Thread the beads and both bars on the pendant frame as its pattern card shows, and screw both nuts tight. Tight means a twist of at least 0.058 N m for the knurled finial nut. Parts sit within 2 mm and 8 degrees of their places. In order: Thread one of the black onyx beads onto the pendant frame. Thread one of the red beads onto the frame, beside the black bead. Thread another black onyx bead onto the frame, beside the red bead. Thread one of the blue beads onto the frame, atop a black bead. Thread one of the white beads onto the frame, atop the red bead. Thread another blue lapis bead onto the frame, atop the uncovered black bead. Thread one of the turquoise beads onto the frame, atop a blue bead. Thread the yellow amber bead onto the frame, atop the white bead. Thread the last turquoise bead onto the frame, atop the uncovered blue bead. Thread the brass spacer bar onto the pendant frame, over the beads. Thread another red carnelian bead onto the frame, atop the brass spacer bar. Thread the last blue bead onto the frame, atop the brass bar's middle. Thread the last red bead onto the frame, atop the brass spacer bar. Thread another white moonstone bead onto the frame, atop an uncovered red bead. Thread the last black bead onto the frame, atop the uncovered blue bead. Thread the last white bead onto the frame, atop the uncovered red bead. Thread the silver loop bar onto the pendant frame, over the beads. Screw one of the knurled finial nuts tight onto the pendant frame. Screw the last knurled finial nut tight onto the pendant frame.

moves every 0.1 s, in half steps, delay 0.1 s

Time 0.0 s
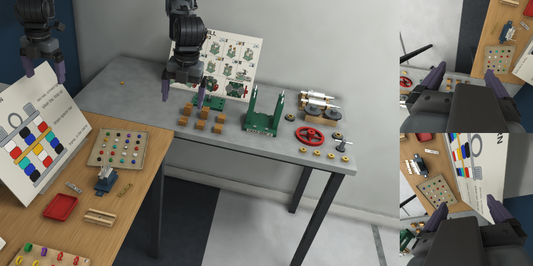C536 R392641495500600500403500523094e373591583 L499637469500600500403500523094e491592558

hold
B502502501
B507507504
B514514508
B522521512
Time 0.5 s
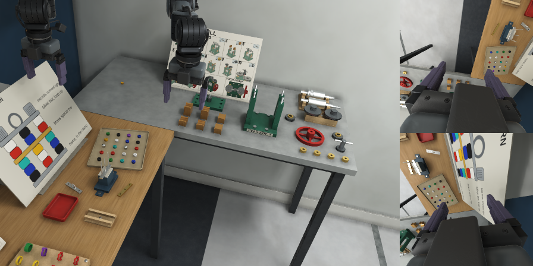C536 R396641491500600500402500522094e375591579 L503637466500600500402500522094e494592555

B528527515
B534533518
B538538520
B542542523
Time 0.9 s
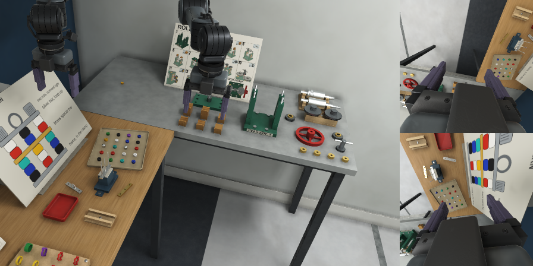C536 R412641472500600500401500517094e387591559 L521637453500600500401500517094e507592542

B545545525
B547547526
B548547526
B547547526
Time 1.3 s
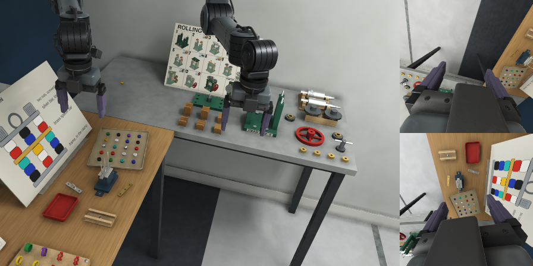C536 R439641447500600500400500509094e406591531 L548637436500600500400500509094e527592523

B546546525
B544544524
B540541522
B536536520
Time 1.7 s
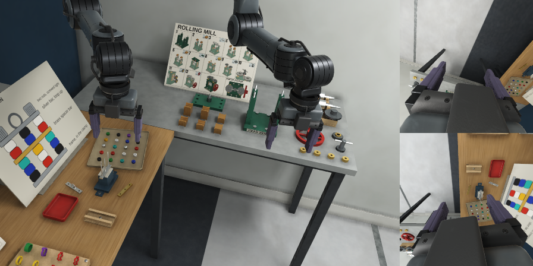C536 R465641424500600500400500501094e427591506 L575636422500600500400500502094e548592508

B531531517
B526525514
B519518510
B512511507
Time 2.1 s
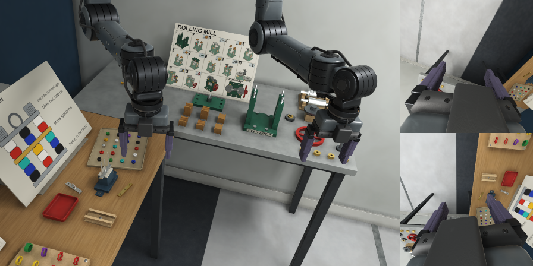C536 R482641412500600500400500497094e439591492 L592636415500600500400500497094e560592499

B505505503
hold
hold
hold
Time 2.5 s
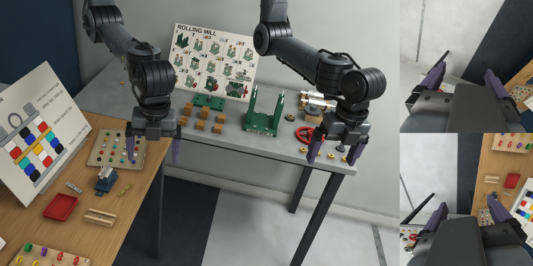C536 R483641411500600500400500497094e441591491 L593637414500600500400500497094e562592498

hold
R489510515500500500460
R476522532500502500460
R461538554500504500460
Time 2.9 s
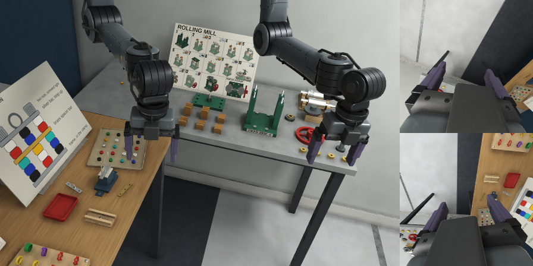C536 R481644414500600500400500497094e439592495 L594637414500600500400500497094e562592498

R453546565500506500500
R448550574500508500500
R446550573500508500460
R445550574500510500460
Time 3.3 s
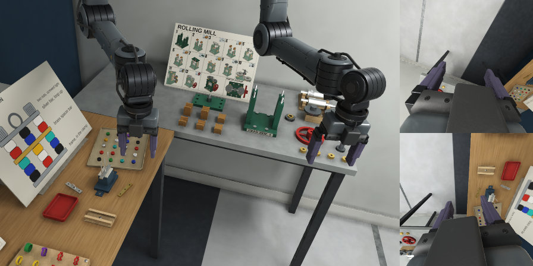C536 R470654430500600500400500502051e430595511 L593637414500600500400500497094e562592498

R446552576500510500500
R446552576501510501500
R446550573501510501500
R446550573500510500500
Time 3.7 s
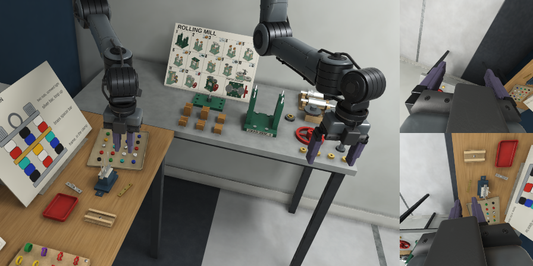C536 R458665446500600500401500510026e424594528 L594637414500600500400500497094e562592498

R446550576500510500500
R446552576500510500500
R446552573500510500500
R449554573500508500500
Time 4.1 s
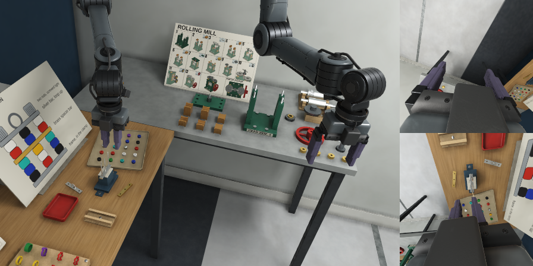C536 R446677462500600500402500518026e424590544 L593637414500600500400500497094e562592498

R449556573499506501500
R450562568499506501500
R453566563500506500500
R464574551
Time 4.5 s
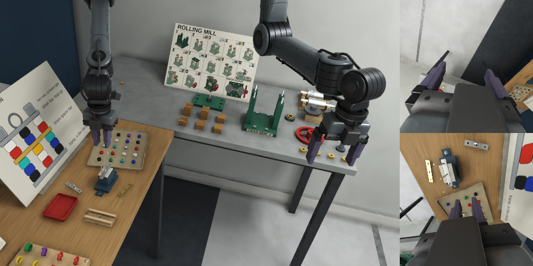C536 R435690477500600500403500523026e426586553 L593637414500600500400500497094e562592498

R474578536
R487564517
R496544504
R500522500
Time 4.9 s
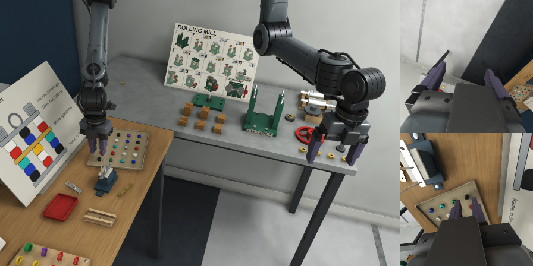C536 R431704482500600500403500523026e427588549 L593637414500600500400500497094e562592498

hold
R500500500
hold
R500502500
R500512500
R500524500
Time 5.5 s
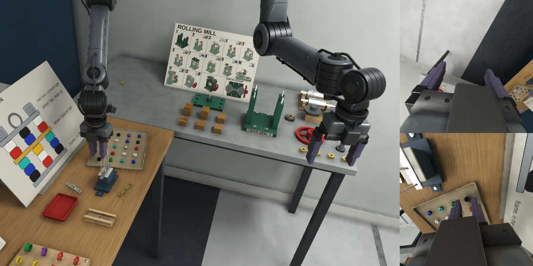C536 R431706482500600500403500523026e427589548 L593637414500600500400500497094e562592498

R500526500
R500522500
R499512501
R500504500
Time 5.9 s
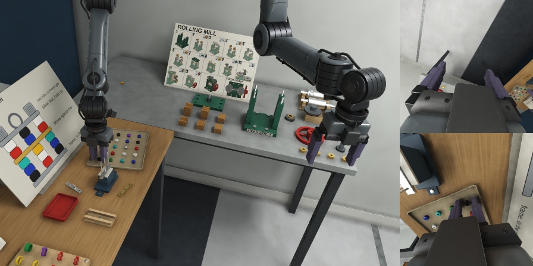C536 R431711483500600500403500523026e427590545 L593637414500600500400500497094e562592498

hold
hold
R500500500500500500483
hold
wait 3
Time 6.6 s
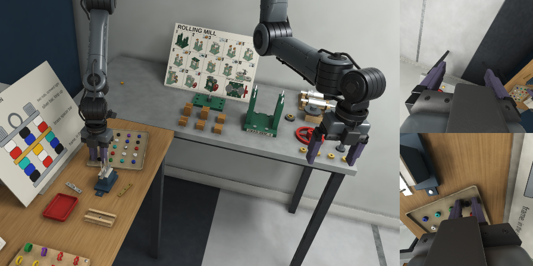C536 R431711482500600500403500523013e427590544 L593637414500600500400500497094e562592498

hold
R500496500
R500478497
R500460497
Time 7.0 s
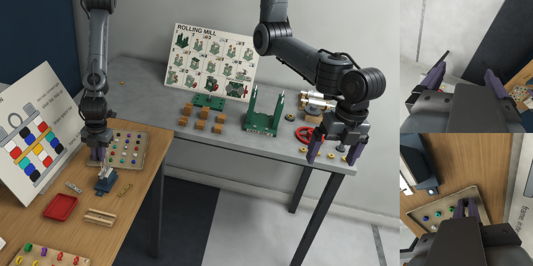C536 R431709482500600500403500523013e427590546 L594637414500600500400500497094e562592498

R503442491
R506430479
R511426464
R515428454
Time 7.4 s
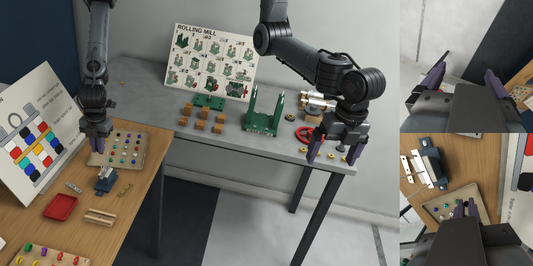C536 R433695478500600500403500523013e427587551 L593637414500600500400500497094e562592498

R517436450
R515448448
R516462447
R519474441
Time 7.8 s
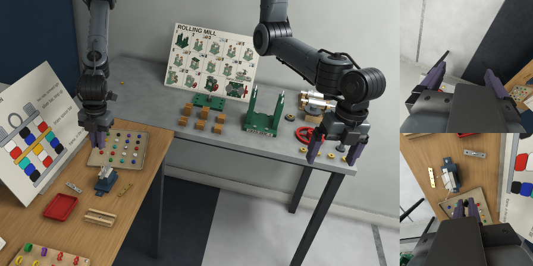C536 R436683467500600500403500523013e426589548 L593637414500600500400500497094e562592498

R522486433
R523494431
R519498441
R514500458
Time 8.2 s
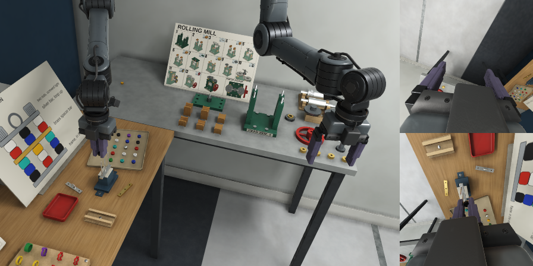C536 R441681453500600500403500523013e427593536 L594637414500600500400500497094e562592498

R506500479
hold
hold
hold
R500506500
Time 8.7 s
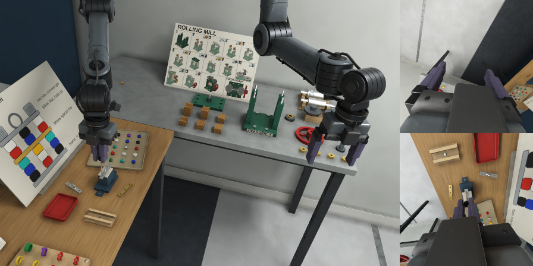C536 R441681450500600500403500523013e428593533 L593637414500600500400500497094e562592498

R500512500
R499516501
R500520503
R500528500
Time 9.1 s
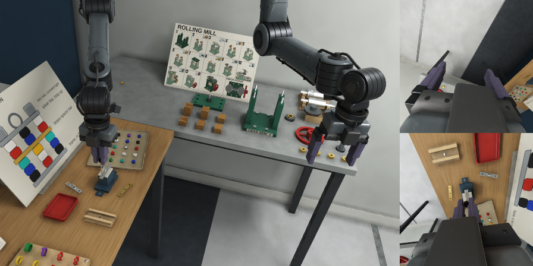C536 R441684450500600500403500523013e428594532 L593637414500600500400500497094e562592498

R501534499
R500542500
R500546500
R500544500
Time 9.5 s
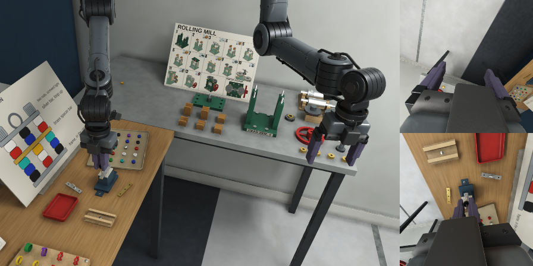C536 R441692450500600500403500523013e429594528 L593637414500600500400500497094e562592498

R500534500
R500520500
hold
hold
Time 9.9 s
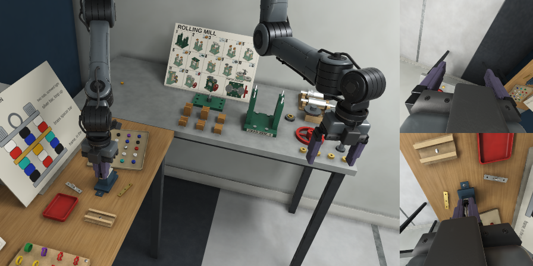C536 R441698450500600500403500523013e430595526 L594637414500600500400500497094e562592498

R500500500500500500513
hold
hold
hold
R500496500
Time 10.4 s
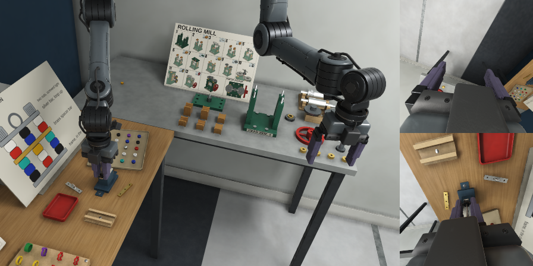C536 R441698450500600500403500523026e430595526 L594637414500600500400500497094e562592498

R500478500
R500456500
R500438503
R500430508
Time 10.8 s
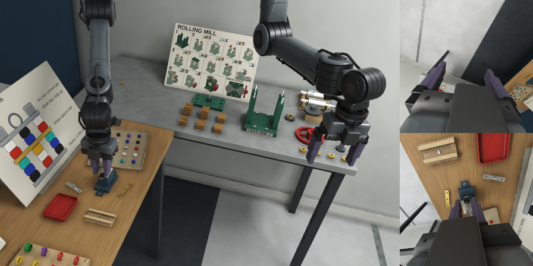C536 R441691450500600500403500523026e429594530 L593637414500600500400500497094e562592498

R500446527
R500468547
R500490571
R499504586
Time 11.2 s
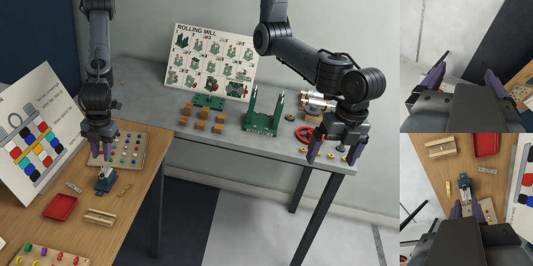C536 R442681457500600500403500523026e427591542 L594637414500600500400500497094e562592498

R501520593
R501534591
R500550585e489478541
R499562581
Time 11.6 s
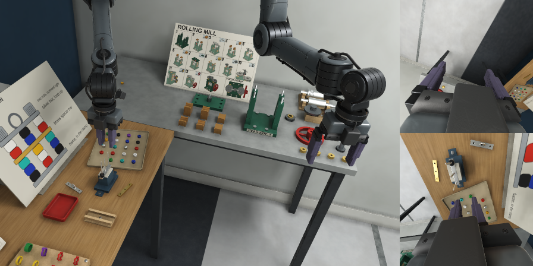C536 R441687477500600500403500523026e424585554 L594637414500600500400500497094e562592498

R500566568
R502566554
R503556530
R500544511
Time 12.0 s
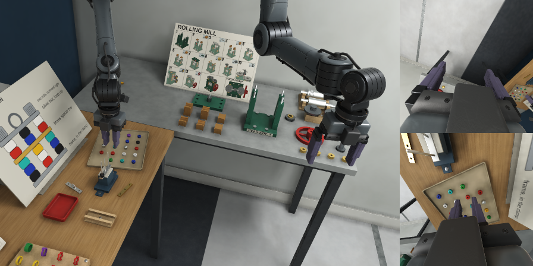C536 R441701491500600500403500523026e425585555 L594637414500600500400500497094e562592498

R499524501
hold
hold
hold
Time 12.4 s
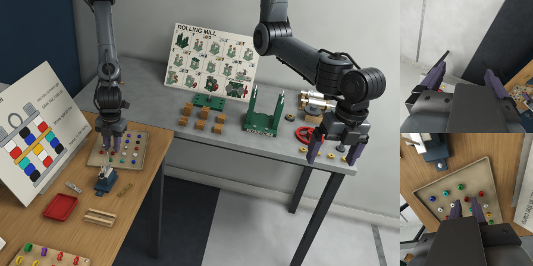C536 R441706492500600500403500523026e426586553 L593637414500600500400500497094e562592498

R500512500
R500522500
R501524499
R501522499
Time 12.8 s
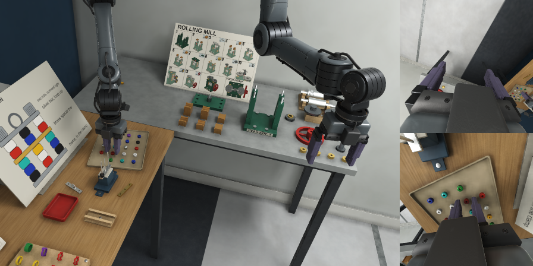C536 R441709492500600500403500523026e426587551 L593637414500600500400500497094e562592498

R500514500
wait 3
R500500500500500500483
hold
hold
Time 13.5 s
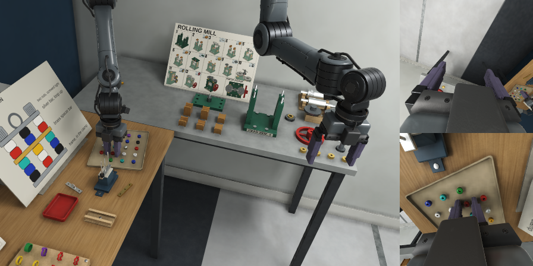C536 R441711492500600500403500523026e427588549 L594637414500600500400500497094e562592498

hold
hold
hold
R500488500
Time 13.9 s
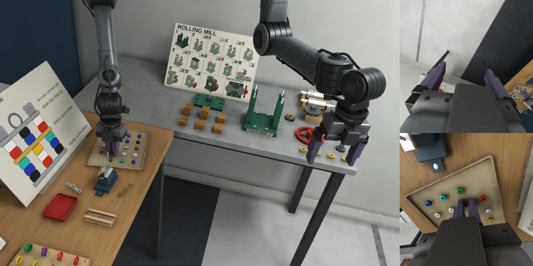C536 R441711492500600500403500523013e427588549 L594637414500600500400500497094e562592498

R500470500
R500454494
R501442484
R502436469
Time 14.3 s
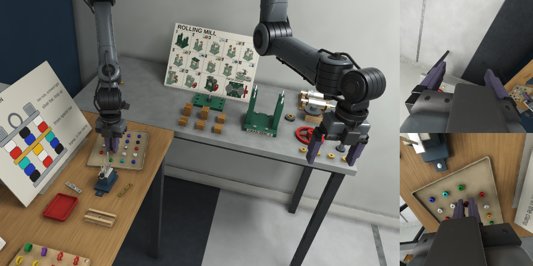C536 R441703491500600500403500523013e425585555 L593637414500600500400500497094e562592498

R501436455
R501436443
R502438439
R503448438
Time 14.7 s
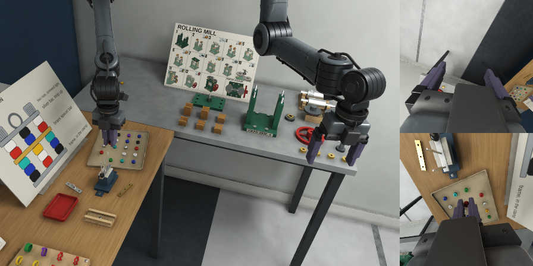C536 R442689480500600500403500523013e424586554 L593637414500600500400500497094e562592498

R505460436
R503472432
R503486426
R503494432
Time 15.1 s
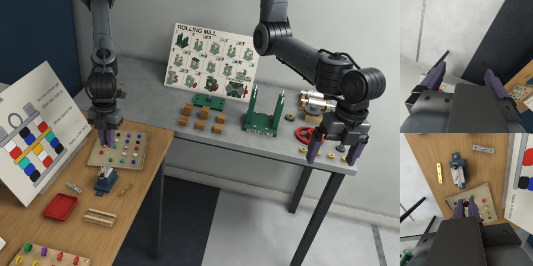C536 R442681466500600500403500523013e426590545 L593637414500600500400500497094e562592498

R502498448
R499502469
hold
R501500499
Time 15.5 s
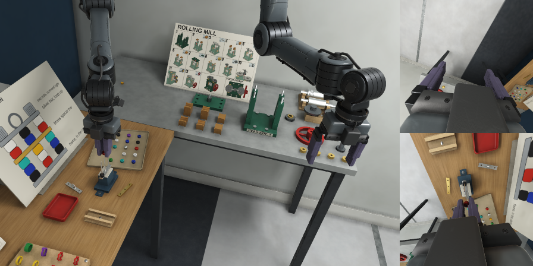C536 R443681456500600500403500523013e427592538 L594637414500600500400500497094e562592498

hold
hold
R500512500
R500524500
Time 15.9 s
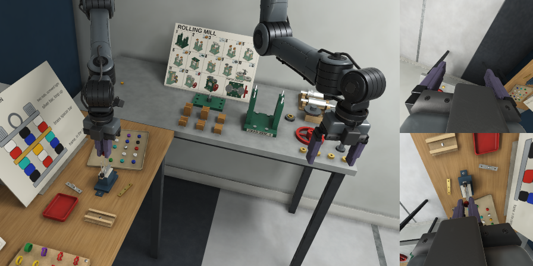C536 R443681456500600500403500523013e427592538 L593637414500600500400500497094e562592498

R500524500
R500524500
R500534500
R501546499
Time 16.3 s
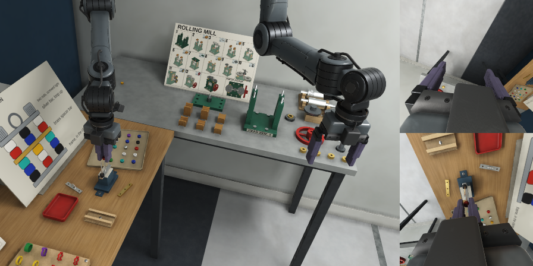C536 R443687456500600500403500523013e428593535 L593637414500600500400500497094e562592498

R500552500
R500550500
R500530500
hold
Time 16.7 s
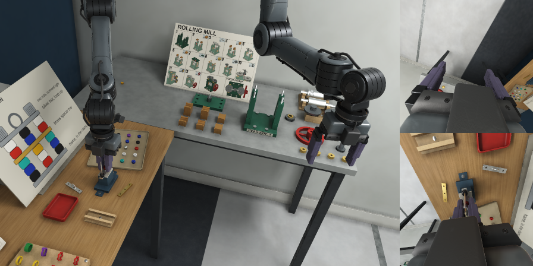C536 R443698456500600500403500523013e430594531 L594637414500600500400500497094e562592498

R500500500
hold
R500500500500500500513
hold
hold
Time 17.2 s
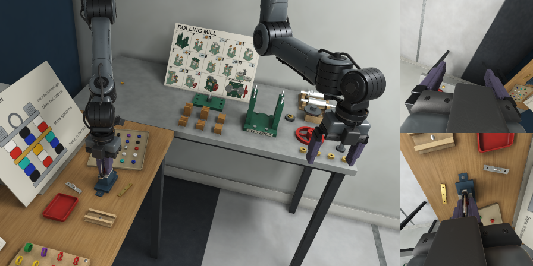C536 R443698456500600500403500523013e430594531 L593637414500600500400500497094e562592498

hold
hold
hold
R500496500
R500478500
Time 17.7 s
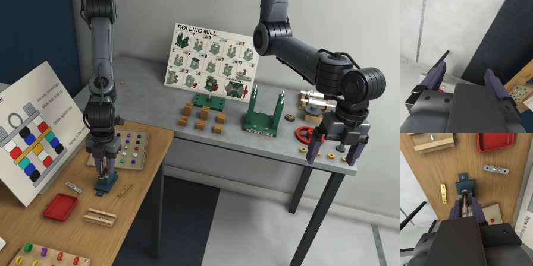C536 R443698456500600500403500523026e430594531 L593637414500600500400500497094e562592498

R500458500
R500438503
R503430508
R508446527
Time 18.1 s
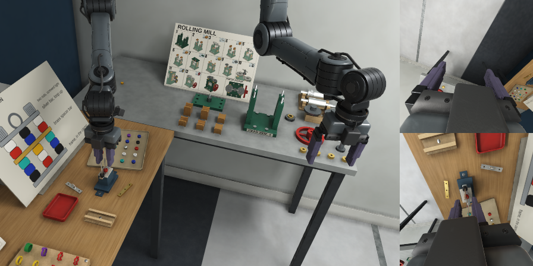C536 R443685457500600500403500523026e428592537 L593637414500600500400500497094e562592498

R517470549
R524496574
R532512589
R533524596
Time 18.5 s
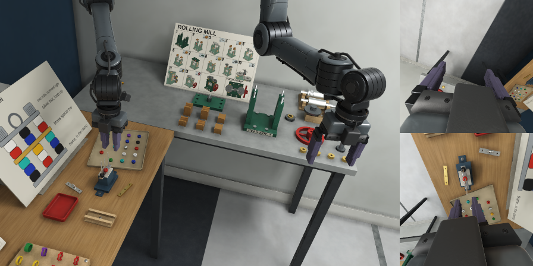C536 R448683471500600500403500523026e424588549 L593637414500600500400500497094e562592498

R533532594
R532538595
R533540594e493482531
R532538592
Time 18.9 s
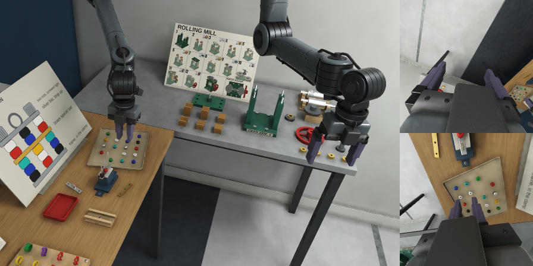C536 R456691492500600500403500523026e422584557 L594637414500600500400500497094e562592498

R529538587
R527544574
R520548554
R511544529
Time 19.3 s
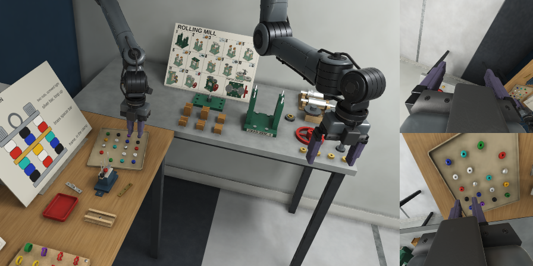C536 R461700508500600500403500523026e424582560 L594637414500600500400500497094e562592498

R505538513
R500522503
hold
hold
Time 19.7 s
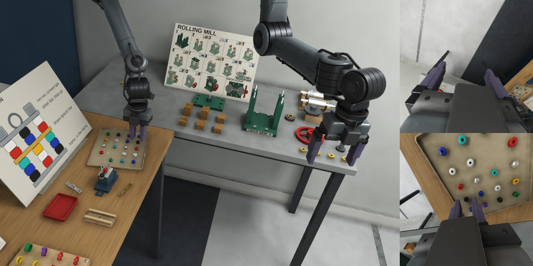C536 R461706510500600500403500523026e426583558 L594637414500600500400500497094e562592498

hold
R500512500
R501524499
R500526497
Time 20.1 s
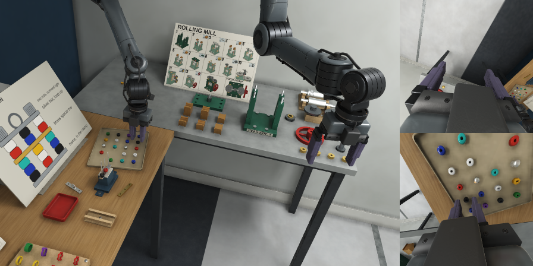C536 R462708510500600500403500523026e427584557 L593637414500600500400500497094e562592498

R499520499
R499512501
hold
hold
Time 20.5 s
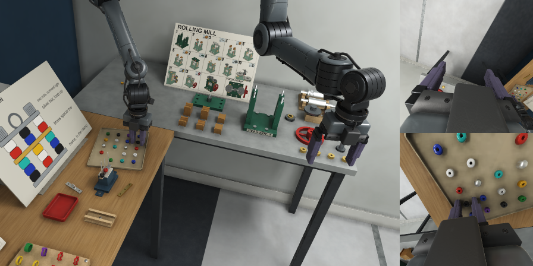C536 R461711510500600500403500523026e428585555 L594637414500600500400500497094e562592498

hold
R500500500500500500483
hold
hold
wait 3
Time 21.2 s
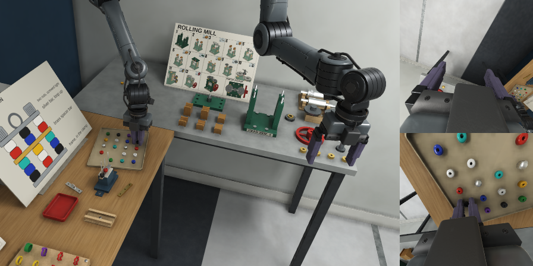C536 R461711510500600500403500523013e428585555 L593637414500600500400500497094e562592498

R500496500
R500478500500500500496
R498458496500500500504
R494446483
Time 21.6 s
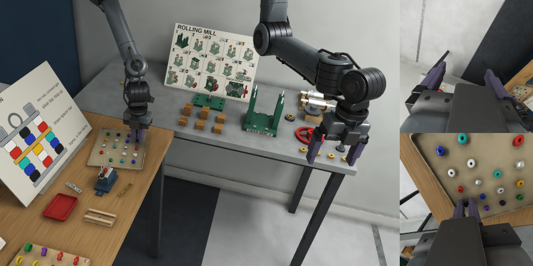C536 R461706509500600500403500523013e427584558 L594637414500600500400500497094e562592498

R487444467
R480448446
R473454426
R470454412
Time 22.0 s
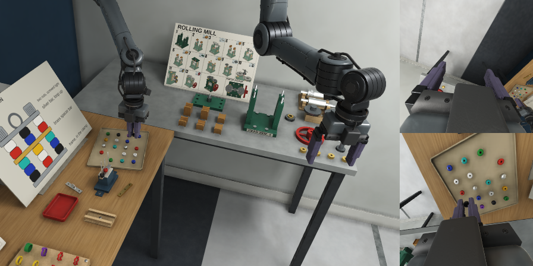C536 R457695498500600500403500523013e423583559 L593637414500600500400500497094e562592498

R468452408
R465454408
R465456408
R467464409
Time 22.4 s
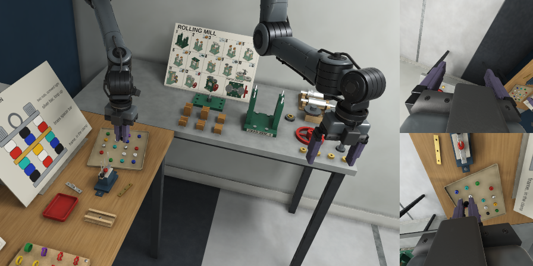C536 R450684478500600500403500523013e422586552 L593637414500600500400500497094e562592498

R470474412
R475488430
R481496453
R491500478
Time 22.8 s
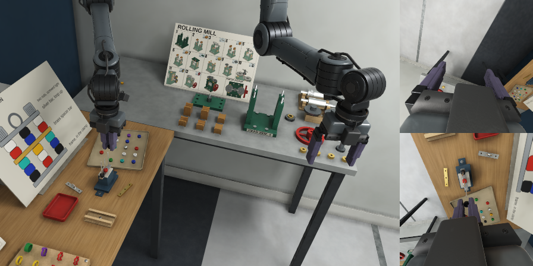C536 R445681463500600500403500523013e425590544 L593637414500600500400500497094e562592498

hold
hold
hold
R500500500
hold
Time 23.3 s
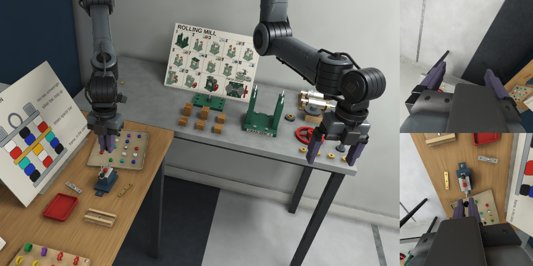C536 R444681462500600500403500523013e426590543 L594637414500600500400500497094e562592498

R500502500
R499508499
R500514497
R501518499
R500522500
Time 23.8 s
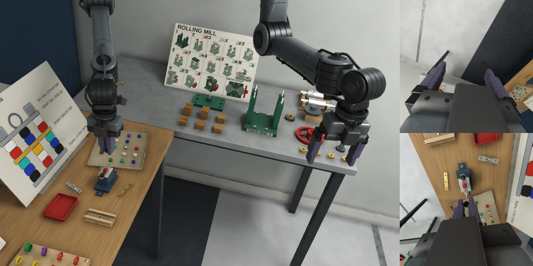C536 R444684461500600500403500523013e426591542 L593637414500600500400500497094e562592498

R500530500
R500538500
R500544500
R500546500
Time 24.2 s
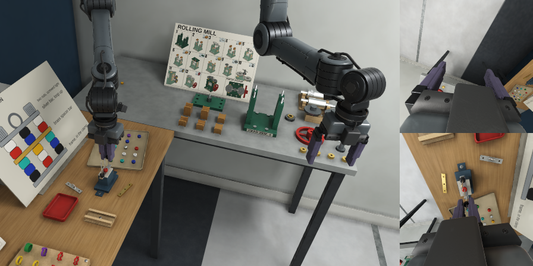C536 R444692462500600500403500523013e428592538 L594637414500600500400500497094e562592498

R500542500
R500528500
R500512500
hold
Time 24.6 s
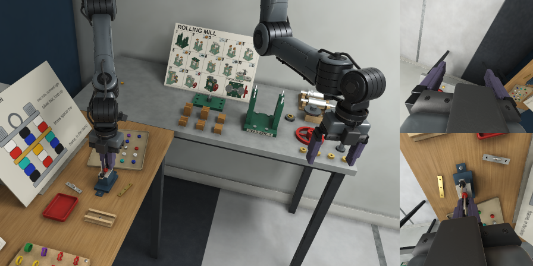C536 R444698461500600500403500523013e429593535 L593637414500600500400500497094e562592498

hold
R500500500500500500513
hold
hold
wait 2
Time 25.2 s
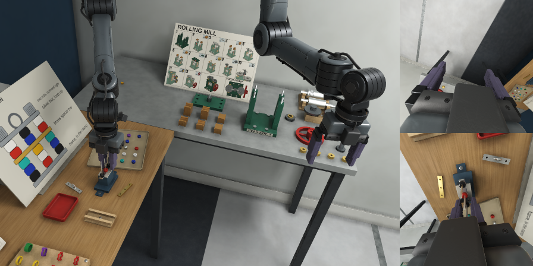C536 R444698461500600500403500523026e429593535 L593637414500600500400500497094e562592498

hold
R500488500
R500466500
R500446503
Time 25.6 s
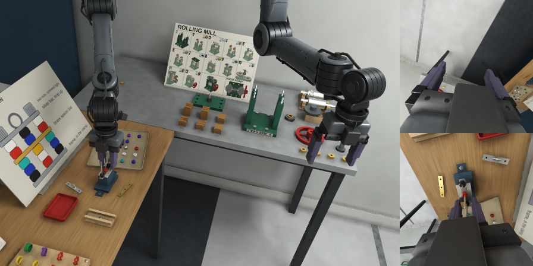C536 R444695461500600500403500523026e428592537 L594637414500600500400500497094e562592498

R500432503
R507438510
R521458522
R531486537
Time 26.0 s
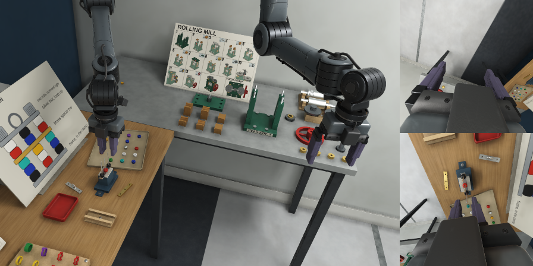C536 R446682464500600500403500523026e425590544 L593637414500600500400500497094e562592498

R540514548
R547538555
R549560559e502500504
R543570554
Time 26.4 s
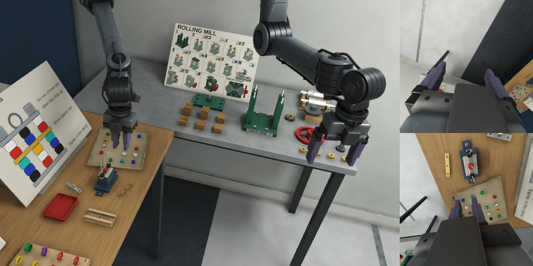C536 R456690476500600500403500523026e424589547 L594637414500600500400500497094e562592498

R534570540
R526562527
R513552515
R503534506
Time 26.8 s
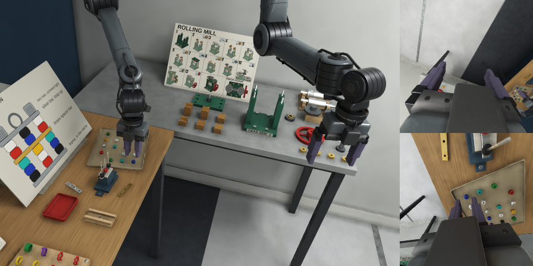C536 R461704482500600500403500523026e429591543 L594637414500600500400500497094e562592498

R500514500
hold
hold
hold
R500512500
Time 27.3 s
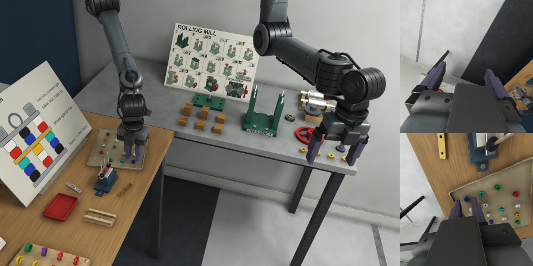C536 R461705482500600500403500523026e430591542 L593637414500600500400500497094e562592498

R499524499
R500526497
R500520500
R500512500
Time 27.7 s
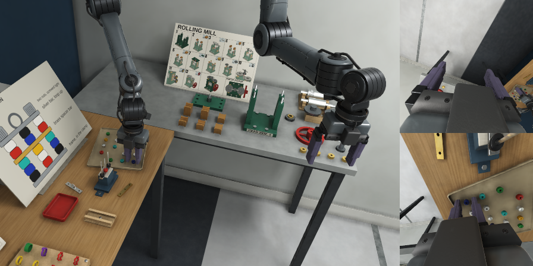C536 R461710482500600500403500523026e431592539 L593637414500600500400500497094e562592498

hold
hold
hold
R501500501500500500483
hold
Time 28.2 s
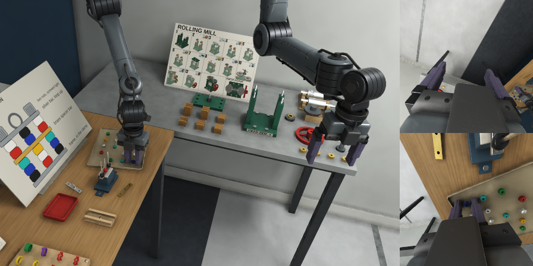C536 R461711482500600500403500523026e432592539 L593637414500600500400500497094e562592498

R500500500
hold
hold
hold
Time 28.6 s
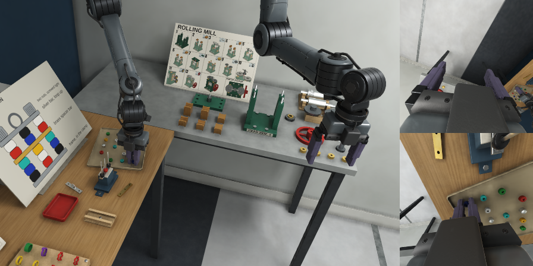C536 R461711482500600500403500523013e432592539 L593637414500600500400500497094e562592498

R500488500
R499468499
R494448495
R490434485
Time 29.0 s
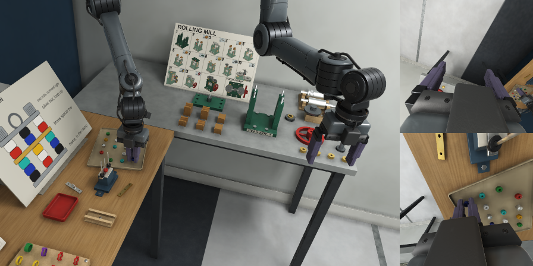C536 R461704481500600500403500523013e429591543 L594637414500600500400500497094e562592498

R483426471
R476424458
R468430449
R468442449
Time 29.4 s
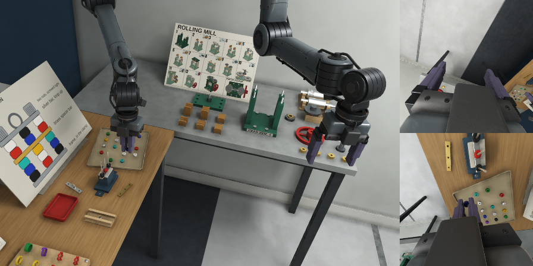C536 R456688473500600500403500523013e425589546 L593637414500600500400500497094e562592498

R468454449
R467468445
R462482438
R458494431
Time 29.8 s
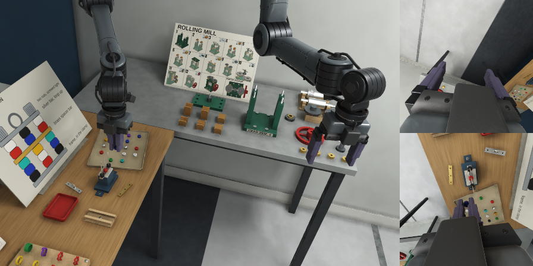C536 R448681461500600500403500523013e425591541 L593637414500600500400500497094e562592498

R461500436
R470500450
R482500472
R491500489
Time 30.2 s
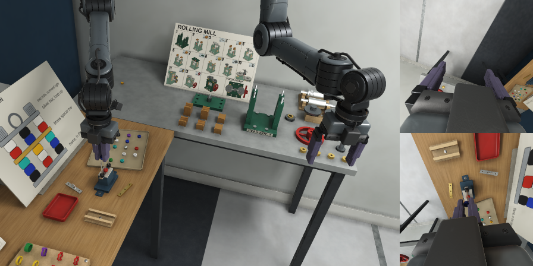C536 R442681450500600500403500523013e428593534 L594637414500600500400500497094e562592498

hold
hold
hold
R501506501
R501512501
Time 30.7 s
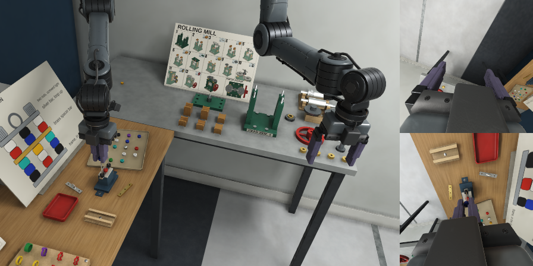C536 R441681450500600500403500523013e428593534 L593637414500600500400500497094e562592498

R500516500
R500522500
R500534500
R500544500
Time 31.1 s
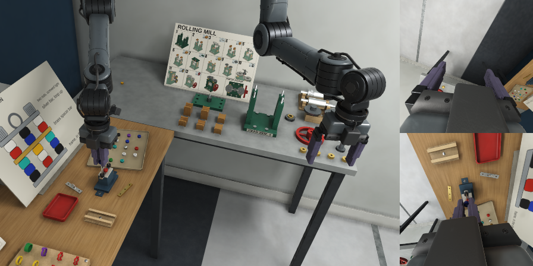C536 R441687450500600500403500523013e429594531 L593637414500600500400500497094e562592498

R500550500
R501548501
R500528500
R500508500
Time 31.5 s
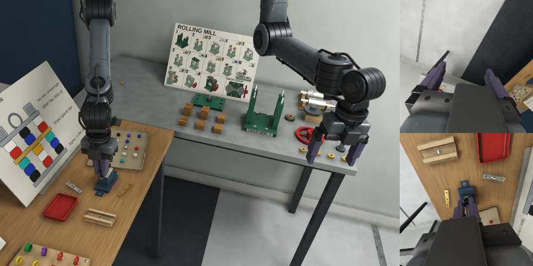C536 R441696450500600500403500523013e430595527 L594637414500600500400500497094e562592498

hold
hold
R500500500500502500513
hold
hold
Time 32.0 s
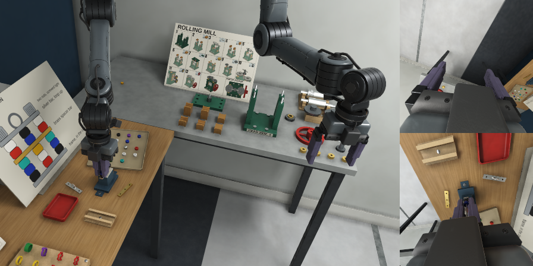C536 R441696450500600500403500524013e430595527 L594637414500600500400500497094e562592498

hold
hold
hold
R500488500
R500468500
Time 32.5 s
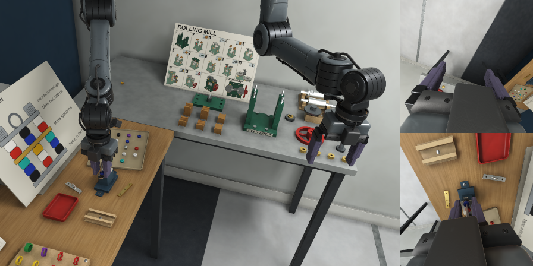C536 R441696450500600500403500524026e430595528 L594637414500600500400500497094e562592498

R500450503
R502438507
R505444521
R510466539
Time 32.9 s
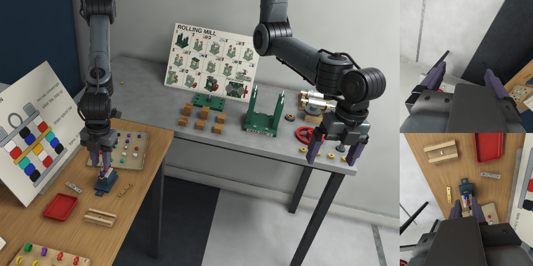C536 R442684451500600499403500524026e428593535 L593637414500600500400500497094e562592498

R515488563
R520502581
R520516590
R522530588
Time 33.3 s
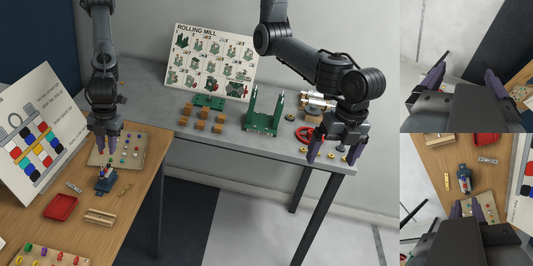C536 R445682466500600500403500524026e425589548 L593637414500600500400500497094e562592498

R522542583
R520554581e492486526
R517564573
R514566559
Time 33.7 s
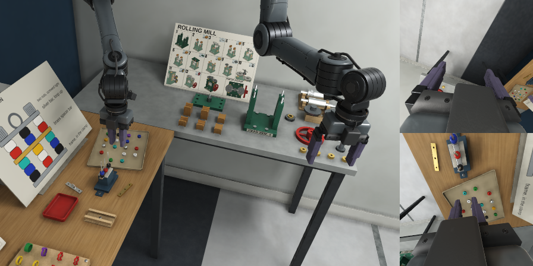C536 R450692484500600500403500524026e424586554 L594637414500600500400500497094e562592498

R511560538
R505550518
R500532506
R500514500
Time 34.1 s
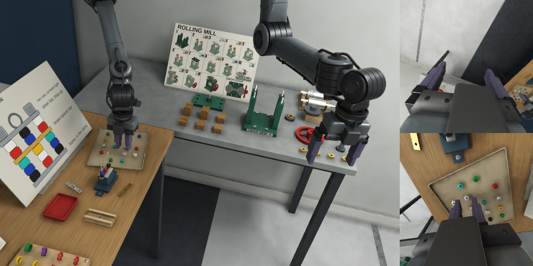C536 R451705492500600500403500524026e426587551 L594637414500600500400500497094e562592498

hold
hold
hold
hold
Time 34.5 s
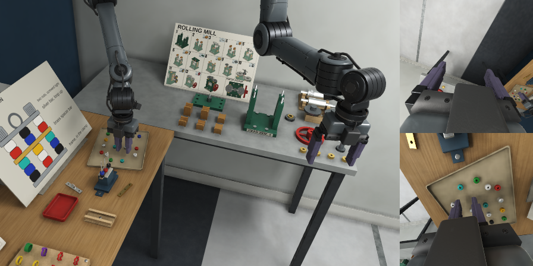C536 R451706491500600500403500524026e426587551 L594637414500600500400500497094e562592498

R521500501
R541500500
R550500500
R541500500
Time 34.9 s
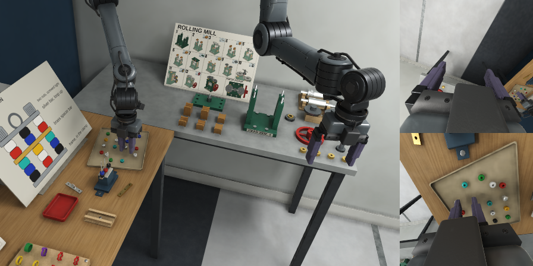C536 R457706492500600500403500524026e429588550 L594637414500600500400500497094e562592498

R523500499
hold
hold
hold
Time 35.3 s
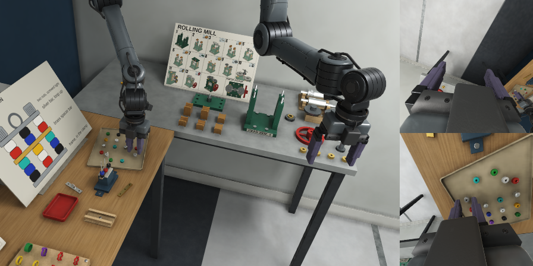C536 R461706491500600500403500524026e431588549 L593637414500600500400500497094e562592498

R500512500
R500522500
R501524499
R501522499
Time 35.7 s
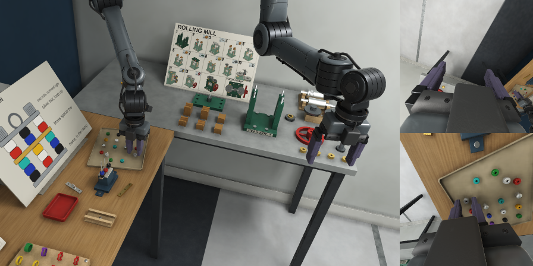C536 R461709491500600500403500524026e432589546 L593637414500600500400500497094e562592498

hold
hold
R499500501
hold
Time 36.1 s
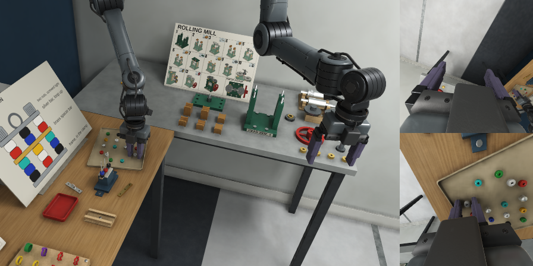C536 R461711491500600500403500524026e432590545 L594637414500600500400500497094e562592498

hold
hold
R500500500500498500483
hold
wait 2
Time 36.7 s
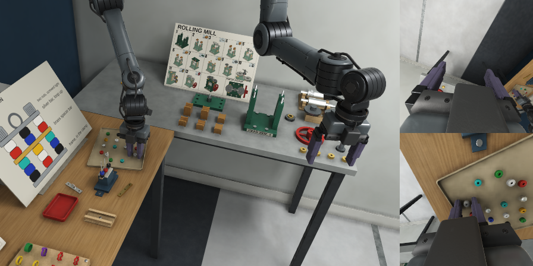C536 R461711492500600500403500523026e432590545 L593637414500600500400500497094e562592498

hold
hold
hold
R500500500500500500496
R500490500500500500504
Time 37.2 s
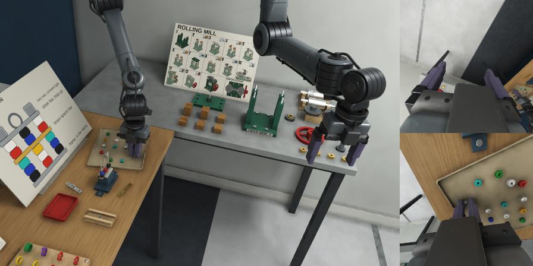C536 R461711491500600500403500523013e432590545 L593637414500600500400500497094e562592498

R499470499
R495452493
R491440483
R483436468
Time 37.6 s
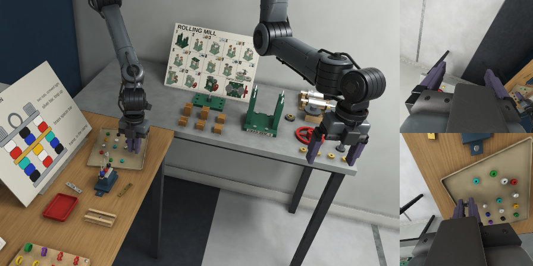C536 R460701490500600500403500523013e429588550 L594637414500600500400500497094e562592498

R476438453
R470440442
R466440433
R466446433
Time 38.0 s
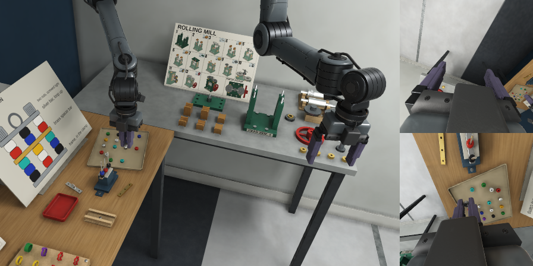C536 R454688478500600500403500523013e425588550 L593637414500600500400500497094e562592498

R466458436
R466472436
R465486432
R468494435
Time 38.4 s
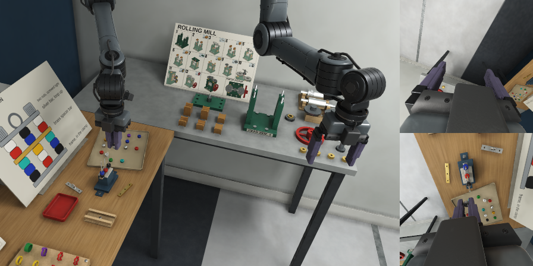C536 R447681463500600500403500523013e427590544 L593637414500600500400500497094e562592498

R474498451
R485500472
R494502489
hold
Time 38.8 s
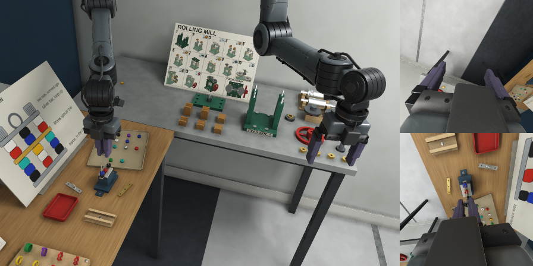C536 R443681456500600500403500523013e428592539 L593637414500600500400500497094e562592498

R500500500
hold
R500506500
R500518500
R500524500
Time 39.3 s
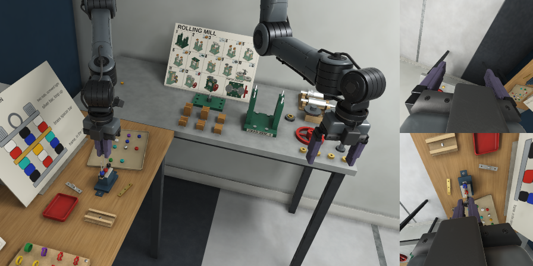C536 R443682456500600500403500523013e428592538 L593637414500600500400500497094e562592498

R500522500
R500526500
R500536500
R500542500
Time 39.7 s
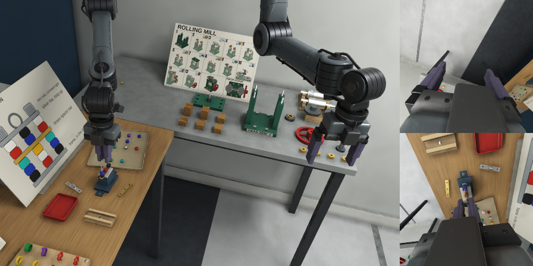C536 R443688456500600500403500523013e430593535 L593637414500600500400500497094e562592498

R500542500
R500532500
hold
R500502500
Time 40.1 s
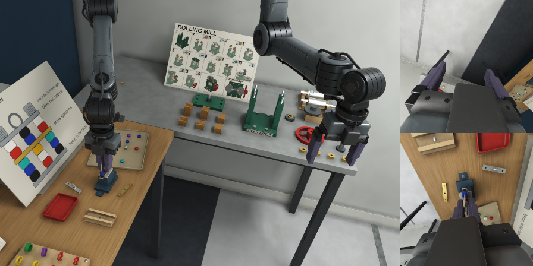C536 R443696456500600500403500523013e431594532 L594637414500600500400500497094e562592498

hold
hold
R500500500500500500513
hold
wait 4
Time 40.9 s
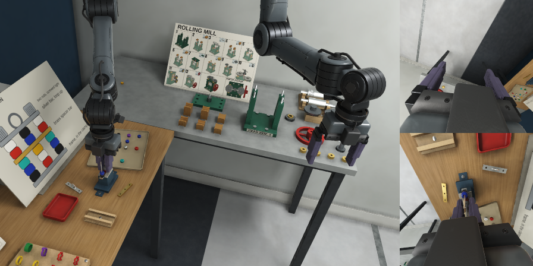C536 R443696456500600500403500523026e431594532 L593637414500600500400500497094e562592498

R500490500
R500470500
R500452503
R502440507
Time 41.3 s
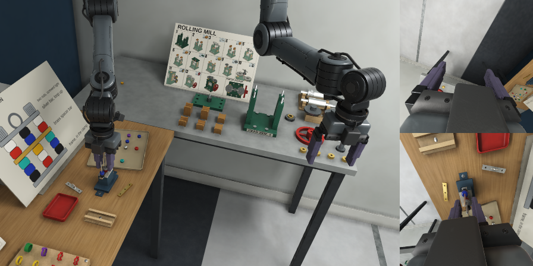C536 R443691456500600500403500523026e430593535 L594637414500600500400500497094e562592498

R504444520
R506464541
R510490566
R513508586
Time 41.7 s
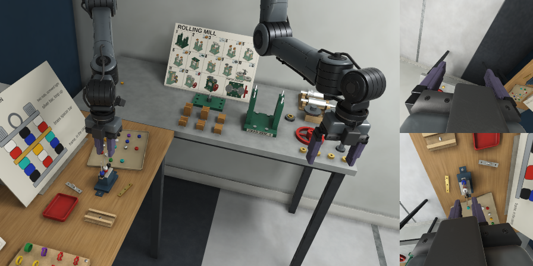C536 R444681462500600500403500523026e427590546 L593637414500600500400500497094e562592498

R516520594
R515530596
R515538596
R516540594
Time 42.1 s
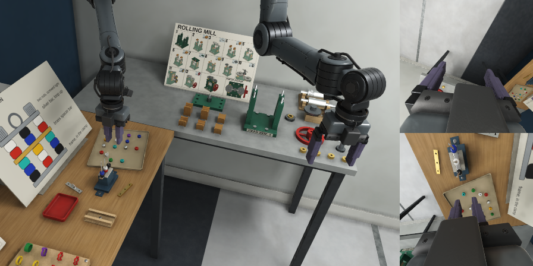C536 R447687483500600500403500523026e425584558 L593637414500600500400500497094e562592498

R515538590e493478534
R513538589
R511540579
R511544562
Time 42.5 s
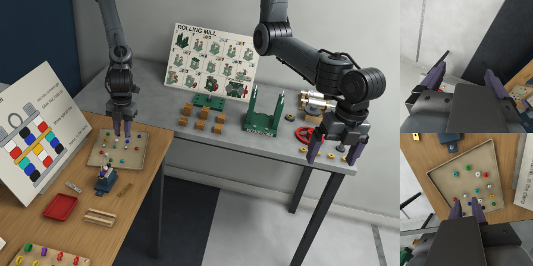C536 R450695503500600500403500523026e424579564 L593637414500600500400500497094e562592498

R507546537
R503542517
R502528504
R500512500
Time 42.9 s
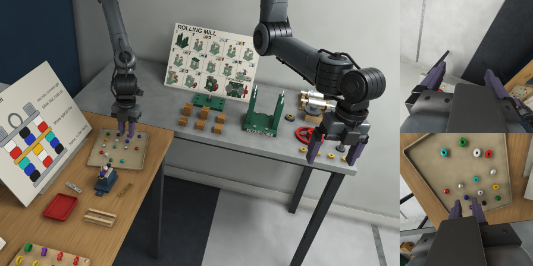C536 R451705510500600500403500523026e426581562 L594637414500600500400500497094e562592498

hold
hold
R500500500
R500506500
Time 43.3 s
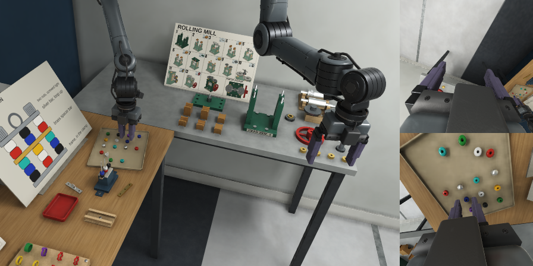C536 R451706510500600500403500523026e427581562 L594637414500600500400500497094e562592498

R500518500
R501524499
R501524499
R500516500
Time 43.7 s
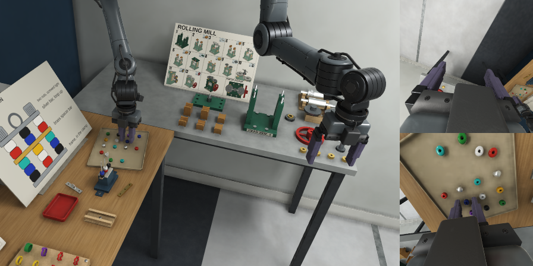C536 R452710510500600500403500523026e428583559 L593637414500600500400500497094e562592498

R500506500
hold
hold
R500500500500500500483
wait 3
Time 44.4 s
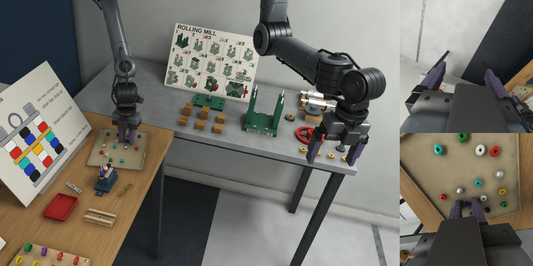C536 R452711510500600500403500523026e428583558 L594637414500600500400500497094e562592498

hold
hold
hold
hold
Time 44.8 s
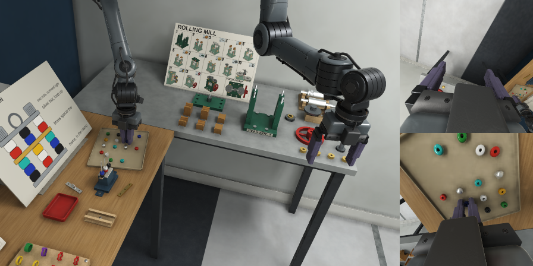C536 R452711510500600500403500523013e428583558 L593637414500600500400500497094e562592498

R500490500500500500496
R499468499500500500504
R497452492
R496446477
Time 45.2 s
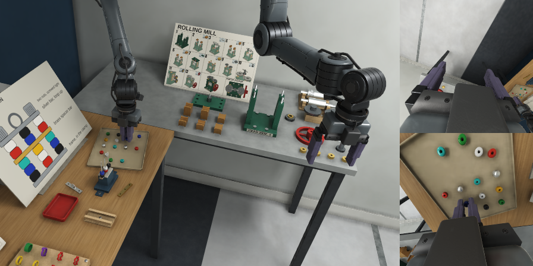C536 R451705509500600500403500523013e426581562 L593637414500600500400500497094e562592498

R495446455
R490450434
R486452418
R485452410
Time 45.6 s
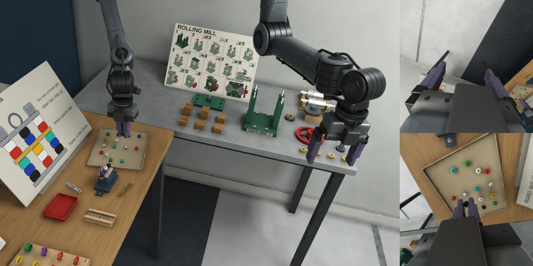C536 R449693496500600500403500523013e425581561 L593637414500600500400500497094e562592498

R487452409
R487452406
R487460406
R485470407
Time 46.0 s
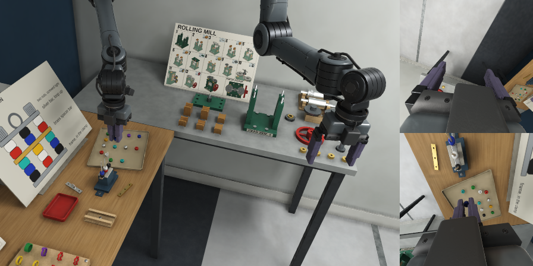C536 R446683475500600500403500523013e425586553 L593637414500600500400500497094e562592498

R489482421
R491494442
R494500465
hold
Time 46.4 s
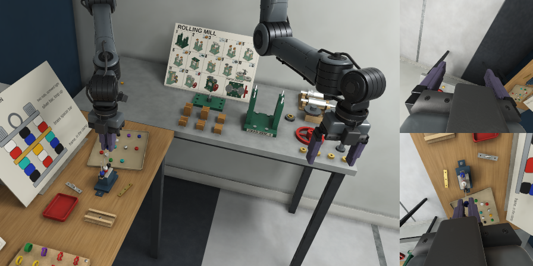C536 R444681462500600500403500523013e427590543 L594637414500600500400500497094e562592498

R500500497
hold
hold
R500506500
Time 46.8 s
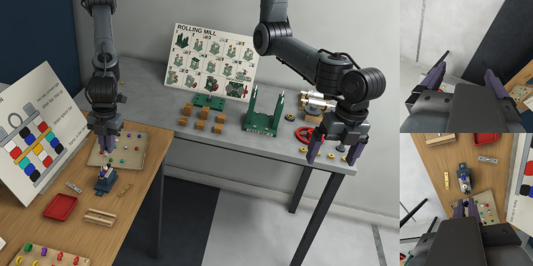C536 R444681462500600500403500523013e427590543 L594637414500600500400500497094e562592498

R501512501
R501516501
R500520500
R499532499
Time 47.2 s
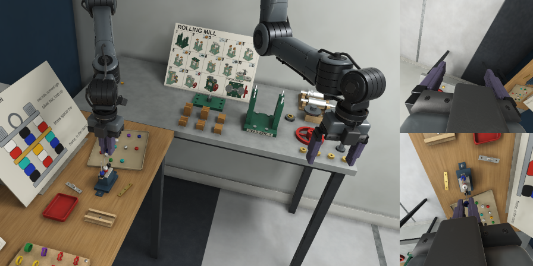C536 R444684462500600500403500523013e428591542 L593637414500600500400500497094e562592498

R500544500
R500550500
R500548500
R501528499
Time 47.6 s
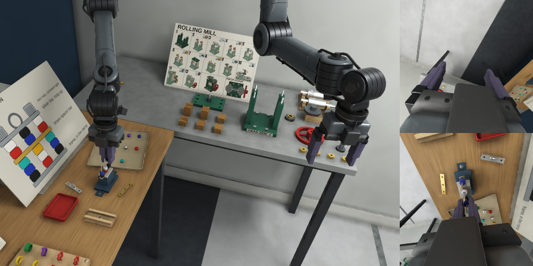C536 R444695462500600500403500523013e430592538 L594637414500600500400500497094e562592498

R500508500
R500500500
hold
hold
R500500500501500501513
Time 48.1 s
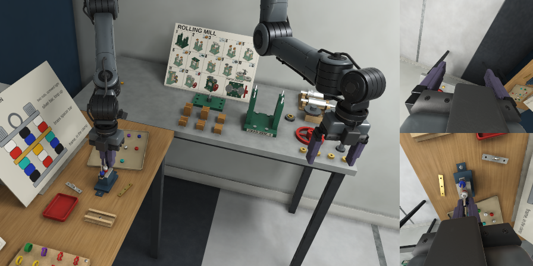C536 R444696462500600500403500523013e430592537 L593637414500600500400500497094e562592498

hold
hold
hold
hold
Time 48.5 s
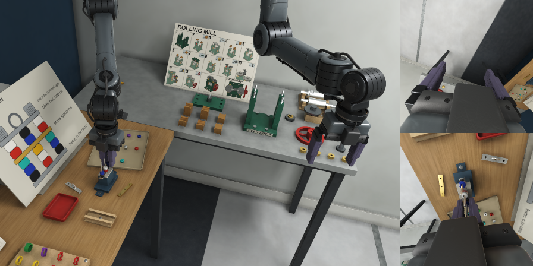C536 R444696462499600500403499523026e430593537 L593637414500600500400500497094e562592498

hold
R500496500
R500480500
R500460500
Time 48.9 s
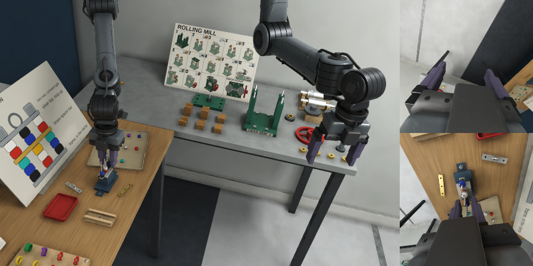C536 R444694462500600500403499523026e430592538 L594637414500600500400500497094e562592498

R500444503
R502440510
R507456522
R511478535
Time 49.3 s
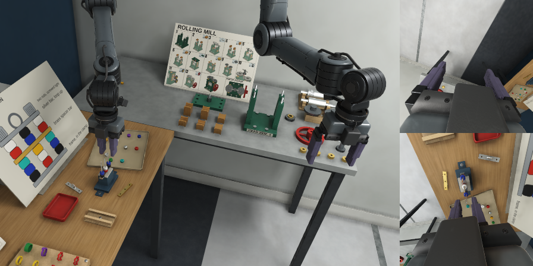C536 R445682464500600500403500523026e427590544 L593637414500600500400500497094e562592498

R516504545
R519526550
R518548555
R518566555
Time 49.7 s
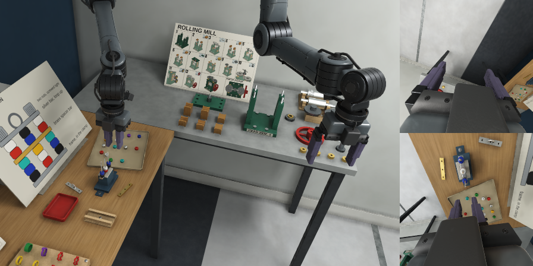C536 R449687475499600500403499523026e426588550 L593637414500600500400500497094e562592498

R516574545
R512572531
R506558517
R503544508
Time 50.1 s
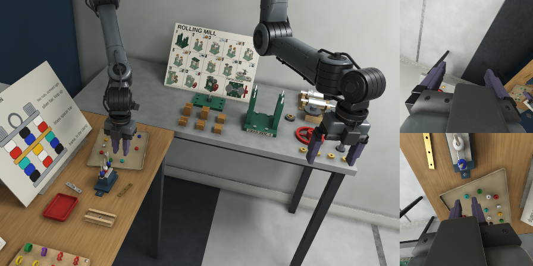C536 R451703482499600501403499523026e429589547 L594637414500600500400500497094e562592498

R500522503
R500506500
hold
hold
R501510499
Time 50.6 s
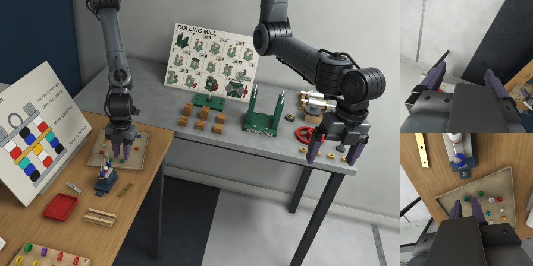C536 R451706482499600500403499523026e430590545 L593637414500600500400500497094e562592498

R500522500
R500526500
R500522500
R500512500
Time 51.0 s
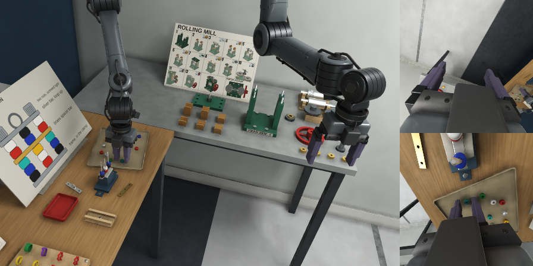C536 R451710482500600500403499523026e431591542 L593637414500600500400500497094e562592498

hold
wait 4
R499500501
hold
hold
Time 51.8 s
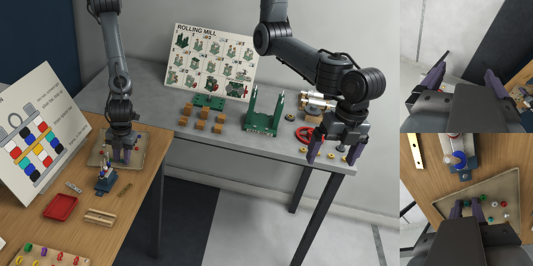C536 R451711483500600500403499523026e431591542 L594637414500600500400500497094e562592498

R499500499
hold
R500500500499500499483
hold
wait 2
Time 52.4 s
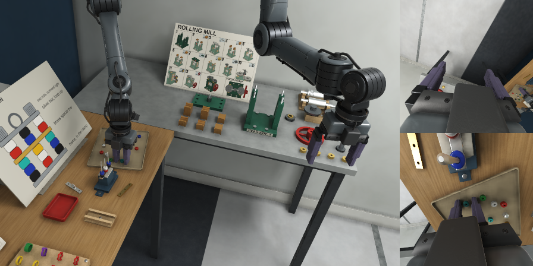C536 R451711483500600500403500523026e431591542 L593637414500600500400500497094e562592498

hold
hold
R500498500
R500480500
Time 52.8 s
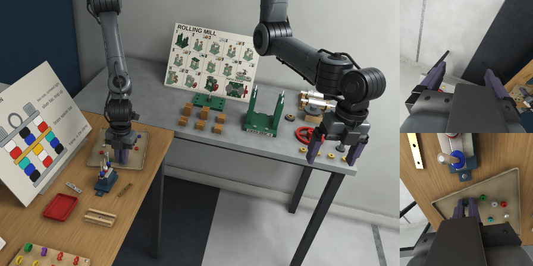C536 R451711482500600500403500523013e431591542 L593637414500600500400500497094e562592498

R499458499
R495436490
R493420478
R490416466
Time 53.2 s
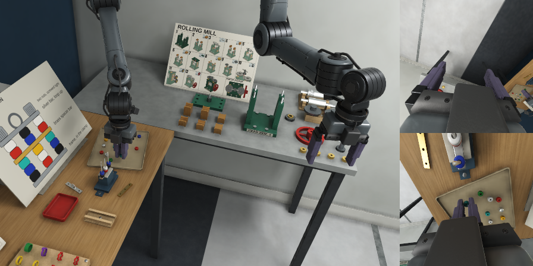C536 R450700481500600500403500523013e429588549 L593637414500600500400500497094e562592498

R487420458
R486436454
R486454454
R484470447
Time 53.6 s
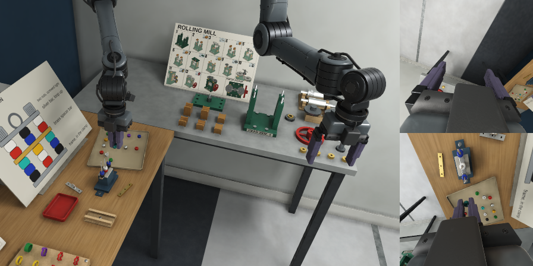C536 R448684472500600500403500523013e426588549 L593637414500600500400500497094e562592498

R482480440
R479490431
R479498429
R482502440
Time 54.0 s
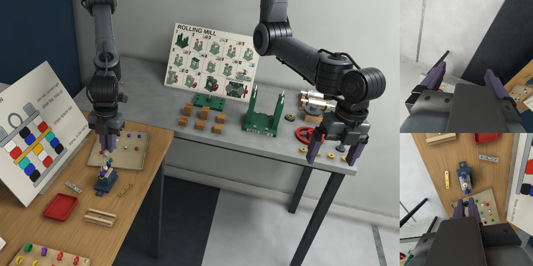C536 R444681458500600500403500523013e428592539 L594637414500600500400500497094e562592498

R487502455
R493500478
R498500493
hold
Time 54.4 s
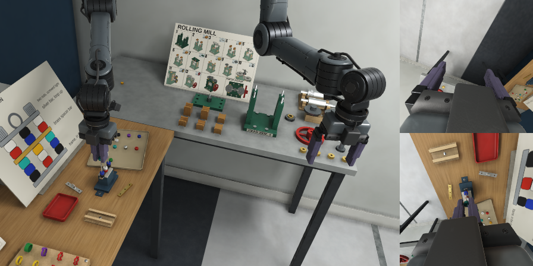C536 R441681450500600500403500523013e429593534 L593637414500600500400500497094e562592498

hold
R500504500
R500510500
R500514500
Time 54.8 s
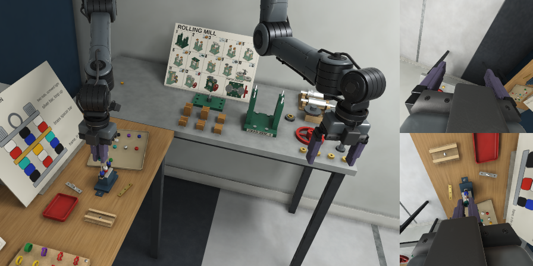C536 R441682450500600500403500523013e430593533 L593637414500600500400500497094e562592498

R500520500
R500530500
R500538500
R500540500
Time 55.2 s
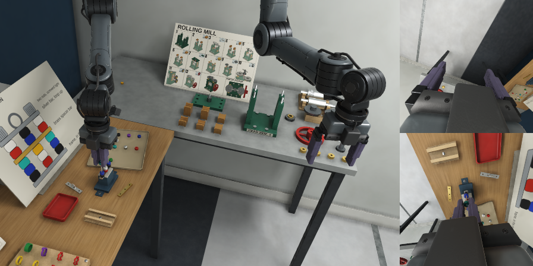C536 R441687450500600500403500523013e431594531 L593637414500600500400500497094e562592498

R499538501
R499524501
hold
hold
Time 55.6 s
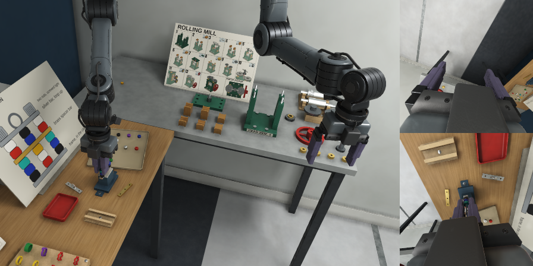C536 R441694450500600500403500523013e431594529 L594637414500600500400500497094e562592498

hold
R500500500500500500513
hold
hold
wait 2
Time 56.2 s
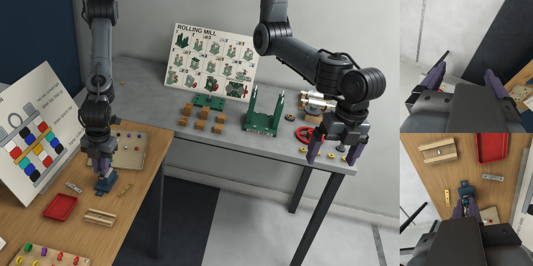C536 R441694450500600500403500523026e431594529 L593637414500600500400500497094e562592498

hold
R500498500
R500480500
R500460503
R499446510
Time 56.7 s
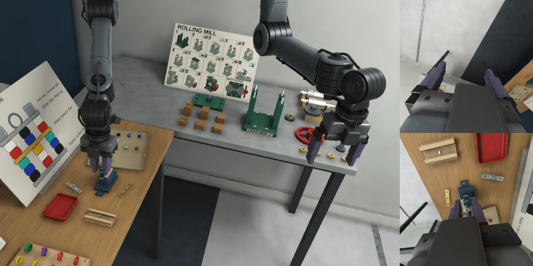C536 R441690450500600500403500523026e431594531 L594637414500600500400500497094e562592498

R495448523
R490466546
R489488571
R486506591
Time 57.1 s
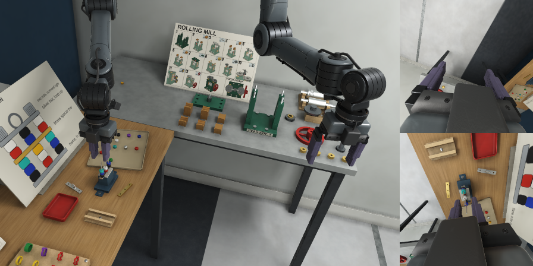C536 R440681458500600500403500523026e429591543 L593637414500600500400500497094e562592498

R484516600
R482524598
R484532597e494468560
R485538595
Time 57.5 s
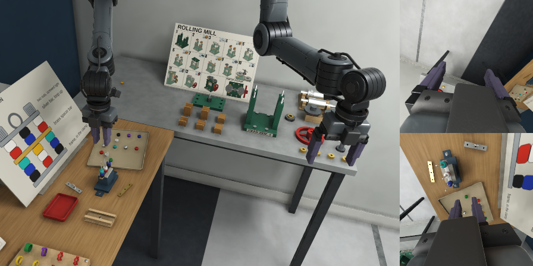C536 R437685479500600500403500523026e428584558 L593637414500600500400500497094e562592498

R484538597
R487538597
R485538593
R487544575
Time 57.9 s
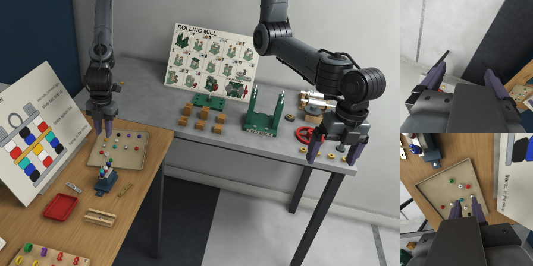C536 R433694500500600500403500523026e427577567 L594637414500600500400500497094e562592498

R489548556
R495544528
R499538513
R500522503
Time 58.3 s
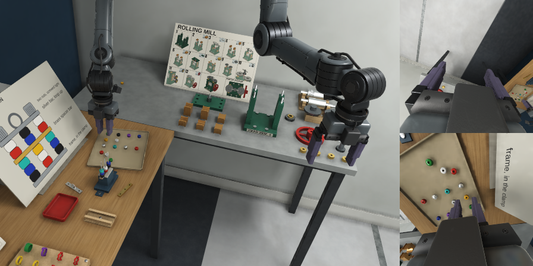C536 R431704510500600500403500523026e427578566 L593637414500600500400500497094e562592498

hold
hold
hold
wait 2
R501512499
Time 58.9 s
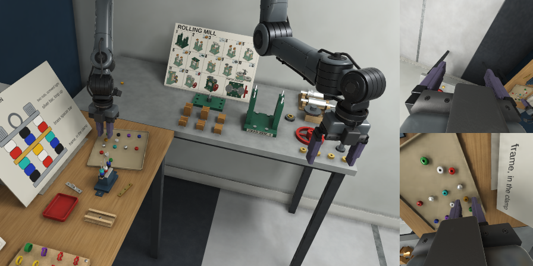C536 R431706511500600500403500523026e427578566 L594637414500600500400500497094e562592498

R501524499
R501526499
R500522500
R500512500
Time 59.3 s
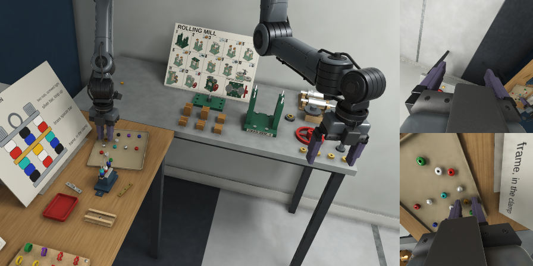C536 R431710510500600500403500523026e427581562 L593637414500600500400500497094e562592498

hold
hold
hold
R500500500501500501483
hold
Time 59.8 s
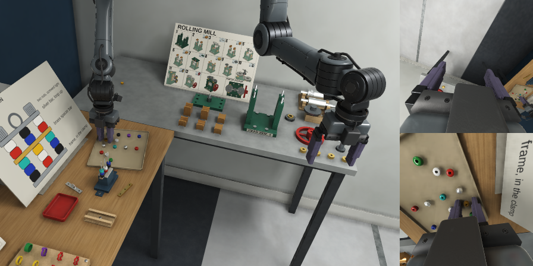C536 R431711510500600500403500523026e427581562 L594637414500600500400500497094e562592498

hold
hold
hold
hold
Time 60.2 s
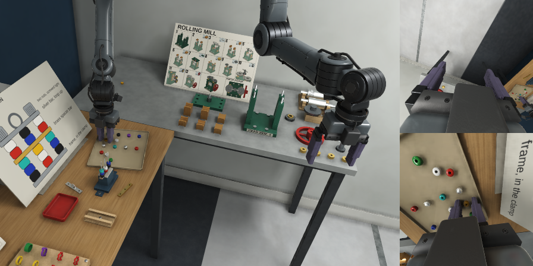C536 R431711510500600500403499523014e427581561 L593637414500600500400500497094e562592498

hold
hold
R500496500500500500495
R499480499
R500464497
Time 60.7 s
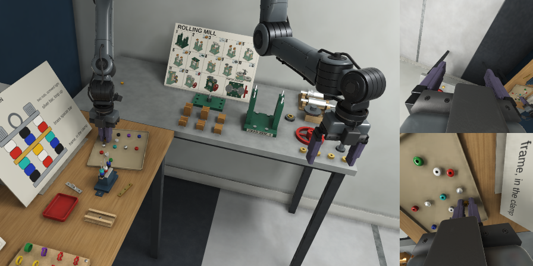C536 R431709510500600500403500523013e427581563 L594637414500600500400500497094e562592498

R501452487
R506446470
R511448450
R515454434
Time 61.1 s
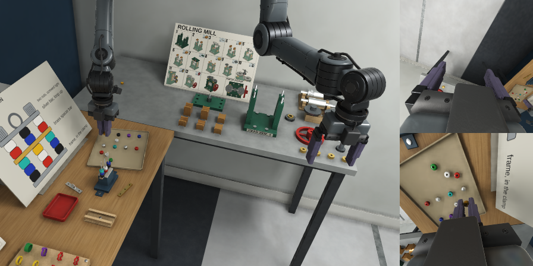C536 R433698504500600500403500523013e427578566 L593637414500600500400500497094e562592498

R515458422
R517456414
R518456413
R518456413
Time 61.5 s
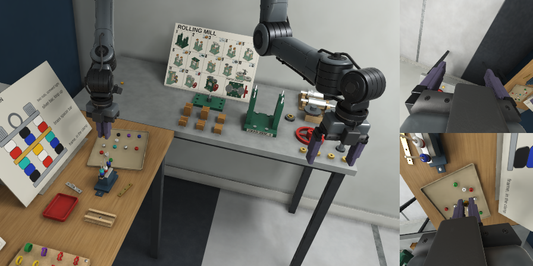C536 R436688486500600500403499523013e428582560 L594637414500600500400500497094e562592498

R519460412
R518468410
R518480410
R518490416
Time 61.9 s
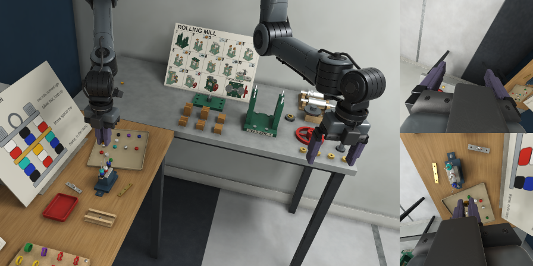C536 R440681466499600500403499523013e427589547 L593637414500600500400500497094e562592498

R515498434
R510500457
R505500480
R500500494
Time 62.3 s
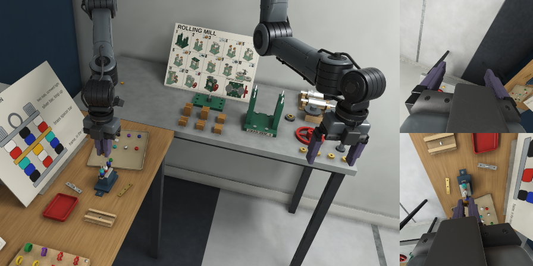C536 R443681456500600500403499523013e429592538 L594637414500600500400500497094e562592498

hold
hold
R501512501
R501524501
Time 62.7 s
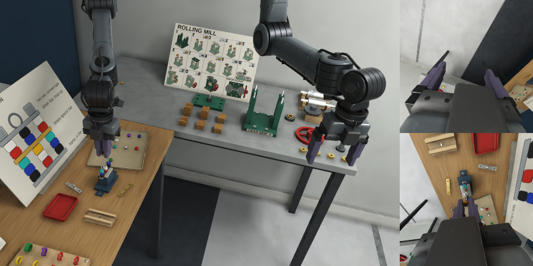C536 R443682456500600501403499523013e429592538 L593637414500600500400500497094e562592498

R500526500
R500522500
R500526500
R500530500
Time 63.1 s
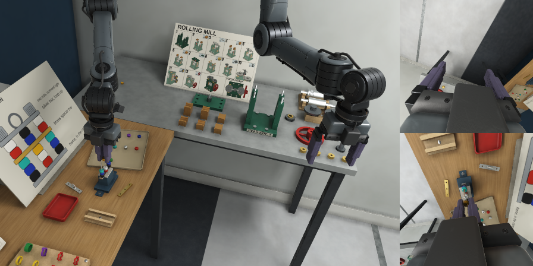C536 R443688456500600501403499523013e430593536 L593637414500600500400500497094e562592498

R500532500
R500530500
R499518499
R500506500
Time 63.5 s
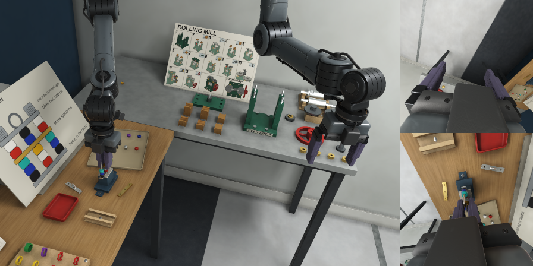C536 R443694456500600500403499523013e431593533 L594637414500600500400500497094e562592498

hold
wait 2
R499500501500500500513
hold
R500502500
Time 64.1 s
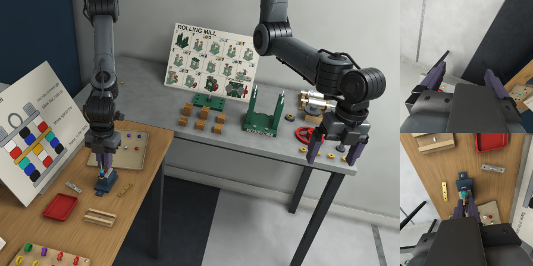C536 R443694456500600500403499523013e431593534 L594637414500600500400500497094e562592498

hold
hold
hold
R500488500
R500468500
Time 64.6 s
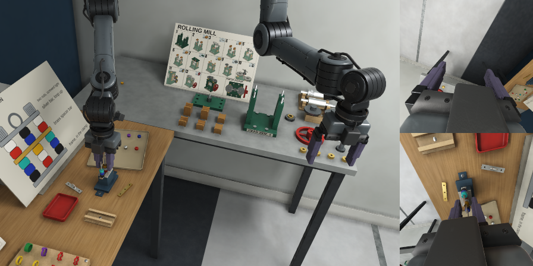C536 R443694456500600500403499523026e431593534 L593637414500600500400500497094e562592498

R499454504
R499448510
R500456527
R500474547
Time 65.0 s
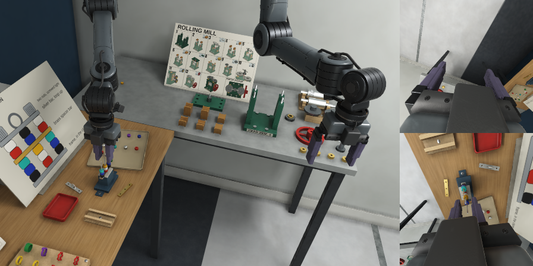C536 R443683458500600500403500523026e429591541 L593637414500600500400500497094e562592498

R498498569
R496516586
R498530593
R498540593
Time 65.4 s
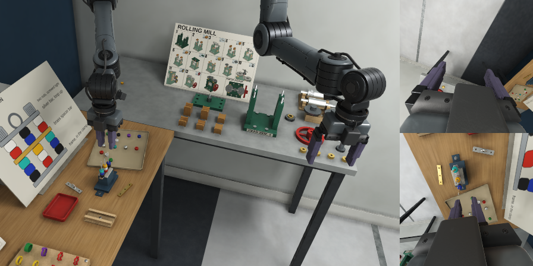C536 R442684474499600500403499523026e427586554 L593637414500600500400500497094e562592498

R498546591
R498548588
R499552578
R498554561
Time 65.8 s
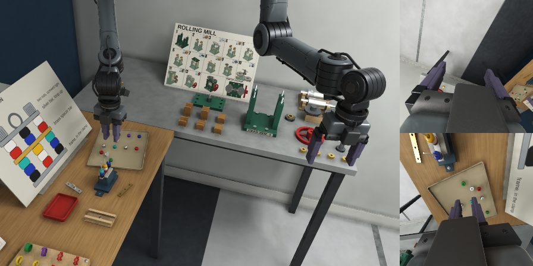C536 R442694494499600500403499523026e428581562 L593637414500600500400500497094e562592498

R499552540
R499544518
R500530506
R500512500
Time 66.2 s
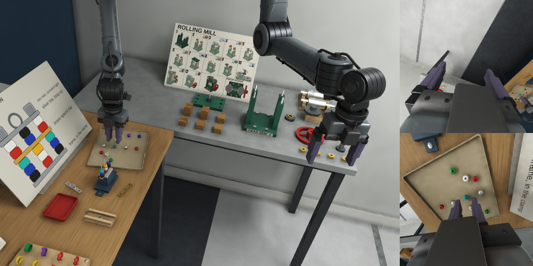C536 R441705501499600500403499523026e429583560 L594637414500600500400500497094e562592498

hold
hold
hold
R500512500
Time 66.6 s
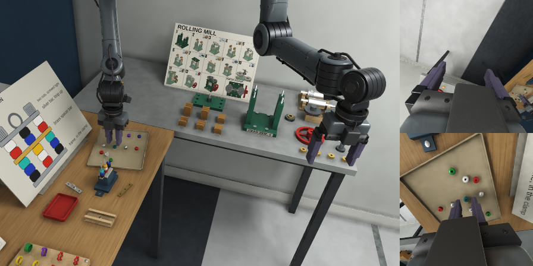C536 R441706501500600500403499523026e429583559 L594637414500600500400500497094e562592498

R501524499
R501526499
R500520500
R499512501
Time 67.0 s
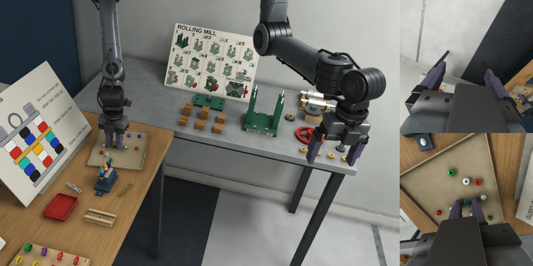C536 R441711501500600500403499523026e429585556 L593637414500600500400500497094e562592498

hold
hold
R500500500
R500500500500500500483
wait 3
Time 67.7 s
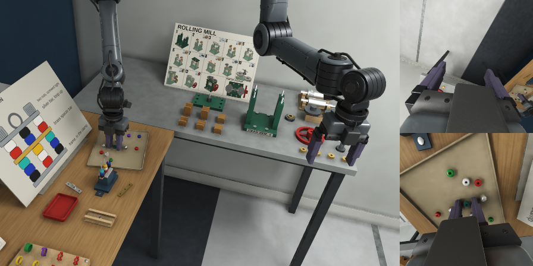C536 R441711501500600500403500523026e429585556 L593637414500600500400500497094e562592498

hold
hold
R500496500
R500480500
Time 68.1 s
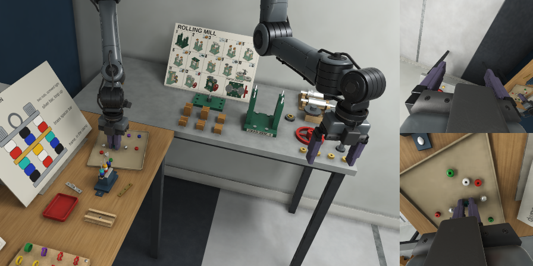C536 R441711501500600500403500523013e429585556 L594637414500600500400500497094e562592498

R500464497
R501450487
R502444474
R503446459e489496506
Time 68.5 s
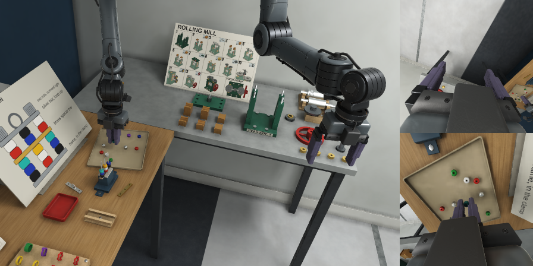C536 R442701498500600500403500523013e428582561 L593637414500600500400500497094e562592498

R504450446e491504492
R504448430e495512482
R506446421e498516473
R506450421e497520468
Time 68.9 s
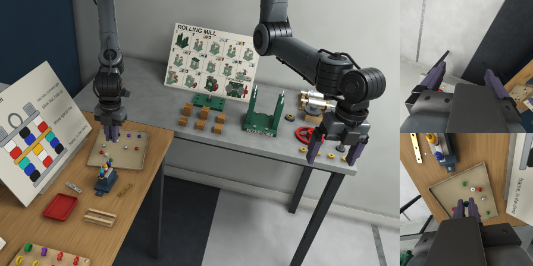C536 R443689484500600500403500523013e427584557 L594637414500600500400500497094e562592498

R506456423e499520463
R506468426e500522456
R504478428e504522452
R503490440e505518456
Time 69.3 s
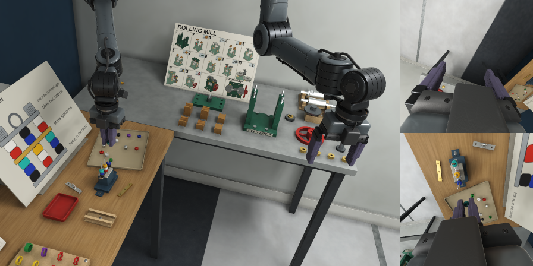C536 R444681467500600500403500523013e427589548 L593637414500600500400500497094e562592498

R503498459e506512467
R502500480e504506484
R501500493e501502496
Re499500501
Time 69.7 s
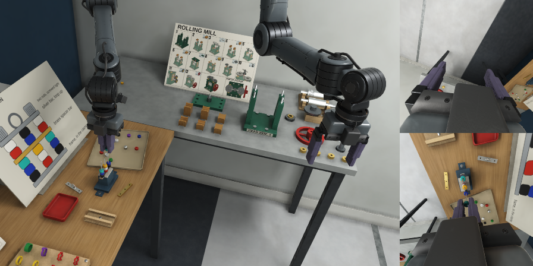C536 R444681462500600500403500523013e428591543 L594637414500600500400500497094e562592498

hold
hold
R500504500
R500510500
R500514500
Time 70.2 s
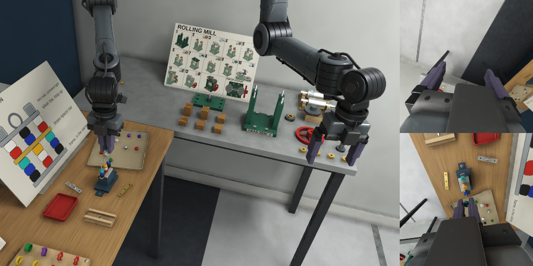C536 R444682462500600500403499523013e428591543 L593637414500600500400500497094e562592498

R500520500
R500530500
R500538500
R500540500
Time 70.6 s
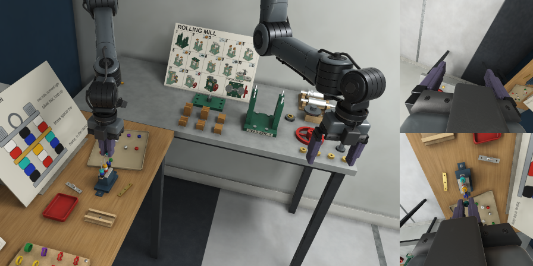C536 R444687462500600500403499523013e430592540 L593637414500600500400500497094e562592498

R500538500
R500524500
R500508500499500499500
hold
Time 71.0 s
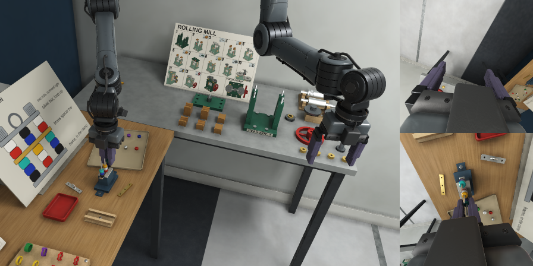C536 R444694462500600500403500523013e431592538 L594637414500600500400500497094e562592498

hold
R500500500500500500510
R500500500500500500509
hold
hold
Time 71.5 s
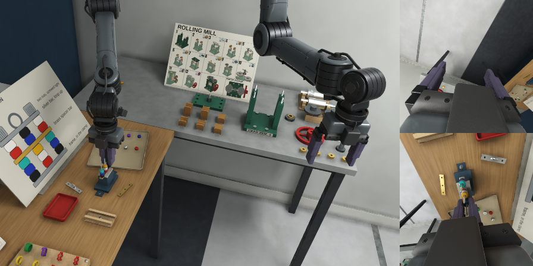C536 R444694462500600500403500523014e431592538 L593637414500600500400500497094e562592498

hold
hold
R500496500
R500480500
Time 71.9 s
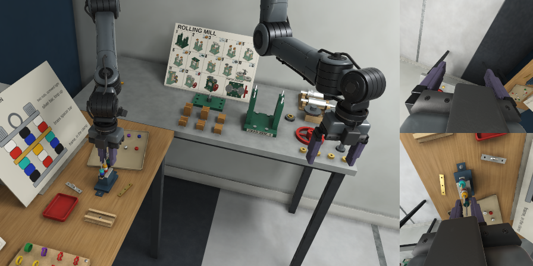C536 R444694462500600500403500523022e431592539 L593637414500600500400500497094e562592498

R500460500
R500442500
R504436498
R513456495500502500500
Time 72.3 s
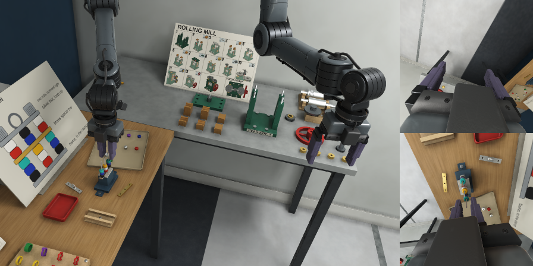C536 R444684462500600500403500523022e429591543 L593637414500600500400500497094e562592498

R524484489499506501500
R536516482494512503500
R543544477489516503500
R549560474485522505500
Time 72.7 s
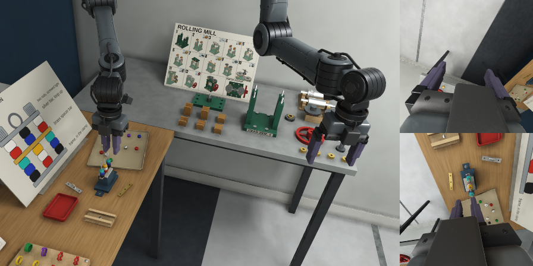C536 R450683459499600496404500529022e429592539 L593637414500600500400500497094e562592498

R550566473483524506500
R539566476486522506500
R525564482489516503500
R512554490493510502500
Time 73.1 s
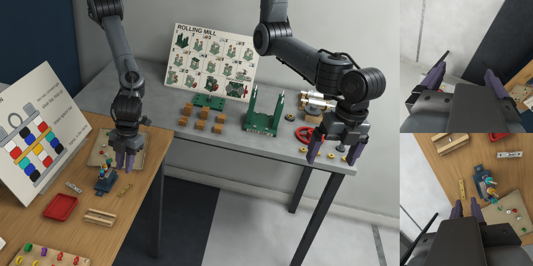C536 R459697453493599487411500545022e437594529 L594637414500600500400500497094e562592498

R505540494
R500520497
R500506500
hold
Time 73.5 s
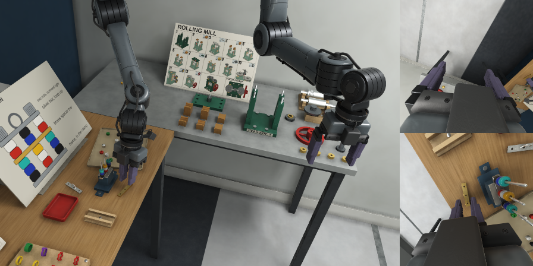C536 R460705452492598485412500547022e439594525 L594637414500600500400500497094e562592498

hold
hold
hold
R497514497
R495528493
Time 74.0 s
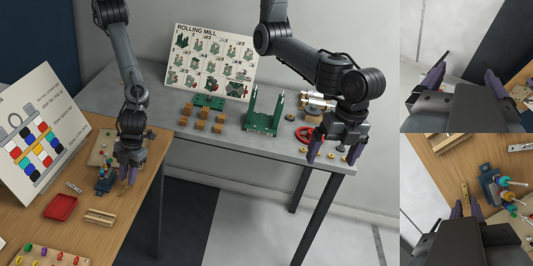C536 R460705452492599485412500547022e440594524 L593637414500600500400500497094e562592498

R497530492
R498528496
R499516499
hold
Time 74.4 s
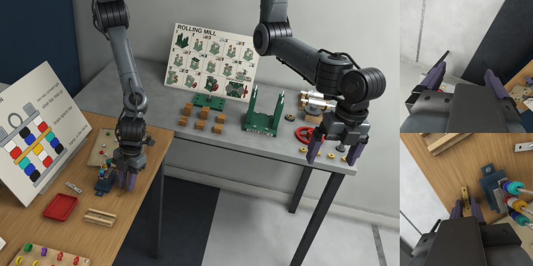C536 R460711451492599485412500547022e441595519 L594637414500600500400500497094e562592498

hold
hold
R500500500500500500485
hold
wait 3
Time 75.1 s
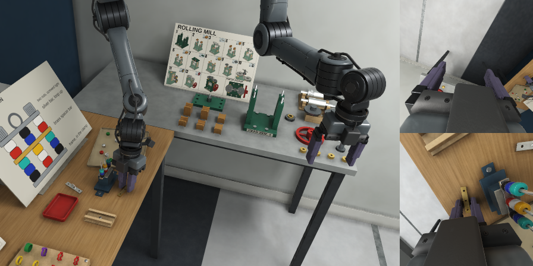C536 R460711451492599485412500547014e441595519 L593637414500600500400500497094e562592498

hold
R499498499
R499482499500500500496
R497464500
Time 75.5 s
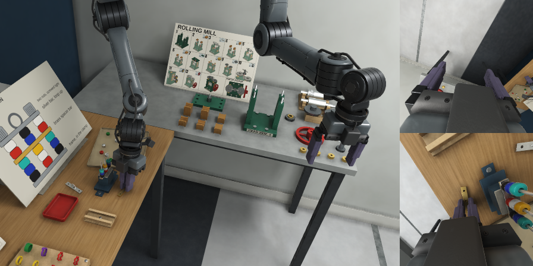C536 R460710451492599485412500547011e441595520 L594637414500600500400500497094e562592498

R492450506500498500500
R485440508500492500500e465498547
R475436509501486501500
R467436513500482500500
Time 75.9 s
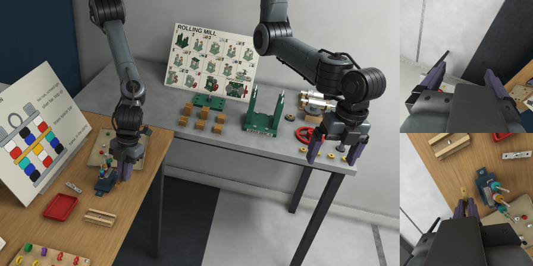C536 R456697452493599485409500542011e434594530 L593637414500600500400500497094e562592498

R458432516500478500500
R451428520500476500500
R454436517500480500500
R461454516500486500500
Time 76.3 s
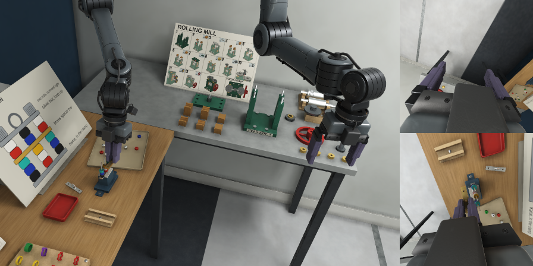C536 R447682456496599483404500527011e423591542 L593637414500600500400500497094e562592498

R475480509500492500500
R485502505
hold
R499502501
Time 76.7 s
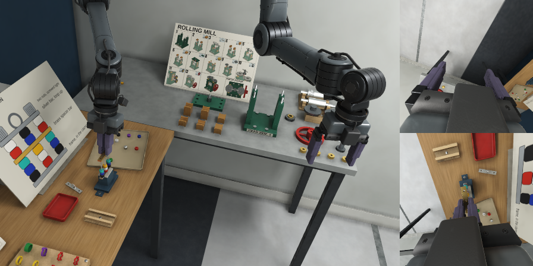C536 R443680457496599483403500524011e421589545 L594637414500600500400500497094e562592498

hold
hold
R500504500
R500510503500498500500
R501514501
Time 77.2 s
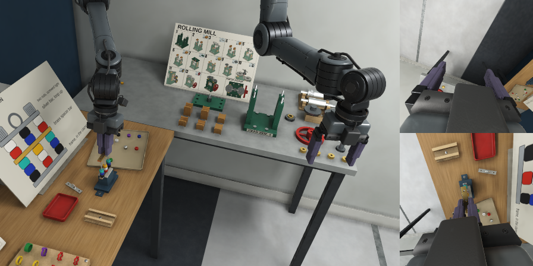C536 R443681458496599483403500524011e421589545 L593637414500600500400500497094e562592498

R500518500
R500516500
R500514500
R500516500
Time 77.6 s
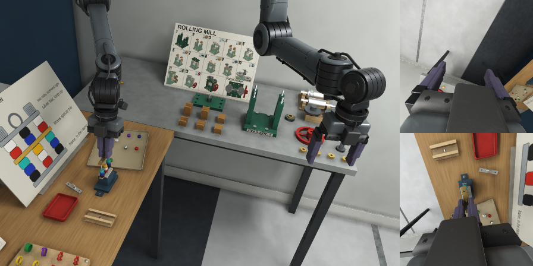C536 R443684458496599483403500523011e422590544 L594637414500600500400500497094e562592498

R500518500
R500518500
R500518500
R500514500
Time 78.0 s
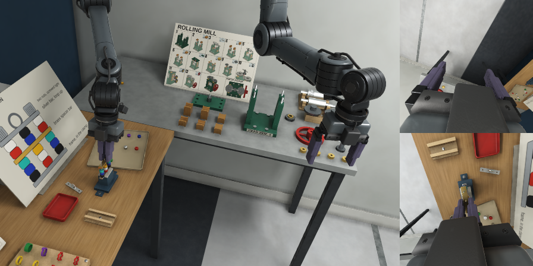C536 R443688458497599483403500523011e423591543 L594637414500600500400500497094e562592498

R499512499
hold
R500502500
hold
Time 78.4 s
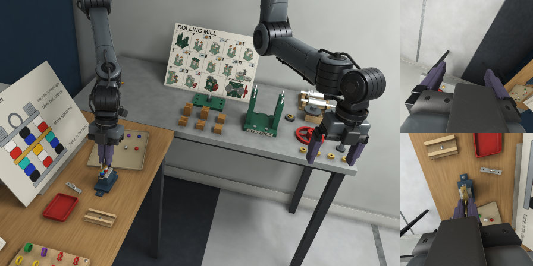C536 R443691458497599483403500523011e424591542 L594637414500600500400500497094e562592498

hold
R500500500500500500515
hold
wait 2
R500496500
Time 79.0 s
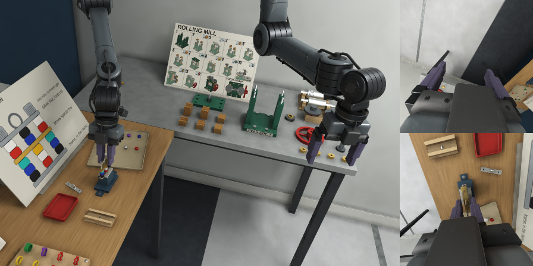C536 R443691458497599483403500523026e424591542 L593637414500600500400500497094e562592498

R500480500
R500464503
R505460513
R511464526
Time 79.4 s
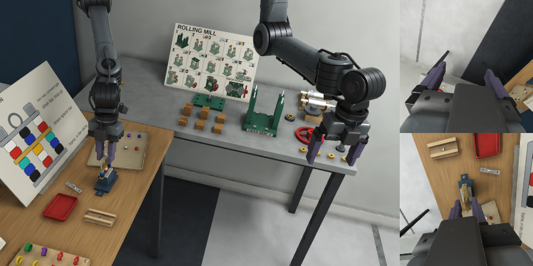C536 R443685458496598483403500523026e422589545 L593637414500600500400500497094e562592498

R520480546503500500500
R526500563507500498500
R534520578510500498500
R537532584510500498500
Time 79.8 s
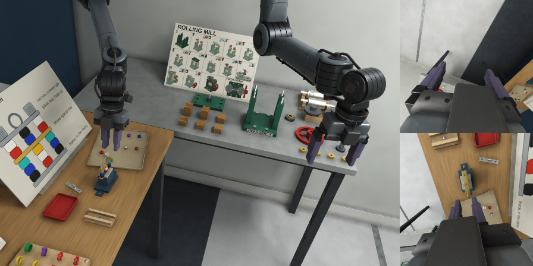C536 R448682469497599486403500523026e421586552 L593637414500600500400500497094e562592498

R537542586511500497500
R537544586513500498500
R536542582510500498500
R531542575510500498500
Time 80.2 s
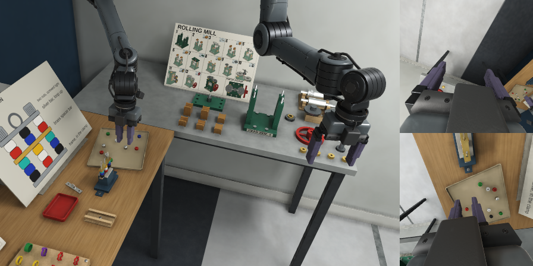C536 R456692488499600495403500523026e425584557 L593637414500600500400500497094e562592498

R523546560508500497500
R520548540504500498500
R511544524503500500500
R505536510
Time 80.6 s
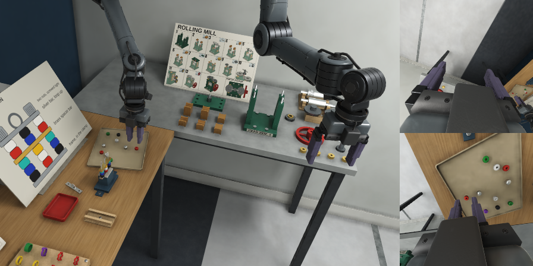C536 R461702500500600500403500523026e429585556 L594637414500600500400500497094e562592498

R500520503
R500506500
hold
hold
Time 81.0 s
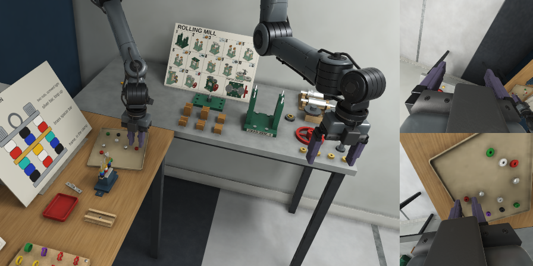C536 R461706501500600500403500523026e430586554 L593637414500600500400500497094e562592498

R500512500
R500524500
R500526500
R500520500
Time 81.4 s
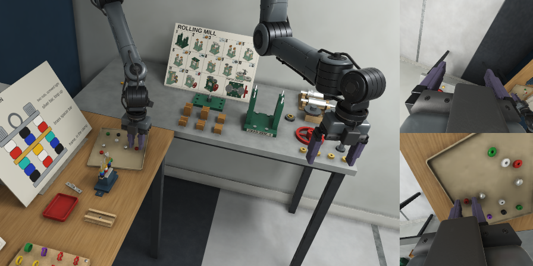C536 R461710501500600500403500523026e431587552 L594637414500600500400500497094e562592498

R500512500
hold
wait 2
R500500500500500500483
hold
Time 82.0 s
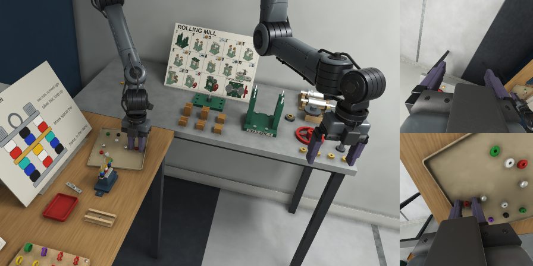C536 R461711501500600500403500523026e432587551 L594637414500600500400500497094e562592498

hold
hold
hold
hold
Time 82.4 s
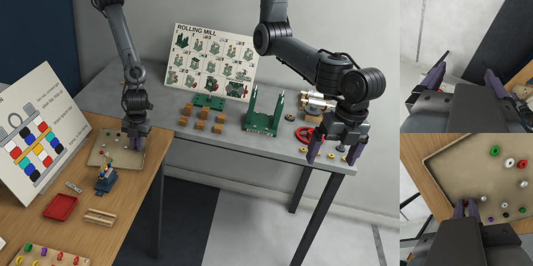C536 R461711501500600500403500523013e432587551 L594637414500600500400500497094e562592498

R499488499500500500496
R499470499500500500504
R497454494e478488523
R492446482
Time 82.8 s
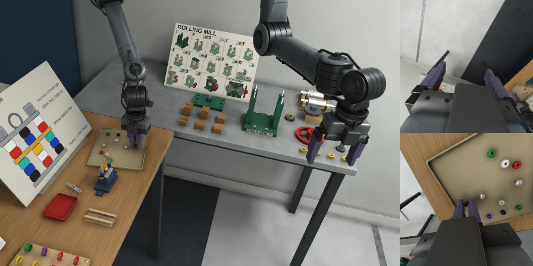C536 R461705500500600500403500523013e429586554 L594637414500600500400500497094e562592498

R484444464
R480448446
R475450433
R469448425
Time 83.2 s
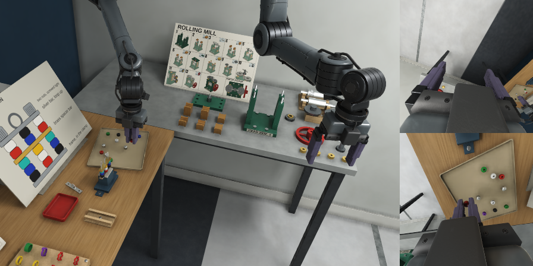C536 R457693489500600500403500523013e425585555 L594637414500600500400500497094e562592498

R469448422
R469452419
R469462419
R467472418
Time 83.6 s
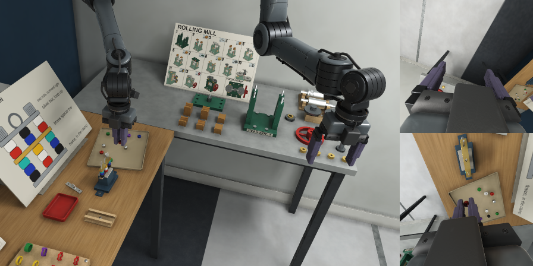C536 R450683472500600500403500523013e425588549 L593637414500600500400500497094e562592498

R466484416
R467494415
R472500427
R480500446
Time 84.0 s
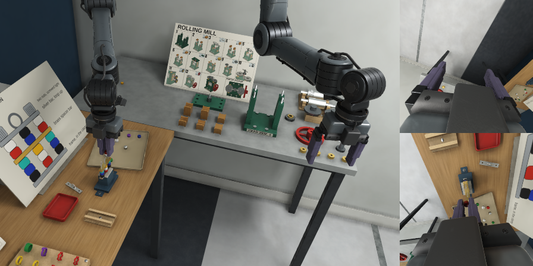C536 R443681454500600500403500523013e428592537 L594637414500600500400500497094e562592498

R486500471
R494500489
hold
hold
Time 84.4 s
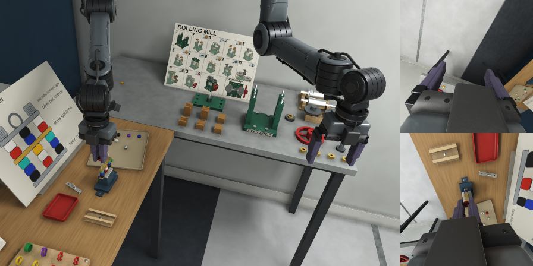C536 R441681450500600500403500523013e429593533 L594637414500600500400500497094e562592498

hold
R500506500
R500512500
R501516501
R501518501
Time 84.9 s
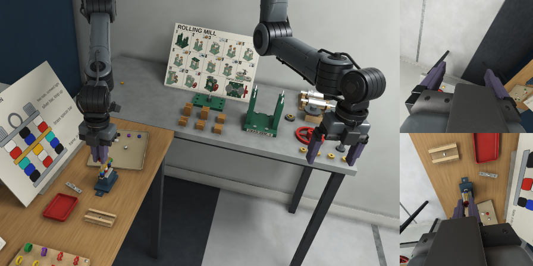C536 R441683450500600500403500523013e429593533 L593637414500600500400500497094e562592498

R500522500
R500524500
R500526500
R500524500
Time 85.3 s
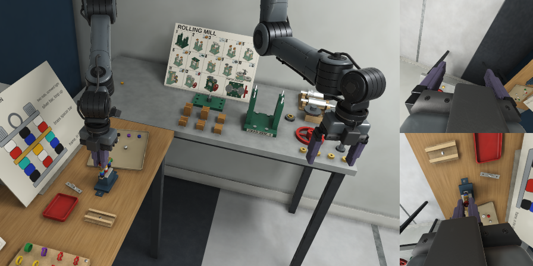C536 R441688450500600500403500523013e430594531 L593637414500600500400500497094e562592498

R500514500
hold
hold
R500500500500500500513
hold
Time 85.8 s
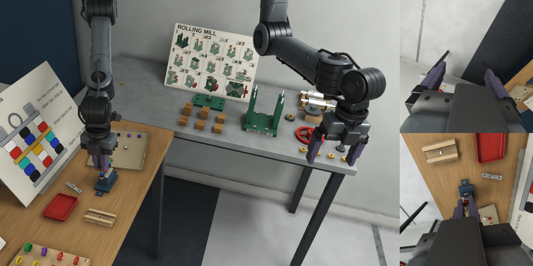C536 R441690450500600500403500523013e430594530 L594637414500600500400500497094e562592498

hold
hold
hold
hold
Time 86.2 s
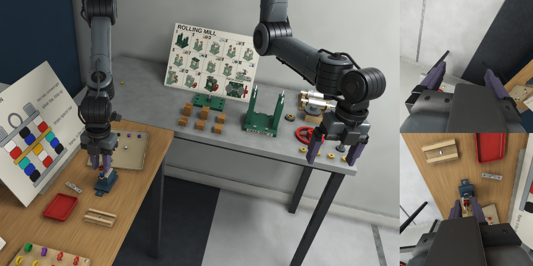C536 R441690450500600500403500523026e430594530 L593637414500600500400500497094e562592498

R500496500
R499478501
R500460506
R507458525
R514468546
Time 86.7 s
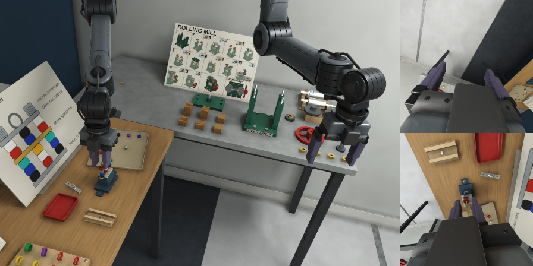C536 R442684451500600500403500523026e429593535 L593637414500600500400500497094e562592498

R521486574
R526502592
R531514602
R532520604
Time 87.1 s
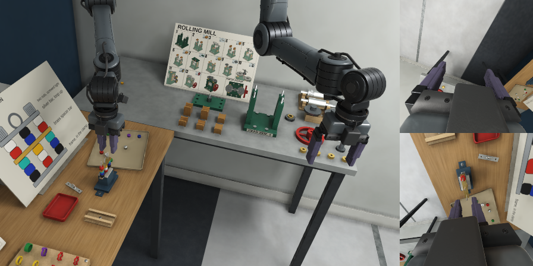C536 R447682468500600500403500523026e425588549 L593637414500600500400500497094e562592498

R529528601
R529532601
R529534601
R529534601
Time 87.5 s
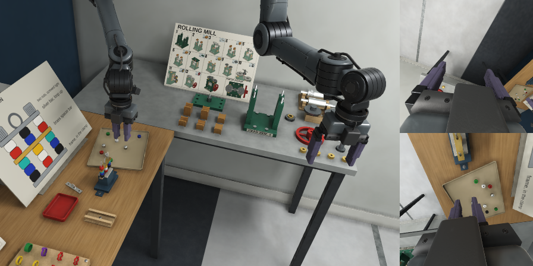C536 R453688491500600500403500523026e423582560 L593637414500600500400500497094e562592498

R531534599
R531536597
R524540583
R518544566
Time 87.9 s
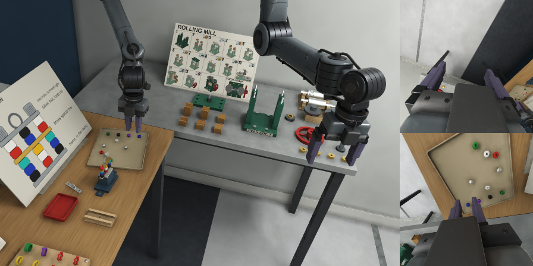C536 R460696512500600500403500523026e425578566 L594637414500600500400500497094e562592498

R511544538
R506540514
R501524501
hold
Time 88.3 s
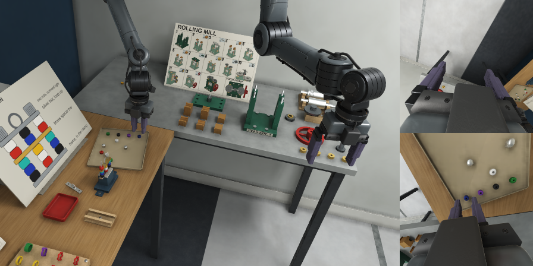C536 R461705519500600500403500523026e428580563 L594637414500600500400500497094e562592498

hold
hold
R500512500
R500522500
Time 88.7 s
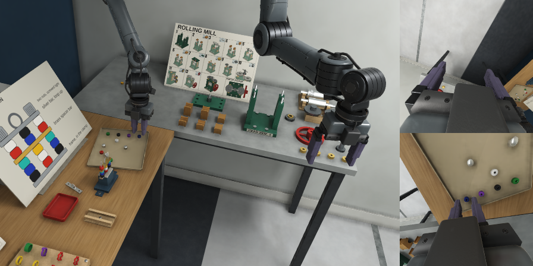C536 R462706519500600500403500523026e429580563 L593637414500600500400500497094e562592498

R499526499
R499522499
R500512500
hold
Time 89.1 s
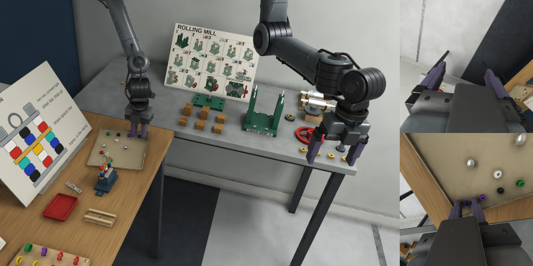C536 R462711519500600500403500523026e430582560 L593637414500600500400500497094e562592498

hold
hold
R500500500500500500483
hold
hold
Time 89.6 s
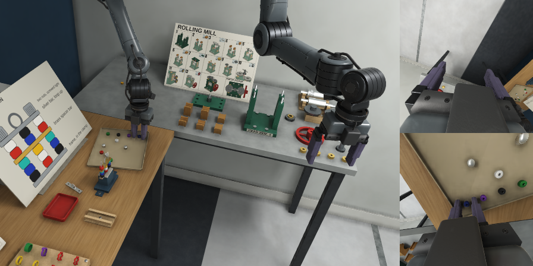C536 R462711519500600500403500523025e430582560 L594637414500600500400500497094e562592498

hold
hold
hold
R500488500500500500496
R499466499500500500504
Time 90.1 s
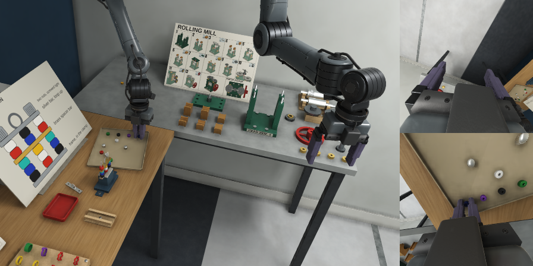C536 R462711519500600500403500523013e430582561 L594637414500600500400500497094e562592498

R494452489
R489446471e474486519
R485446445
R479452423
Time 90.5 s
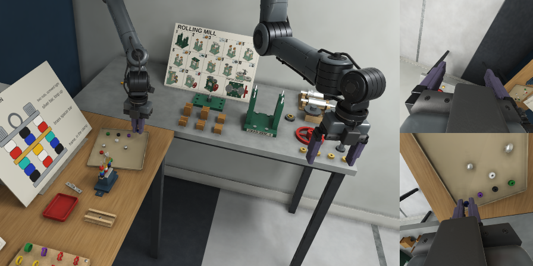C536 R460700515500600500403500523013e425579565 L594637414500600500400500497094e562592498

R474458408
R471460402
R469460403
R472458403
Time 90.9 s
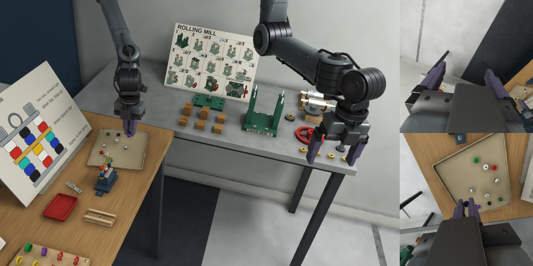C536 R454690495500600500403500523013e423583559 L593637414500600500400500497094e562592498

R471460402
R469464401
R469474401
R471486402
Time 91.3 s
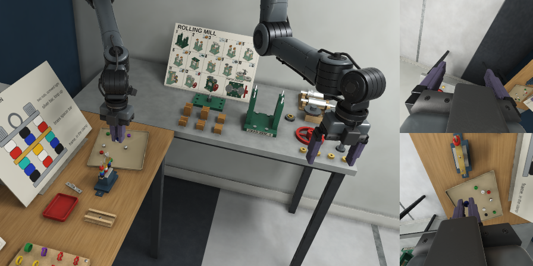C536 R448682473500600500403500523013e425588549 L593637414500600500400500497094e562592498

R476494415
R482498437
R489500465
R495500487
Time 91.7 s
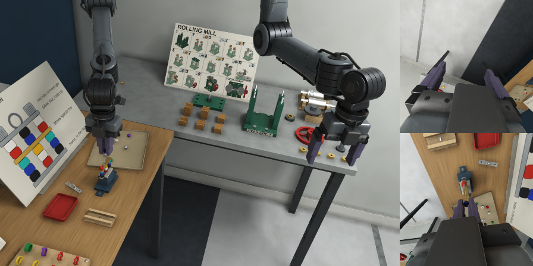C536 R443681457500600500403500523013e428592539 L594637414500600500400500497094e562592498

hold
hold
R500500500
R500502500
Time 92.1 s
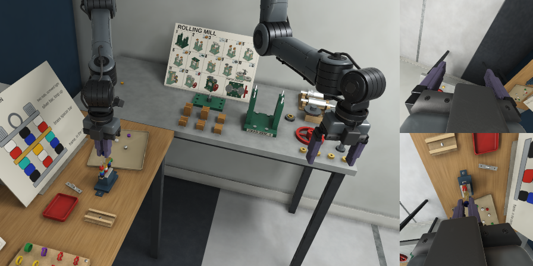C536 R443681456500600500403500523013e428592539 L594637414500600500400500497094e562592498

R500514500
R500524500
R500524500
R500522500
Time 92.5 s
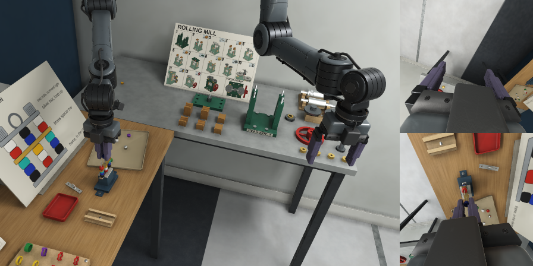C536 R443685456500600500403500523013e429592537 L593637414500600500400500497094e562592498

R500526500
R501528499
R500518500
hold
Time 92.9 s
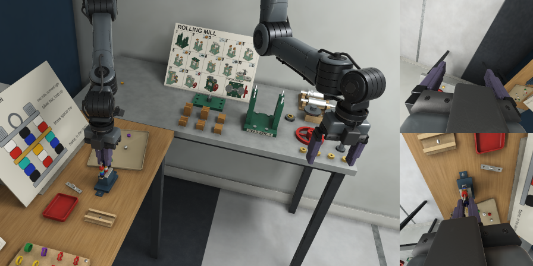C536 R443690456500600500403500523013e430593535 L594637414500600500400500497094e562592498

hold
R500500500
R500500500500500500513
hold
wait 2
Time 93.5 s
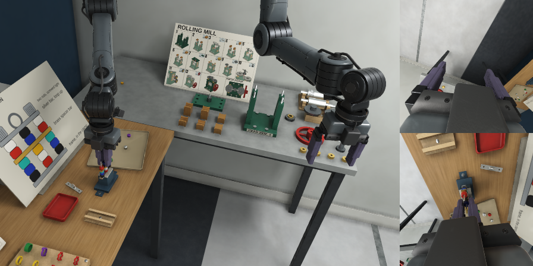C536 R443690456500600500403500523021e430593535 L594637414500600500400500497094e562592498

hold
hold
R500498500
R500482500
R499466501
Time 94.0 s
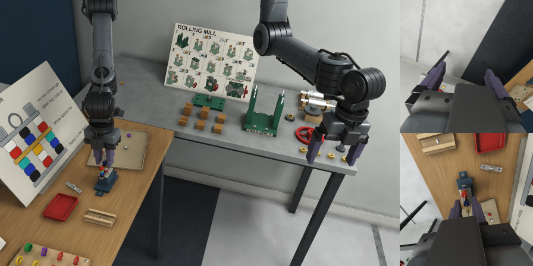C536 R443688456500600500403500523026e429593536 L594637414500600500400500497094e562592498

R496460513500498500500
R492466526500494500500
R486482544500478500500
R481498556500462500500
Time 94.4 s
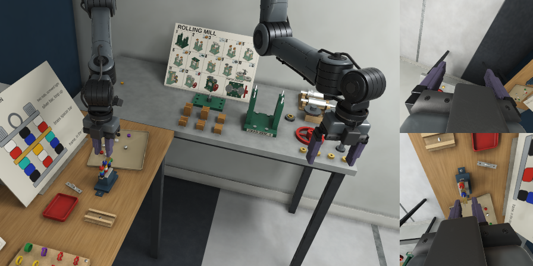C536 R441682461500600500401500515026e426590543 L594637414500600500400500497094e562592498

R480510560500450500500
R482518557500446500500
R484524553500444500500
R485528549501442499500
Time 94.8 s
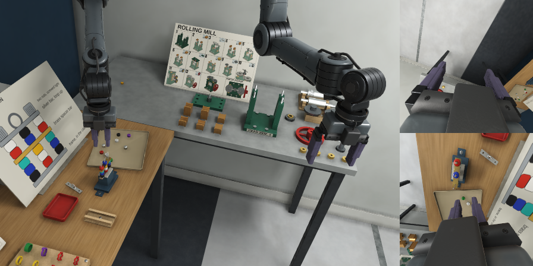C536 R437685474500600500403500476026e417586551 L594637414500600500400500497094e562592498

R485532546501442499500
R486534544500444500500
R486536547500444500500
R486538547500446500500
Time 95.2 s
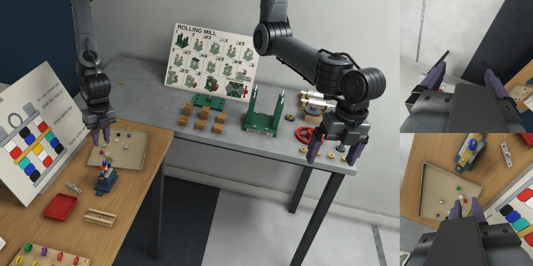C536 R434693484500600500423500437026e405584551 L594637414500600500400500497094e562592498

R486546542500452500500
R489552533500460500500
R494546519500476500500
R497536509
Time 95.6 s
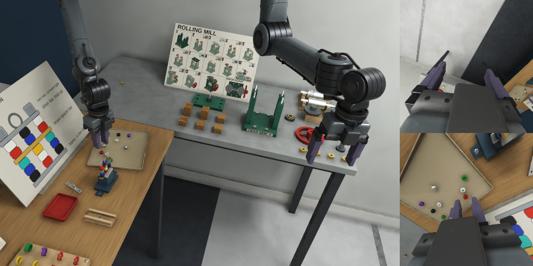C536 R431703492499600500444500417026e398583546 L593637414500600500400500497094e562592498

R500520503
R500506500
hold
hold
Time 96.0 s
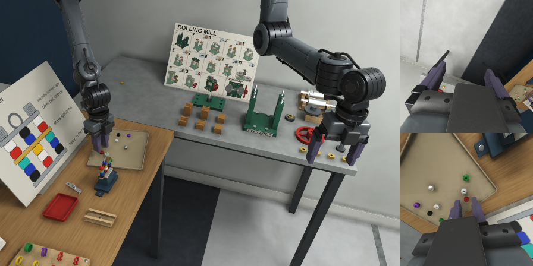C536 R431706492499600500445500417026e399584544 L593637414500600500400500497094e562592498

R500512500
R500524500
R501524499
R501520501
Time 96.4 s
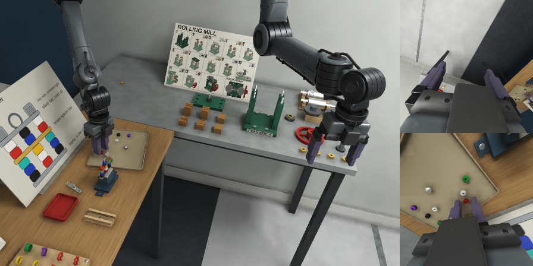C536 R431709492500600500445500417026e401586542 L594637414500600500400500497094e562592498

R500512500
hold
hold
hold
R500500500501498499483
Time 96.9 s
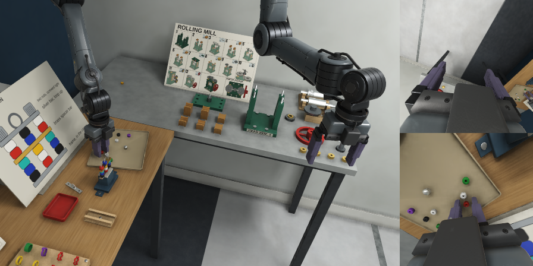C536 R431711492500600500444500417026e402586541 L594637414500600500400500497094e562592498

hold
R499500499500500500500
hold
hold
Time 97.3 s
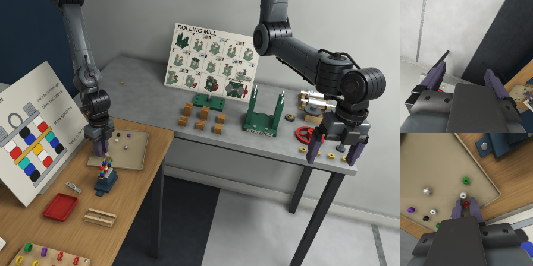C536 R431711492500600500445500416013e402586541 L594637414500600500400500497094e562592498

hold
R500490500500500500496
R500472500500500500504
R501456496500510500500
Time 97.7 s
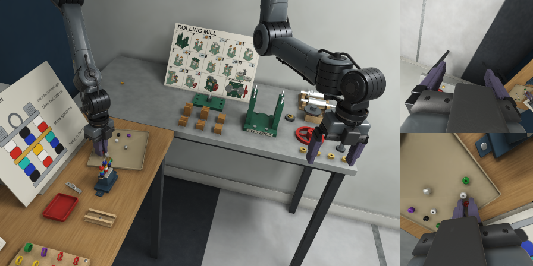C536 R431709492500600500445500417013e400585543 L594637414500600500400500497094e562592498

R507446487500528500500
R513444477500542500500
R516450468500552500500
R516456463500556500500
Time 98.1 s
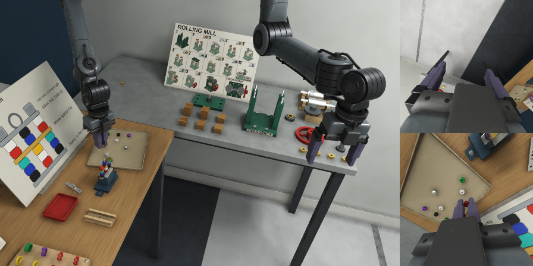C536 R433698488500600500427500432013e404584550 L593637414500600500400500497094e562592498

R516462463500556500500
R514464464500558500500
R514464464500558500500
R517466461499556501500
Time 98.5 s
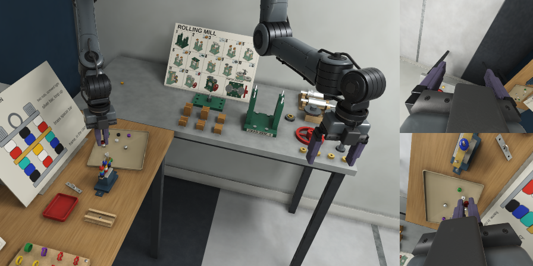C536 R436689480501600500405501470013e416585553 L593637414500600500400500497094e562592498

R518468457500556503500
R521470451501554501500
R523476445500550500500
R523486445500536500500
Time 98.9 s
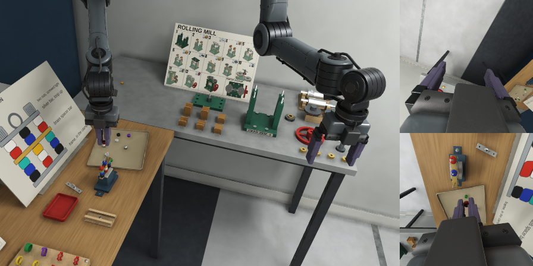C536 R441682470500600500401500511013e425588549 L594637414500600500400500497094e562592498

R520494455500516500500
R512500473
R504500490500502500500
R501500499
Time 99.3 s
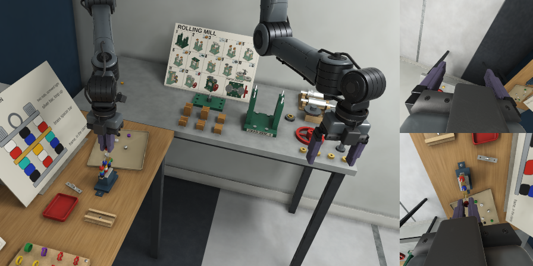C536 R444681462500600500403500523013e427590543 L593637414500600500400500497094e562592498

hold
hold
R500506500
R500512500
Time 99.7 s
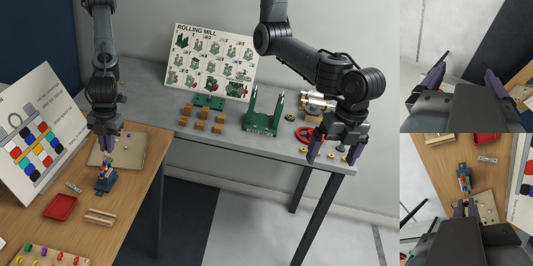C536 R444681462500600500403500524013e427591543 L593637414500600500400500497094e562592498

R500516500
R500518500
R500522500
R500524500
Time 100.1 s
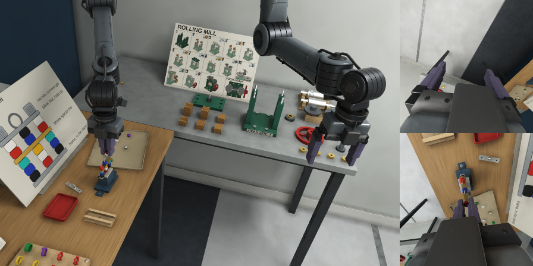C536 R444686462500600500403500524013e428591542 L593637414500600500400500497094e562592498

R500524500
R500524500
R500514500
R500504500
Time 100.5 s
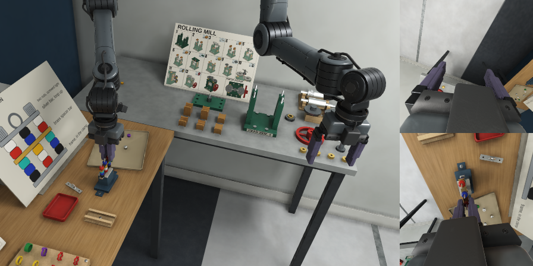C536 R444690462500600500403500524013e429592540 L594637414500600500400500497094e562592498

hold
hold
R500500500500500500513
hold
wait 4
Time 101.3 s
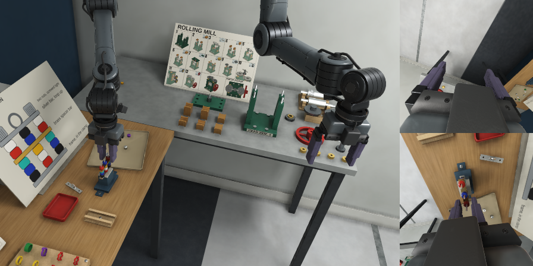C536 R444690462500600500403500524026e429592540 L593637414500600500400500497094e562592498

R500490500
R500472500
R497462506
R494462519
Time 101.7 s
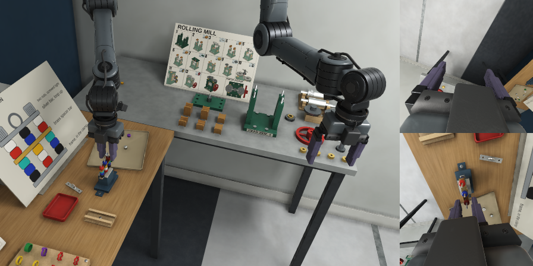C536 R444686462500600500403500523026e428591542 L594637414500600500400500497094e562592498

R490474532500498500500
R488494546500494500500
R485516557500490500500
R481538564500488500500
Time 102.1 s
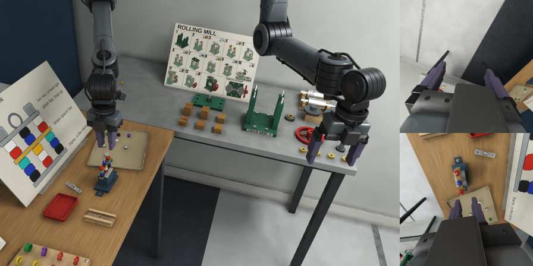C536 R442682470500600500402500521026e426587551 L593637414500600500400500497094e562592498

R480552566500486500500
R481556564500486500500
R484558556500488500500
R489560541500490500500
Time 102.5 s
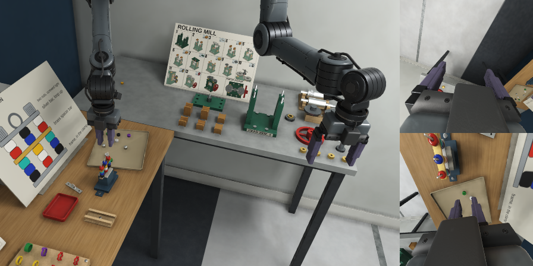C536 R438694484500600500401500510026e424585555 L593637414500600500400500497094e562592498

R495554526500492500500
R498544511
R499530504
hold
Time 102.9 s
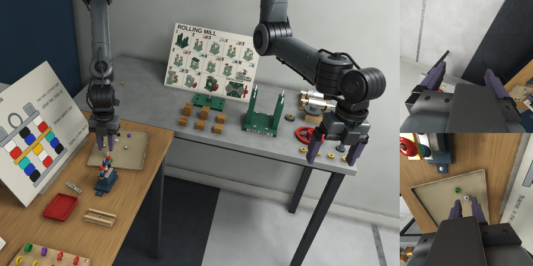C536 R436705489500600500400500506026e424587552 L594637414500600500400500497094e562592498

R500502500
hold
hold
hold
R500512500
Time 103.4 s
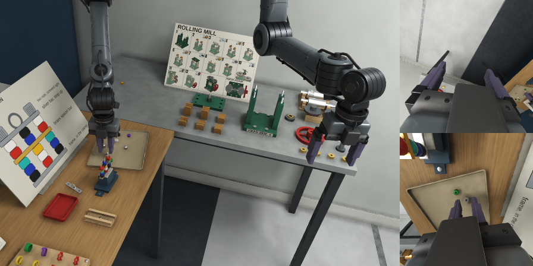C536 R436706489500600500400500506026e424587552 L594637414500600500400500497094e562592498

R501522501
R501524501
R500522500
R500512500
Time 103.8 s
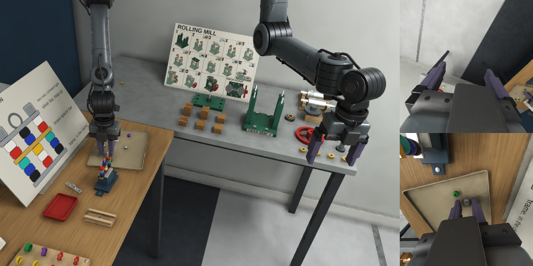C536 R437710489500600500400500506026e424588548 L594637414500600500400500497094e562592498

R500504500
hold
hold
R500500500500500500483
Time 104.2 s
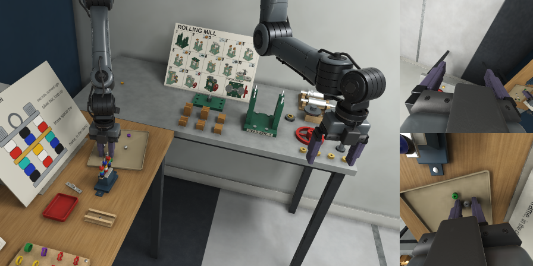C536 R437711489500600500400500506026e425588548 L594637414500600500400500497094e562592498

hold
hold
hold
hold
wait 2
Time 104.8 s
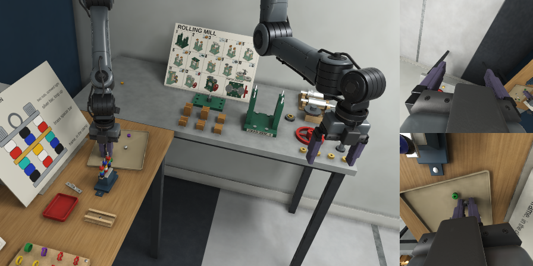C536 R437711489500600500400500506013e425588548 L593637414500600500400500497094e562592498

hold
R499496499
R499478499
R500458497
R501440487500504500500
R505430472500506500500
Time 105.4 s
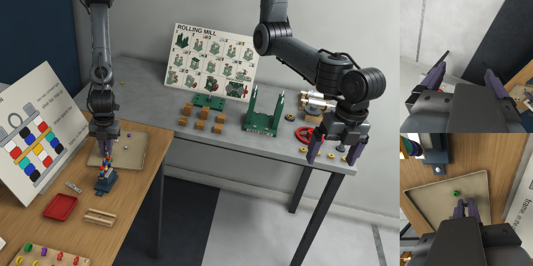C536 R436705489500600500400500506013e424586553 L593637414500600500400500497094e562592498

R507428454500508500500
R509430440500510500500
R509436435500512500500
R508446436500512500500
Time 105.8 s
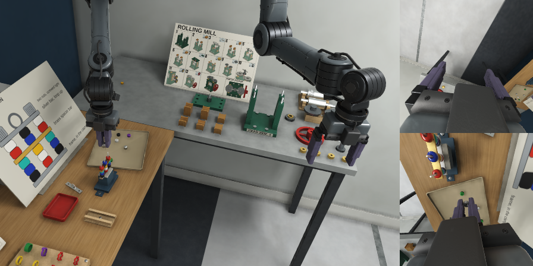C536 R438689478500600500401500513013e425586553 L593637414500600500400500497094e562592498

R509460435500510500500
R510472430500508500500
R511486423500508500500
R510496422500508500500
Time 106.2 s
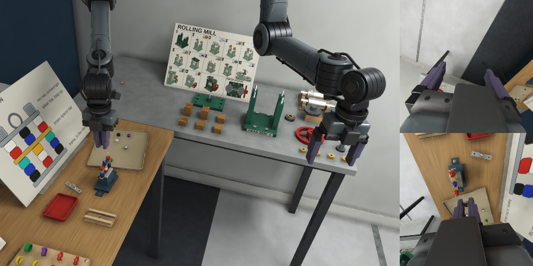C536 R440681463500600500402500520013e427590543 L594637414500600500400500497094e562592498

R507500433
R505500453
R502500477
hold
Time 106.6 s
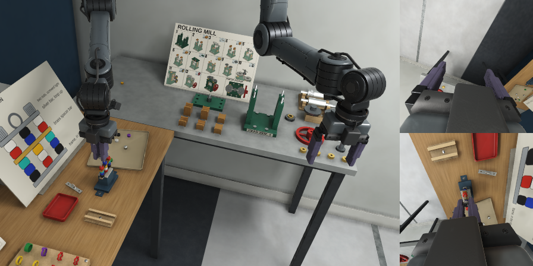C536 R441681450500600500403500523013e429593534 L594637414500600500400500497094e562592498

R500500500
hold
hold
R500506500
R500512500
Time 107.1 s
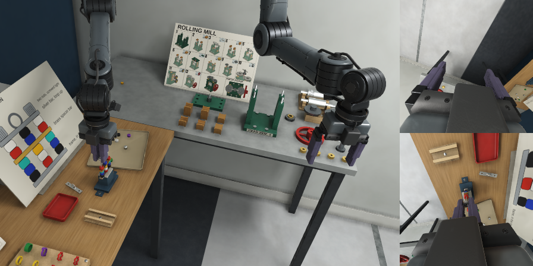C536 R441681450500600500403500523013e429593534 L593637414500600500400500497094e562592498

R501516501
R501518501
R500524500
R500528500
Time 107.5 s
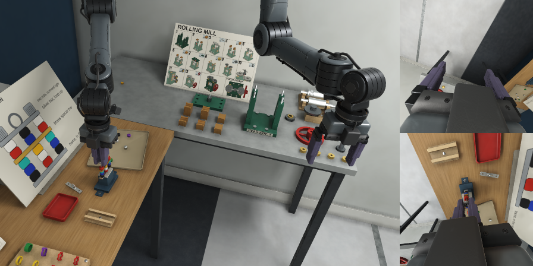C536 R441686450500600500403500523013e430594532 L593637414500600500400500497094e562592498

R500518500
hold
hold
hold
R500500500500500500513
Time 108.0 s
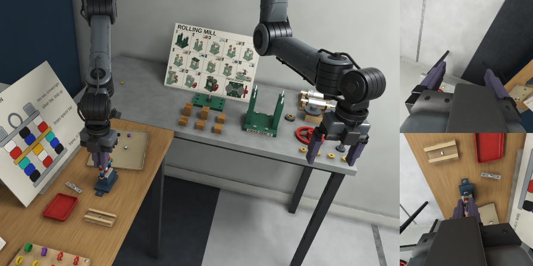C536 R441688450500600500403500523013e430594531 L594637414500600500400500497094e562592498

hold
hold
hold
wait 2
R500490503
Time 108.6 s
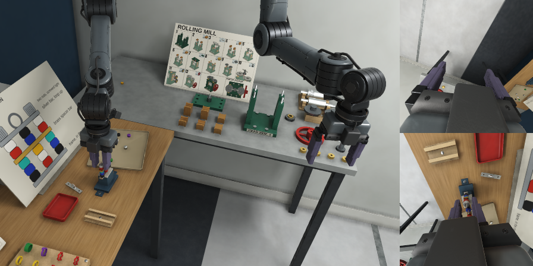C536 R441688450500600500403500523026e430594531 L593637414500600500400500497094e562592498

R500472506
R499464521
R499472543
R500488568
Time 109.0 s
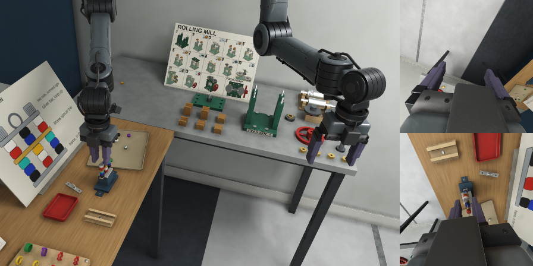C536 R441682453500600500403500523026e428592538 L593637414500600500400500497094e562592498

R500500588
R501512599
R501520602
R502526600
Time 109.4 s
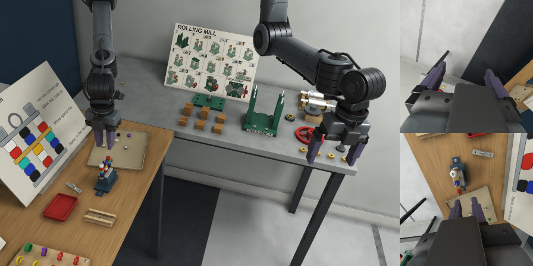C536 R441683473500600500403500523026e426586554 L593637414500600500400500497094e562592498

R501530599
R498534599
R499534598
R501534599
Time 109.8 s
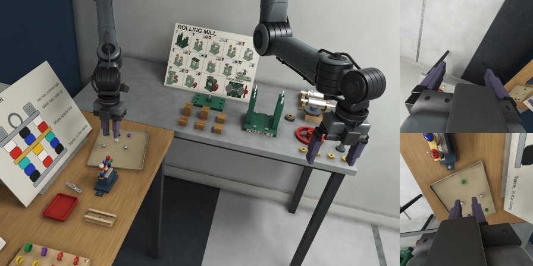C536 R441690495500600500403500523026e425578566 L593637414500600500400500497094e562592498

R501532599
R500536588
R501542569
R500544544
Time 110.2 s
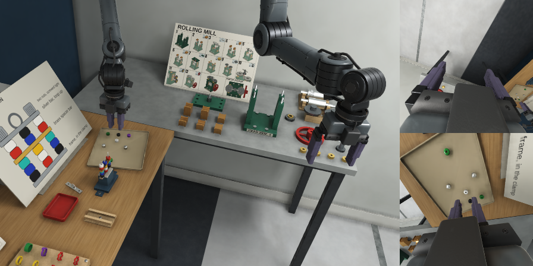C536 R441698515500600500403500523026e425574571 L593637414500600500400500497094e562592498

R499542521
R500530506
R503514500
hold
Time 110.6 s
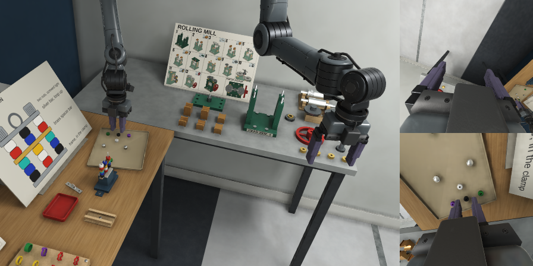C536 R442705519500600499403500523026e426576569 L594637414500600500400500497094e562592498

hold
hold
hold
R499512501
R499522499
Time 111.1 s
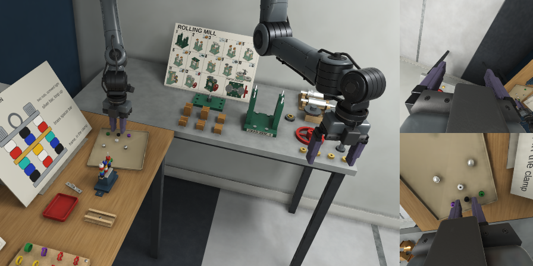C536 R442707520500600500403500523026e426577568 L593637414500600500400500497094e562592498

R500524497
R501522499
hold
R499504499
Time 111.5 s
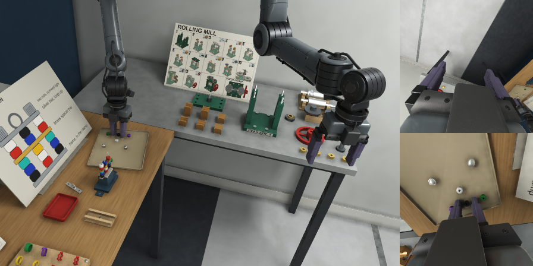C536 R442711519500600500403500523026e427579565 L594637414500600500400500497094e562592498

hold
hold
R500500500500500500483
hold
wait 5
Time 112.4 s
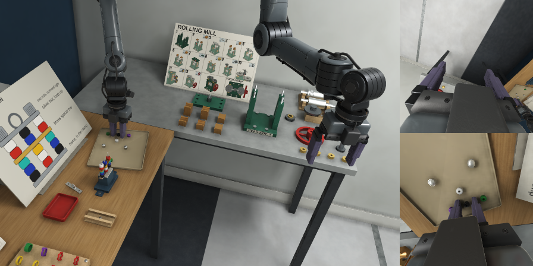C536 R442711519500600500403500523015e427579565 L593637414500600500400500497094e562592498

hold
R500496500
R500478500
R500458497500500500496
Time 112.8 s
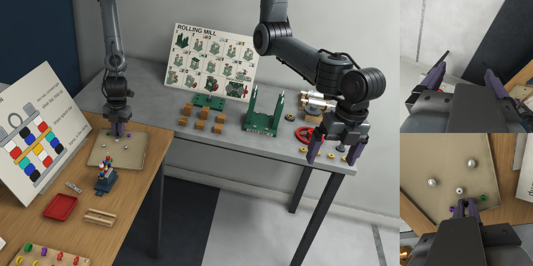C536 R442709519500600500403500523013e427578566 L594637414500600500400500497094e562592498

R501448482500500500504
R501446460
R500450435
R501456416
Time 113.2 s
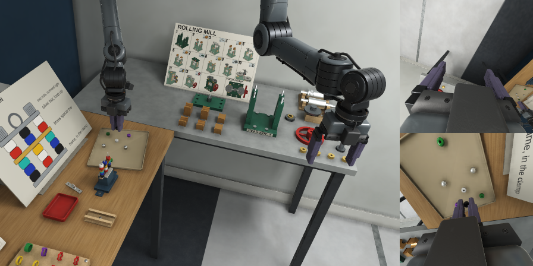C536 R442698511500600500403500523013e425575570 L593637414500600500400500497094e562592498

R501460405
R502458404
R502458401
R502458401
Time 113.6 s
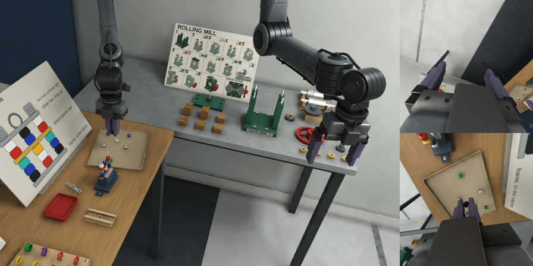C536 R442688490500600500403500523013e426581562 L593637414500600500400500497094e562592498

R500462400
R500468400
R503478399
R502490404
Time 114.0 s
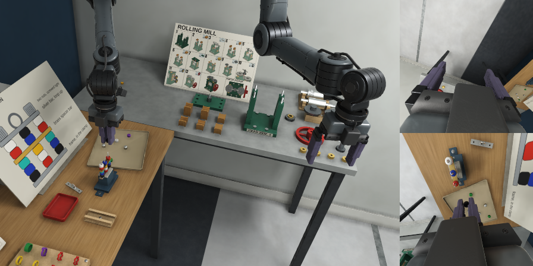C536 R442681468500600500403500523013e427588549 L593637414500600500400500497094e562592498

R501496425
R501500449
R501502476
hold
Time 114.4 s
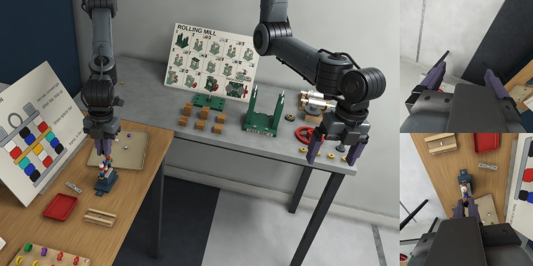C536 R443681456500600500403500523013e429592539 L594637414500600500400500497094e562592498

hold
hold
R500510500
R500522500
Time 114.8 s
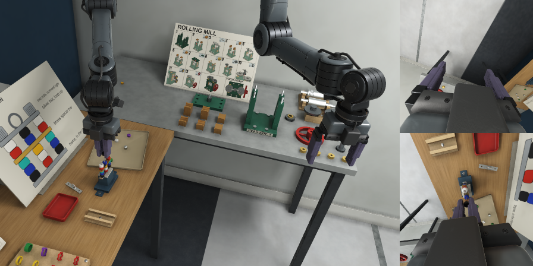C536 R443682456500600500403500523013e429592538 L593637414500600500400500497094e562592498

R500526500
R500522500
R500518500
R500514500
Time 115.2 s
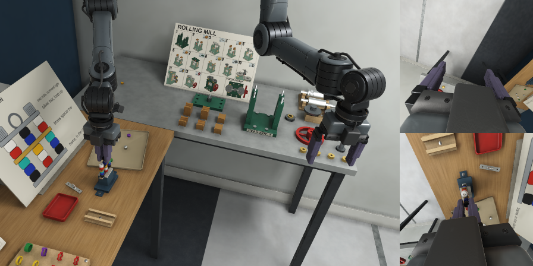C536 R443687456500600500403500523013e430593536 L593637414500600500400500497094e562592498

R500508500
hold
hold
hold
R500500500501500501513
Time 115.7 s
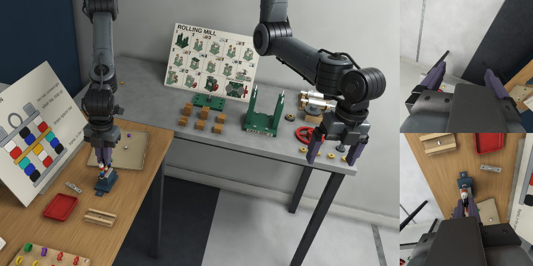C536 R443688456500600500403500523013e430593536 L594637414500600500400500497094e562592498

hold
R500500500500500500500
hold
hold
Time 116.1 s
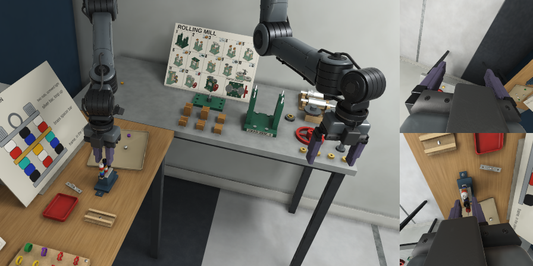C536 R443688456500600500403500523026e430593536 L594637414500600500400500497094e562592498

hold
R499490501
R500472506
R499466518
R499474537
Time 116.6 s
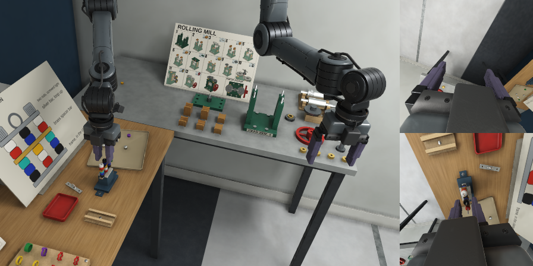C536 R443684457500600500403500523026e429592539 L593637414500600500400500497094e562592498

R498488561
R499504581
R499518595
R498530599
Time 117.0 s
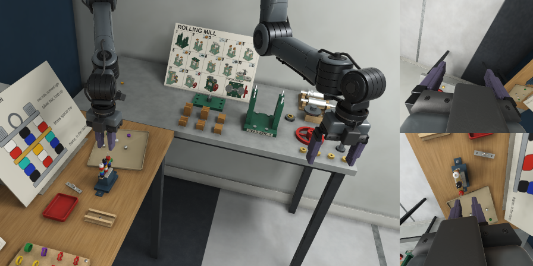C536 R442683471500600500403500523026e426586553 L593637414500600500400500497094e562592498

R498536596
R498540593
R498540593e492472541
R498540593
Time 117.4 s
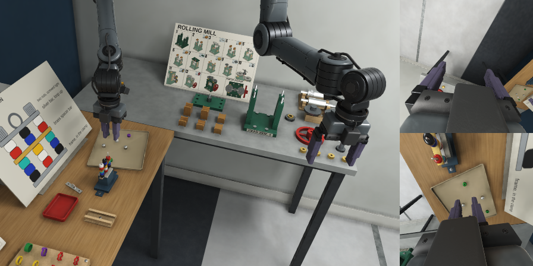C536 R442691493500600500403500523026e425580563 L594637414500600500400500497094e562592498

R497542582
R501546564
R500546538
R499542518
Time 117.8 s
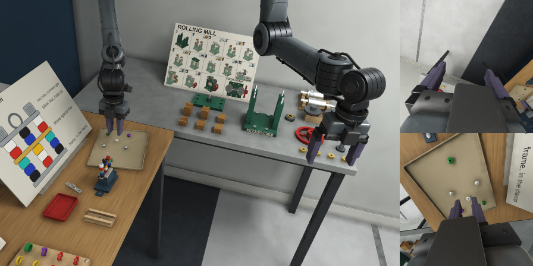C536 R442700509500600500403500523026e426578566 L594637414500600500400500497094e562592498

R500530506
hold
hold
R499500501
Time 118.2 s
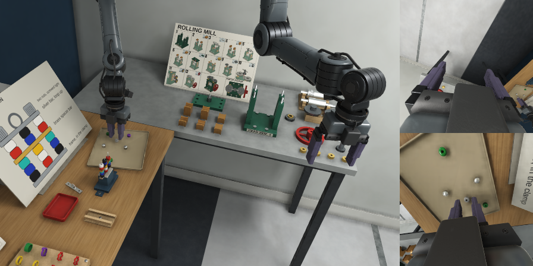C536 R442706510500600500403500523026e426579564 L594637414500600500400500497094e562592498

hold
R500506500
R500518500
R501524499
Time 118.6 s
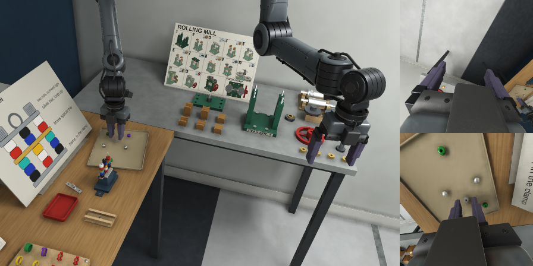C536 R441707510500600500403500523026e426580563 L593637414500600500400500497094e562592498

R501524499
R500516500
hold
R499502501
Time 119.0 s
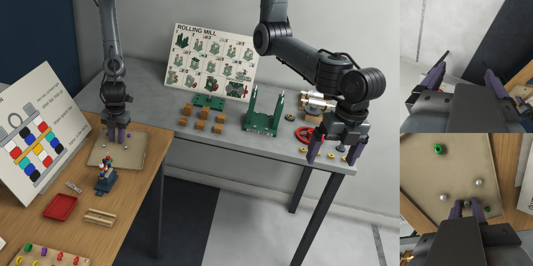C536 R442711510500600500403500523026e427582560 L593637414500600500400500497094e562592498

hold
R500500500
R499500499500500500483
R500500500
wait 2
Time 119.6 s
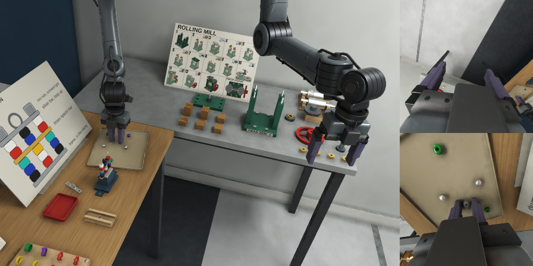C536 R441711510500600500403500523026e427582560 L593637414500600500400500497094e562592498

hold
hold
R500488500
R500468497500500500496
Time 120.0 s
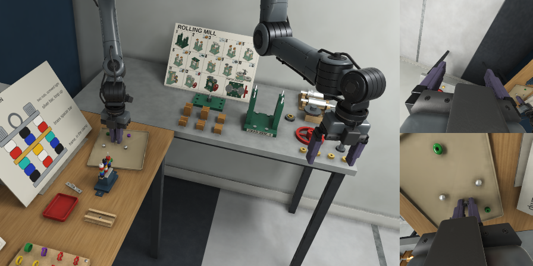C536 R442711510500600500403500523013e427582561 L594637414500600500400500497094e562592498

R498452490500500500504
R502446477
R504446457
R505452436
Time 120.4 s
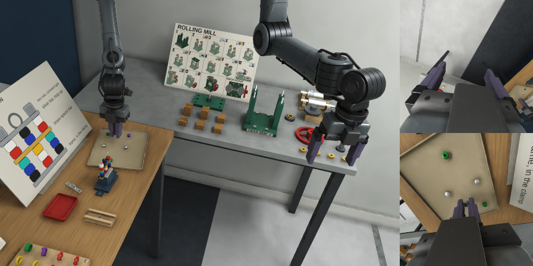C536 R442700507500600500403500523013e426578566 L593637414500600500400500497094e562592498

R504454419
R505452409
R505450406
R504452405
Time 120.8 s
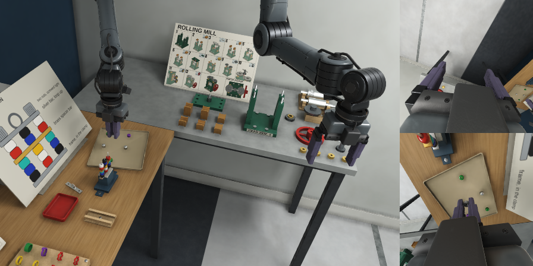C536 R443689489500600500403500523013e426583559 L593637414500600500400500497094e562592498

R504458405
R505470406
R505482418
R503492440
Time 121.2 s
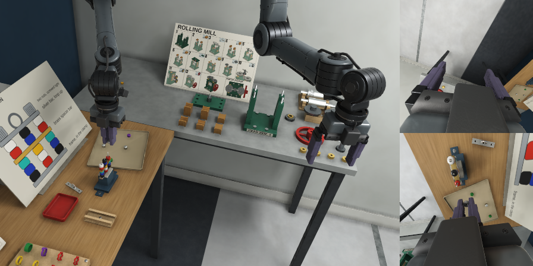C536 R444681468500600500403500523013e427589547 L594637414500600500400500497094e562592498

R502498466
R501500487
hold
hold
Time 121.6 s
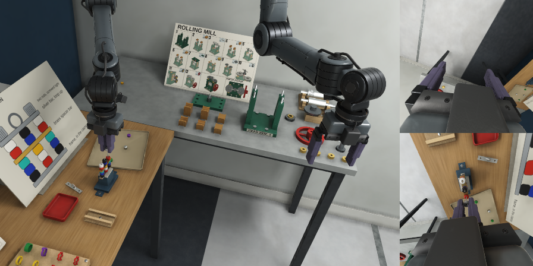C536 R444681462500600500403500523013e427590543 L594637414500600500400500497094e562592498

R500502500
hold
R500506500
R501510501
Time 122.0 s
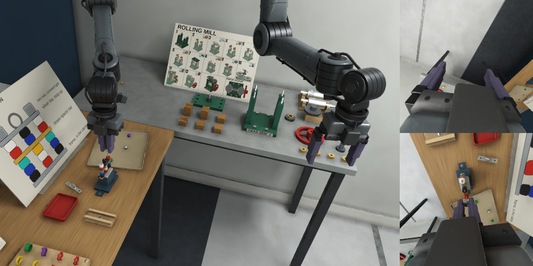C536 R444681462500600500403500523013e428591543 L593637414500600500400500497094e562592498

R501516501
R500520500
R499524499
R499524499
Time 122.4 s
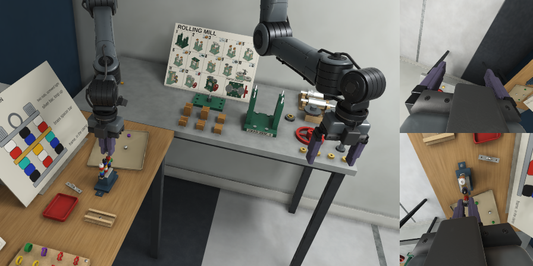C536 R444685462500600500403500523013e429591542 L593637414500600500400500497094e562592498

R500516500
R500506500
hold
hold
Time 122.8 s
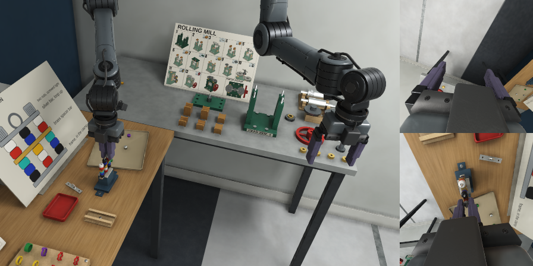C536 R444688462500600500403500523013e429591541 L594637414500600500400500497094e562592498

R500500500500500500510
R500500500500500500509
hold
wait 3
R500496500
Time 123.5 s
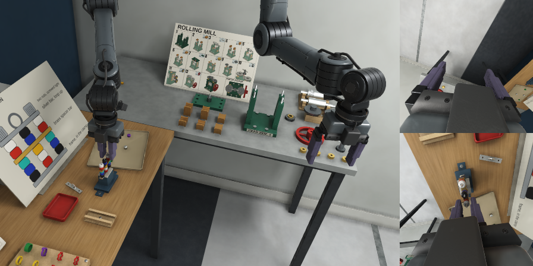C536 R444688462500600500403500523022e429591541 L593637414500600500400500497094e562592498

R500482500
R497466500
R490464496500496500500
R481472491500492500500
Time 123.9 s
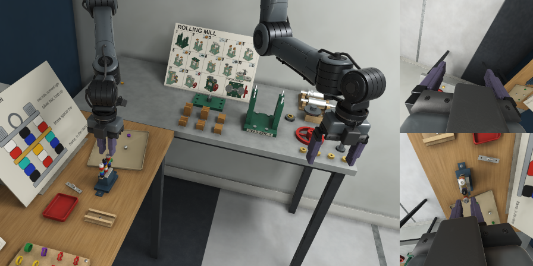C536 R443682462500600500402500522022e428591543 L594637414500600500400500497094e562592498

R471490484500480500500
R464510480500466500500
R461522477500454500500
R461528477500446500500
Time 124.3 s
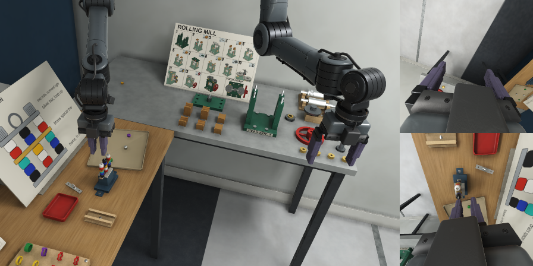C536 R436683457500600500400500498022e425592540 L593637414500600500400500497094e562592498

R463530482500444500500
R464528480500442500500
R465526481500442500500
R464526480500444500500
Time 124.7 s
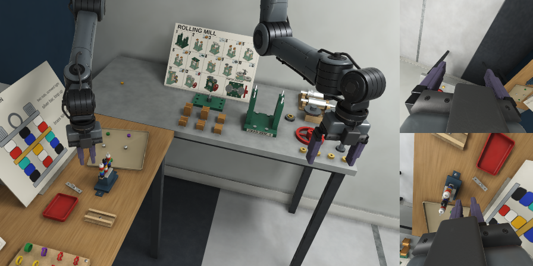C536 R428689453500600500410500456022e418593533 L594637414500600500400500497094e562592498

R465530481500444500500
R465534481500444500500
R470542483500448500500
R477548487501456499500
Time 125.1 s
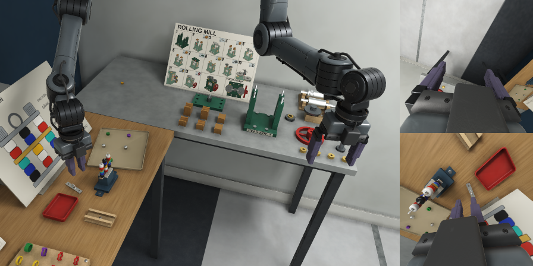C536 R421697449499600500436500423022e409593522 L593637414500600500400500497094e562592498

R486546492501474499500
R493536499
R499520501
hold
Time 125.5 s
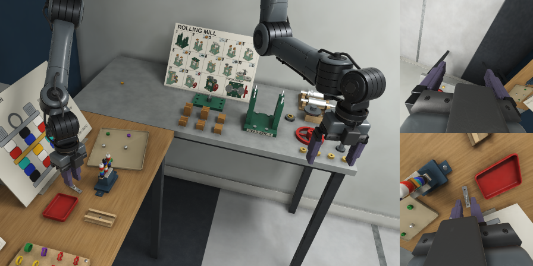C536 R419705448500600501446501416022e408593515 L594637414500600500400500497094e562592498

hold
hold
R500514500
R499530499
R499532499
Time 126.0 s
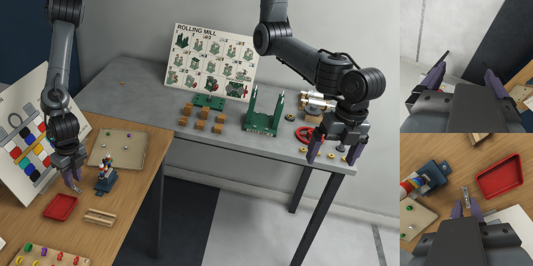C536 R419707448500600501446501416022e408593513 L593637414500600500400500497094e562592498

R500526500
R500516500
hold
hold
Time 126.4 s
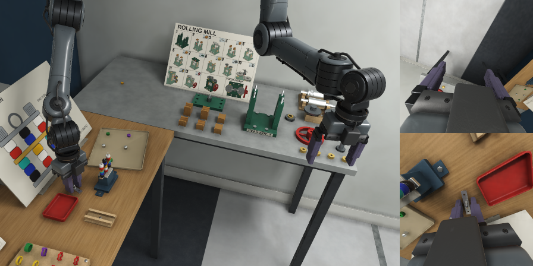C536 R418712448500600501446500416022e410593510 L594637414500600500400500497094e562592498

hold
R500500500500500500486
hold
hold
hold
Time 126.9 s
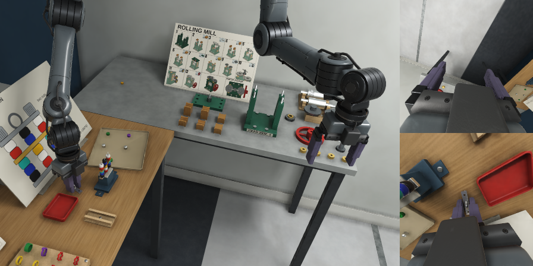C536 R418712448500600501446500416012e410593510 L594637414500600500400500497094e562592498

hold
hold
R501488501500500500495
R501468501
R507450504500510500500
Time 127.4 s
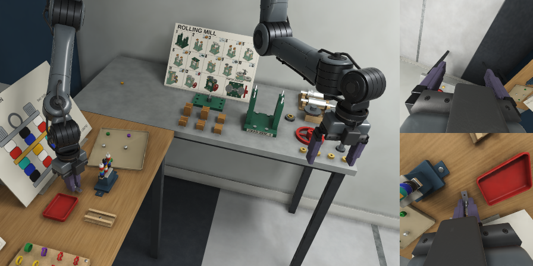C536 R419709448500600500446500416011e408593513 L594637414500600500400500497094e562592498

R517438505500528500500
R529438510500544500500
R534444513500556500500
R537452513500562500500
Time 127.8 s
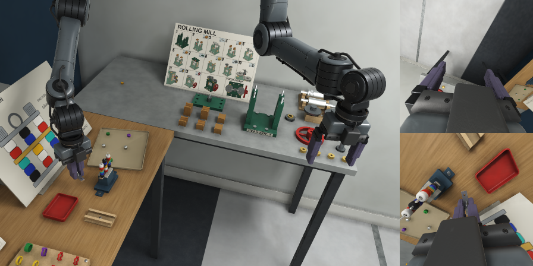C536 R424696450500600500423500436011e413593525 L593637414500600500400500497094e562592498

R537456510500562500500
R536458511500562500500
R534458513501562501500
R537458513501562501500
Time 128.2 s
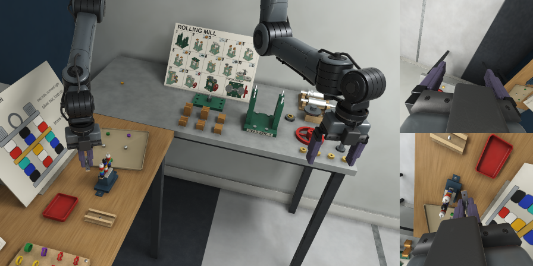C536 R432686453500600500402500478011e423593534 L593637414500600500400500497094e562592498

R541454511500562500500
R540460513500554500500
R537474513500540500500
R530496509500524500500
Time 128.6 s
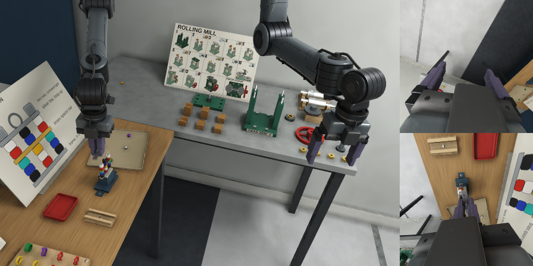C536 R440678455500600500402500518011e427592539 L594637414500600500400500497094e562592498

R517518505500510500500
R506522500
R501512499500500500500
hold
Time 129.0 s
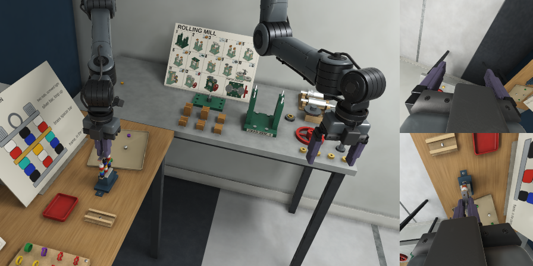C536 R443681456500600500403500523011e428592538 L594637414500600500400500497094e562592498

hold
R499502501
R499508501
R501514501
R501516499
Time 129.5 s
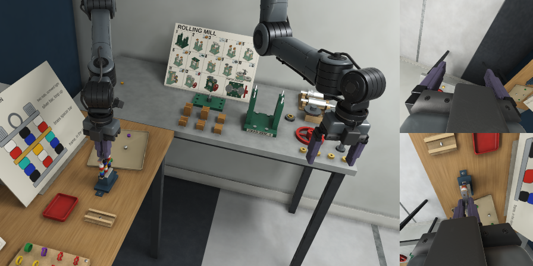C536 R443683456500600500403500523011e428592538 L593637414500600500400500497094e562592498

R500514500
R500508500
R500506500
R499506499
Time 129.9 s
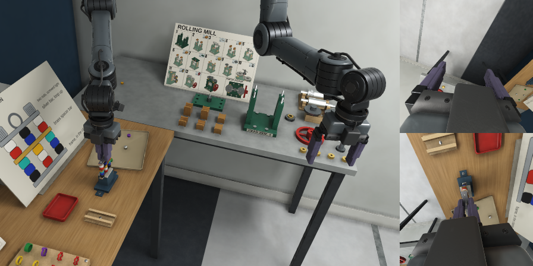C536 R443685456500600500403500523011e429592537 L593637414500600500400500497094e562592498

hold
R500500500
hold
hold
R500500500500500500515
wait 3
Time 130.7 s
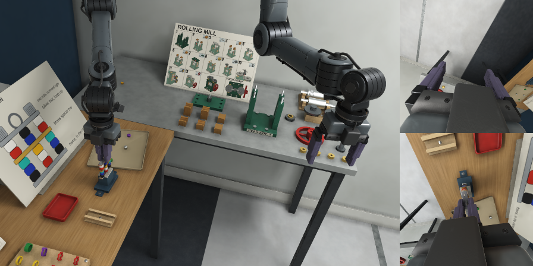C536 R443686456500600500403500523011e429592537 L593637414500600500400500497094e562592498

hold
hold
R500496500
R500482503
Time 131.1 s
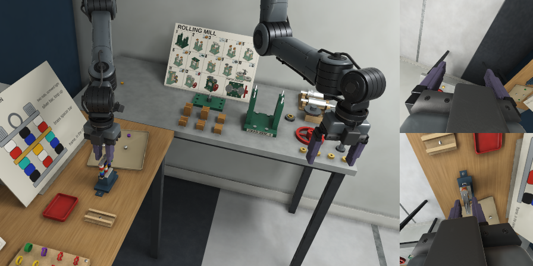C536 R443685456500600500403500523026e429592537 L594637414500600500400500497094e562592498

R502470507
R502470521
R506476538
R512492558
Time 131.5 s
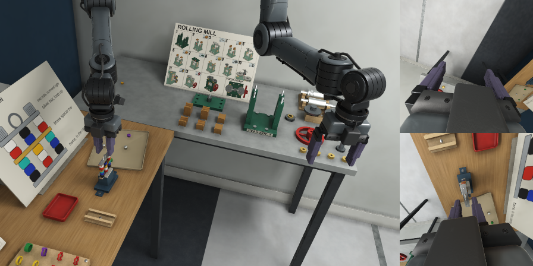C536 R443679461500600500403500523026e427591543 L593637414500600500400500497094e562592498

R514506573
R516522583
R516536586
R517546584
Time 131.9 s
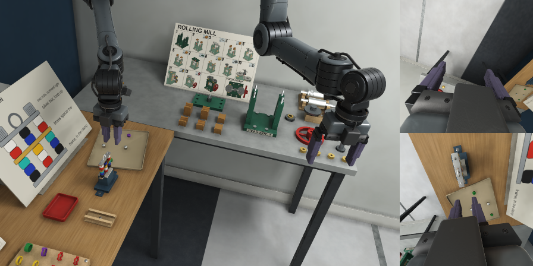C536 R447683478500600500403500523026e424586554 L593637414500600500400500497094e562592498

R516550583
R514550579
R514550573
R512552558
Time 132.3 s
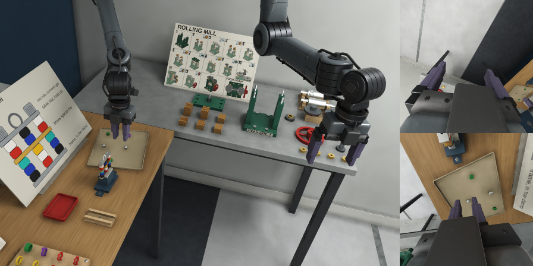C536 R450695495500600500403500523026e424582560 L593637414500600500400500497094e562592498

R509550541
R505544521
R502536507
R500520500
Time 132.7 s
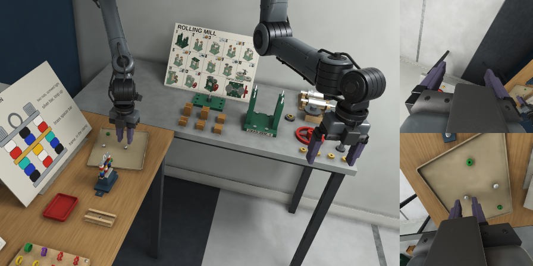C536 R451705501500600500403500523026e427584558 L594637414500600500400500497094e562592498

hold
hold
hold
R501512499
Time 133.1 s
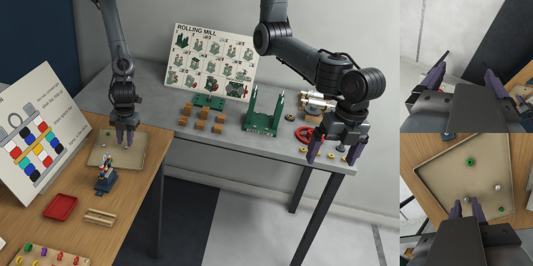C536 R451705501500600500403500523026e427584557 L594637414500600500400500497094e562592498

R501524499
R501524499
R500520500
R500512500
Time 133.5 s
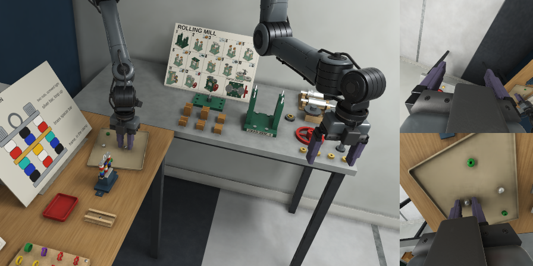C536 R451710501500600500403500523026e428586554 L593637414500600500400500497094e562592498

hold
hold
R499500501500500500483
hold
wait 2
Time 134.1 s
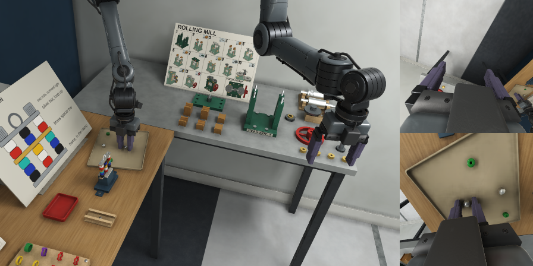C536 R451711501500600500403500523012e428586554 L593637414500600500400500497094e562592498

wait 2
R500498500500500500497
R501482499
R500462497
R497446486
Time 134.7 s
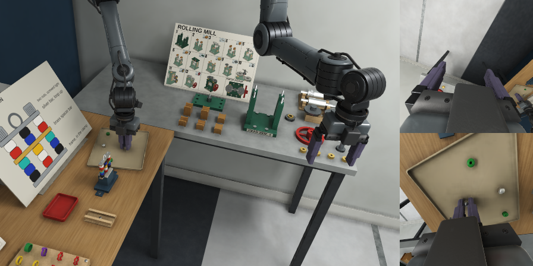C536 R452708501500600500403500523011e428585556 L594637414500600500400500497094e562592498

R493438472
R490438452
R488440437
R486440424
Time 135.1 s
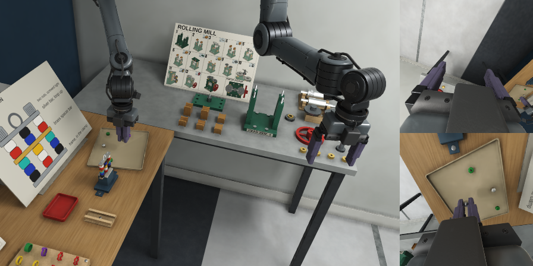C536 R450695493500600500403500523011e425583558 L593637414500600500400500497094e562592498

R484440423
R484446426
R486452424
R486466421
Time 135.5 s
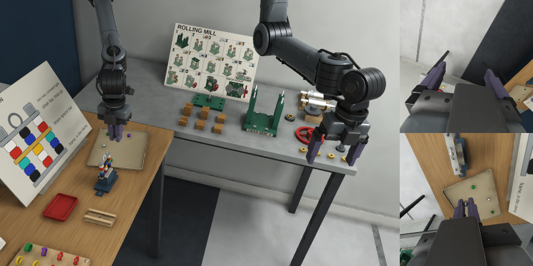C536 R446682477500600500403500523011e424586553 L593637414500600500400500497094e562592498

R486478418
R483490416
R483498416
R488502434
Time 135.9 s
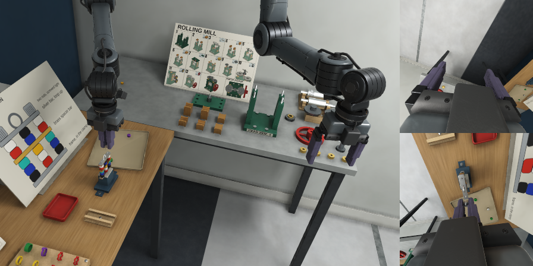C536 R443678458500600500403500523011e428592539 L594637414500600500400500497094e562592498

R491500456
R494500480
hold
hold
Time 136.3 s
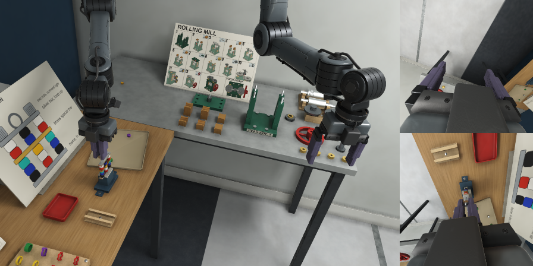C536 R441678450500600500403500523011e429593534 L593637414500600500400500497094e562592498

hold
R501514499
R501526499
R500524500
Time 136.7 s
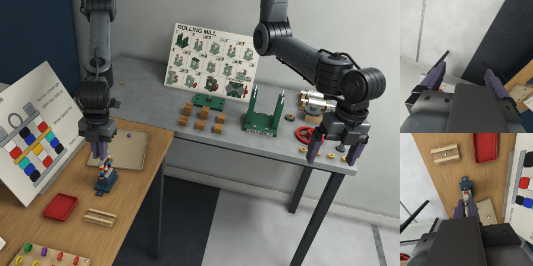C536 R441680450500600500403500523011e429593533 L593637414500600500400500497094e562592498

R500516500
R501510501
R500508500
hold
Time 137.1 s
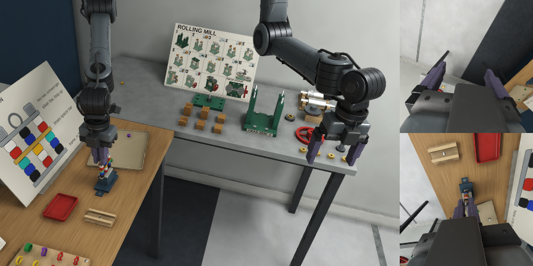C536 R441684450500600500403500523012e430593533 L593637414500600500400500497094e562592498

hold
R500500500
hold
hold
hold
R500500500500500500505
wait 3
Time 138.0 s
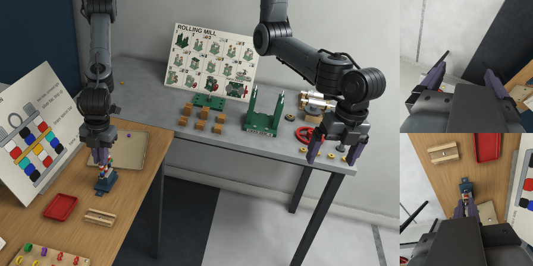C536 R441684450500600500403500523017e430593533 L593637414500600500400500497094e562592498

R504500504
R510502515
R509502522
R496502519500500500500
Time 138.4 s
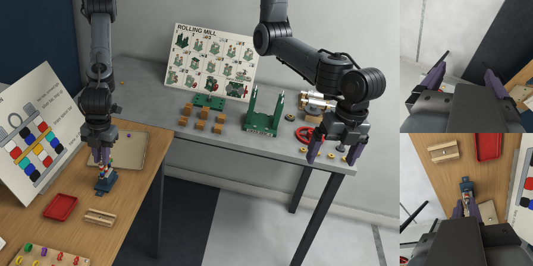C536 R442684452500600500403500523017e429593535 L593637414500600500400500497094e562592498

R484500499
R480500468
R486500454
R500498465
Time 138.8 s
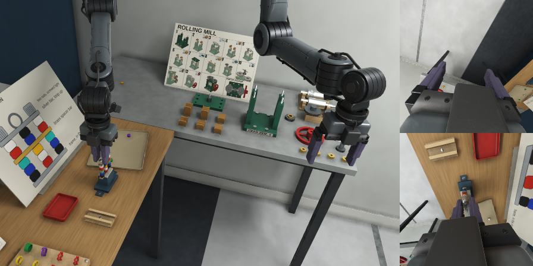C536 R441684450500600500403500523017e430594531 L594637414500600500400500497094e562592498

R515498495
R520500532
R513500548
R498502534
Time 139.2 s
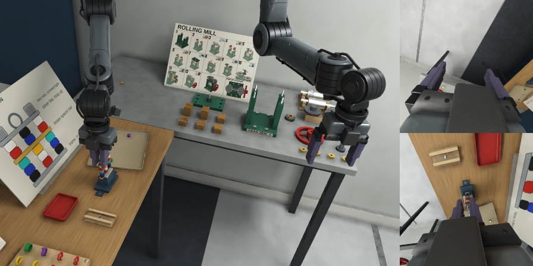C536 R442684451500600500403500523017e429593534 L593637414500600500400500497094e562592498

R483502503
R479500467
R486498454
R500498465
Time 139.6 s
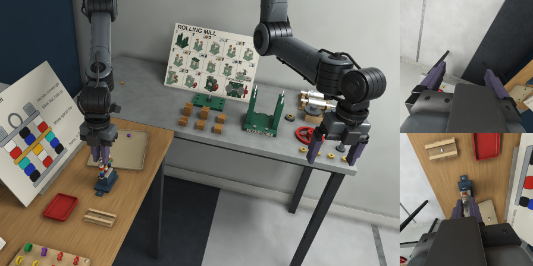C536 R441684449500600500403500523017e430594531 L594637414500600500400500497094e562592498

R515498495
R521500533
R513502548
R498502534
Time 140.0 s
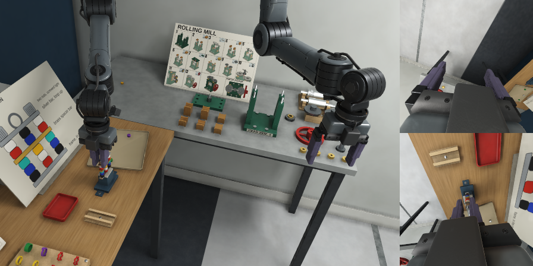C536 R442684451500600500403500523017e429593534 L593637414500600500400500497094e562592498

R485500505
R480498468
R486500454
R499500463
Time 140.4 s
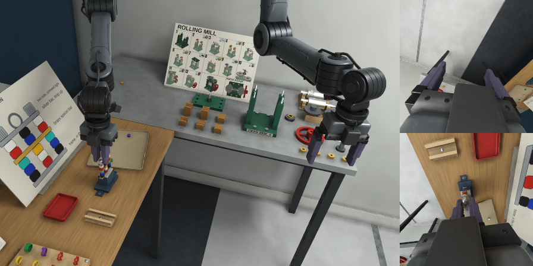C536 R441684450500600500403500523017e430594531 L594637414500600500400500497094e562592498

R515498495
R521500533
R513500548
R498500534
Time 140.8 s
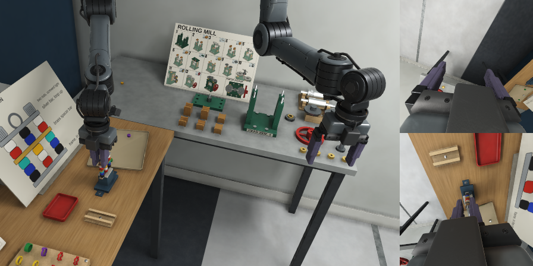C536 R442684451500600500403500523017e429593534 L593637414500600500400500497094e562592498

R485500502
R479500467
R486500454
R500500467
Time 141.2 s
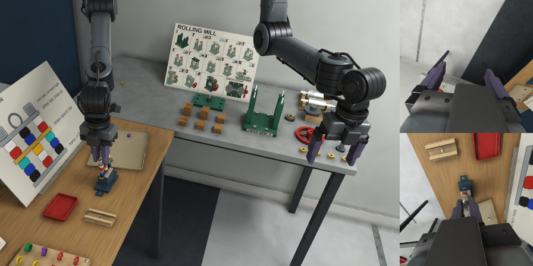C536 R441684449500600500403500523017e430594531 L594637414500600500400500497094e562592498

R515500495
R521500530
R512500546
R500500535
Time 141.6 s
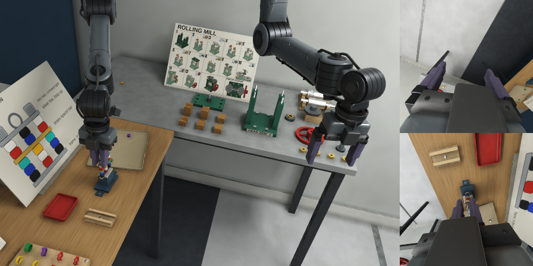C536 R442684451500600500403500523017e429593534 L593637414500600500400500497094e562592498

R485500505
R479500467
R487500452
R500500465
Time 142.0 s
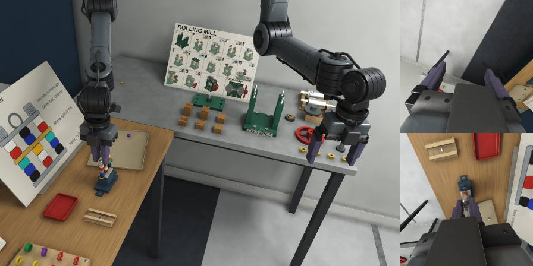C536 R441684450500600500403500523017e430594531 L594637414500600500400500497094e562592498

R514500497
R521500533
R513500548
R498500534
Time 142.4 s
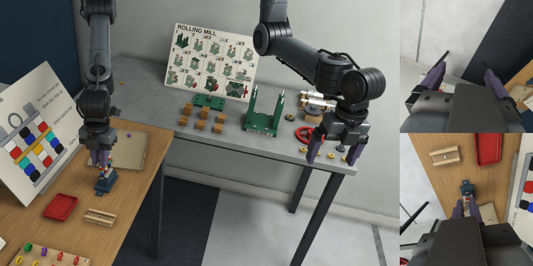C536 R442684451499600500403499523017e429593534 L593637414500600500400500497094e562592498

R485500505
R479500467
R486500454
R500500465
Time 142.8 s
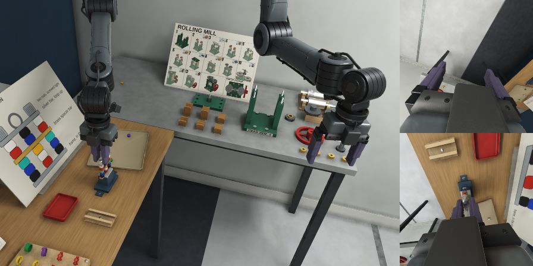C536 R441684449500600500403500523017e430594531 L594637414500600500400500497094e562592498

R515500495
R521500533
R513500548
R498500534
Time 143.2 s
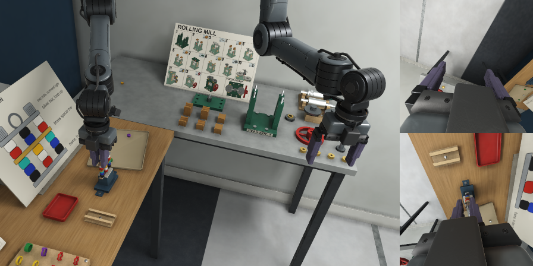C536 R442684451500600500403500523017e429593534 L593637414500600500400500497094e562592498

R485500502
R479500467
R486500457
R495498473
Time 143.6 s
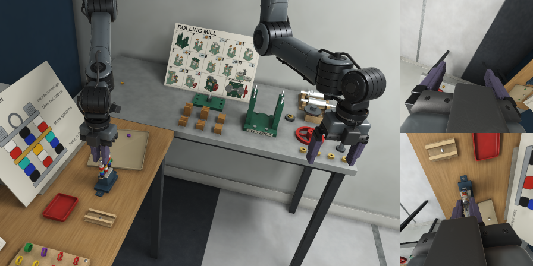C536 R441684449500600500403500523017e430594531 L594637414500600500400500497094e562592498

R504498496
hold
hold
hold
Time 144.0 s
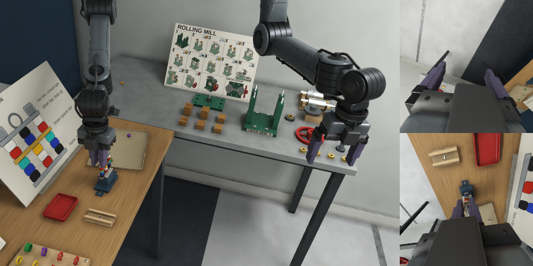C536 R441684448500600500403500523016e430594531 L593637414500600500400500497094e562592498

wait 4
R501502499
hold
hold
hold
R500500500500500500483
hold
hold
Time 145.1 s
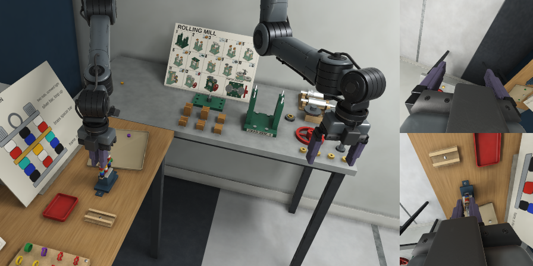C536 R441684448500600500403500523016e430594530 L594637414500600500400500497094e562592498

hold
hold
hold
R500500500500514500500
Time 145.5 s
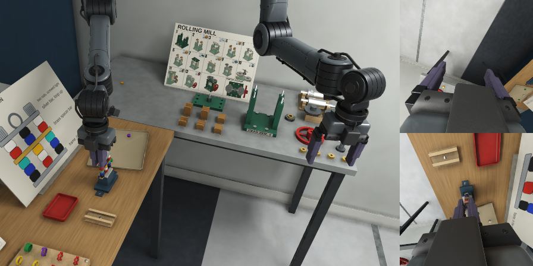C536 R441684448500600500403500523011e430594530 L593637414500600500400500497094e562592498

R499500501500546500500
R496500504500574500500
R496500504500584500500
R496500504500586500500
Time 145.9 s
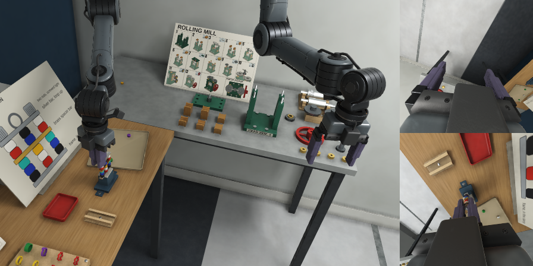C536 R440684448500600500419500558011e436594531 L593637414500600500400500497094e562592498

R497500506500586500500
R499500504500572500500
R500500503500540500500
hold
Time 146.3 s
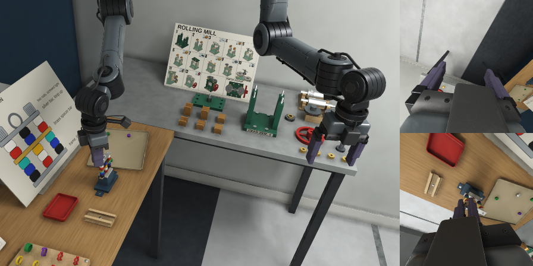C536 R439684449500600501461499592011e444593530 L594637414500600500400500497094e562592498

hold
R500500500500500500515
hold
hold
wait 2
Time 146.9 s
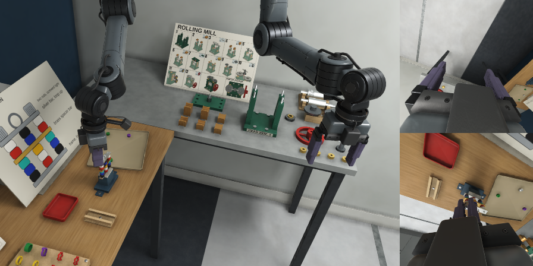C536 R439684449500600500463499593012e444593530 L593637414500600500400500497094e562592498

hold
R500492500
R499476504
R498468517500498500500
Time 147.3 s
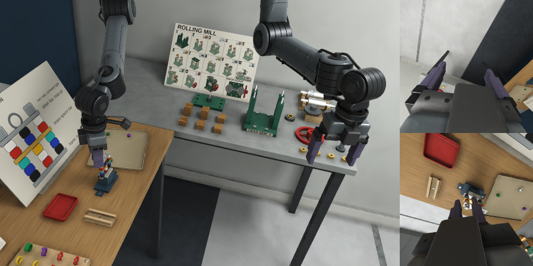C536 R439682449500600500463500593026e443593531 L594637414500600500400500497094e562592498

R494474536500492500500
R491486557500482500500
R487502578500468500500
R485516593500456500500
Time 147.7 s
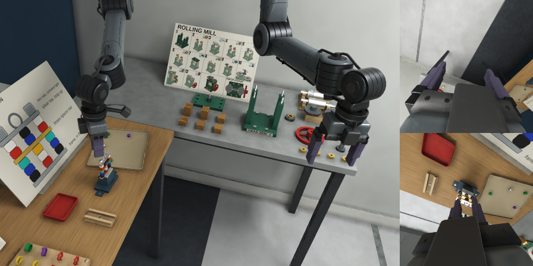C536 R438678459500600500454500589026e441590543 L594637414500600500400500497094e562592498

R485528595500448500500e492468577
R486538591500444500500e484470567
R486546588500442500500e475474553
R488550587499442499500e466476545
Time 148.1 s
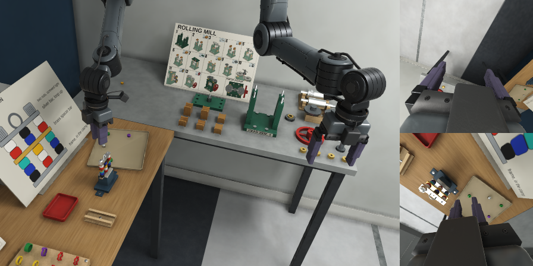C536 R435685479499600500423499563026e437583558 L593637414500600500400500497094e562592498

R488552584499446499500
R487552578501454499500
R490552561501466499500
R493552540500478500500
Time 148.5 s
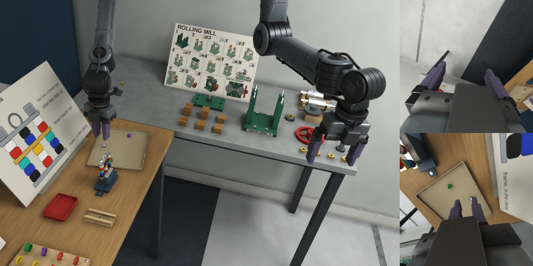C536 R432696497500600500405500530026e429580563 L593637414500600500400500497094e562592498

R498546520
R500534506
R501516501
R500504500
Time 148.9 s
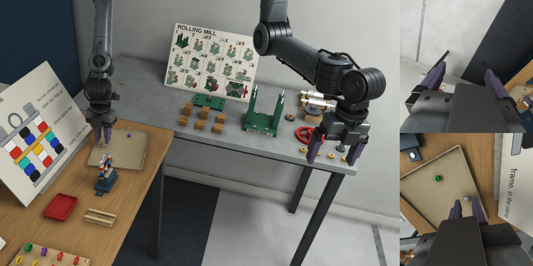C536 R431705501500600500403500523026e428582560 L594637414500600500400500497094e562592498

R499500501500500500500
hold
R500504500
R501514499
R501522499
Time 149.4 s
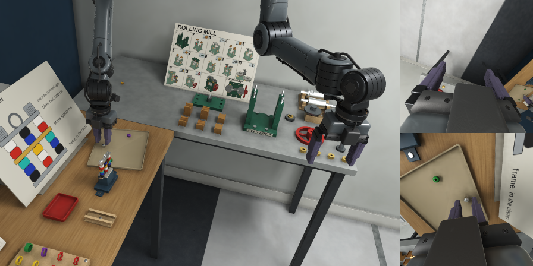C536 R431706501500600500403500523026e428583560 L593637414500600500400500497094e562592498

R501524499
R500520500
hold
hold
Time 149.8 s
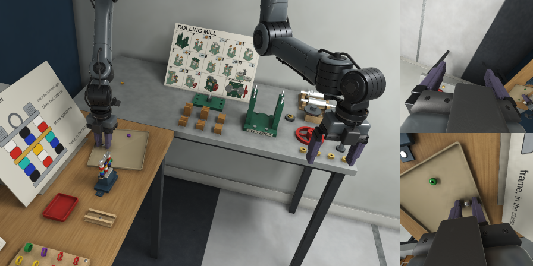C536 R431711501500600500403500523026e428584557 L594637414500600500400500497094e562592498

R500500500
hold
R501500499500500500483
hold
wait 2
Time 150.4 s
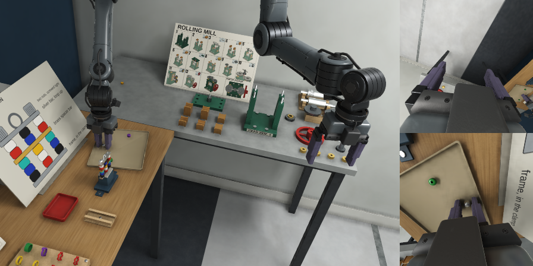C536 R432711501500600500403500523024e428584557 L594637414500600500400500497094e562592498

hold
hold
R500492500
R500474500500500500497
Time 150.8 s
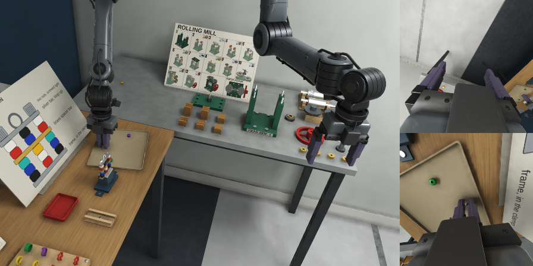C536 R432711501500600500403500523012e428584557 L594637414500600500400500497094e562592498

R501456496
R504444484
R510440468
R517442450
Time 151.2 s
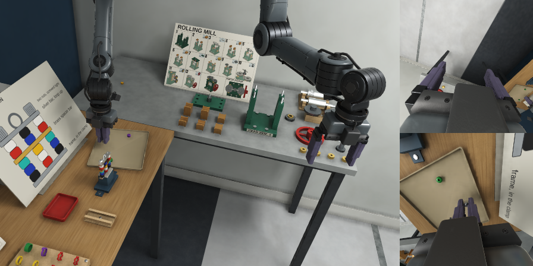C536 R432700498500600500403500523011e428581562 L593637414500600500400500497094e562592498

R522446438
R524444427
R524442424
R524446424
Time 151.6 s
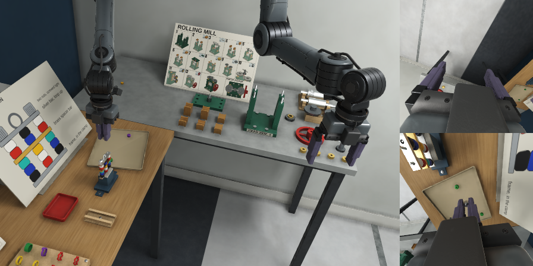C536 R437688484500600500403500523011e428583559 L593637414500600500400500497094e562592498

R524454427
R524468427
R520480431
R516492447
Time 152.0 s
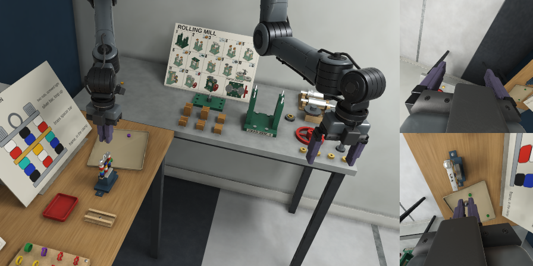C536 R442679468500600500403500523011e427588548 L593637414500600500400500497094e562592498

R511498464
R506500484
hold
hold
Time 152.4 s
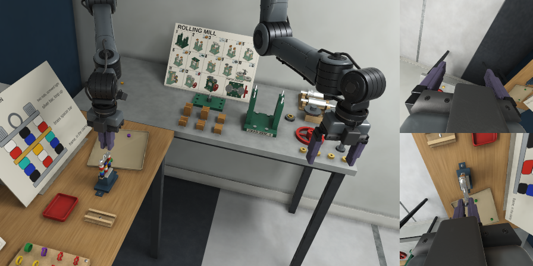C536 R444678462500600500403500523011e427590544 L594637414500600500400500497094e562592498

hold
R500514500
R499526499
R500524500
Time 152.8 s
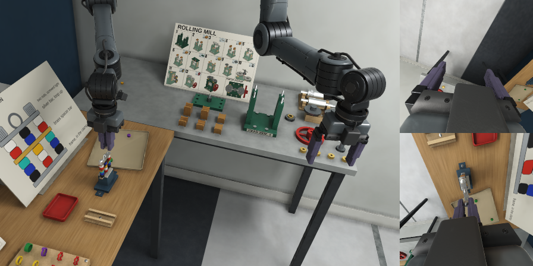C536 R444680462500600500403500523011e428591543 L593637414500600500400500497094e562592498

R500516500
R500510500
R500508500
hold
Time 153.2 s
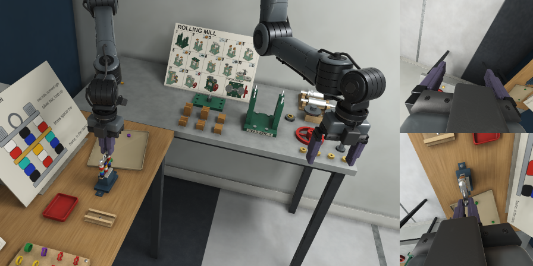C536 R444684462500600500403500523012e429591542 L593637414500600500400500497094e562592498

hold
R500500500 L500498500
hold
hold
hold
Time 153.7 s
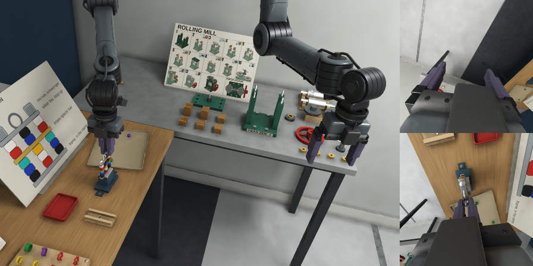C536 R444684462500600500403500523011e429591542 L593636414500600500400500497094e562592498

R500500500500500500505
hold
hold
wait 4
R493500490
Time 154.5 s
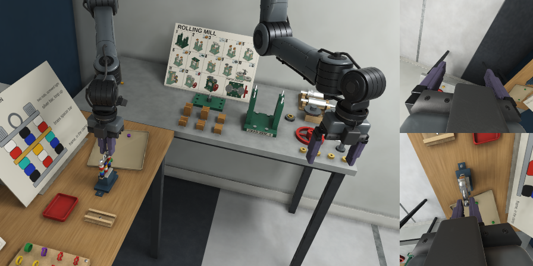C536 R444684462500600500403500523016e429591542 L593636414500600500400500497094e562592498

R486502479
R498502479
R512500490
R519500518
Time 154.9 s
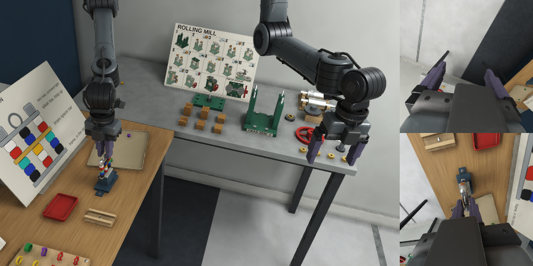C536 R444684458500600500403500523017e429592539 L593636414500600500400500497094e562592498

R517500543
R509500544
R492500523
R481500485
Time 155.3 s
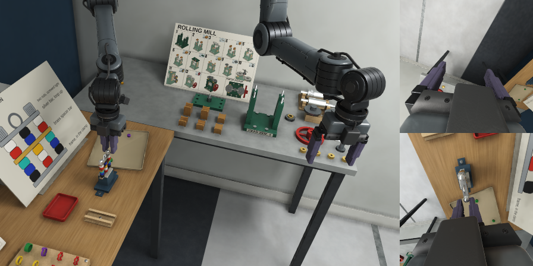C536 R445684465500600500403500523016e428590545 L594636414500600500400500497094e562592498

R481500455
R494500456
R511500480
R519500518
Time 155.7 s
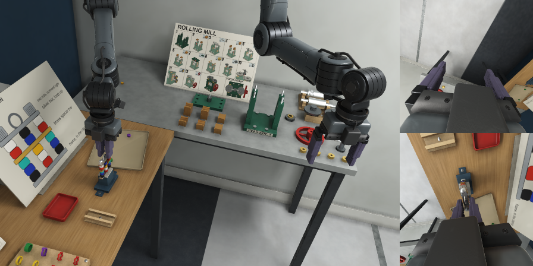C536 R444684458500600500403500523017e430592539 L593636414500600500400500497094e562592498

R517500543
R507500542
R491500522
R481500485
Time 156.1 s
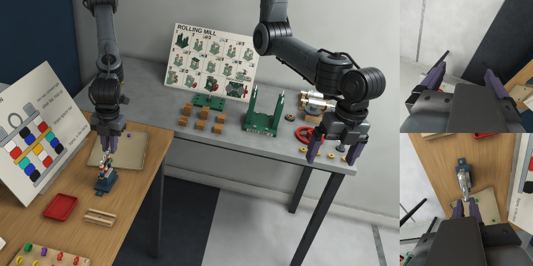C536 R445684465500600500403500523016e428590545 L594636414500600500400500497094e562592498

R483500457
R493500455
R509500478
R520500516
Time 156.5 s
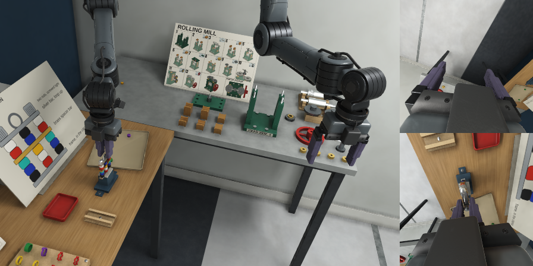C536 R444684458500600500403500523016e430592539 L593636414500600500400500497094e562592498

R519500545
R507500542
R491500522
R481500485
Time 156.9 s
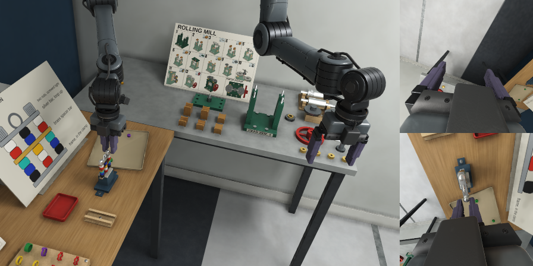C536 R445684465500600500403500523016e428590545 L594636414500600500400500497094e562592498

R483500457
R493500455
R509498478
R520500516
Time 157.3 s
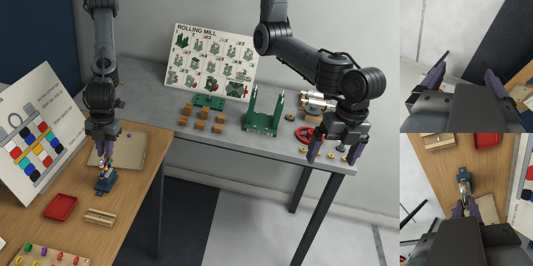C536 R444684458500600500403500523016e429592539 L593636414500600500400500497094e562592498

R519500545
R507500542
R491500522
R481500485
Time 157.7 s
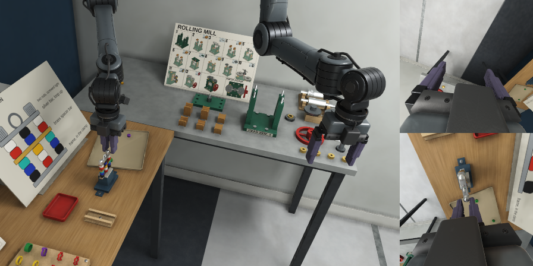C536 R445684465500600500403500523016e428590545 L594636414500600500400500497094e562592498

R483500457
R493500455
R510500477
R520500516
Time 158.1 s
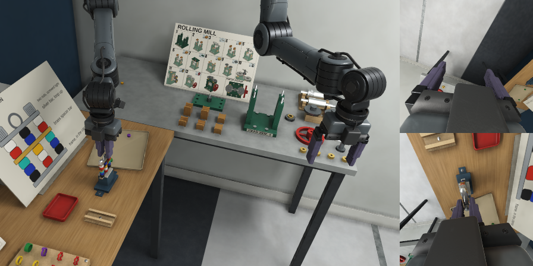C536 R444684458500600500403500523017e430592539 L593636414500600500400500497094e562592498

R519500545
R509500544
R491500522
R480500484
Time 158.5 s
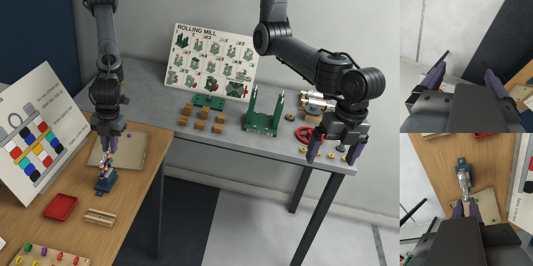C536 R445684465500600500403500523016e428590545 L594636414500600500400500497094e562592498

R481500455
R493498455
R509498478
R520500516
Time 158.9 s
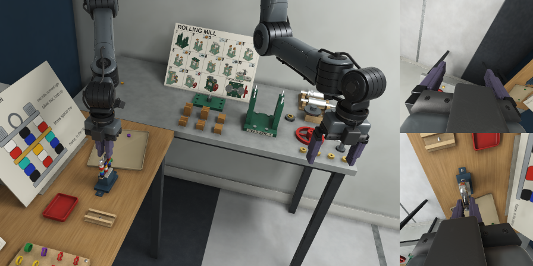C536 R444684458500600500403500523016e429592539 L593636414500600500400500497094e562592498

R519502545
R509502544
R492500523
R481500485
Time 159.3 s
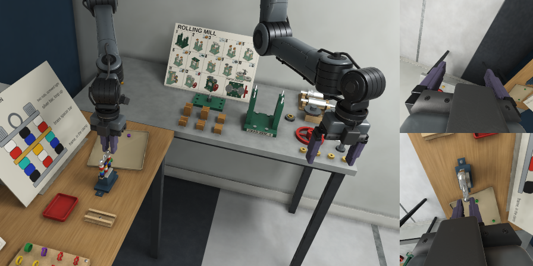C536 R445684465500600500403500523016e428590545 L594636414500600500400500497094e562592498

R481500455
R494500456
R509498478
R520500516
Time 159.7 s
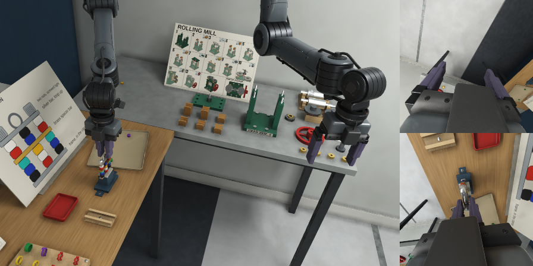C536 R444684458500600500403500523017e429592539 L593636414500600500400500497094e562592498

R519500545
R509502546
R492502526
R483500487
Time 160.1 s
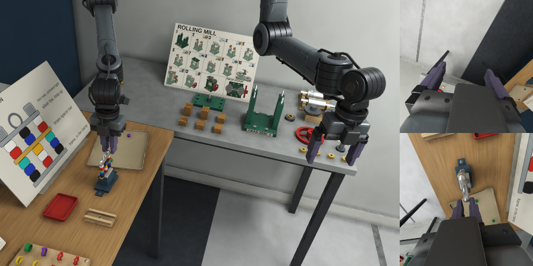C536 R445684465500600500403500523016e428590545 L594636414500600500400500497094e562592498

R483498454
R491498448
R508498474
R520500516
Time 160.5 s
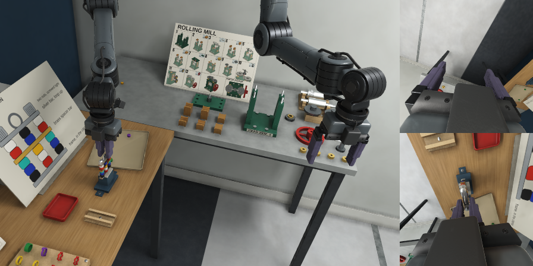C536 R444684458500600500403500523016e429592539 L593636414500600500400500497094e562592498

R519502545
R513502542
R502502518
R497500503
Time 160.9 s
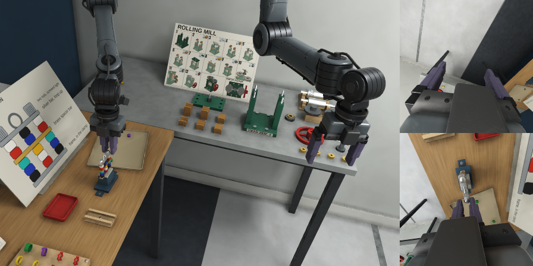C536 R445684464500600500403500523016e428590544 L593636414500600500400500497094e562592498

R496500499
hold
hold
R500500500500500500483
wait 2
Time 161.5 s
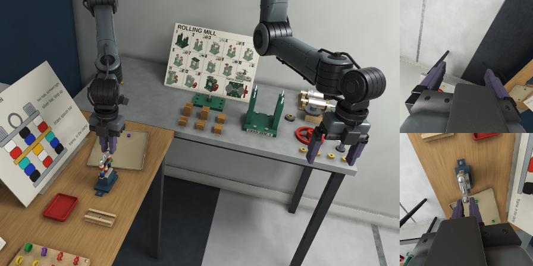C536 R445684464500600500403500523016e428590544 L593636414500600500400500497094e562592498

hold
hold
hold
R500500500500502500500
R503500500500528500500
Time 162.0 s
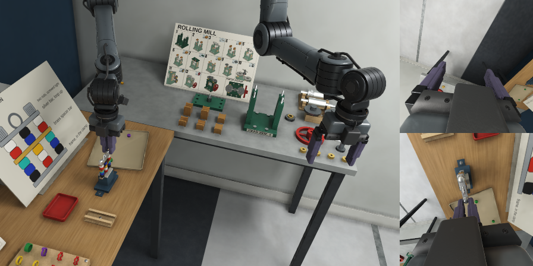C536 R445684464500600500403500524011e429590544 L593636414500600500400500497094e562592498

R506500497500562500500
R507500495500580500500
R507500495499586499500
R505500494499586499500e556496492
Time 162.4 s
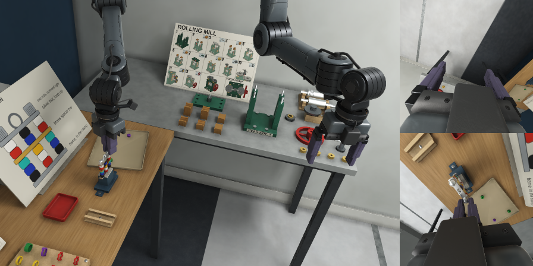C536 R446684463500600500429500570012e439590543 L593636414500600500400500497094e562592498

R505500494500582500500e534498490
R504500496500556500500e514500494
hold
hold
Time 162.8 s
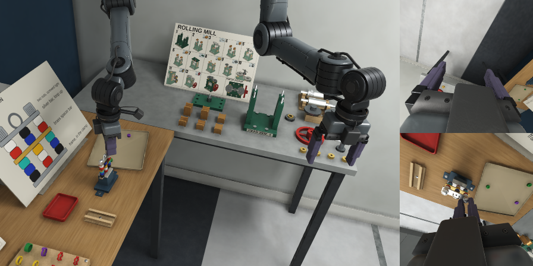C536 R446684463500600500463500593011e443590542 L593636414500600500400500497094e562592498

R500500500500502500500
hold
R500500500500500500515
hold
hold
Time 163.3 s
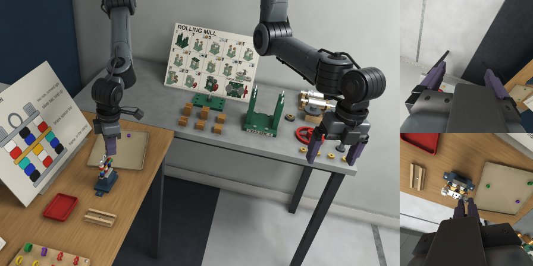C536 R446684463500600500463500593011e443590542 L593636414500600500400500497094e562592498

hold
hold
hold
R500498500
R500484500
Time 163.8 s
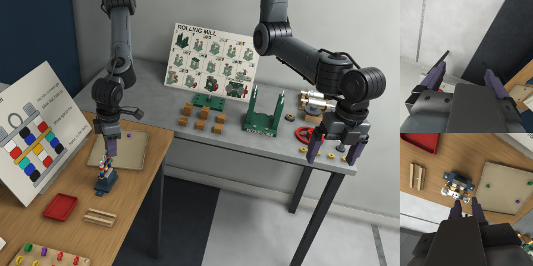C536 R447684463500600500463500593026e443590542 L593636414500600500400500497094e562592498

R501464501
R507446510
R513432518
R521424525
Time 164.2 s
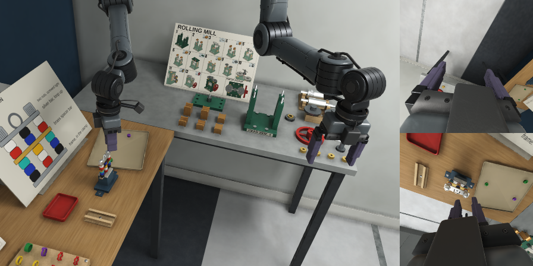C536 R448675464500600500463500593026e436589546 L593636414500600500400500497094e562592498

R524420527
R519434526
R514456521
R509478511
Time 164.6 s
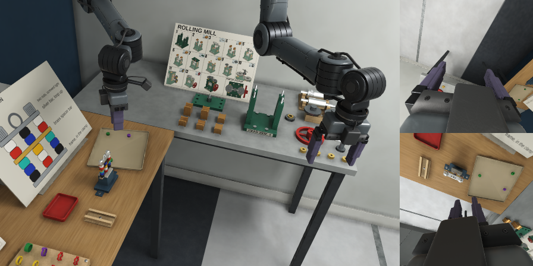C536 R452659470499600500463500593026e416589544 L593636414500600500400500497094e562592498

R503492503
hold
R500500500
hold
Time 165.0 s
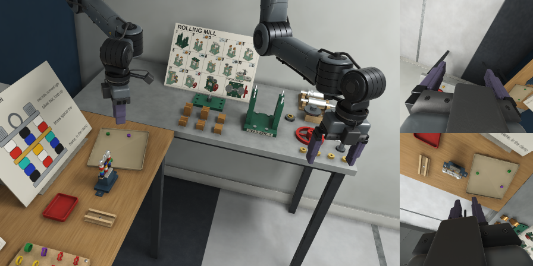C536 R453657470500600500463500593026e414589543 L593636414500600500400500497094e562592498

hold
hold
hold
hold
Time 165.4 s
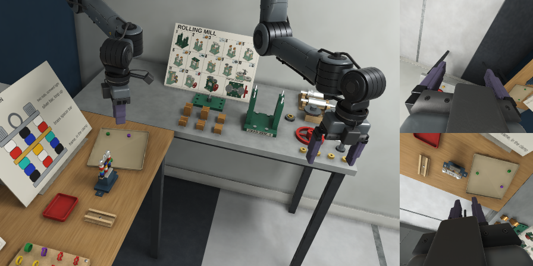C536 R453657470500600500463500593026e414589543 L593636414500600500400500497094e562592498

hold
hold
hold
hold
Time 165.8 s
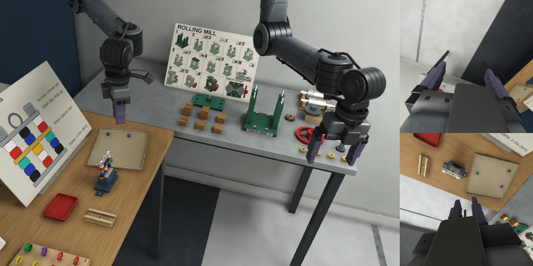C536 R453657470500600500463500593026e414589543 L593636414500600500400500497094e562592498

done
